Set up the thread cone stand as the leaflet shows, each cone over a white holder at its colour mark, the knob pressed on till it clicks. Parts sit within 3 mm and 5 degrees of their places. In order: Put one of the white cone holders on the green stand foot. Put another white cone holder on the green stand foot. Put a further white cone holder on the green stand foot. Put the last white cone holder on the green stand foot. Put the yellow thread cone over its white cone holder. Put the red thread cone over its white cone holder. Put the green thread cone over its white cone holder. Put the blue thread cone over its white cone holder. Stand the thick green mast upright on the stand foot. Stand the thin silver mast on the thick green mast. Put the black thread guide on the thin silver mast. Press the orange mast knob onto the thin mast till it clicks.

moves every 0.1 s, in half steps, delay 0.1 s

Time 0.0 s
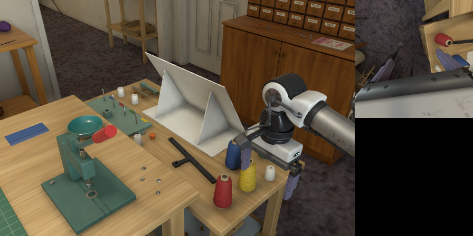C532 R550631390497600501437497578110e612594326

hold
R500496500
R500484500e500484500
R500466500e500466500
R500452500e500454500
R500448500e500452500
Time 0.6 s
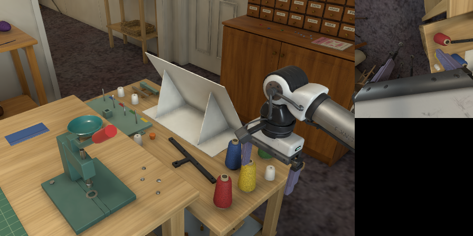C532 R550627390497600501437497578110e612590326

R500450500e500452500
R500452500e500452500
R500454500e500454500
R500456500e500456500
R500460500e500458500
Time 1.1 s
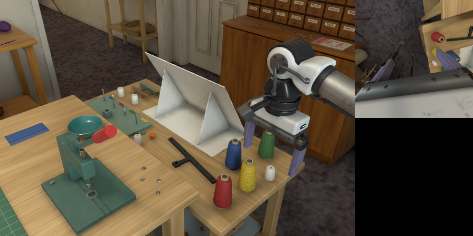C532 R550612390497600501437497578110e612578326

R500468500e500464498
R500484500e502478498
hold
hold
hold
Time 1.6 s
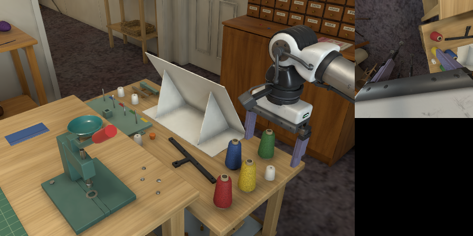C532 R550607390497600501437497578110e613570326

hold
hold
Re494514498
Re482534498
hold
hold
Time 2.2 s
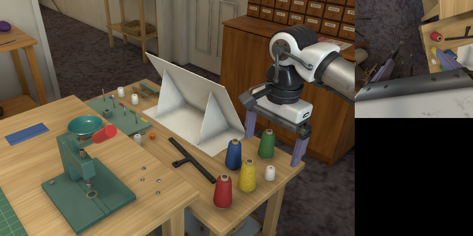C532 R550607390497600501437497578110e611574325

hold
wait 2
B500499501
B500497502
B500495504
B500493505
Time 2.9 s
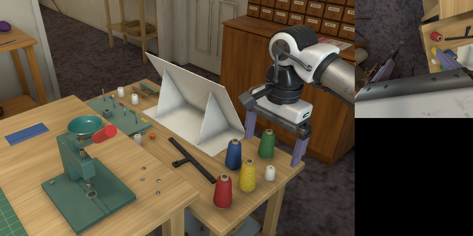C532 R550607390497600501437497578110e611575325

B501491506
B501490508
B501488509
B500487510
B500485511
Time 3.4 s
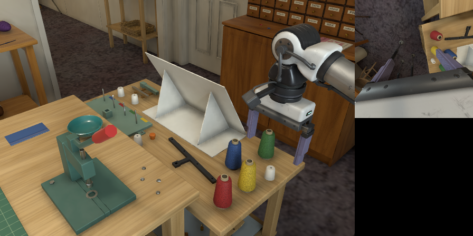C532 R552607391497600501435497576110e614575328

B501483512
B501481514
B501480515
B501479516
B502477517
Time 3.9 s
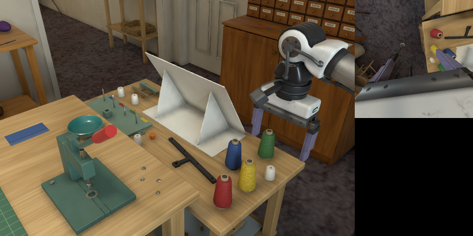C532 R555607394497600501432497573110e621575334

B502476518
B502474519
B501473520
B501471522
B502470523
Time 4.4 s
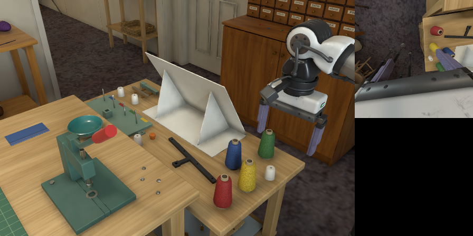C532 R560607398497600501427497568110e629575343

B502468524
B502467524
B502466525
B503465526
B503464527
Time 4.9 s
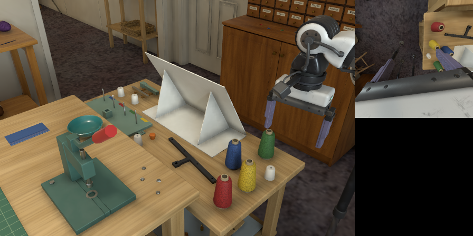C532 R566607403497600501421497562110e640575354

B503463528
B502461529
B502460530
B503459531
B503459531
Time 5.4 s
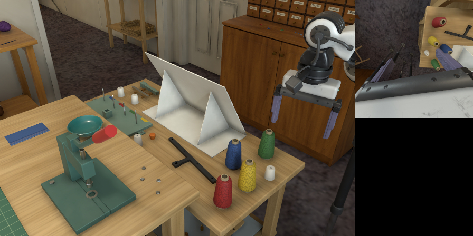C532 R572607410497600500415497553110e651575369

B503458531
B503457532
B503456533
B503455534
B504455534
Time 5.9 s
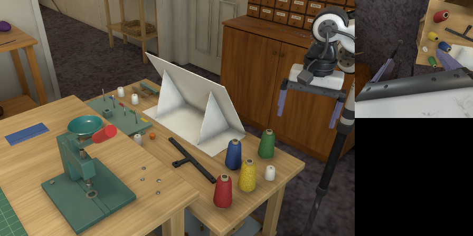C532 R578607419497600500410497543110e661575388

B504454534
B503454534
B503453535
B504453536
B504452536
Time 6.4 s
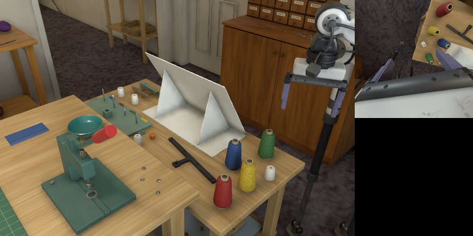C532 R583607430497600500405497531110e669575409

B503452536
B503452536
B504452536
B504451536
B504451536
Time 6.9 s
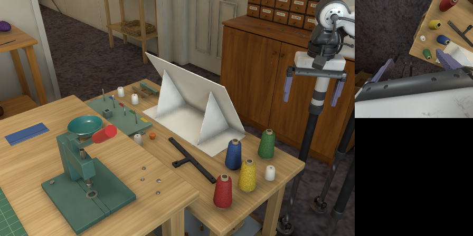C532 R588607441497600499402497518110e675575432

B503451536
B503452536
B504452536
B504452536
B504452536
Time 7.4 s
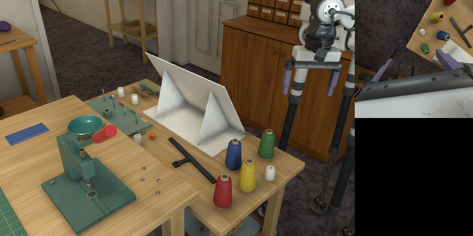C532 R590607453497600499400497505110e678575455

B503452536
B503453536
B503453535
B504454534
B504454534
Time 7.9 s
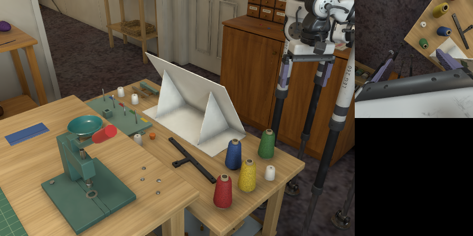C532 R591607464497600498400497493110e678575479

B503455534
B503455534
B503456533
B503457532
B503458531
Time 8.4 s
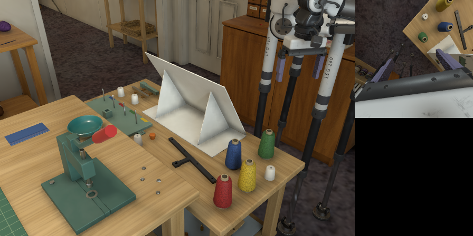C532 R591607476498600498402497480110e675575501

B503459531
B503460530
B503460530
B503461529
B502463528
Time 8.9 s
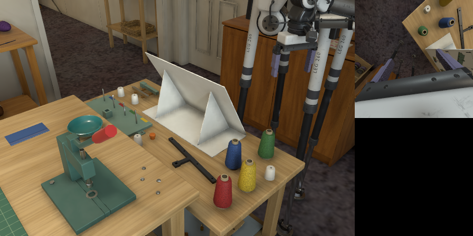C532 R589607485498600498405497470110e670575520

B502464527
B502465526
B502466525
B502467524
B502469524
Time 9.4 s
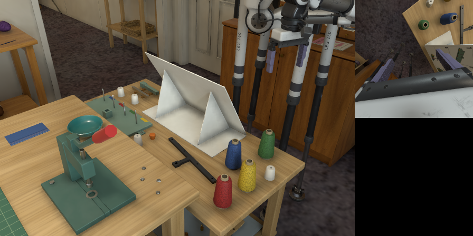C532 R586607495498600498409497460110e664575537

B502470523
B502471521
B502473520
B502474519
B501476518
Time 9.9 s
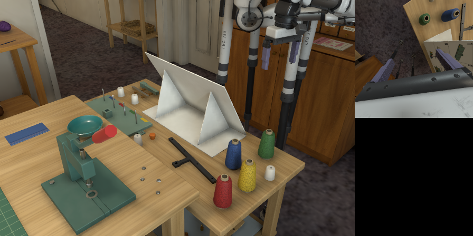C532 R584607501498600498412497453110e658575550

B501477517
B501479516
B501480515
B501482513
B501484512
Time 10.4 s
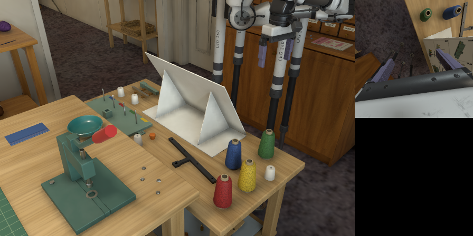C532 R581607507498600497415497447110e652575560

B501485511
B501487510
B500488509
B500490508
B500492506
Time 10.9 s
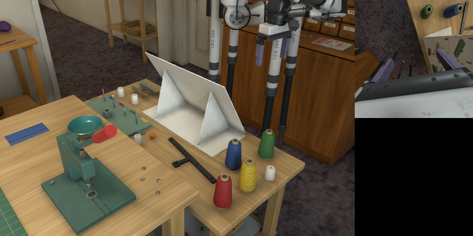C532 R580607510499600497417497444110e649575566

B501494504
B501495503
B500497503
hold
hold
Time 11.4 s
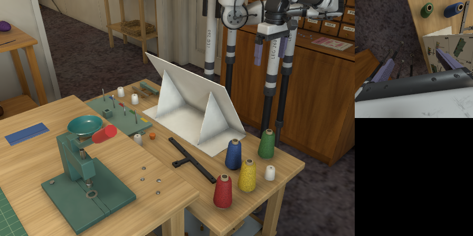C532 R579607511499600497418497442110e647575568

hold
hold
hold
hold
R498506482498498498460e498478498
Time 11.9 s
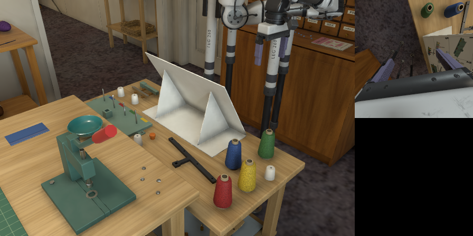C532 R579607512499600497418497442110e647575568

R497514464496496496460e492454494
R495526446494496496460e486442486
R494538432492494494500e485452470
R492552420490494494460
R490562414490492492460
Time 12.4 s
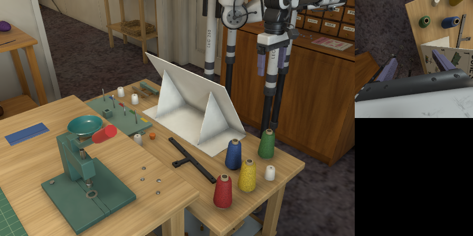C532 R578614499503600493421498439085e644565564

R488568410488492492500
R486572412488492490500
R484574414486490490500
R484576414486490490500
R486576414486488488500
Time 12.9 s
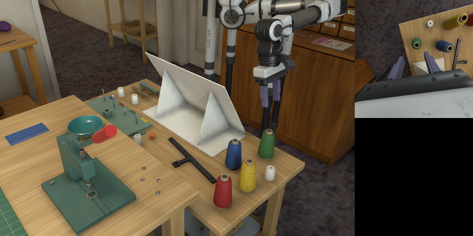C532 R575631479511598486425499434052e638567545

R488576416486488486500
R488576416484488486500
R488574420484488486500
R488568432486488486500
R487560446490490488500
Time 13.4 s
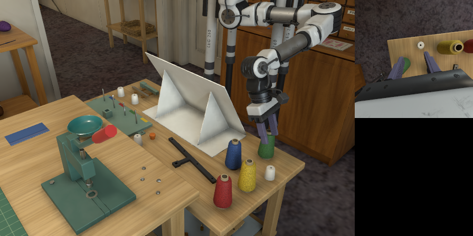C532 R571652455527593475433500426052e627575526

R491550464494494492500
R495538480496498496500
R498522492
hold
hold
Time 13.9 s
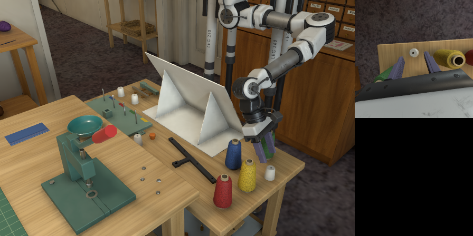C532 R570662448533591473436500423052e619581517

hold
R504516498
R508534496
R510552494
R510558492
R510552494
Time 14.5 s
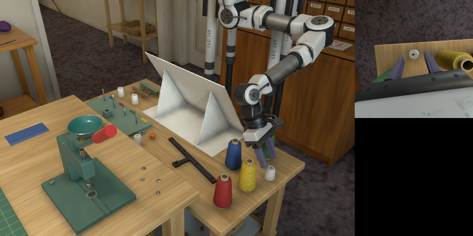C532 R571668448533591473436500423052e619585517

R508540494
R506530496
R502520498
R500510498
R500504500
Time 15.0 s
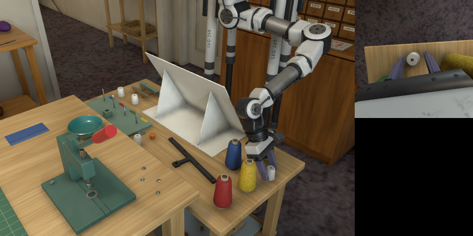C532 R573679446533591473436500423052e618591517

hold
R502500500500500500460
R502500500500500500460
R500500500500498500460
hold
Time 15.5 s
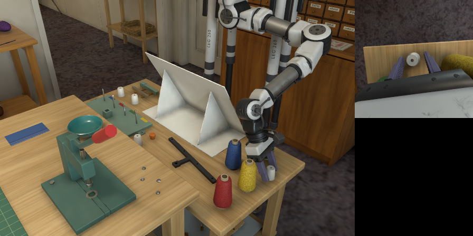C532 R573679446533590473436500423045e618591517

R500500500500500500462
R500500500
R500498500
R500484500
R500468500
R500458500
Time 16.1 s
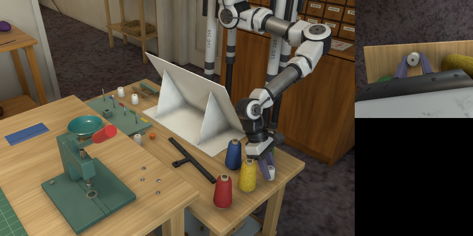C532 R573678446533590473436500423031e618590517

R500458500
R500474500
hold
hold
hold
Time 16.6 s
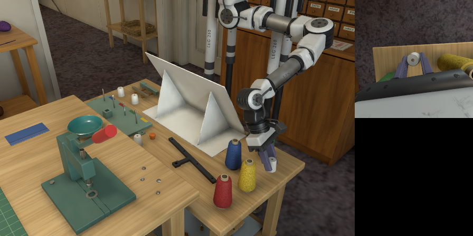C532 R573670446533590473436500423031e619586517

R498482500
R492462500500502500500
R480442495500510500500
R466434493500520500500
R448430489500530500500
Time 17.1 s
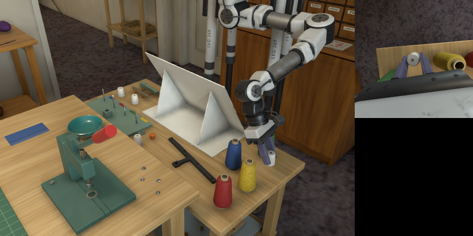C532 R570661446531590471433500426031e619582517

R432430488500536500500
R418436492500538500500
R408442495500540500500
R400450501500540500500
R396456507500540500500
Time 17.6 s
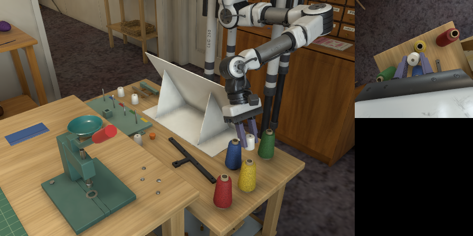C532 R550645444520590462412500452031e614573514

R392466515500540500500
R391472523500540500500
R391482533500540500500
R391488541500538502500
R393494549500538502500
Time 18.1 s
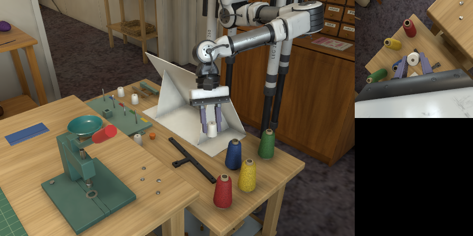C532 R524637449507590458401500483031e603569508

R396498557500538500500
R400504563500538500500
R404508569500536500500
R408512573500534500500
R412514578500534500500
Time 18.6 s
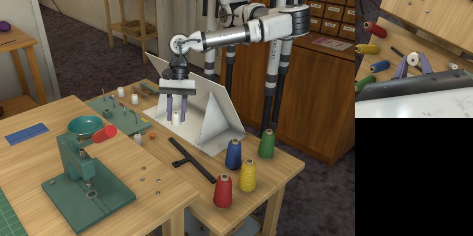C532 R495637467491590458402500521031e591569502

R416514582502534500500
R418514584502532502500
R420516586500532502500
R424518588500532500500
R425518590500530500500
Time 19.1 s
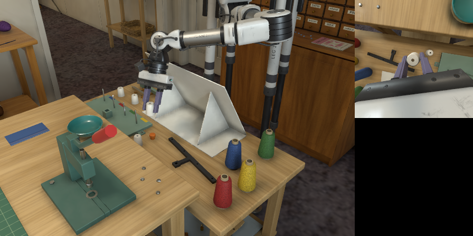C532 R474641489479590463413500549031e576572497

R425518592500530500500
R427516592500530500500
R427516592500530500500
R429516594502530500500
R429516594502530502500
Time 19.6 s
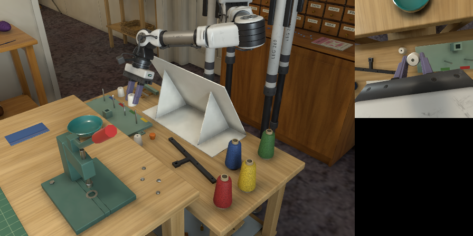C532 R455646514470590469429500571031e556575495

R429514594500530502500
R429514594500532500500
R429514596500532500500
R429514594500532500500
R429512596500534502500
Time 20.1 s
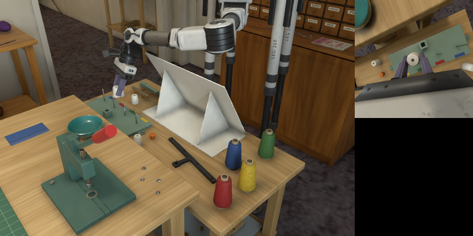C532 R437650539463590479452500588031e533580498

R431512596502536502500
R433512592502536500500
R436512584500536500500
R446510571500532500500
R458510555500526502500
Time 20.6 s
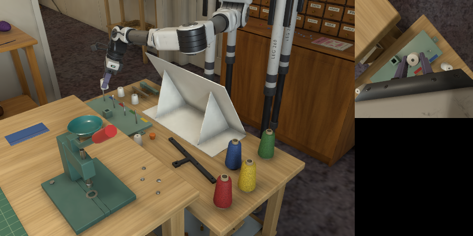C532 R419653563458591492482500598031e512584507

R469512539500514502500
R477516529
R488512516
R496504504
hold
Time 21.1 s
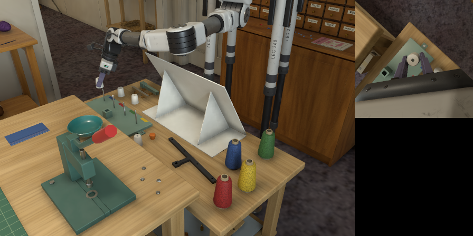C532 R413657571457590496491500600031e504586512

hold
Re498488500
R500500502e494456506
R500500502500502500500e490430512
Re488420518
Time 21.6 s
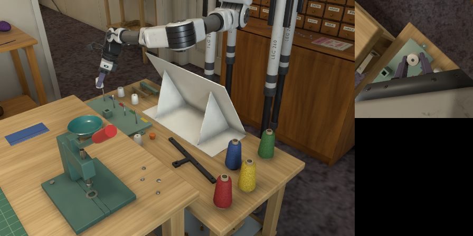C532 R413656571457590496491500600031e503583513

Re485420524
Re485422530
R500500500e485424536
Re485428540
R500500502e485432544
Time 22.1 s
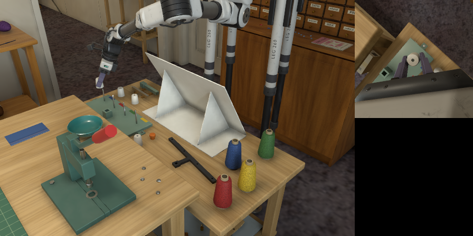C532 R413657571457590496491500600031e500562520

Re487444540
hold
hold
hold
R508504502502500498500
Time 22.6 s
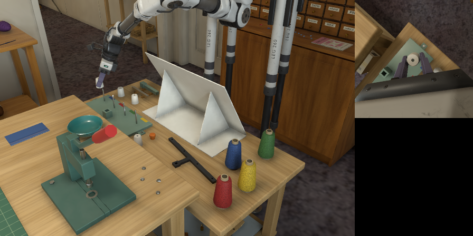C532 R413656571457590496491500600031e497552527

R514508504e506512488
R512512504e504522484
R506516502502500500500e502528484
R502522502e498532486
R502528500e496536488
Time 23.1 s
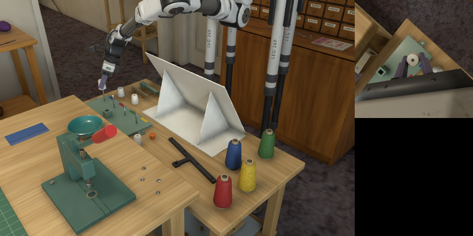C532 R416659572458591498491498600031e498555524

R500536500e496548484
R500546498e494548488
R500550498e490544496
R500548498
R500540498
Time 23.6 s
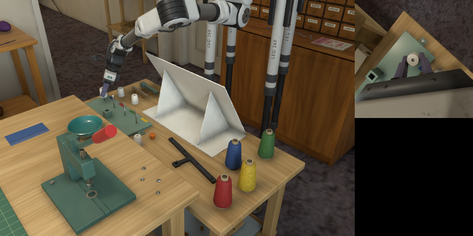C532 R416670572458591498491498600031e497566521

R500530498
R500516498
hold
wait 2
R500500500498500500513
hold
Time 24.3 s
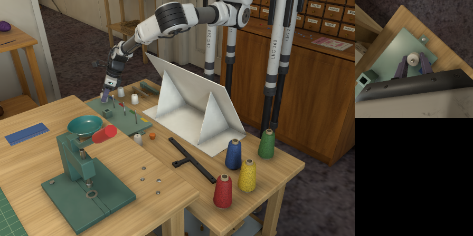C532 R416676572458591498491498600031e495571521

hold
R500500498
hold
hold
R502492502
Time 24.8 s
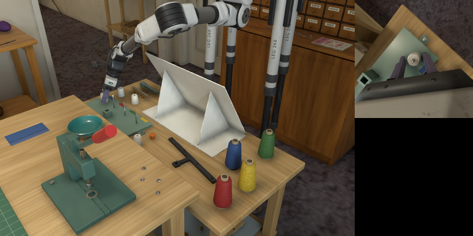C532 R416676572458591497491499600044e495571521

R504476502
R510458502
R516446502500498500500
R528452513500490500500e512460500
R543474533500478498500e496474512
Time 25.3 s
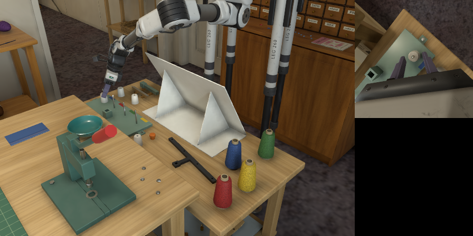C532 R418668572458591497491499600044e498566520

R551494551500468496508e477492525
R544498563500466498500e465504535
R538496565500468498500e463504539
R536492559500474498500
R531494547498480498500
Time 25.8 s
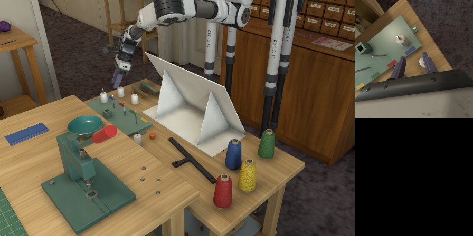C532 R429664585461591487466499594044e493563527

R521496533498486498500
R511500520500492498500
hold
R500502502500498500500
hold
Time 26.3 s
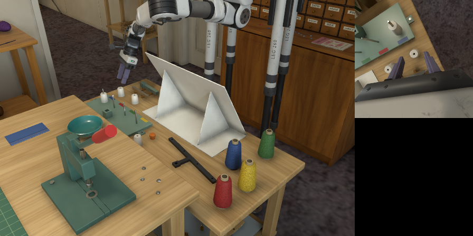C532 R434663593464592482456500590052e488564532

hold
R498516496
R496534494
R494548494
R492552496
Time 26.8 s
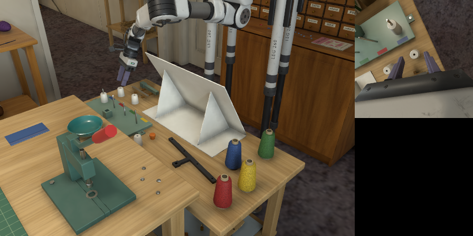C532 R434667592464592482455500589052e487566532

R492548496
R494538496
R496528496
R496520498e496506504
R498510500e498500502
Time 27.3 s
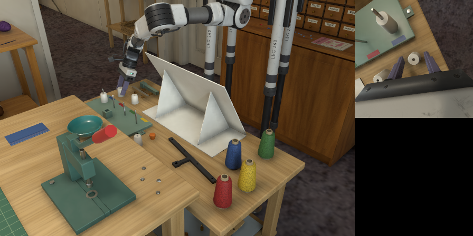C532 R432677591464592482455500589052e485575533

hold
R500500500
R500500500500500500460
R500500500500500500460
R500500500500500500460
hold
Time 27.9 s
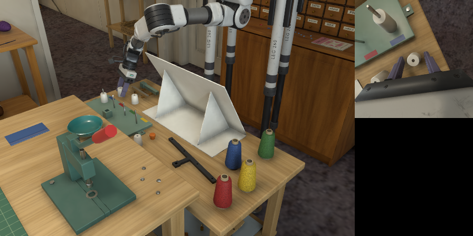C532 R432679591464592482455500589052e485575533

hold
R500500500500500500460
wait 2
R500498500
R500484500
R500468500
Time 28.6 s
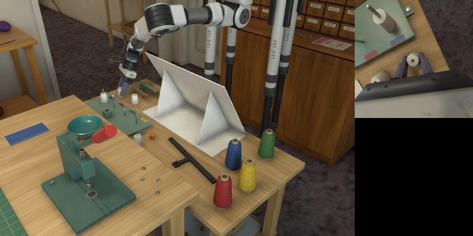C532 R432679591464592482455500589031e485575533

R500458500
R502460500
R500474500
hold
hold
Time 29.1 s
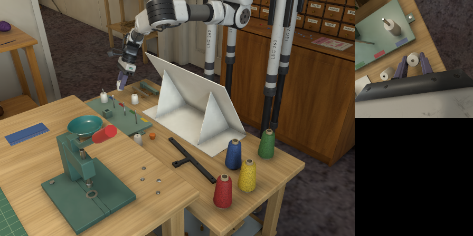C532 R432670591464592482455500589031e487569532

hold
R500494492500496500500
R501486480500488500500
R499478462500480500500e514480486
R497476448500474500500e521474481
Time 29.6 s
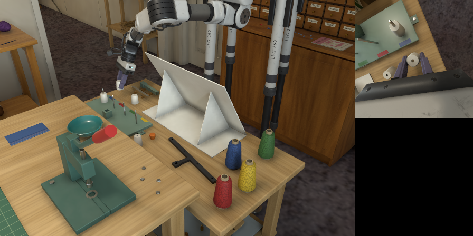C532 R432669588465592480450500587031e488568531

R498470438500470500500
R498468432500466500500
R498464426500462500500
R498466420500462500500
R498472420500468500500
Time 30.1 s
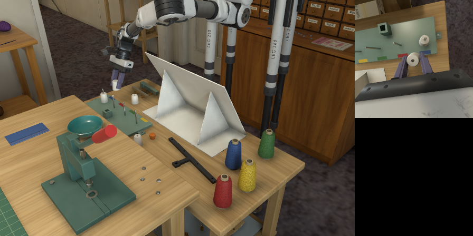C532 R431660571473592471426500568031e494563525

R496478428500476500500
R498488444500484500500
R499496460498490500500
R499500478
R498500494500498500500
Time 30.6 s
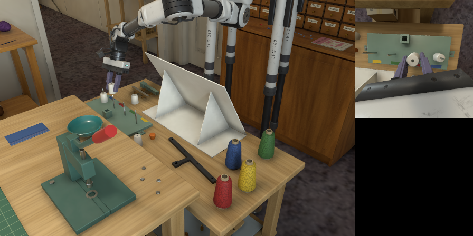C532 R430656556478591466416500554031e501560520

hold
hold
R500506502
R500512504
R498514504
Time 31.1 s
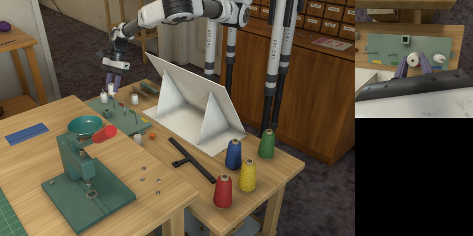C532 R430657556478592466416500554031e501560519

R498516502
R500520500
R500528498
R500538498e488516506
R500546500
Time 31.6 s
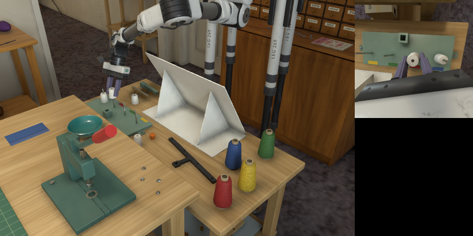C532 R430663556478592466416500554031e499564520

R500548500
R500546500
R500540500
R498530500
R500516500
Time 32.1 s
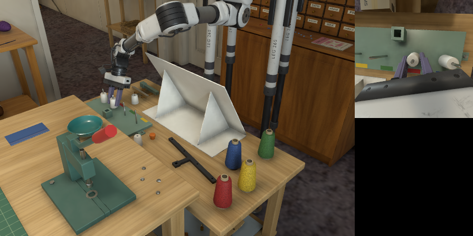C532 R430675556478592466416500554031e496571521

hold
hold
R500500500500500500513
hold
hold
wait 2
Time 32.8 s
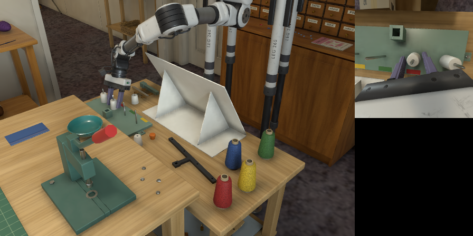C532 R430676556478592466416500554043e496572521

hold
R500490502
R504474506
R510456512
R519446523500498498500
R539452539500492498500
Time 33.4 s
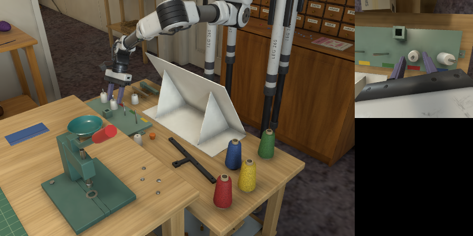C532 R431671557478591466416500554044e497569521

R562472556502486498500
R572488564502486500508e492484514
R568494560502486500500
R557496550502488498500
R541500535502490498500
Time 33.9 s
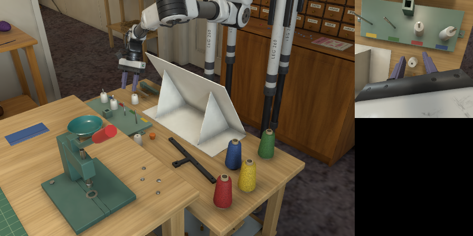C532 R447663572483592465410500544048e496563523

R525502521
R512500508
hold
R500500500
hold
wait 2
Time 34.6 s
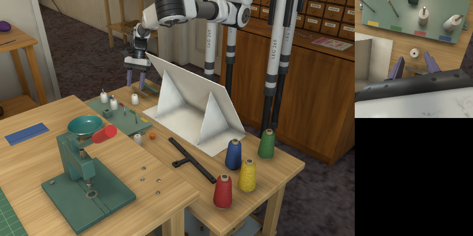C532 R452663575484592465409500541052e495564524

R498516498
R496534496
R496548492
R496552490
R496548492
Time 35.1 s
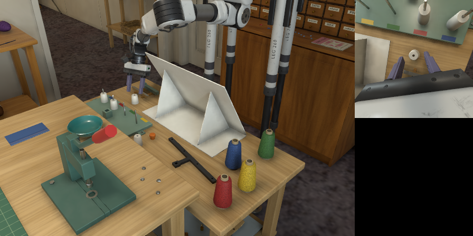C532 R451671574485592465409500541052e493568524

R496538494
R498528494
R498520496
R500510498
hold
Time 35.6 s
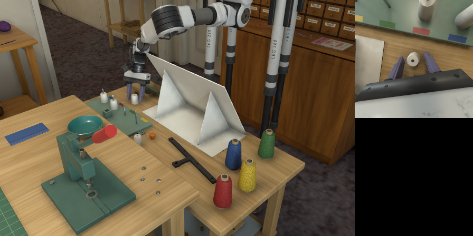C532 R451679573484592465409500541052e492574524

R500500500
R500500500502500500460
R500500500502500500460
R500500500500500500460
hold
hold
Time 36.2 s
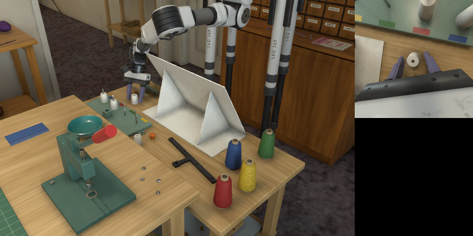C532 R451679573484593466409500541052e492574524

R500500500500500500461
hold
hold
R500496500
R500484500
R500468500e504472502
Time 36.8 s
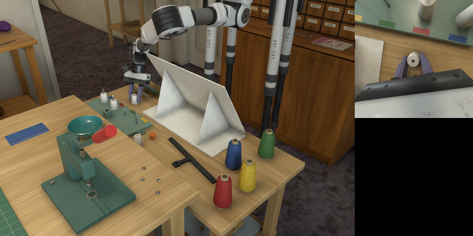C532 R451679573484593466409500541031e492574524

R500460500
R500460500
R502474500
hold
R500500500
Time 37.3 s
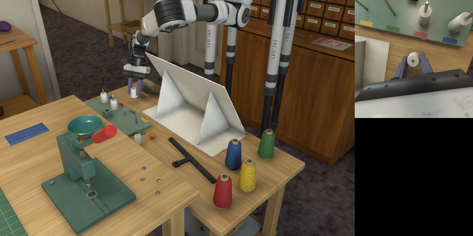C532 R450671573484593466409500541031e494568523

hold
R498500500
R494492494500504500500
R490484488500510500500
R485478480500520500500
R479476473500526500500
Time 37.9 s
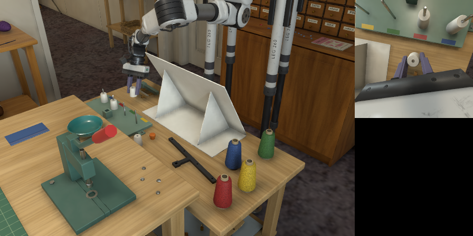C532 R449669572483593466410500544031e495566523

R473472463500532500500
R469468455500536500500
R467466449500538500500e553488461
R469468451500540500500e557500458
R473472453500540500500
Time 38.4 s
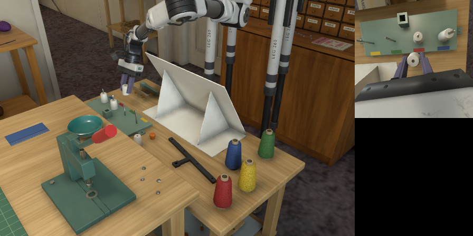C532 R442661562474593473427500568031e505560516

R477476459500540502500
R483480466500538502500e549508469
R489486470500538500500e547522467
R495492472500538500500
R499494478500540500500
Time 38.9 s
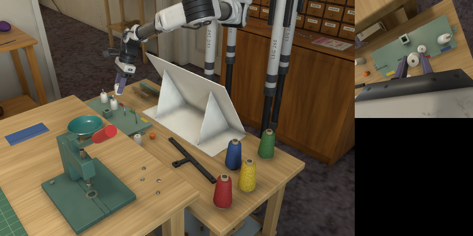C532 R437655553467593482453500588031e518561507

R504498484500540500500
R508500486500540500500
R510502486500538500500
R512502486500538500500
R514504488500540498500
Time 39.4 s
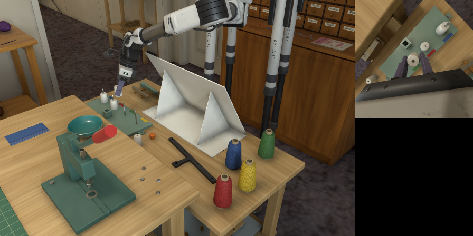C532 R438655547462592497490499600031e528561503

R516504488500540498500
R514502486500538500500
R514502486500538500500
R512502488500534500500
R508502490502528500500
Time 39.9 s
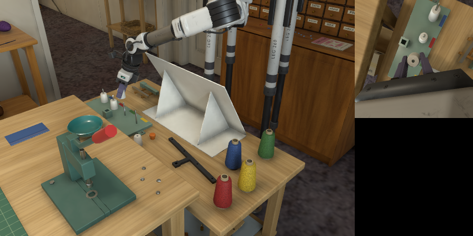C532 R441655544463593509522500598031e536562500

R506504490500520500500
R506506492500514500500
hold
R500502498
hold
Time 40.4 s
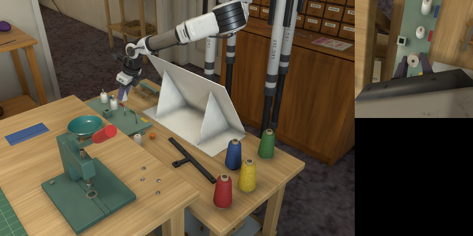C532 R443656542466592516541499591031e540565498

hold
R500506498
R498512498
R498516500
R500516500
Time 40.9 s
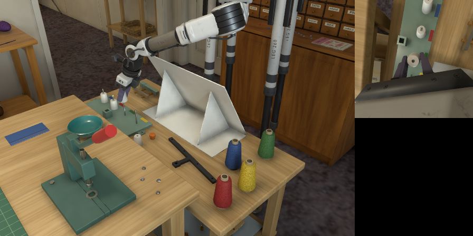C532 R443658541466592516541499591031e539566498

R500520500
R500526500
R500536500
R500546500
R498550500e486522500
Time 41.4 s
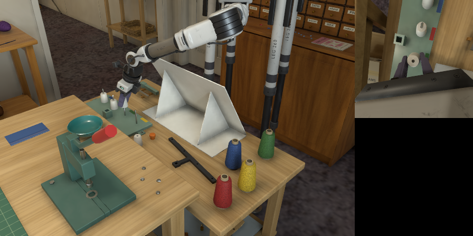C532 R443665541466593516541499591031e538570498

R500548498
R500538498
R500530498
R500518500
R500506500500500500500
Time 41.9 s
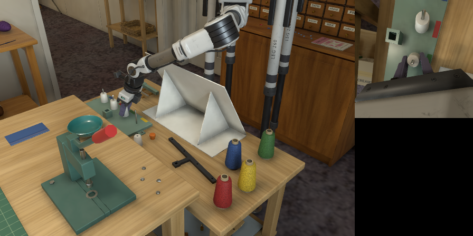C532 R443675541466593517541499591031e535576498

hold
hold
R500502498500500500513
hold
hold
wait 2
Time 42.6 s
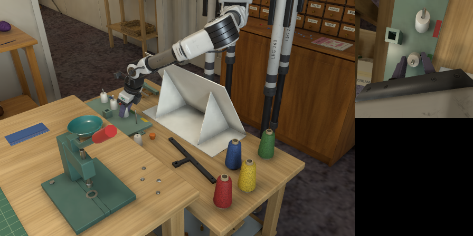C532 R443676541466593517541499591044e535576498

hold
R500496502
R502482500
R506466496
R512446492
R520436487500496498500
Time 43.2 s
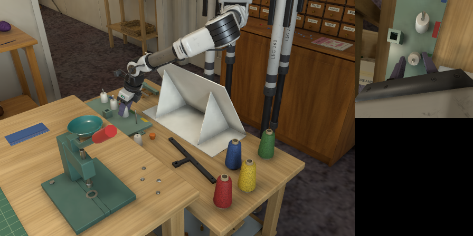C532 R443673541466592517541499591044e536574498

R533444463500484498500
R546456437498472496508
R546466415498464496500
R539470407498464496500
R531484407498464494500
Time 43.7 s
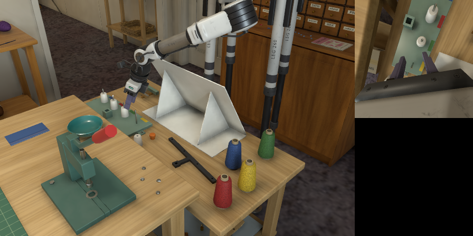C532 R452659528465593509524499597044e550563497

R528498413498464494500
R530514417500464494500
R532522419500464496500
R530522429500468496500
R524518439498474496500
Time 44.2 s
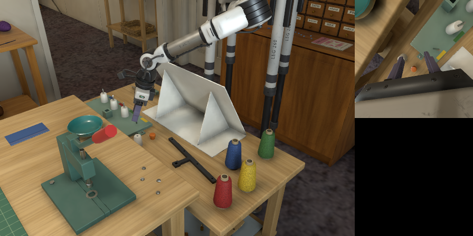C532 R460659505469595498492499600052e558560498

R515516454498482498500
R507514468500490500500
R502508484
Re496492502
R500500500
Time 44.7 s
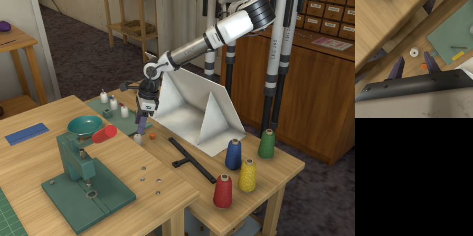C532 R464663494471595494477500597052e560562497

hold
R500504500
R498516500
R496532500
R494546500
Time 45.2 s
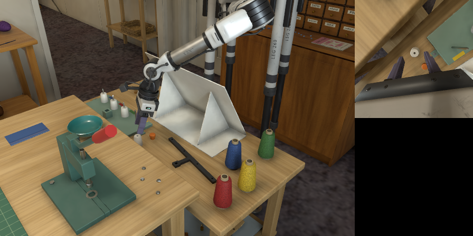C532 R463664494471595494478500597052e559562497

R492552498
R492548498
R494538498
R496528500
R496520500
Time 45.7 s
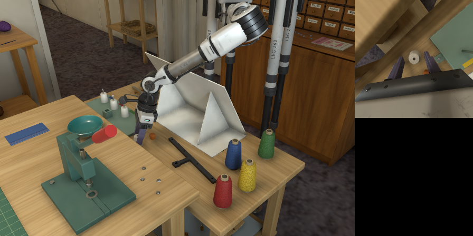C532 R462676494471595494478500597052e555570495

R498510500
R500504500
hold
R500500500500500500460
R500500500500500500460
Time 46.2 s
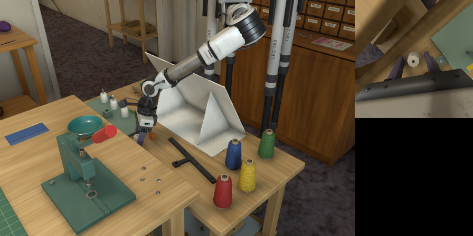C532 R461679494471595493478500597052e554572495

R500500500500500500460
R500500500500500500460
R500500500500500500468
hold
R500496500
R500482500
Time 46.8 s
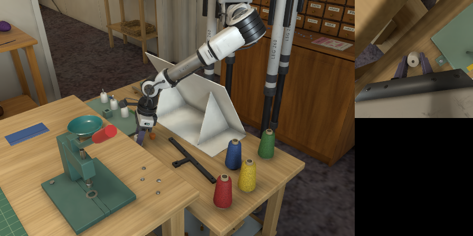C532 R461679494471595493478500597031e554572495

R500468500
R500460500
R500462500
R500474500
hold
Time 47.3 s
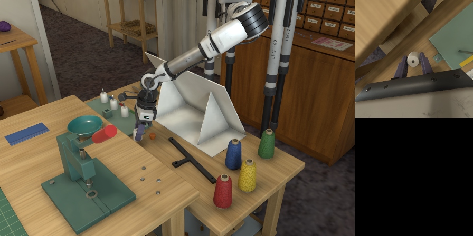C532 R461671494471595493478500597031e556567496

hold
hold
R500490504500504500500
R498478512500510500500
R497470528500516500500
R495466544500522500500
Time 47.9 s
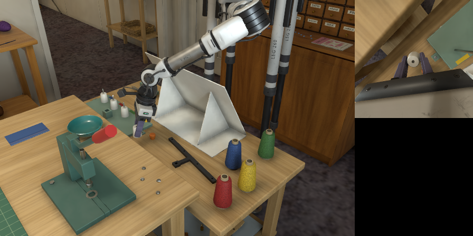C532 R461668495471595494481500598031e557565496

R490462564500528498500
R486458580500532498500
R486460590500532500500
R488464586500532500500
R490476570502528500500
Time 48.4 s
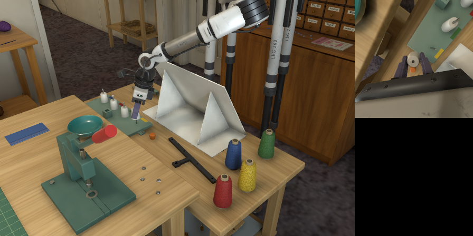C532 R459658512470595501506500600031e556559498

R493490552502524500500
R495502532502516500500
R498510518500510500500
hold
hold
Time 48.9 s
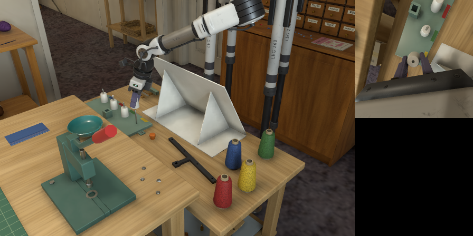C532 R457656525471595507524500597031e553559498

hold
R498506500
R496512500
R498516500
R500516500500500502500
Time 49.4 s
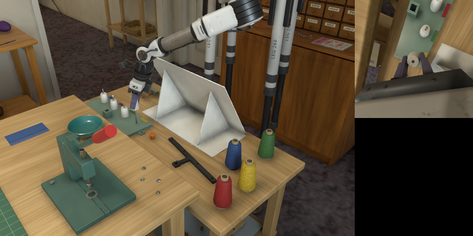C532 R457658525471595507525500597031e552560498

R500522500
R500528500
R500536500
R500544500
R498548500
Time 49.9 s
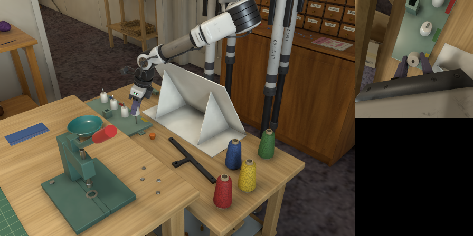C532 R457664525471595508525500597031e550564497

R498548498
R498540498
R500532498
hold
R500506500
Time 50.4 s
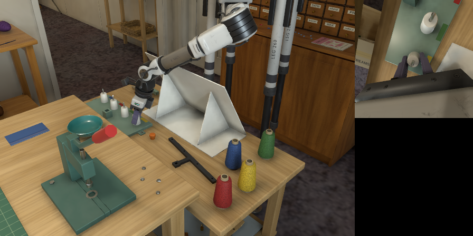C532 R457675525470595508525500597031e548571496

hold
hold
R498502500500500500513
hold
hold
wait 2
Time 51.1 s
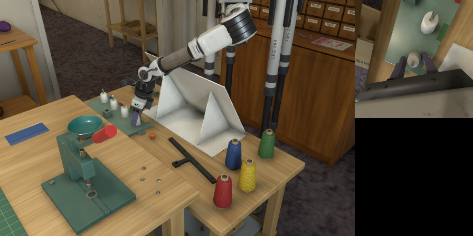C532 R457676525470595508525500597044e547571496

hold
R502490498
R504474498
R510456496
R516442494e528454507
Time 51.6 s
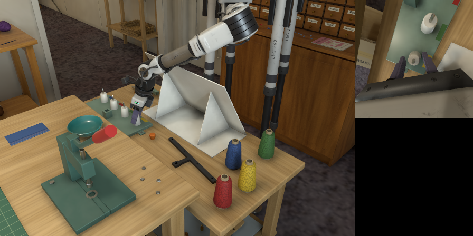C532 R457672525470595508525500597044e548570496

R529442477500492500500
R545456455502478502500
R562472436502468502526e588486504
R570478424500466502500e598502507
R572480420500468502500e596500513
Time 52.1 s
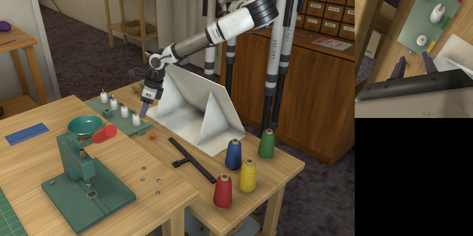C532 R466661516469595504511500599044e563560498

R572480418500470502500
R570480418500470502500
R570482418500470502500
R568482416500468502500e577514522
R568480414498468502500e573520522
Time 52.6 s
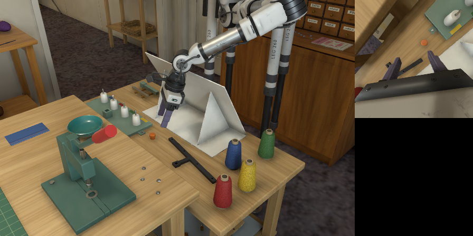C532 R487655492467594494480500598070e585558502

R568480416498466502500
R566478416498464502500
R566480420498462502500
R568480424498462502500
R570482430498464502500
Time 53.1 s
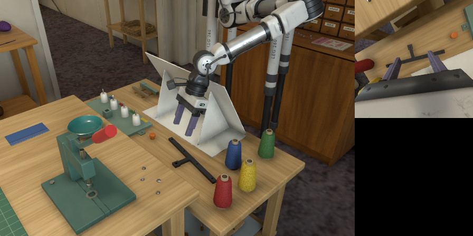C532 R502650472468593483453500588070e600559508

R572482432498464502500
R576484434498462502500e541516523
R582486438498462502500e543522523
R586488444498462502500e537508525
R590488446496464502500
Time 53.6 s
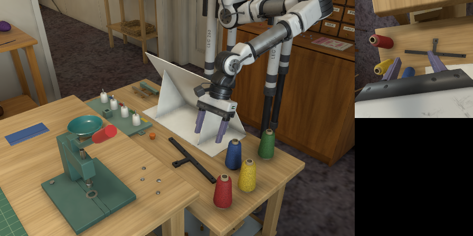C532 R522646454474593472426500567070e610560515

R589492452496464500500
R587496456498464500500
R579500464498466502500
R565502474498470502500
R549502481498480500500
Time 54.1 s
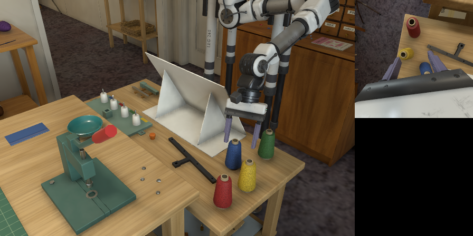C532 R544644442484592463408500540070e617559521

R536506485498490498500
R524508489
R510504494500498500500
hold
hold
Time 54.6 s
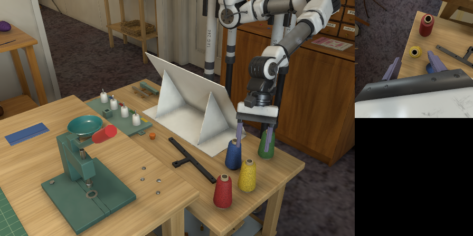C532 R553645438488591461405500530070e619559522

hold
R498516498
R496532496
R496548492
R496554490
R496558490
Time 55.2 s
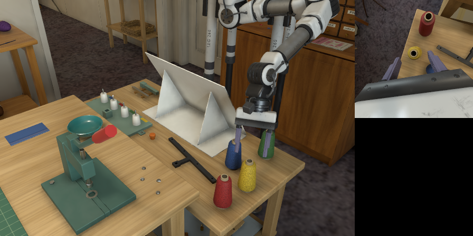C532 R552650438488591461405500530070e618563520

R494554490
R496546492
R498532492
R500524494
R500518496
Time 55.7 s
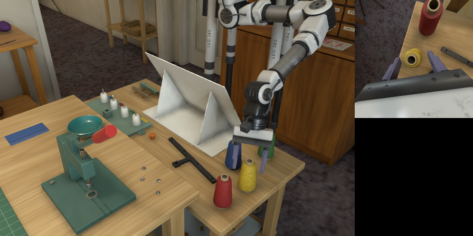C532 R551664435488591461405500530070e616571516

hold
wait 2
R500500500500500500460
R500500500500500500460
R500500500500500500460
hold
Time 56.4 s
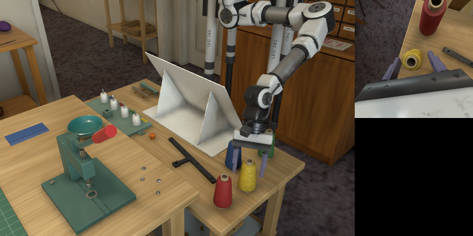C532 R551666434488591461405500530070e616573516

hold
R500500500500500500460
R500500500500500500460
R500500500500500500490
R500492500500500500490
R500476500500500500490
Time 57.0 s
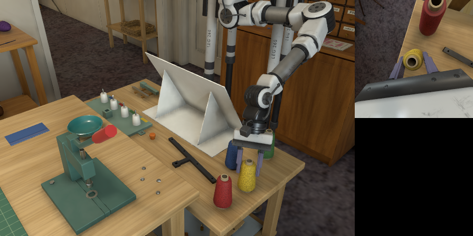C532 R551666434488591461405500530046e616573516

R500462500
R500456500
R500464500
hold
hold
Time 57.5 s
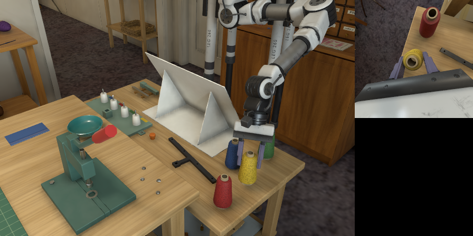C532 R551659434488591461405500530046e617568517

hold
hold
hold
R488492504500506500500
R476486509500512500500
R457480519500520500500
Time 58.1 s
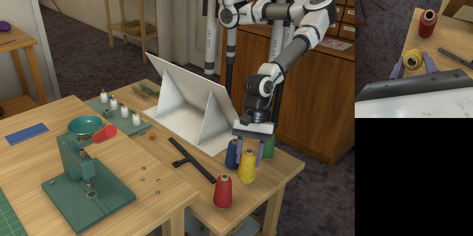C532 R549657435487591461406500533046e617567517

R443480526500526500500
R423478538500532500500
R409478552500536500500
R402476561500538500500
R402478565500538500500
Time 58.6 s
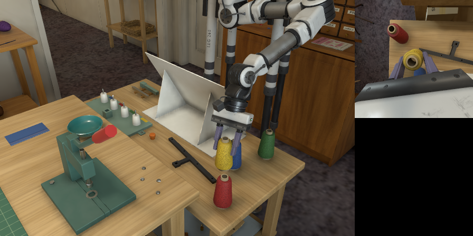C532 R534652443478591465416500554046e614565516

R406482569500538500500
R406482573500540500500
R410484578502540500500
R412486582502540500500e467492481
R414488584500540502500e465492481
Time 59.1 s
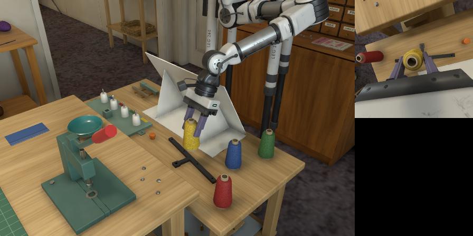C532 R507646465467591477443500582046e607563511

R416488586500540502500
R418488586500538500500
R420490588500538500500
R420490588500538500500
R422488588502536500500
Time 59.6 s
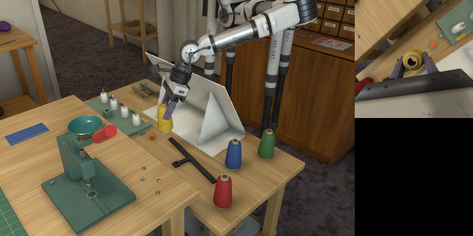C532 R485644488460591489475501597046e596561505

R423488590502536500500
R425490592500536500500
R427490592500538500500
R432492588500536500500
R444498576500534500500
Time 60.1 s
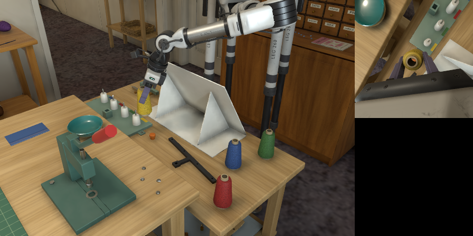C532 R466641512460591503509500600046e578562499

R458504561500528500500
R471510543502516502500
R481516529
R492512516
hold
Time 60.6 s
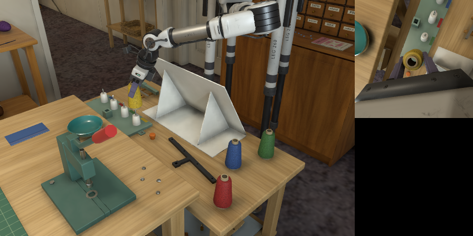C532 R457643525460591510525500597046e566565497

hold
hold
R498504500
R496508500
R498512502
R500512500
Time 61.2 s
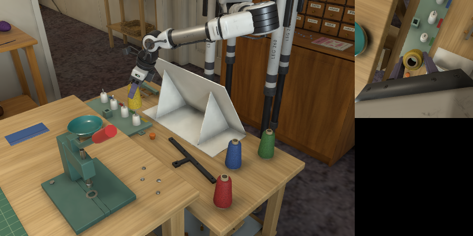C532 R457644525460591510525500597046e565566496

R500518500
R500526500
R500538500
R500544498
R500548500
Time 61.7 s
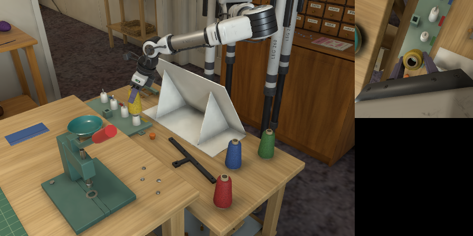C532 R456651525460591510525500597046e563569496

R500546500
R500540500
R500530500
R500516500
hold
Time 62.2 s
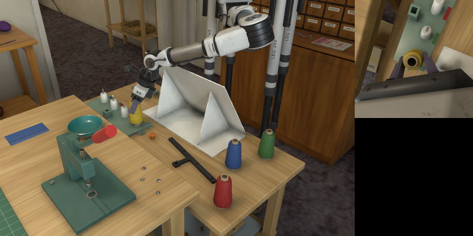C532 R456662525460591510525500597046e561576495

hold
R500500500500500500514
hold
hold
hold
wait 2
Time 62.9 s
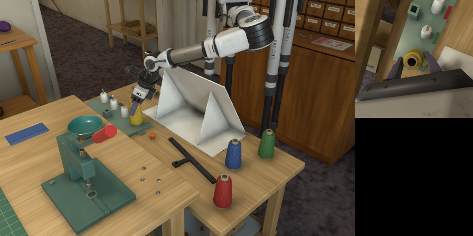C532 R456663525460591510525500597060e561576495

R502496500
R504480500
R508462498
R514440496
R518430494500498498500
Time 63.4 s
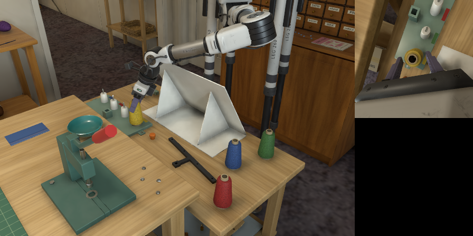C532 R458657525460591510525500597060e563573495

R525444479500488498500
R533470459500476500510
R546490437500466502500
R554498421500462502500
R562502412500462500500
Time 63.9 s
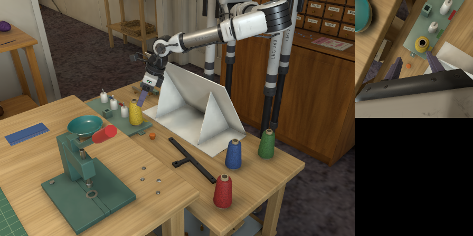C532 R466647514459591502506500600070e574565498

R569502408500464500500
R571498406500464500500
R571496404500466502500e559490526
R571496404500466502500
R573496406498466500500
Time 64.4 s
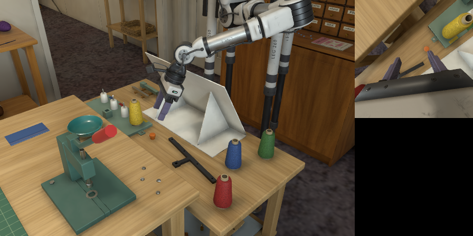C532 R482647492459591491476499597070e592563503

R571496406498468500500
R571496406500468500500
R571498404500466500500
R571498404498466500500
R569500406498468500500
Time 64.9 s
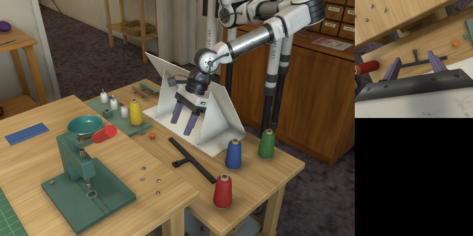C532 R500646467463591478448499586070e603563509

R571500406500466500500
R571498404500466500500
R571498404498464502500
R569496408498462502500
R564496416498462500500
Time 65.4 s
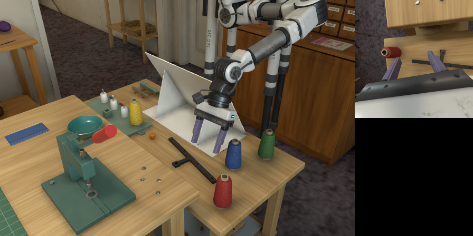C532 R519646441471590468425499566070e606565510

R552496431498466500500
R541496447498472500500
R529498461498482500500
R521502473498490500500
R510504486
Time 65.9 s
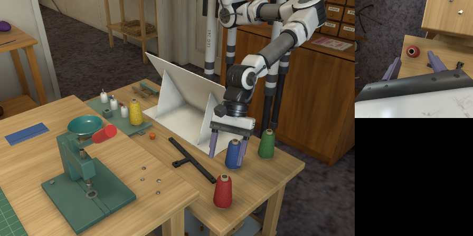C532 R531645424481590460410500543070e605566509

hold
hold
R498514498
R496530494
R494548490
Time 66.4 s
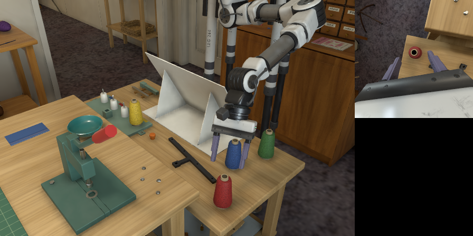C532 R532647422481590460409500541070e604567509

R494556488
R494558488
R496556488
R496544490
R496534494
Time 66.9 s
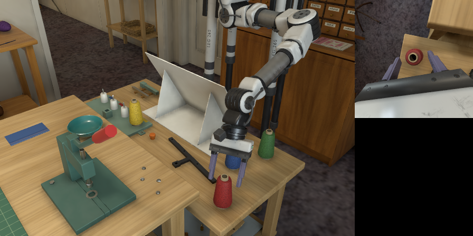C532 R531660419482590460409500541070e601575505

R498524496
R500518496
R500508496
hold
hold
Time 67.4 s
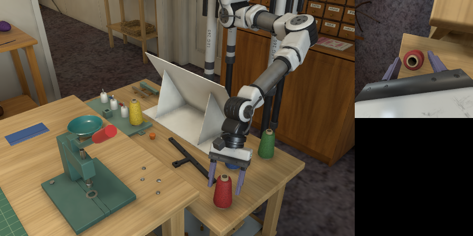C532 R531666418482590460409500541070e599579504

R498500502500500500460
R500500500500500500460
R500500500500500500460
hold
R500500500500500500460
R500500500500500500460
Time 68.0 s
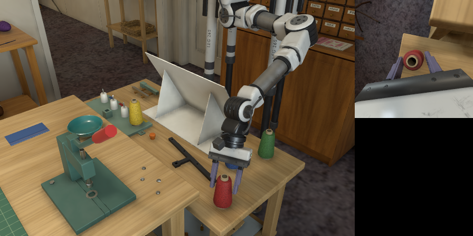C532 R531666418482590460409500541049e599579504

R500498500500500500490
R500484500500500500490
R500468500500500500490
R500458500
R500458500
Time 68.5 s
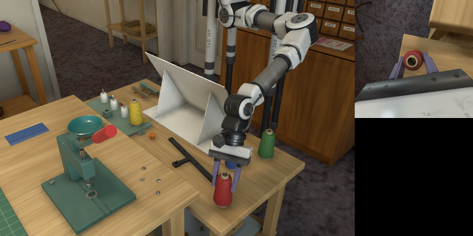C532 R531663418482590460409500541046e599578504

R500474500
hold
hold
hold
R500498500
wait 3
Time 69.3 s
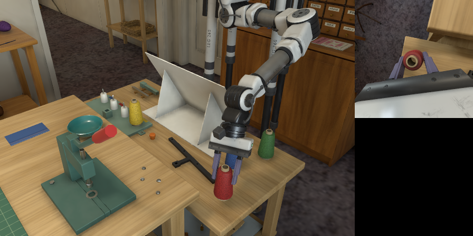C532 R531658418482590460409500541046e600575505

R492494512500504500500
R483488524500510500500
R469484539500518500500
R459484553500524500500
R444482568500528500500
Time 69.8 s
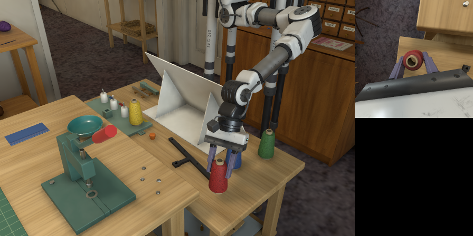C532 R526655424478590461413500550046e601573506

R436478580500530500500
R432474586500530500500
R432472586502528500500e494468504
R430472586502524500500
R430470586500524500500
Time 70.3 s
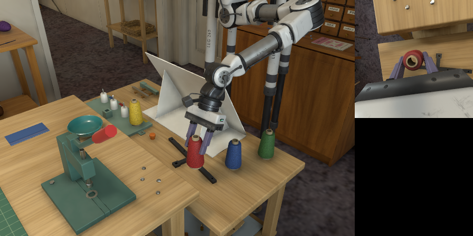C532 R509649446469590468429500570046e602566507

R430468586500524500500
R432468586500524500500
R430468586502524500500
R432468586502522500500
R432468586500522500500
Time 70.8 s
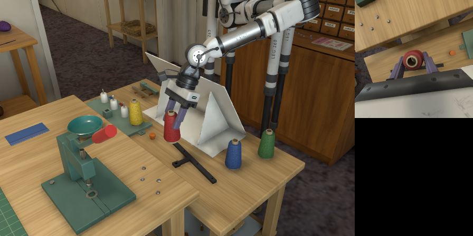C532 R491640468463590476445500584046e597560507

R432470586500522500500e470510483
R432470586500524500500e469518481
R432472584500524500500
R432474586500524500500
R430476588500524500500
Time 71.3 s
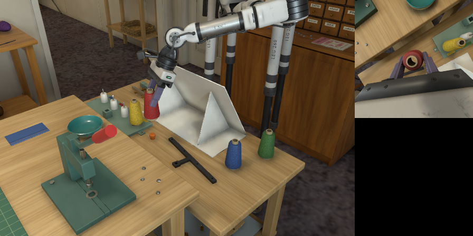C532 R476633489459590483462501592046e588559503

R432480588500524500500
R431484590500526500500
R431490592502526502500
R431496592502526502500
R433502590500526500500
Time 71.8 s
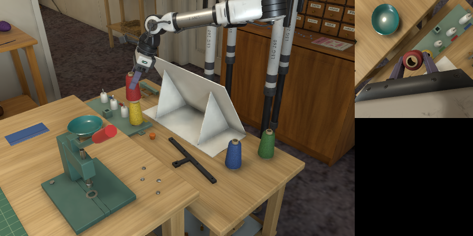C532 R456629515456590494486500599046e570557499

R433508590500526500500
R435516592500528500500
R437524592500528502500
R440530588500530502500
R444534584500530500500
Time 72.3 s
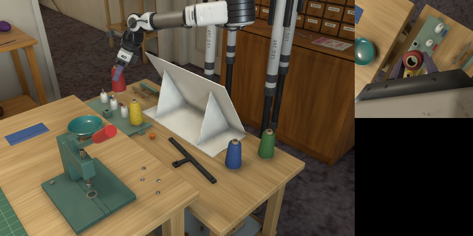C532 R439633540456590504511500599046e547560498

R454536573500528500500
R464534559500524500500
R477530539502514502500
R483526526502506502500
R492516512
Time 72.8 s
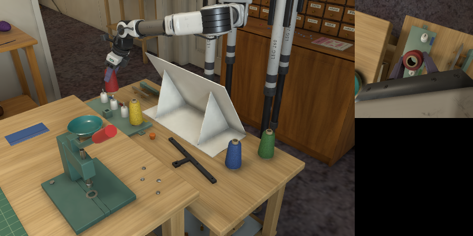C532 R429642556457589514530500595046e530568501

R498504504
hold
hold
R502504502
R502510502
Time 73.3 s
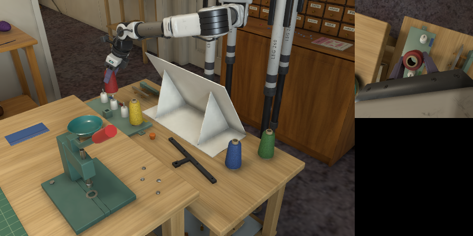C532 R429643557457589514531500595046e528569501

R500514502
R500514502
R500518502
R500526500
R500536500
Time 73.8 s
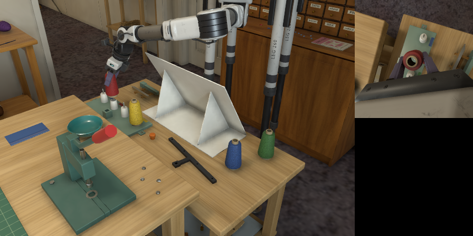C532 R429648557457589514531500595046e528571501

R500544500
R500548500
R500548500
R500540498
R500530498
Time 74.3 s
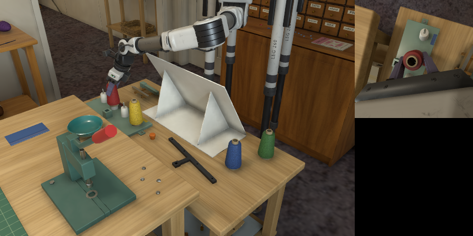C532 R429660557457589514531500595046e526577501

R500514500
R500504502
hold
hold
R500500500500500500514
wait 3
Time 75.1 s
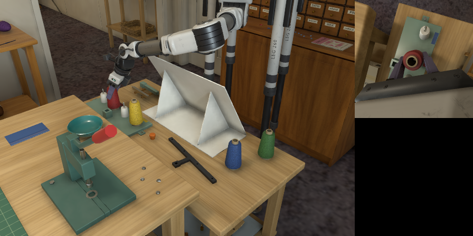C532 R429663557457589514531500595046e525580501

hold
hold
R504490498
R506472498
R510450496
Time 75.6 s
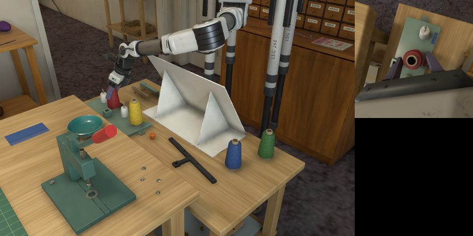C532 R429661557457589514531500595060e526580500

R516432494e522448499
R518430485500494498500e526448499
R519442465500482498500
R522458445500472498510
R526466429500466498500
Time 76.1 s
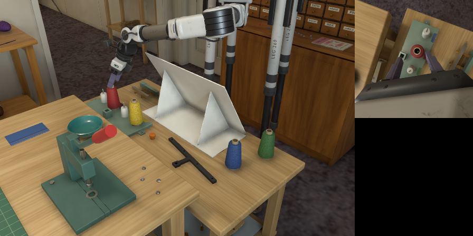C532 R434645552457590510522500597060e532569500

R534470419500462498500
R544472413500460500500
R557472410500462500500
R565472410500462498500
R572472412500464498500
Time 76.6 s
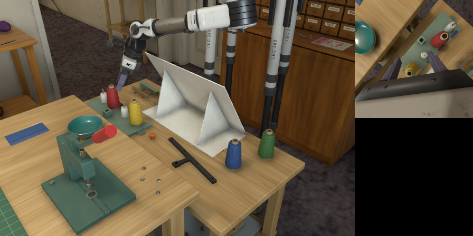C532 R443638532457590497492499600070e549562498

R576476416500466498500
R580478418500468498500e592504505
R584478422500468498500e594512509
R588480424500470498500
R588480426498470498500
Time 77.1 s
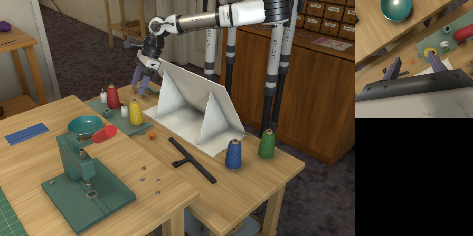C532 R463631509461591484461499592070e573559499

R590480428500472498500
R592484431500472498500
R594484431500472498500
R594484435500472498500
R596486437500472500500
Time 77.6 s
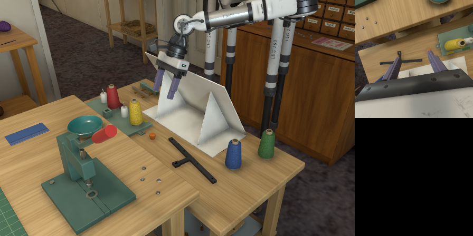C532 R487626490467591475439500579070e595556507

R598490439500472500500
R600492441502472498500
R602494443502470498500
R604496447500470498500
R607500451500468498500
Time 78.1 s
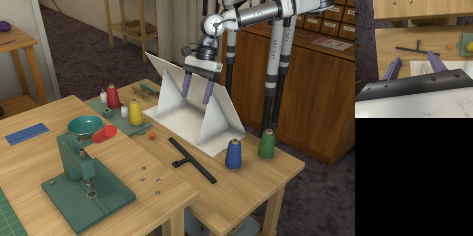C532 R515624472476591467419500558070e613555519

R609506457500468500500
R611512463500466500500
R611518473500464498500
R612524485502462498500
R608532499502462500500
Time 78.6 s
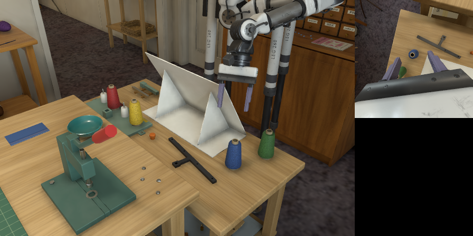C532 R544626462488592462405500531070e626556531

R602538515500462500500
R591544531500460498500
R579548540502460498500
R563546544502466500500
R549542543502472500500
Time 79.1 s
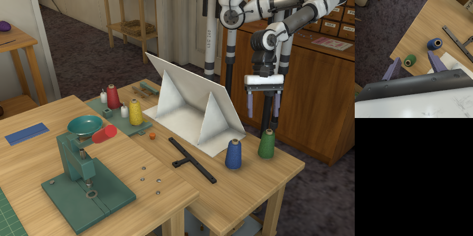C532 R568637468502592462400500496070e635558545

R535536539500480500500
R523532531
R513522520
R506510508
hold
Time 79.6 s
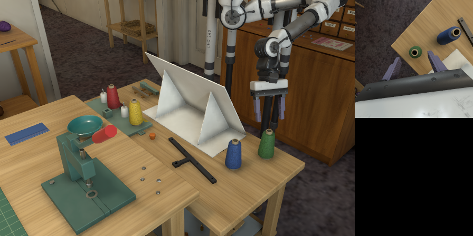C532 R576645476506592462401500485070e639561552

hold
hold
R500514498
R498530496
R498546492
R498554490e495528474
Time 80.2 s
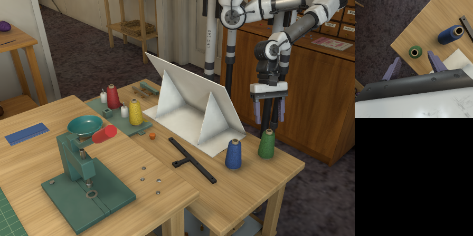C532 R576647476506592462401500485070e639563551

R500558488e495532474
R498554490e497536478
R500544492
R500532494
R502522496
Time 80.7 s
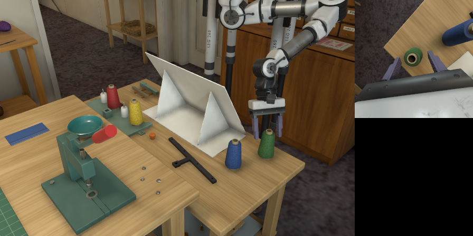C532 R575661474506592462401500485070e639571545

R502516496
R502510498
hold
hold
R500500500500500500460
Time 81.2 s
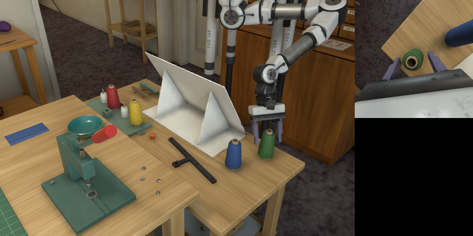C532 R575666473506592462401500485070e639574544

R500500500500500500460
R500500500500500500460
hold
R500500500500500500460
R500500500500500500460
R500496500500500500490
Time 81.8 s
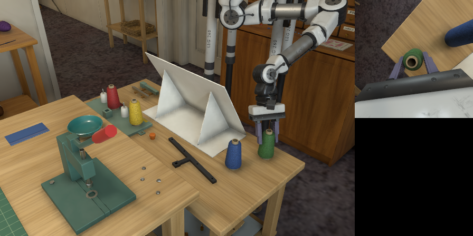C532 R575666473506592462401500485046e639574544

R500484500500500500490
R500468500500500500490
R500458500
R500458500
R500474500
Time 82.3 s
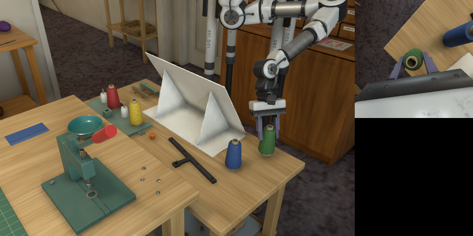C532 R575661473506592462401500485046e639571546

hold
hold
hold
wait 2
R494486492500504500500
R487472482500508500500
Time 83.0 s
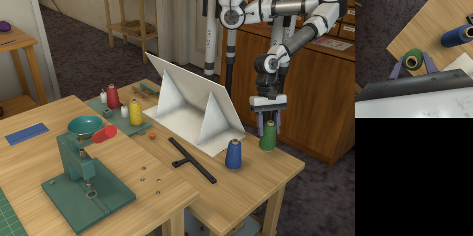C532 R575657473506592462401500485046e639568546

R479462473500516500500
R473456467500524500500
R459442461500532500500
R443430458500536500500
R429424466500538500500
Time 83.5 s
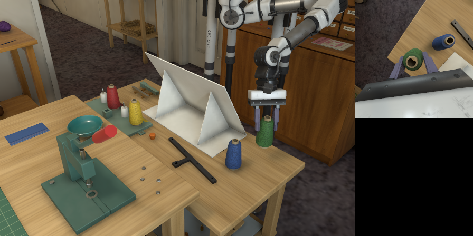C532 R569647465499592462400500502046e636563543

R421426476500538500500
R412430490500538500500
R406438503500538500500
R403446517498536500500e477510461
R401454527498534500500e477518459
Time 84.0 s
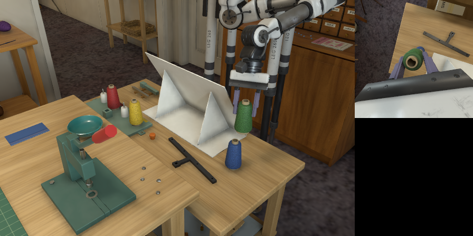C532 R547628461486593465407500536046e628556534

R401464537500534500500
R401472545500532500500
R400478553500532502500
R402484557500530502500
R402488559502530500500
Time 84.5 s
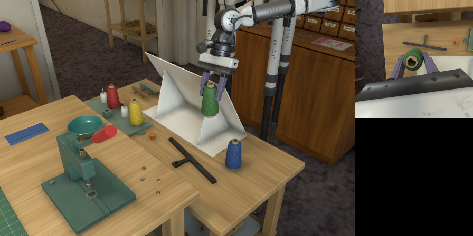C532 R522619471476592469422501562046e619557524

R404494561500530500500
R406498563500528500500
R406500565500528500500
R406504565500530500500
R408508565500530502500
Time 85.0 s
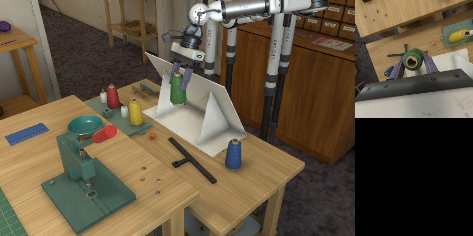C532 R499618486470592476439501579046e604555513

R410510568500528502500
R412512570500528500500
R414516570500530500500
R414518570502532500500
R416522574502532502500
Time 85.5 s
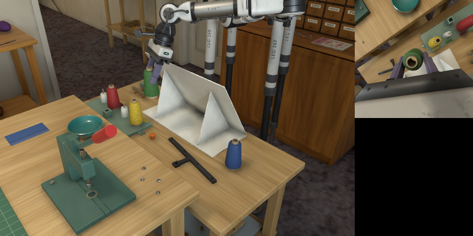C532 R473621507465592486464501593046e583556503

R420526576500532502500
R424530576500536502500
R430534576500536500500
R438540574500536500500
R448544569500536500500
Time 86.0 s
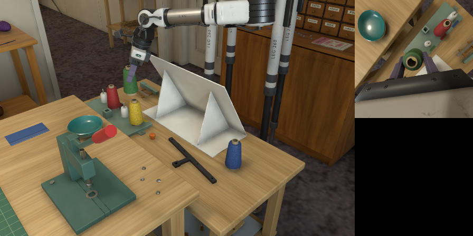C532 R453629527462592498495500600046e560561497

R462548557500528500500
R475548543500516502500
R485544526
R494536514500502500500
R498520506
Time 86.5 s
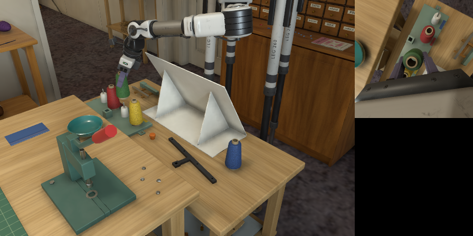C532 R444641540462592505515501599046e546569497

hold
hold
hold
R500504498502500500500
R498508498
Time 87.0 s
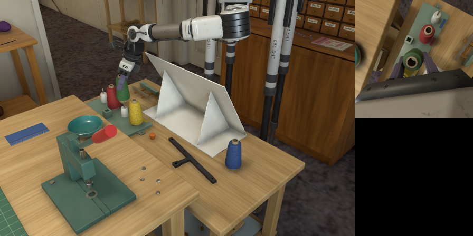C532 R443644541462592506516500599046e544570496

R498512498502500500500
R498512500
R500518500
R500526500
R500536500
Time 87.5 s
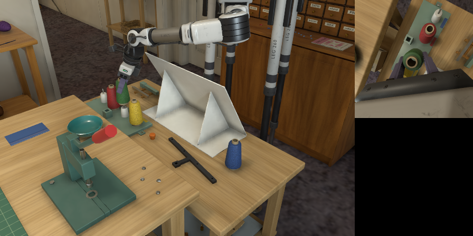C532 R443648541462592507516499599046e544572496

R498544500
R500548500
R500546500
R500538500
R500530500
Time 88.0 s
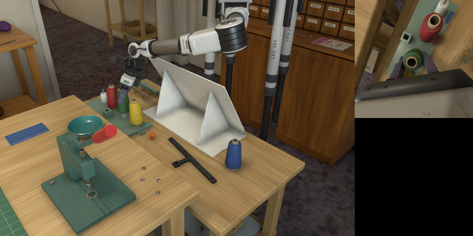C532 R443660541462592507516499599046e542579496

R500516500
hold
hold
R502500500500500500514
hold
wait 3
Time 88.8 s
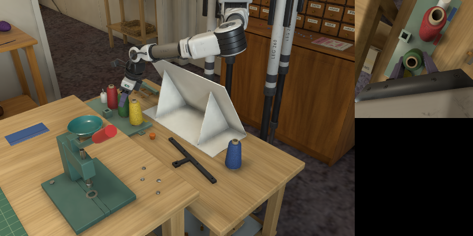C532 R443663541462592507516499599046e542581496

hold
R500498500
R502482498
R506462498
R512440498
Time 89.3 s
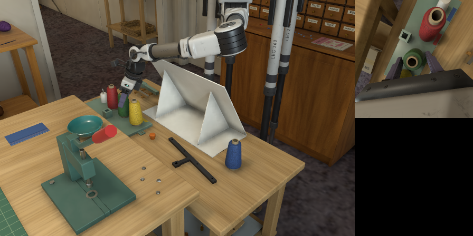C532 R443662541462592507516499599060e542580496

R516428494500498500500
R523424469500492502500
R530430441500484500510
R540438421500480500500
R548448415500478500500
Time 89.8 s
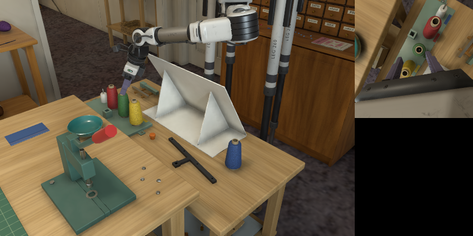C532 R447645536461592505512500599060e552570496

R560454416500480500500
R566458420500480500500
R572462422500482500500
R576464424500484500500
R580468424500484500500
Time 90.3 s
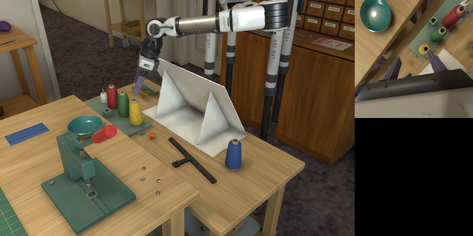C532 R464631512461592497491499600070e575564498

R580472426500484500500
R580476426500484500500
R582478424500484500500
R584480424500484500500
R584484426498486500500
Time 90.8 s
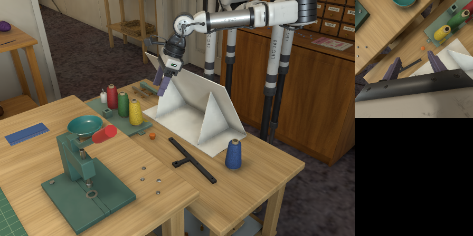C532 R482624494461592492479499598070e598563506

R586488426498486500500
R586492426500484500500
R588496426500484500500
R590502430500484500500
R592512436500482500500
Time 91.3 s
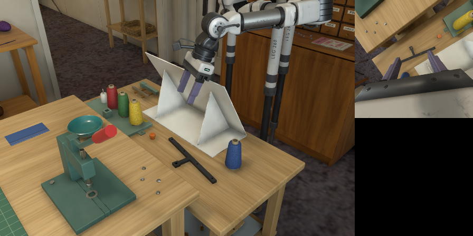C532 R505621474462591487465499594070e613565516

R596520443500482500500
R597530453498480498500
R599542469498480498500
R592554489498478500500
R584562506500478500500
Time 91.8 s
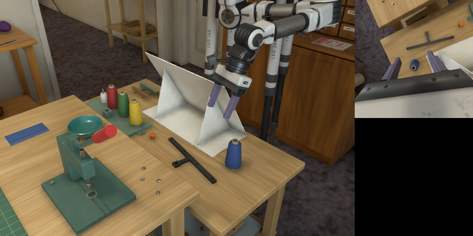C532 R532627459465591479449500586070e625570525

R565564520500482500500
R547560523500488500500
R525550519500494500500
R512540512
R504522506
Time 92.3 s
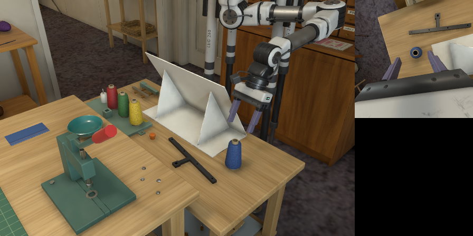C532 R547643462468591475438500578070e634576536

R502508502
hold
hold
R498514498
R494530494
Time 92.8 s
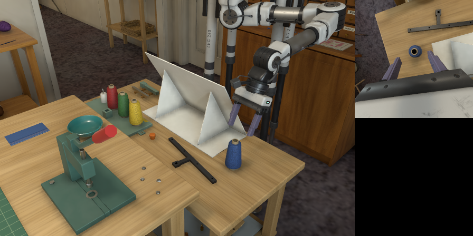C532 R548646463468591475438500578070e635577537

R490546492
R488554492
R490556492
R490552492
R494542494
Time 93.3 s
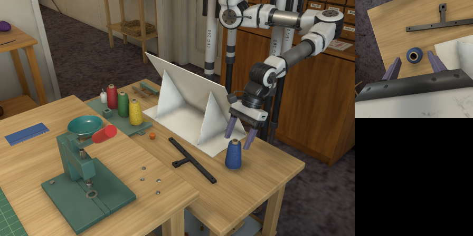C532 R546659461468591475438500578070e633583533

R494534496
R496524496
R498518498
hold
R498502500
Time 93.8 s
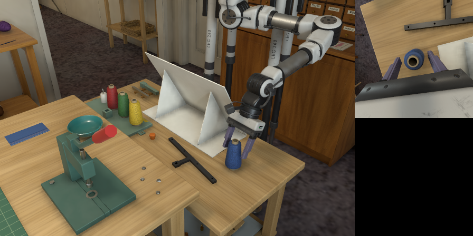C532 R544666460468591475438500578070e631588531

hold
R500500500500500500460
R500500500500500500460
R500500500500500500460
R500500500500500500460
R500500500500500500460
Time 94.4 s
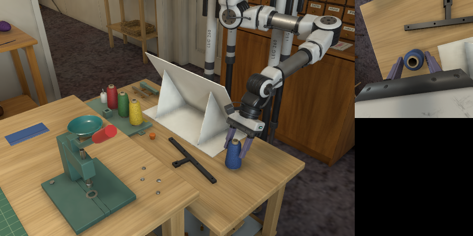C532 R544666460468591475438500578049e631588530

R500500500500500500490
R500492500500500500490
R500476500500500500490
R500462500
R502456500
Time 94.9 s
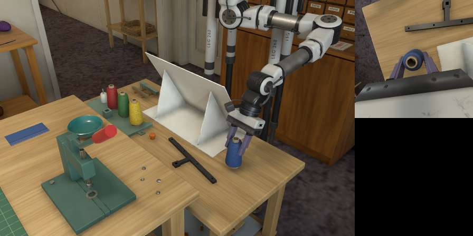C532 R544663460468591475438500578046e631587531

R500464500
hold
hold
hold
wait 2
R500480498
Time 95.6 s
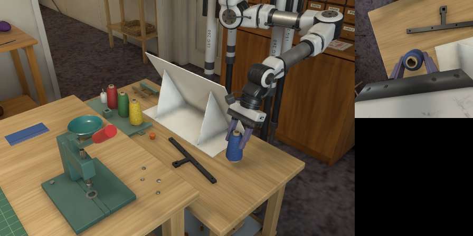C532 R544657460468591475438500578046e632583531

R500460496
R496438490500508500500
R490424488500514500500
R476412491500520500500
R458406501500522500500
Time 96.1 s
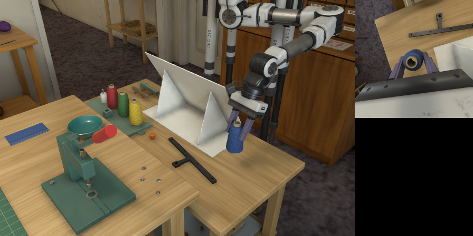C532 R543646458467591476442500581046e631578531

R437414518500522500500
R425428536500520500500
R415444550498520500500
R410458558500518500500
R410470564500514500500
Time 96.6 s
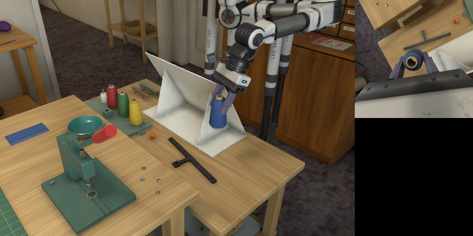C532 R527625464463591482458501591046e625568525

R410478568500514500500
R410482570500514500500
R412486572500512502500
R412490572500512502500
R412494574500512500500
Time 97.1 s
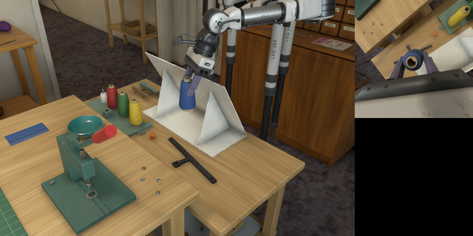C532 R504619482461591487470501595046e613561517

R412494574500512500500
R414496574500510500500
R414498574500510500500
R414502576500512502500
R414502576500512502500e413500466
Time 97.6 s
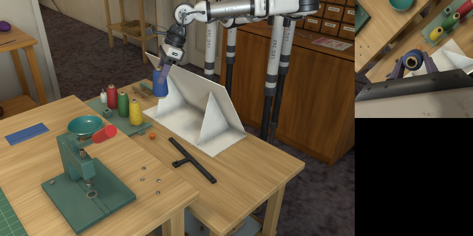C532 R481618502461591491479501598046e595555507

R416504576500510500500e407526459
R416504574500510500500e401526465
R414506576500512502500
R416508578500512502500
R418508580500512500500
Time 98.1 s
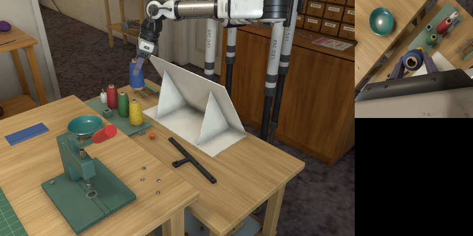C532 R459620522460591495490501599046e569558499

R420510578500512500500
R420514578500512500500
R422516582502512502500
R424518582502512502500
R426524582500514502500
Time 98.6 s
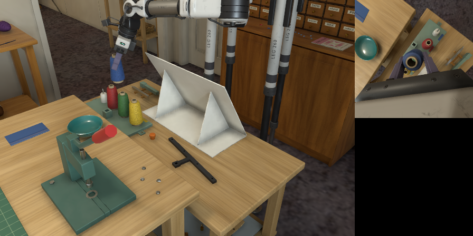C532 R438623544460592500500501600046e540558500

R428530582500516500500
R434538582500516500500
R440546576500516500500
R454552563500512502500
R467554547500508502500
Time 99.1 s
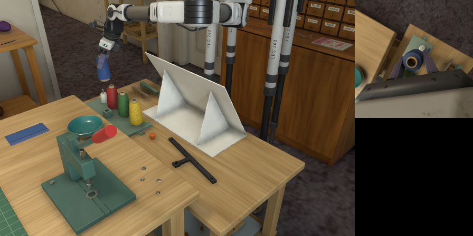C532 R420632566460592505514501599046e515564508

R483548526
R492538512
R498520504
R500508502
hold
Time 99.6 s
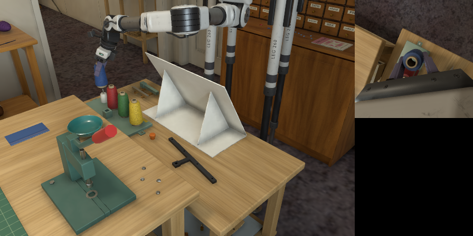C532 R415643573460591506518501598046e507570512

hold
R500504498
R502510500
R502512500
R500512500
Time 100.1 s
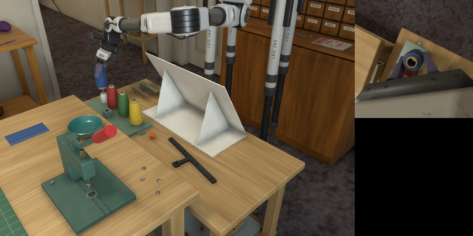C532 R415645573460591506518501598046e507571512

R500518500
R500526500
R500536500
R500544500
R500548500
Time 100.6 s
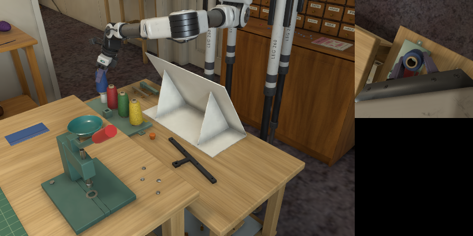C532 R415651573460591506518501598046e506574512

R500548498
R500540500
R500528500
R500514502
hold
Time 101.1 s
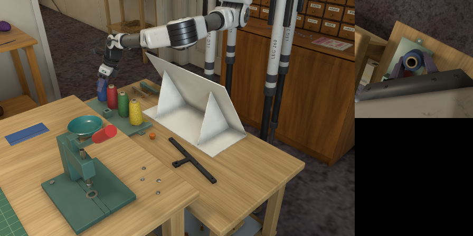C532 R415662573460591506518501598046e505581512

R500500500
hold
R500500500500500500514
hold
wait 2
R500498498
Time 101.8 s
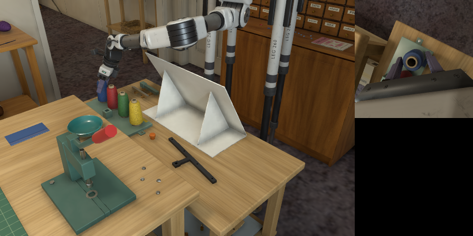C532 R415663573460591506518501598059e504581512

R504482498
R508462498
R514438498
R520428501500502498500
R526444505498506488500
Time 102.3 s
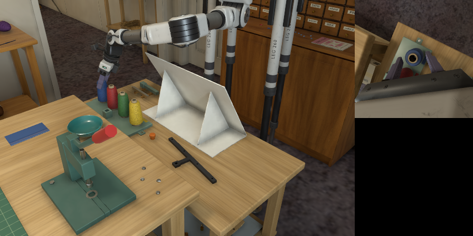C532 R417655572460591506518501598060e507577511

R532468513497512476482
R535490521493516470500
R537502527491518468500
R539510533491518466500
R539512535489518466500
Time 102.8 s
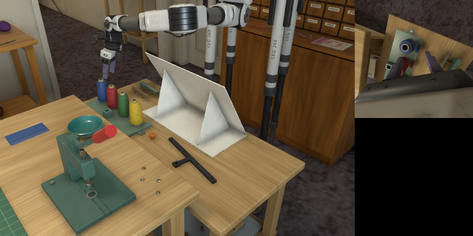C532 R425647576479598505528501596051e504569514

R537516537487518466500
R533516539487518466500
R531518539487518466500
R529520539485518468500
R529522541483518470500
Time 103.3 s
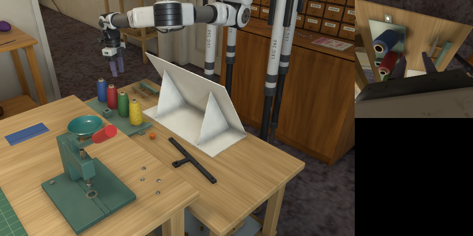C532 R434651585507600496543501590042e491570526

R527520541483518470500
R527522541483518470500
R527522541481518469500
R529522545479518471500
R529522545479518471500
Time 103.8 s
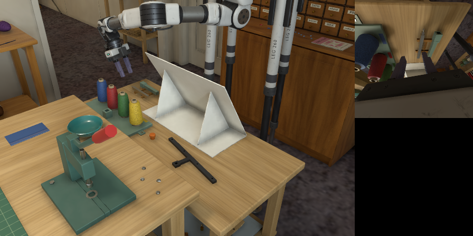C532 R442656595532592478557500582042e478575544

R529520545479518473500e466522589
R527520545477518473500e469510603
R525516545477518475500e475516601
R523514541477516475500e483520598
R521512533479514479500e487518592
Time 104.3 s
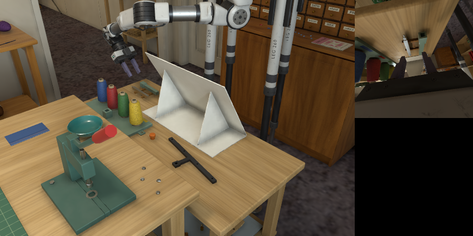C532 R449662606547575453570500571042e470580569

R515508526480514483500e494516578
R511510520486510490500e499518550
R510514514492506494500e499518530
R506508506
hold
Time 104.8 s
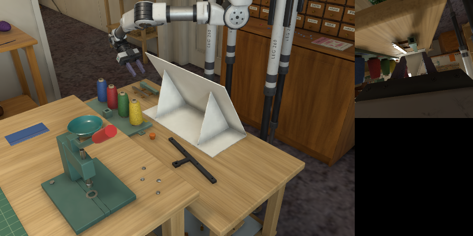C532 R454665614551558437578500563042e468585586

hold
hold
R504514494
R510528486
R515538480
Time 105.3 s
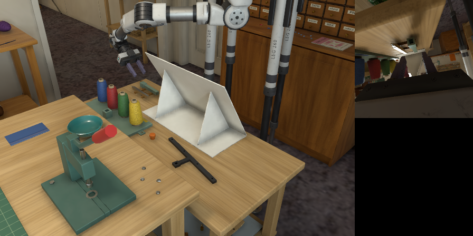C532 R455666614551557436578500562042e468586587

R515542478
R513540480
R510532486
R506522490
R506516492
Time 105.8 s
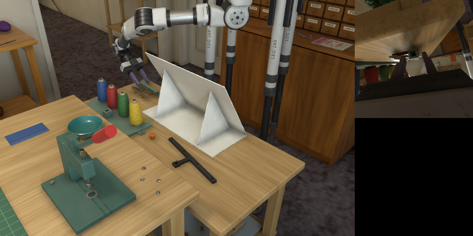C532 R458676609551557436578500562042e468591583

R504510496
hold
hold
R498498500500500500460
R498498500500500500460
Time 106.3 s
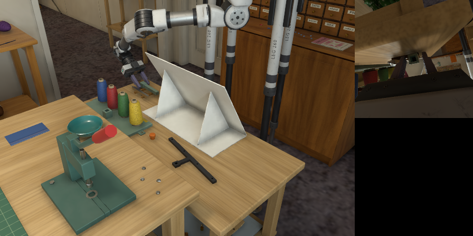C532 R459678608551557436578500562042e468592583

R500500500500500500460
hold
R500500500500500500473
hold
R500498500
R500484500
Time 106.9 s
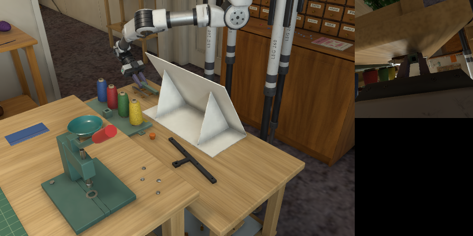C532 R459678608551557436578500562022e468592583

R500468500
R500458500
R500460500
R500474500
hold
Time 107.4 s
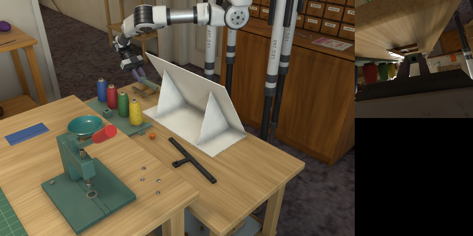C532 R459672608551558436578500562022e468586581

hold
hold
R496490492502500502500
R492478484506500504500
R487470472514500510500
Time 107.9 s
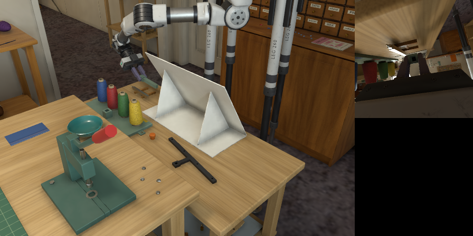C532 R458669608551558436578500562022e468585580

R481466463518500516500
R473458447521500521500
R468448435525500523500
R464440427527500523500e547418397
R462436425527500523500
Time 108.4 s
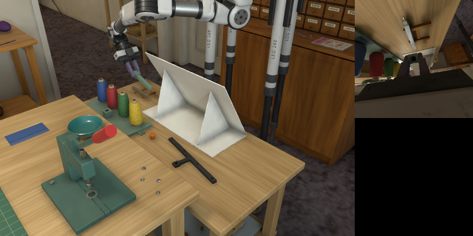C532 R452659596540575448578501562022e473570560

R462434429525500523500
R462432431525500525500e569456402
R462432433525500525500e573478400
R464434435527500525500e575498402
R466438439527500525500e575510410
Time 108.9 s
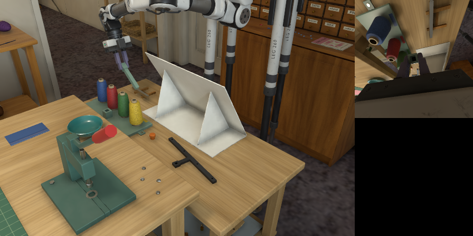C532 R441640576520594472578503562022e489556534

R468444443527500525500e572512422
R469452447527500525500e570506436
R471460451527500525500
R475470453529500525500
R477480453529500525500
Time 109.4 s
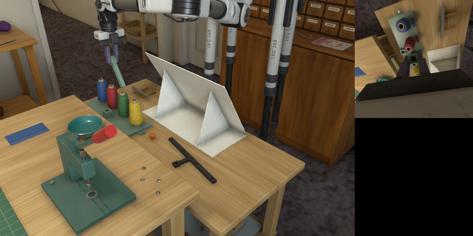C532 R433626562497600497577504563022e508558515

R479492453527500525500
R481502453527500525500
R483512452527500525500
R487522450527500527500
R489532454527500527500
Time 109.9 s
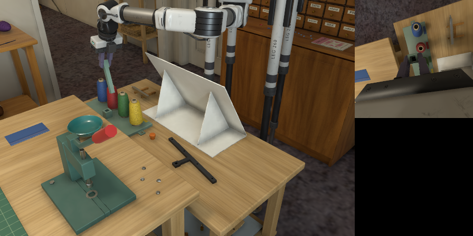C532 R428626551478595520576504564022e524570502

R491538458527500525500
R493542466521500519500
R497544472516500512500
R498542484510500506500
R500536490
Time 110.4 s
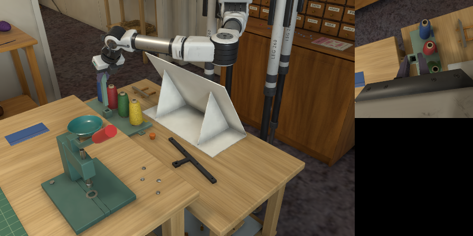C532 R426637541460582541576504565022e537590497

R500522496
R500508498
hold
R500500500500500502500
hold
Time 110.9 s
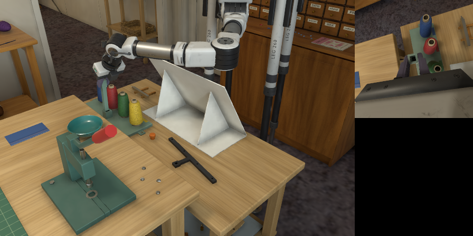C532 R425641540460582541576504565022e538594497

hold
hold
Re496458498
R500500502e496424496
Re492408502
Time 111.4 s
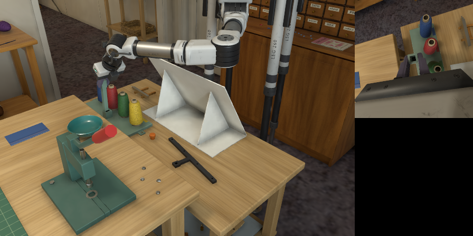C532 R425641540459581541576505565022e538591497

Re488410508
R500500500e486418512
Re484422516
Re481426519
Re479430523
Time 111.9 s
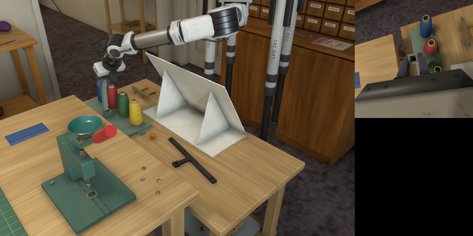C532 R425641540459581541575505566022e536569499

Re479436525
R500498502e479444525
Re483462520
R500500500
hold
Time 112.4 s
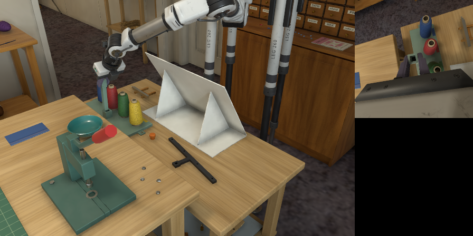C532 R425641540459581541575505566022e531553505

hold
hold
R500500500502500498500
R500502500504500496500
R498502500506500496500
R498504500504500496500
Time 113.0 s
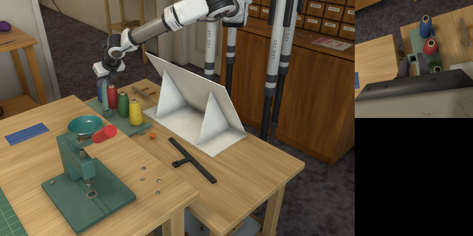C532 R425641540460581542575504566022e530554504

R500506500502500498500
R500506500
R500506500
R500506500
hold
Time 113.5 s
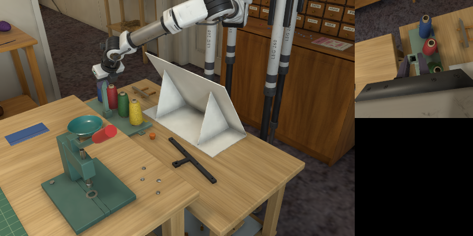C532 R425642540461581544575500566022e530556504

hold
R498504500
hold
R500500500
R500508500
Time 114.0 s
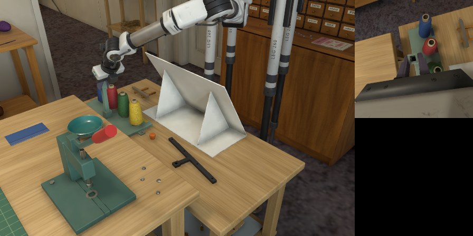C532 R425643540462581544575500566022e529556504

R500516500
R498522500
R498522500
R498520500
R500518500
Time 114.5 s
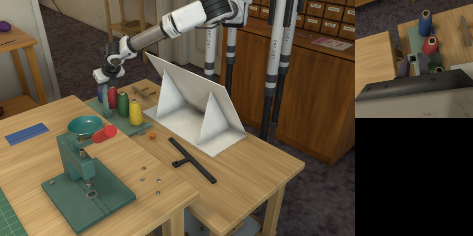C532 R425647540462581544575500566022e528559503

hold
hold
hold
R498500500500500500514
hold
hold
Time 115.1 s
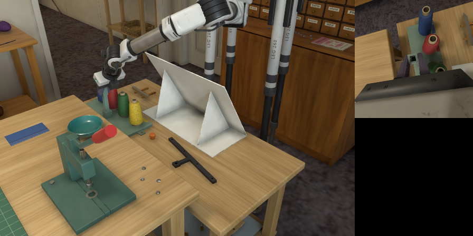C532 R425650540462581544575500566022e528560503

R500500500500500502500
hold
hold
R500498498
R504482496
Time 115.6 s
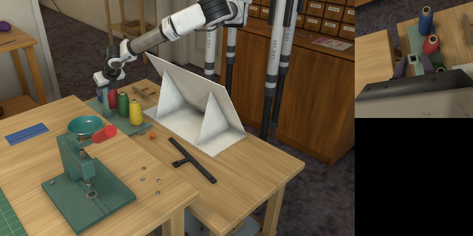C532 R425650540461581544575500566036e528560503

R508464492
R512452492500504500500
R512452496500510500500e516480500
R510466502500522500500e504498498
R506484510500534500496e492520496
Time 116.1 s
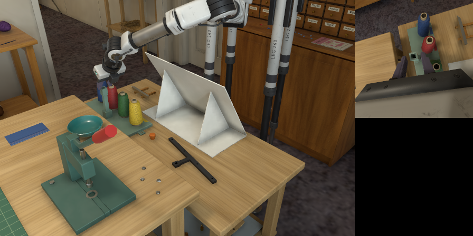C532 R427641538463581545577501563036e532556503

R508496516502538500500e482534496
R507496520502540500500
R507498522500540500500
R507500524500540500500
R507502526500538500500
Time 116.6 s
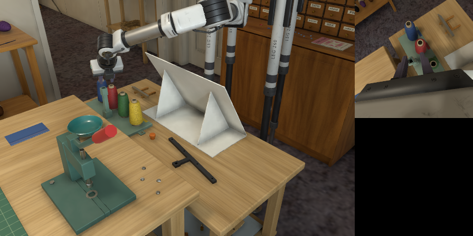C532 R429638542479581555594501534032e528562503

R509504528500538500500
R509506530500540500500
R509506530500540498500
R509508530500540500500e460512517
R509510530500538500500e464510517
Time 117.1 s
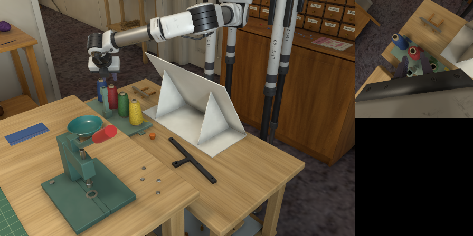C532 R432639550500581559600500499032e519568505

R511510532500538500500e459512519
R511512532500540498500e461514521
R511514532500540498500e459516523
R511514534502538500500e461512523
R511516534502538500500e463516523
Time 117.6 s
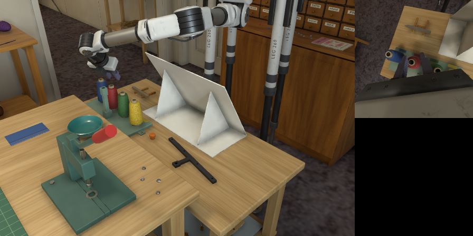C532 R434642557519581556594500467032e509572510

R511516534500538500500e459512527
R511518534500540500500e459512529
R511518534500540500500
R511518534500538500500
R511518534498538500500
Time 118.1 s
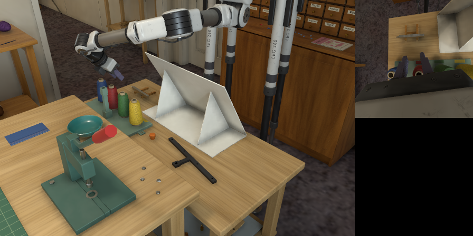C532 R438647567540580545575501433032e499575517

R511518534500540500500
R509518534500540498500
R509518534500538498500
R509518534500538500500
R509518534500540500500
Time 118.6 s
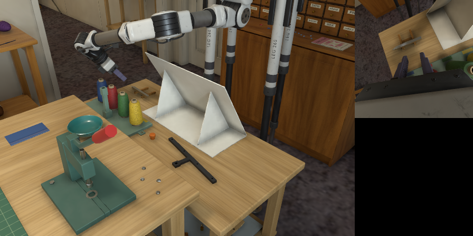C532 R441652576554580528547500412032e490579526

R509518534500540500500
R507518534500540500500
R507516532500538500500e473498541
R507516530498538500500
R507514530498538500500
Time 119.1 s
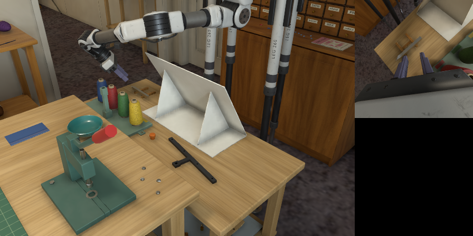C532 R443656584560580510516501401032e482581536

R505514532500540500500
R505514532500540500500
R505514530500540500500
R503512528500538500500
R501512526500538500500
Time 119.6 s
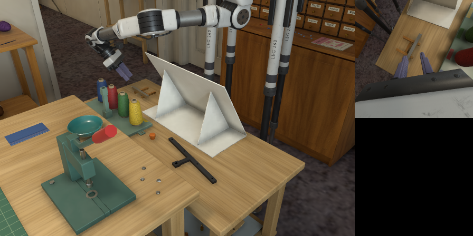C532 R445660593559579486476500403032e476582547

R501510526500540500500
R501510526500540500500
R501508524498538500500
R501508520498538500500
R500506518500538500500
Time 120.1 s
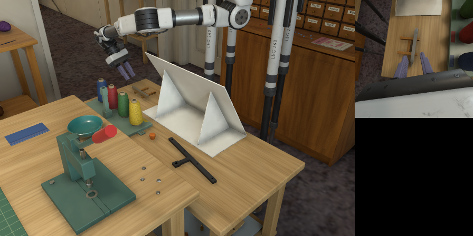C532 R445663600551579466444500417032e472583557

R498506514500534500500
R498506512500528500500e493492524
R500508510500518500500
R502510512500510500500
R504510508
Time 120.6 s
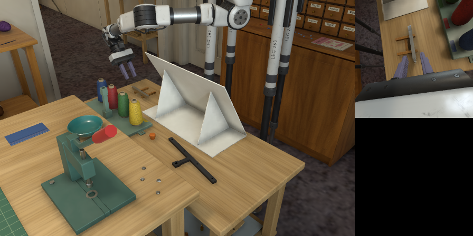C532 R445664603540579453423500436032e471581563

R502504504500502500500
R500500500
hold
R500502498
R502514496
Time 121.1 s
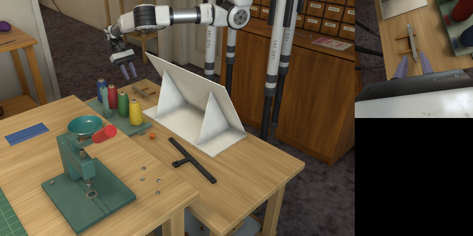C532 R445666605538579452422500438032e470582564

R506530490
R508542486
R510548486500498500500
R508544488
R506536490
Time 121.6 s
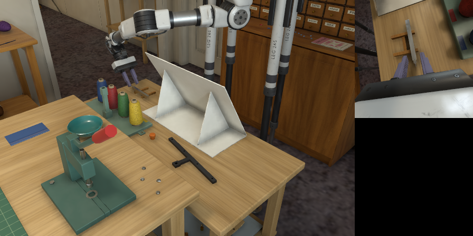C532 R447675602539579452422500437032e471586563

R504526494
R504518496
R502510496
R502504498
hold
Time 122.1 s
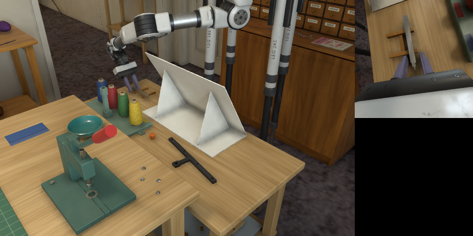C532 R448680600539579452422500437032e471590562

R500500502500500500468
hold
R500500500
hold
hold
hold
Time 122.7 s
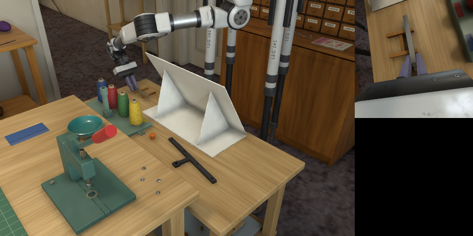C532 R448680600539579452422500437014e471590562

R500496500
R500484500
R500468500
R500458500
R500458500
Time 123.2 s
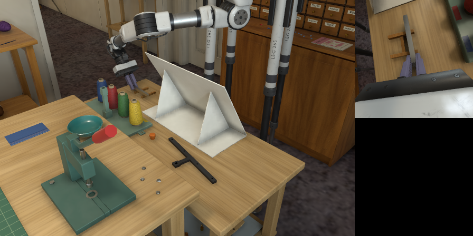C532 R448678600539579452422500437011e471588562

R500476500
R500490500
hold
R500500500
hold
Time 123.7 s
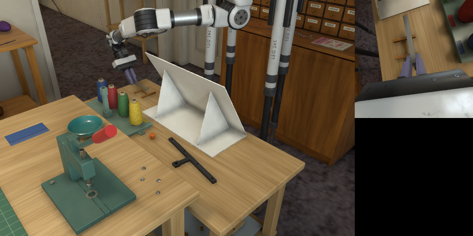C532 R448671600539579453422500437011e471585560

R500494498502496502500
R498488494506492504500
R498486492510488508500
R498486490512482512500
R496484486516478516500
R495478480517474518500
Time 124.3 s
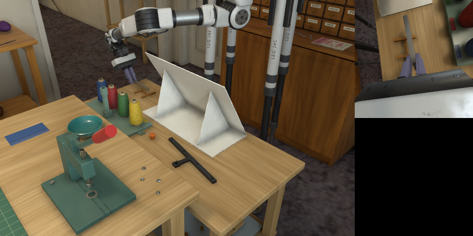C532 R448669599538584461428500430011e474582554

R493476474517472520500
R491472472515472522500
R489470468513472522500e544468433
R489468464513472522500e548468435
R485464460511474524500e552466437
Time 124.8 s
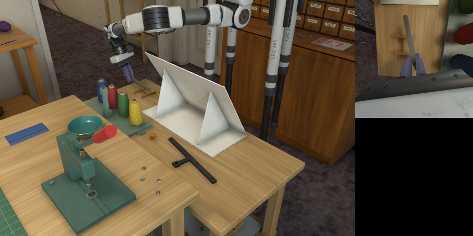C532 R446662592528594482448499415011e483575536

R485462458511474524500
R483458458509472524500
R481460455509472524500
R479458453507474526500
R477456449505474526500
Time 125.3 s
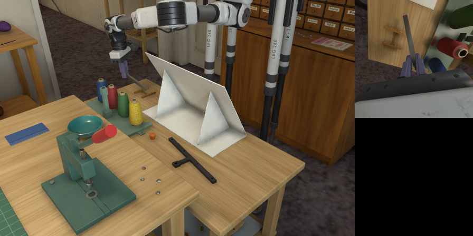C532 R441652581508600497471500404011e497567520

R477454449503472526500
R477454449503472526500
R477454449501472526500
R475452449499474528500
R477454449499474528500
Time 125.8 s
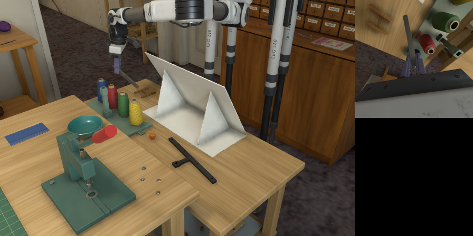C532 R435640568484599500496499400011e512560511

R479454449497472528500e545488481
R481454449495472526500e541502479
R483454452495472526500e536498485
R485456454493474526500e532496487
R489458456491474526500e528510485
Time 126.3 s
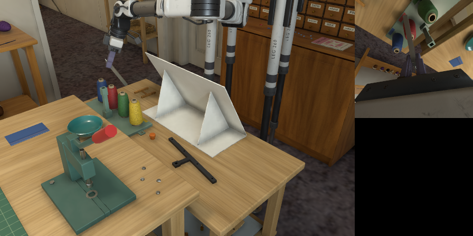C532 R429628555462592491521499402011e523557506

R493458458491472526500e524508487
R497462460489472526500e520494495
R501466462487472526500
R505470466487472524500
R509474470485472524500e502502498
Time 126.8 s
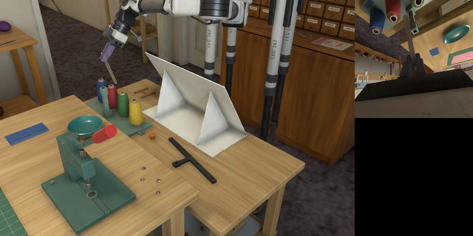C532 R428617544446579472545499411011e529557504

R511480474485474522500e494522494
R511486480485478520500e490520496
R510492484488480516500
R512502488492486510500
R512510492496494504500
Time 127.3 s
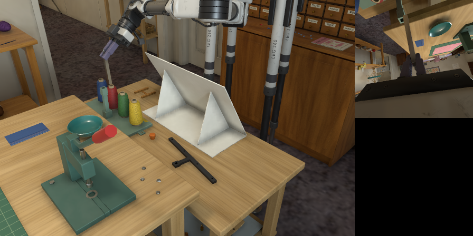C532 R430613538441564451563499423011e528559503

R508510496498498500500
hold
hold
hold
R494500500
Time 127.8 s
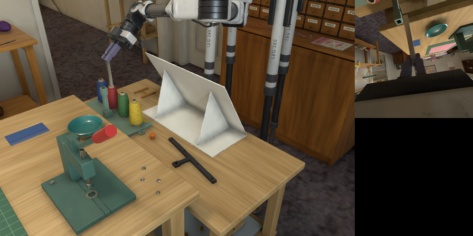C532 R432614537442562447566498425011e528559503

R486502502
R482502502
R482502502502500502500
R484502502
R484502504
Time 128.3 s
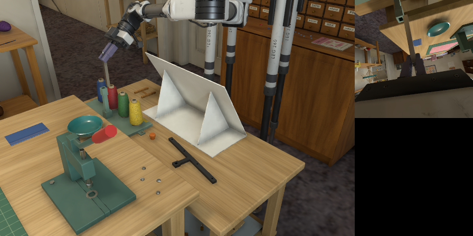C532 R429615537441562448566499425011e526559504

R482500504
R484502502
R488506502
R492508502
R494508500
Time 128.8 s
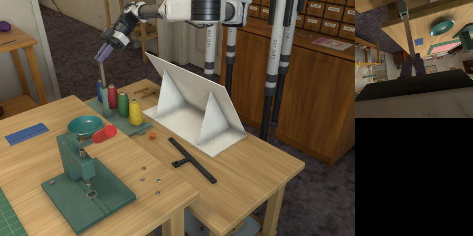C532 R425615538441562448566499425011e522560505

R498506500
R500506500
R502506500
R500504500
R500502500
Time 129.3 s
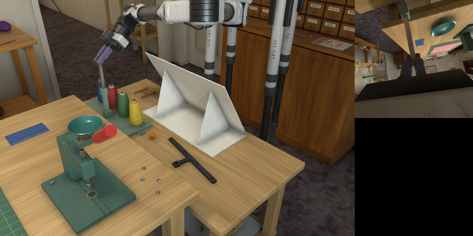C532 R424617538441562448566500425011e521561505

hold
hold
R500510500
R500522500
R500526500
R500522500
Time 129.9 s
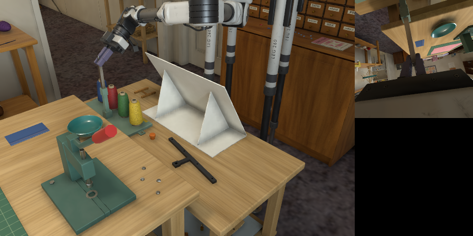C532 R424620538441562448566499425011e521563505

R500514502
hold
R500500500
hold
R500500500500500500515
hold
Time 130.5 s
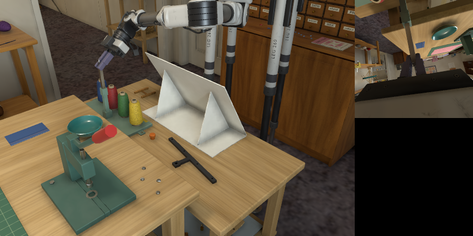C532 R424623538441562448566499425011e520564505

hold
hold
R502496500
R506484504
R512468510
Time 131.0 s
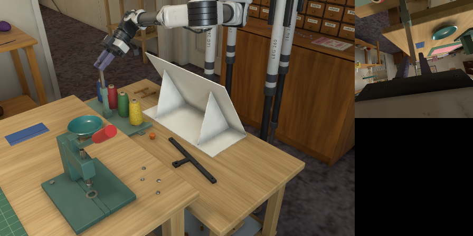C532 R424622538441562448566499425026e520564505

R522452517
R530444517504496498500e518474500
R538462509510486490500e512484500
R542488497514478484510
R548506487518474483500
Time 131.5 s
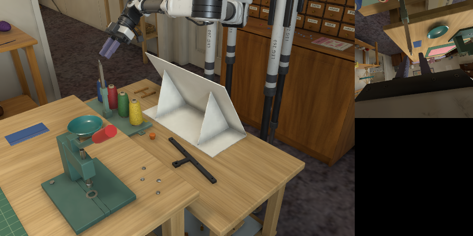C532 R431612541447567448570500429026e523558506

R553516479520472483500
R557526470522472485500
R557532464522472485500
R561538454522472485500
R561540448522472487500e555536473
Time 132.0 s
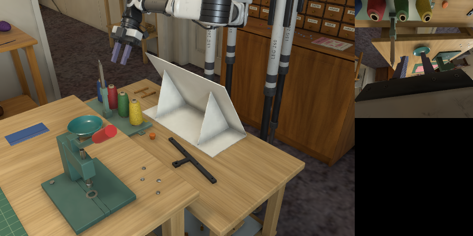C532 R446618533471583452586500449036e530561502

R564544442524472489500
R564546438524472491500
R566548434524472491500
R566548432526472493500
R566550430526472493500
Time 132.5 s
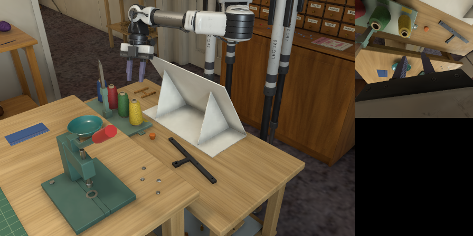C532 R461628519488593464595500470036e547570496

R566550428526472495500
R566550430526474497500e582550498
R566548430526474499500
R566548430524474499500
R566548430524472499500
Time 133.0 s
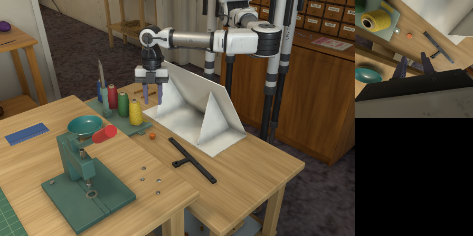C532 R479642498499599489600500496036e568582495

R568546432526472501500
R568546432526472503500
R568544436526472505500
R564542438526474507500e549544519
R562538442524474507500e541544519
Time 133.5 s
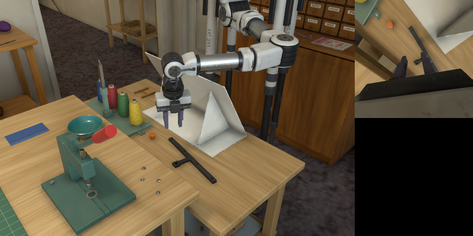C532 R497655481497599512598500522036e585592498

R558536446524472509500
R551530451524472509500
R547528459522474511500
R537522467520478511500
R527518475516480508500
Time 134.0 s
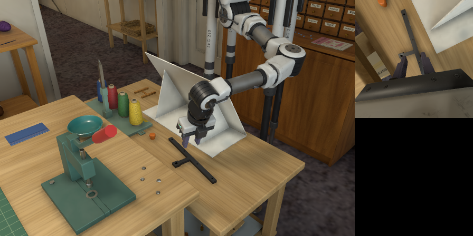C532 R510663468484594531589501545036e593603503

R521518481510488504500
R516518484504494502500
R510512490
hold
hold
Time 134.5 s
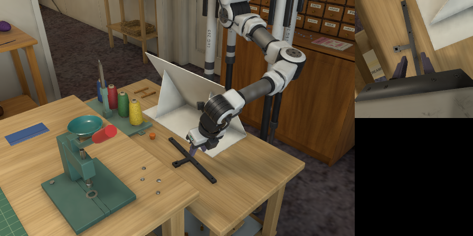C532 R515667463478591536586500552036e594606504

hold
R496514502
R492528504
R492542508
R492544508
R494540506
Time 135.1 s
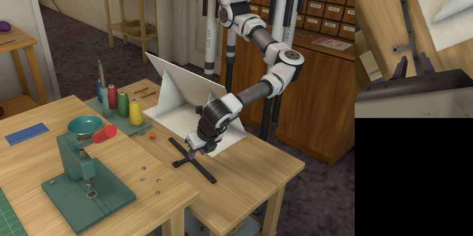C532 R514672464479591536586500551036e593609504

R496532506
R496524504
R498516502
R500510502
R500504502
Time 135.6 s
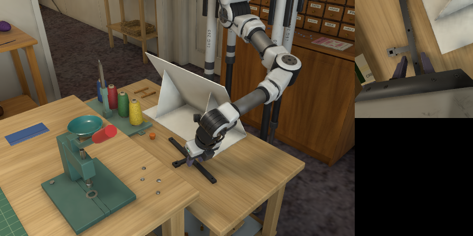C532 R512680466478591536586500551036e592613505

hold
R500500500500498500464
hold
hold
hold
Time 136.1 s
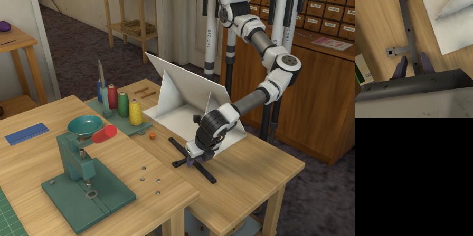C532 R512681466478591535585500552032e592613505

hold
hold
R500496500
R500482500
R500468500
R500460500
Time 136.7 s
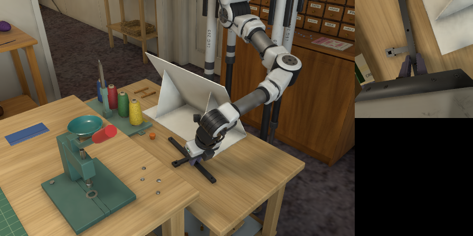C532 R512679466478591535585500552015e592612505

R500460500
R500474500
R500490500
R500498500
hold
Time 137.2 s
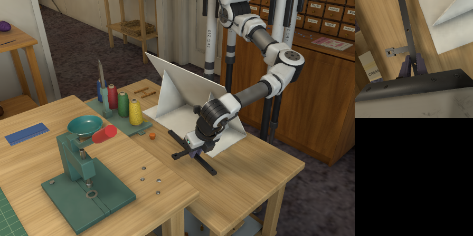C532 R512672466478591535585500552015e594609505

R500496500
R494484506
R486470514
R473456527500498500500
R461448541502496500500
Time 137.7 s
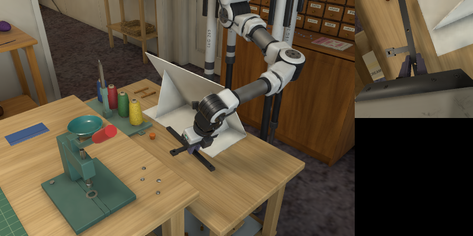C532 R510667468478591535585500552015e594607504

R449442553502496500500
R438440560502496500500
R434438566500496502500
R432438568500496502500
R432438568502496500500
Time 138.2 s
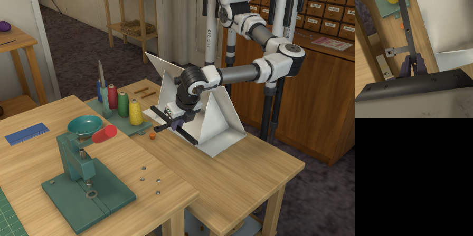C532 R496652483477591534583500556015e592602502

R432440566502496500500e462482483
R432442566
R432442568500498502500
R432440568500496500500
R432442568502496500500
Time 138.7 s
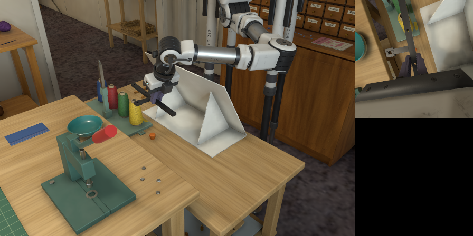C532 R478636501476591534581500558015e582596498

R430442568
R430442568502498502500
R430442568500496502500
R432444568
R432444570500496500500
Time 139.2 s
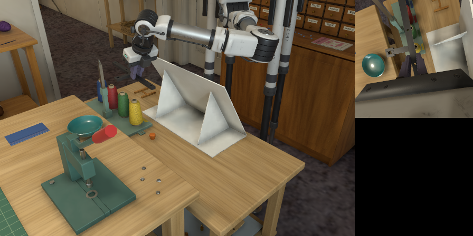C532 R462622517475591534579500561015e566586494

R430446570
R430448570502496502500
R432456568502496502500
R438470562500494502500
R447486553
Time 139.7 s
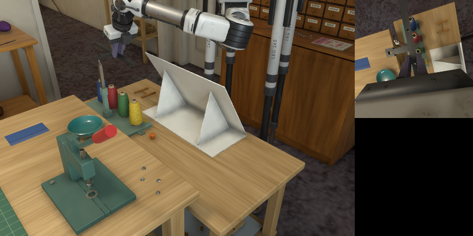C532 R444609536474590533577499563015e546576495

R463506535500498500500
R480520517502498500500
R492518506
R500508502
hold
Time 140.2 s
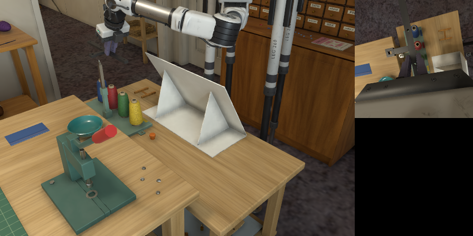C532 R436610544473590533576499565015e537575497

hold
R508502500
R516504500
R520506499498498500500
R520506501
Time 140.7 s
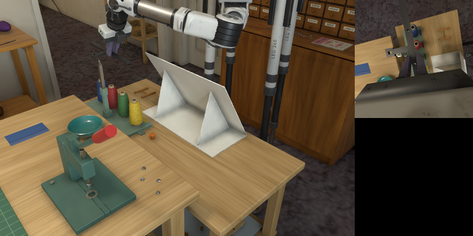C532 R438611544472590533576499565015e538575497

R514510500
R508512500
R502510500500500496500
R500506500500500490500
R498498500499500480500
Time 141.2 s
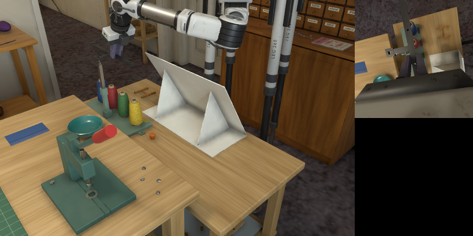C532 R440613544473591532575499566015e541576496

R496490500499500468500
R492486500499500462500
R490486502499500464500
R492494502499500478500
hold
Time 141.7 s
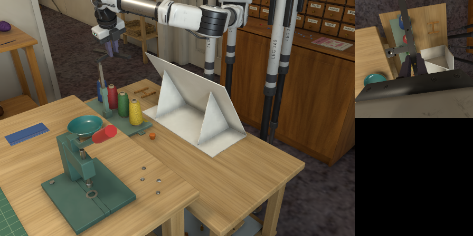C532 R439611544501595531572478566015e527569501

R500504498
R500506500500500502500
R502508500500500510500
R506512500499500520500
R510514498501500526500
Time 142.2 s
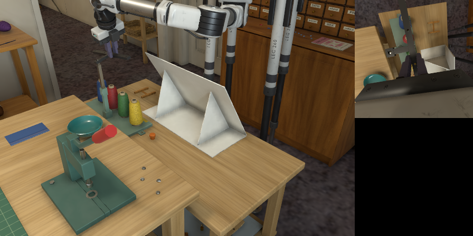C532 R439612544497595530573481566015e526569502

R508514498503500526500
R504514500501500526500
R504516500501500526500
R502514500501500520500
R502510500502500512500
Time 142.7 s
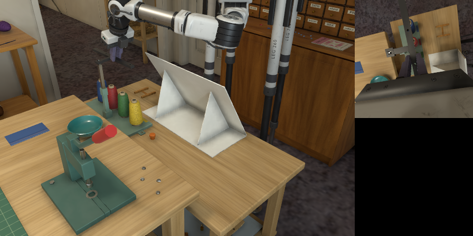C532 R441617544475592532575497566015e539576497

R500508500
R500508500
R500506500
hold
hold
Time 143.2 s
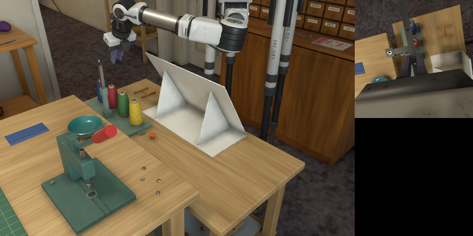C532 R440618544472590532575500566015e542578496

hold
R500502500500500498515
hold
hold
hold
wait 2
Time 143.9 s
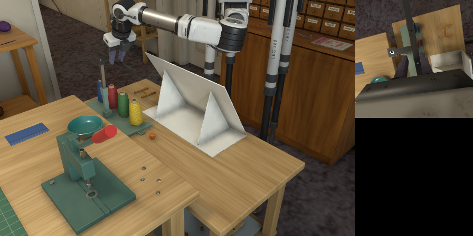C532 R440619544472591532575500566030e542578496

R502490498
R504474496
R510460488500496500500
R521458479498492500500
R539472459494486496500
R562496440494478492500
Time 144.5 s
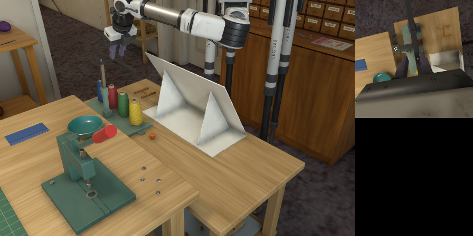C532 R443612542472591531573500568030e545575496

R578516428492470492514
R586526426492468490500
R582536432492468490500
R572556438494470488500
R558576444494474490500
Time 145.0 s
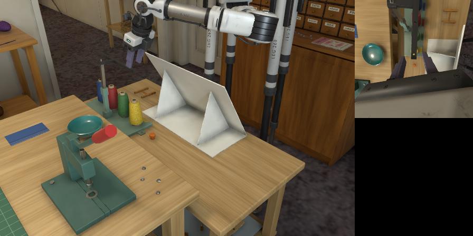C532 R460614526472594519556500583044e566572495

R545590449496478492500
R533598453496482492500
R527602457496484494500e522546501
R521602461498486494500
R517602464498486494500
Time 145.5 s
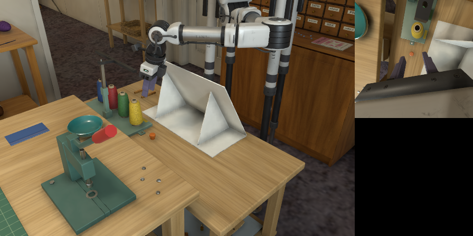C532 R473639511477597509536500593044e577580496

R513596468498488496500
R509584476498492498500
R504568484498494498500
R500550490
R500532496
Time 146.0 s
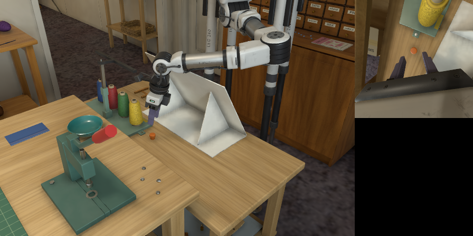C532 R476661504480598506528500596044e578590496

R500514498
hold
hold
hold
R498500502e492464496
hold
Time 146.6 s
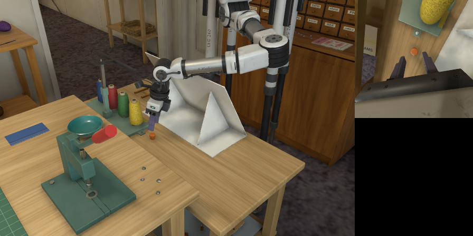C532 R476667503480598505527500596044e577592496

Re478414495
Re468396499
R500498498e466402503
Re464420509
R500498500e464422511
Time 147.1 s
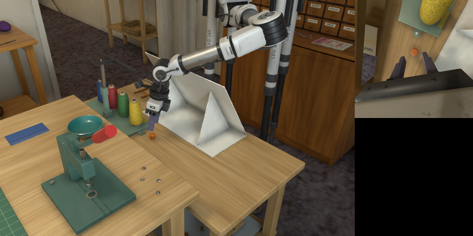C532 R476667503480598505527500596044e571572496

Re460428515
Re458432517
Re466450515
hold
hold
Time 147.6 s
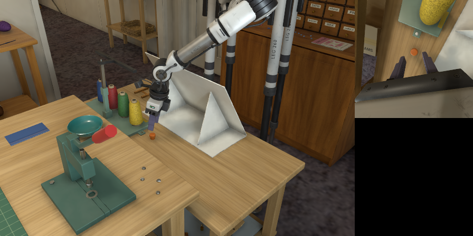C532 R476666503480598505527501596044e561554500

R500500500
hold
hold
R498510500
R498522500e506534488
R496536500e510554482
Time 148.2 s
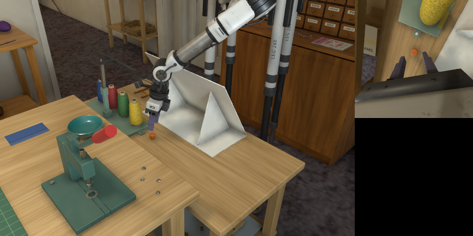C532 R476667503480598505527500596044e560554500

R496546498e510564482
R496544498e504556486
R496536500
R496526500
R498520500
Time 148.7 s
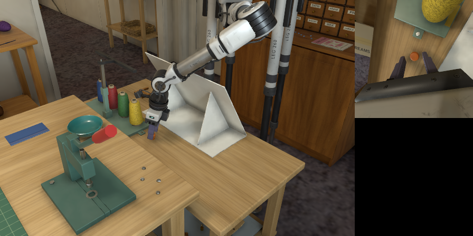C532 R475677503480598505527500596044e561568496

R500512498
R500506500
hold
R500500500500500500460
R500500500500500500460
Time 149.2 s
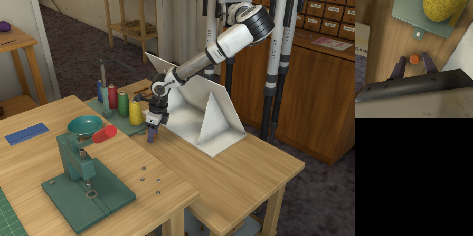C532 R475680503480598505527500596044e560570495

R500500500500500500460
hold
R500498500500500500470
hold
hold
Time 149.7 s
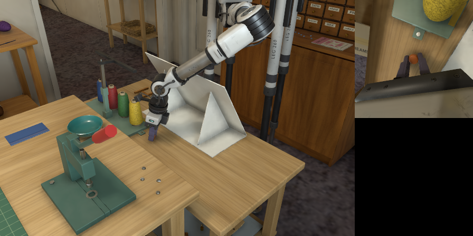C532 R475680503480598505527500596022e560570495

R500490500
R500474500
R500462500
R500458500
R500470502
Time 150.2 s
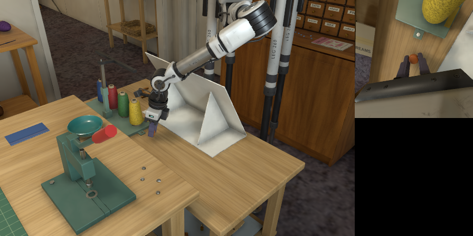C532 R475674503480598505527501596022e561566496

R500486500
R500498500
R500500500
hold
R500488500
R498470500
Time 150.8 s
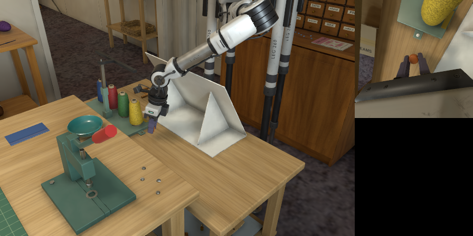C532 R475672503480598505527500596022e562564497

R492450502
R484434506500498500500
R470418509500494500500e504480506
R458408513500492502500e500488504
R450408517502490502500e490500500
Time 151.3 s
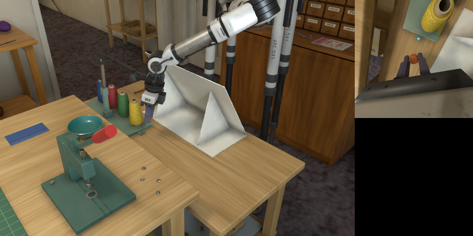C532 R471657504480598505525501597022e564558498

R441408522500488500500e474496499
R435412528500488500500e464504497
R431416532500488502500e452490503
R431424538500484502500e444494504
R431426548500482502500e438492506
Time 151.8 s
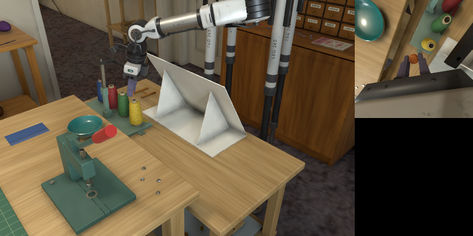C532 R457636510479598503516500599022e557557499

R436434560500478502500e438500506
R448440569498472502500e442498508
R460448575498466504500e444504508
R466452575498464504500e446494513
R466460569498466504500e440500514
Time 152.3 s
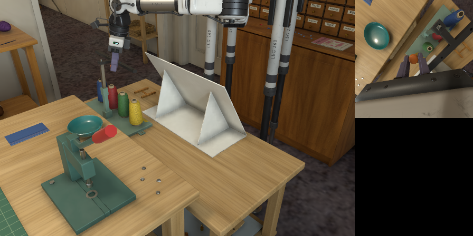C532 R441617527477597497492501600022e541556501

R460470559498470502500e435498520
R463484545500478502500
R471498533500486502500
R483504520
R494504508500498500500
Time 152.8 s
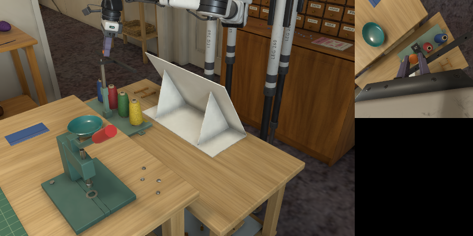C532 R433610540477597490470502595022e527555505

hold
hold
R498500500
R492500498
R488502496
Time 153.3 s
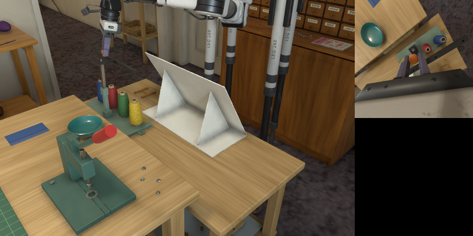C532 R431611542477597490468502595022e526554506

R484504494
R484504494498500500500
R488506496
R492510498
R496510498
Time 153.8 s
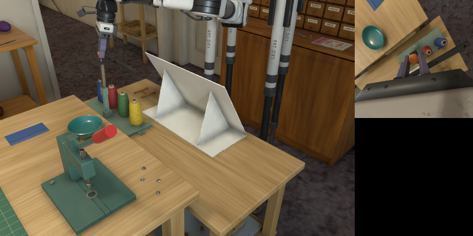C532 R428612541477597489468503595022e523555507

R498508498
R500508500
R500508500
hold
R500500500500500498500
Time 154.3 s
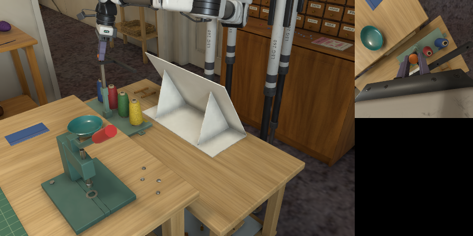C532 R427614540477597489468503595022e522556507

hold
hold
hold
R500504498
R498506496
R498510498
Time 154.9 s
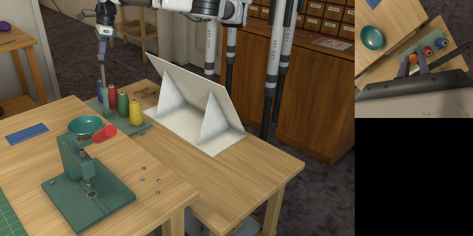C532 R427614540478597489468503595022e522556507

R500510500
R500508500
R500510498
R500512498
R500512498
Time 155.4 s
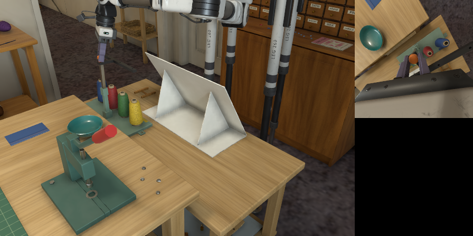C532 R427616540477597489468503595022e522557507

R500510498
R500508498
R500504500
R500498500500500500500
R500494500
R500492500
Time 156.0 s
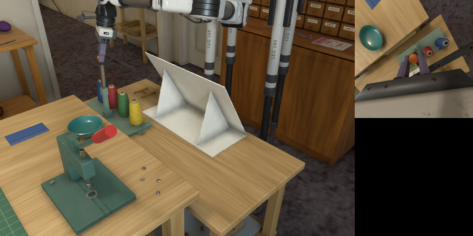C532 R427616540478597489468503595022e522557507

R500492500
hold
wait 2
R500502500
R498506500
R498506500
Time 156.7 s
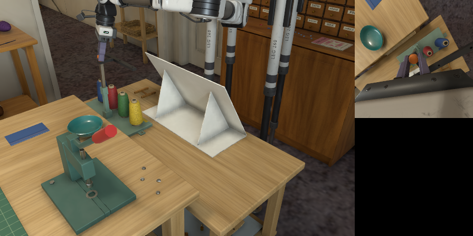C532 R427615540478597489468503595022e522557507

R500504500500500500516
hold
hold
R500502498
hold
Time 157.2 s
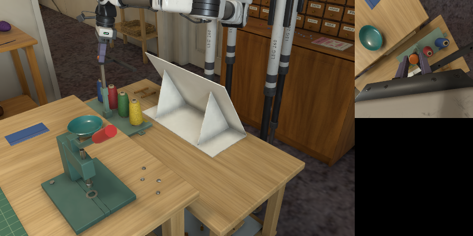C532 R427616540478597489468503595035e522557507

hold
R500498500
R502486502
R504470502
R510456504
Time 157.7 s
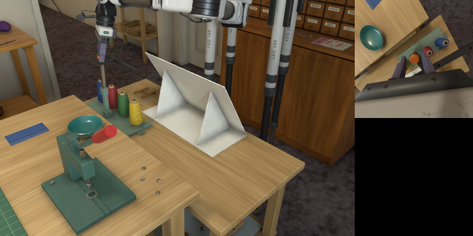C532 R427614540478597489468503595038e522557507

R518446506e512494496
R534442513e518502490
R548446515e528496489
R550454517
R546462517
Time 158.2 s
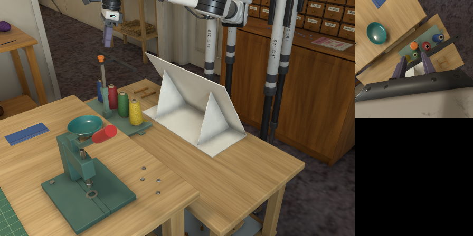C532 R435600543477597489468503595038e527554506

R536472513
R526480509
R512490504
hold
hold
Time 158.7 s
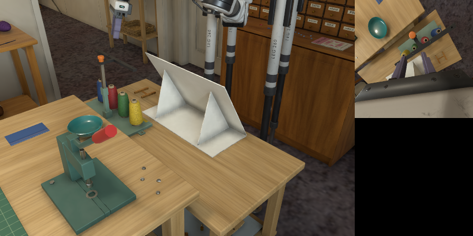C532 R442594545477597489468503595038e532551505

hold
R502500500
hold
R500500500
hold
hold
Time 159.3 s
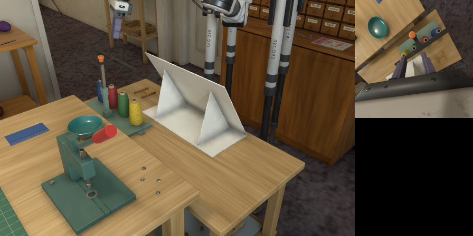C532 R442594545477597489468503595038e532551505

hold
hold
hold
hold
hold
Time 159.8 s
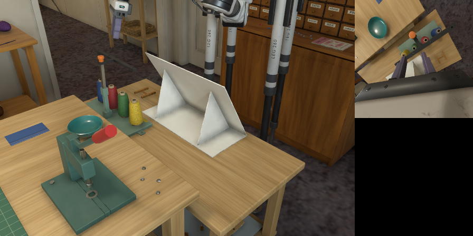C532 R442594545477597489468503595038e532551505

done
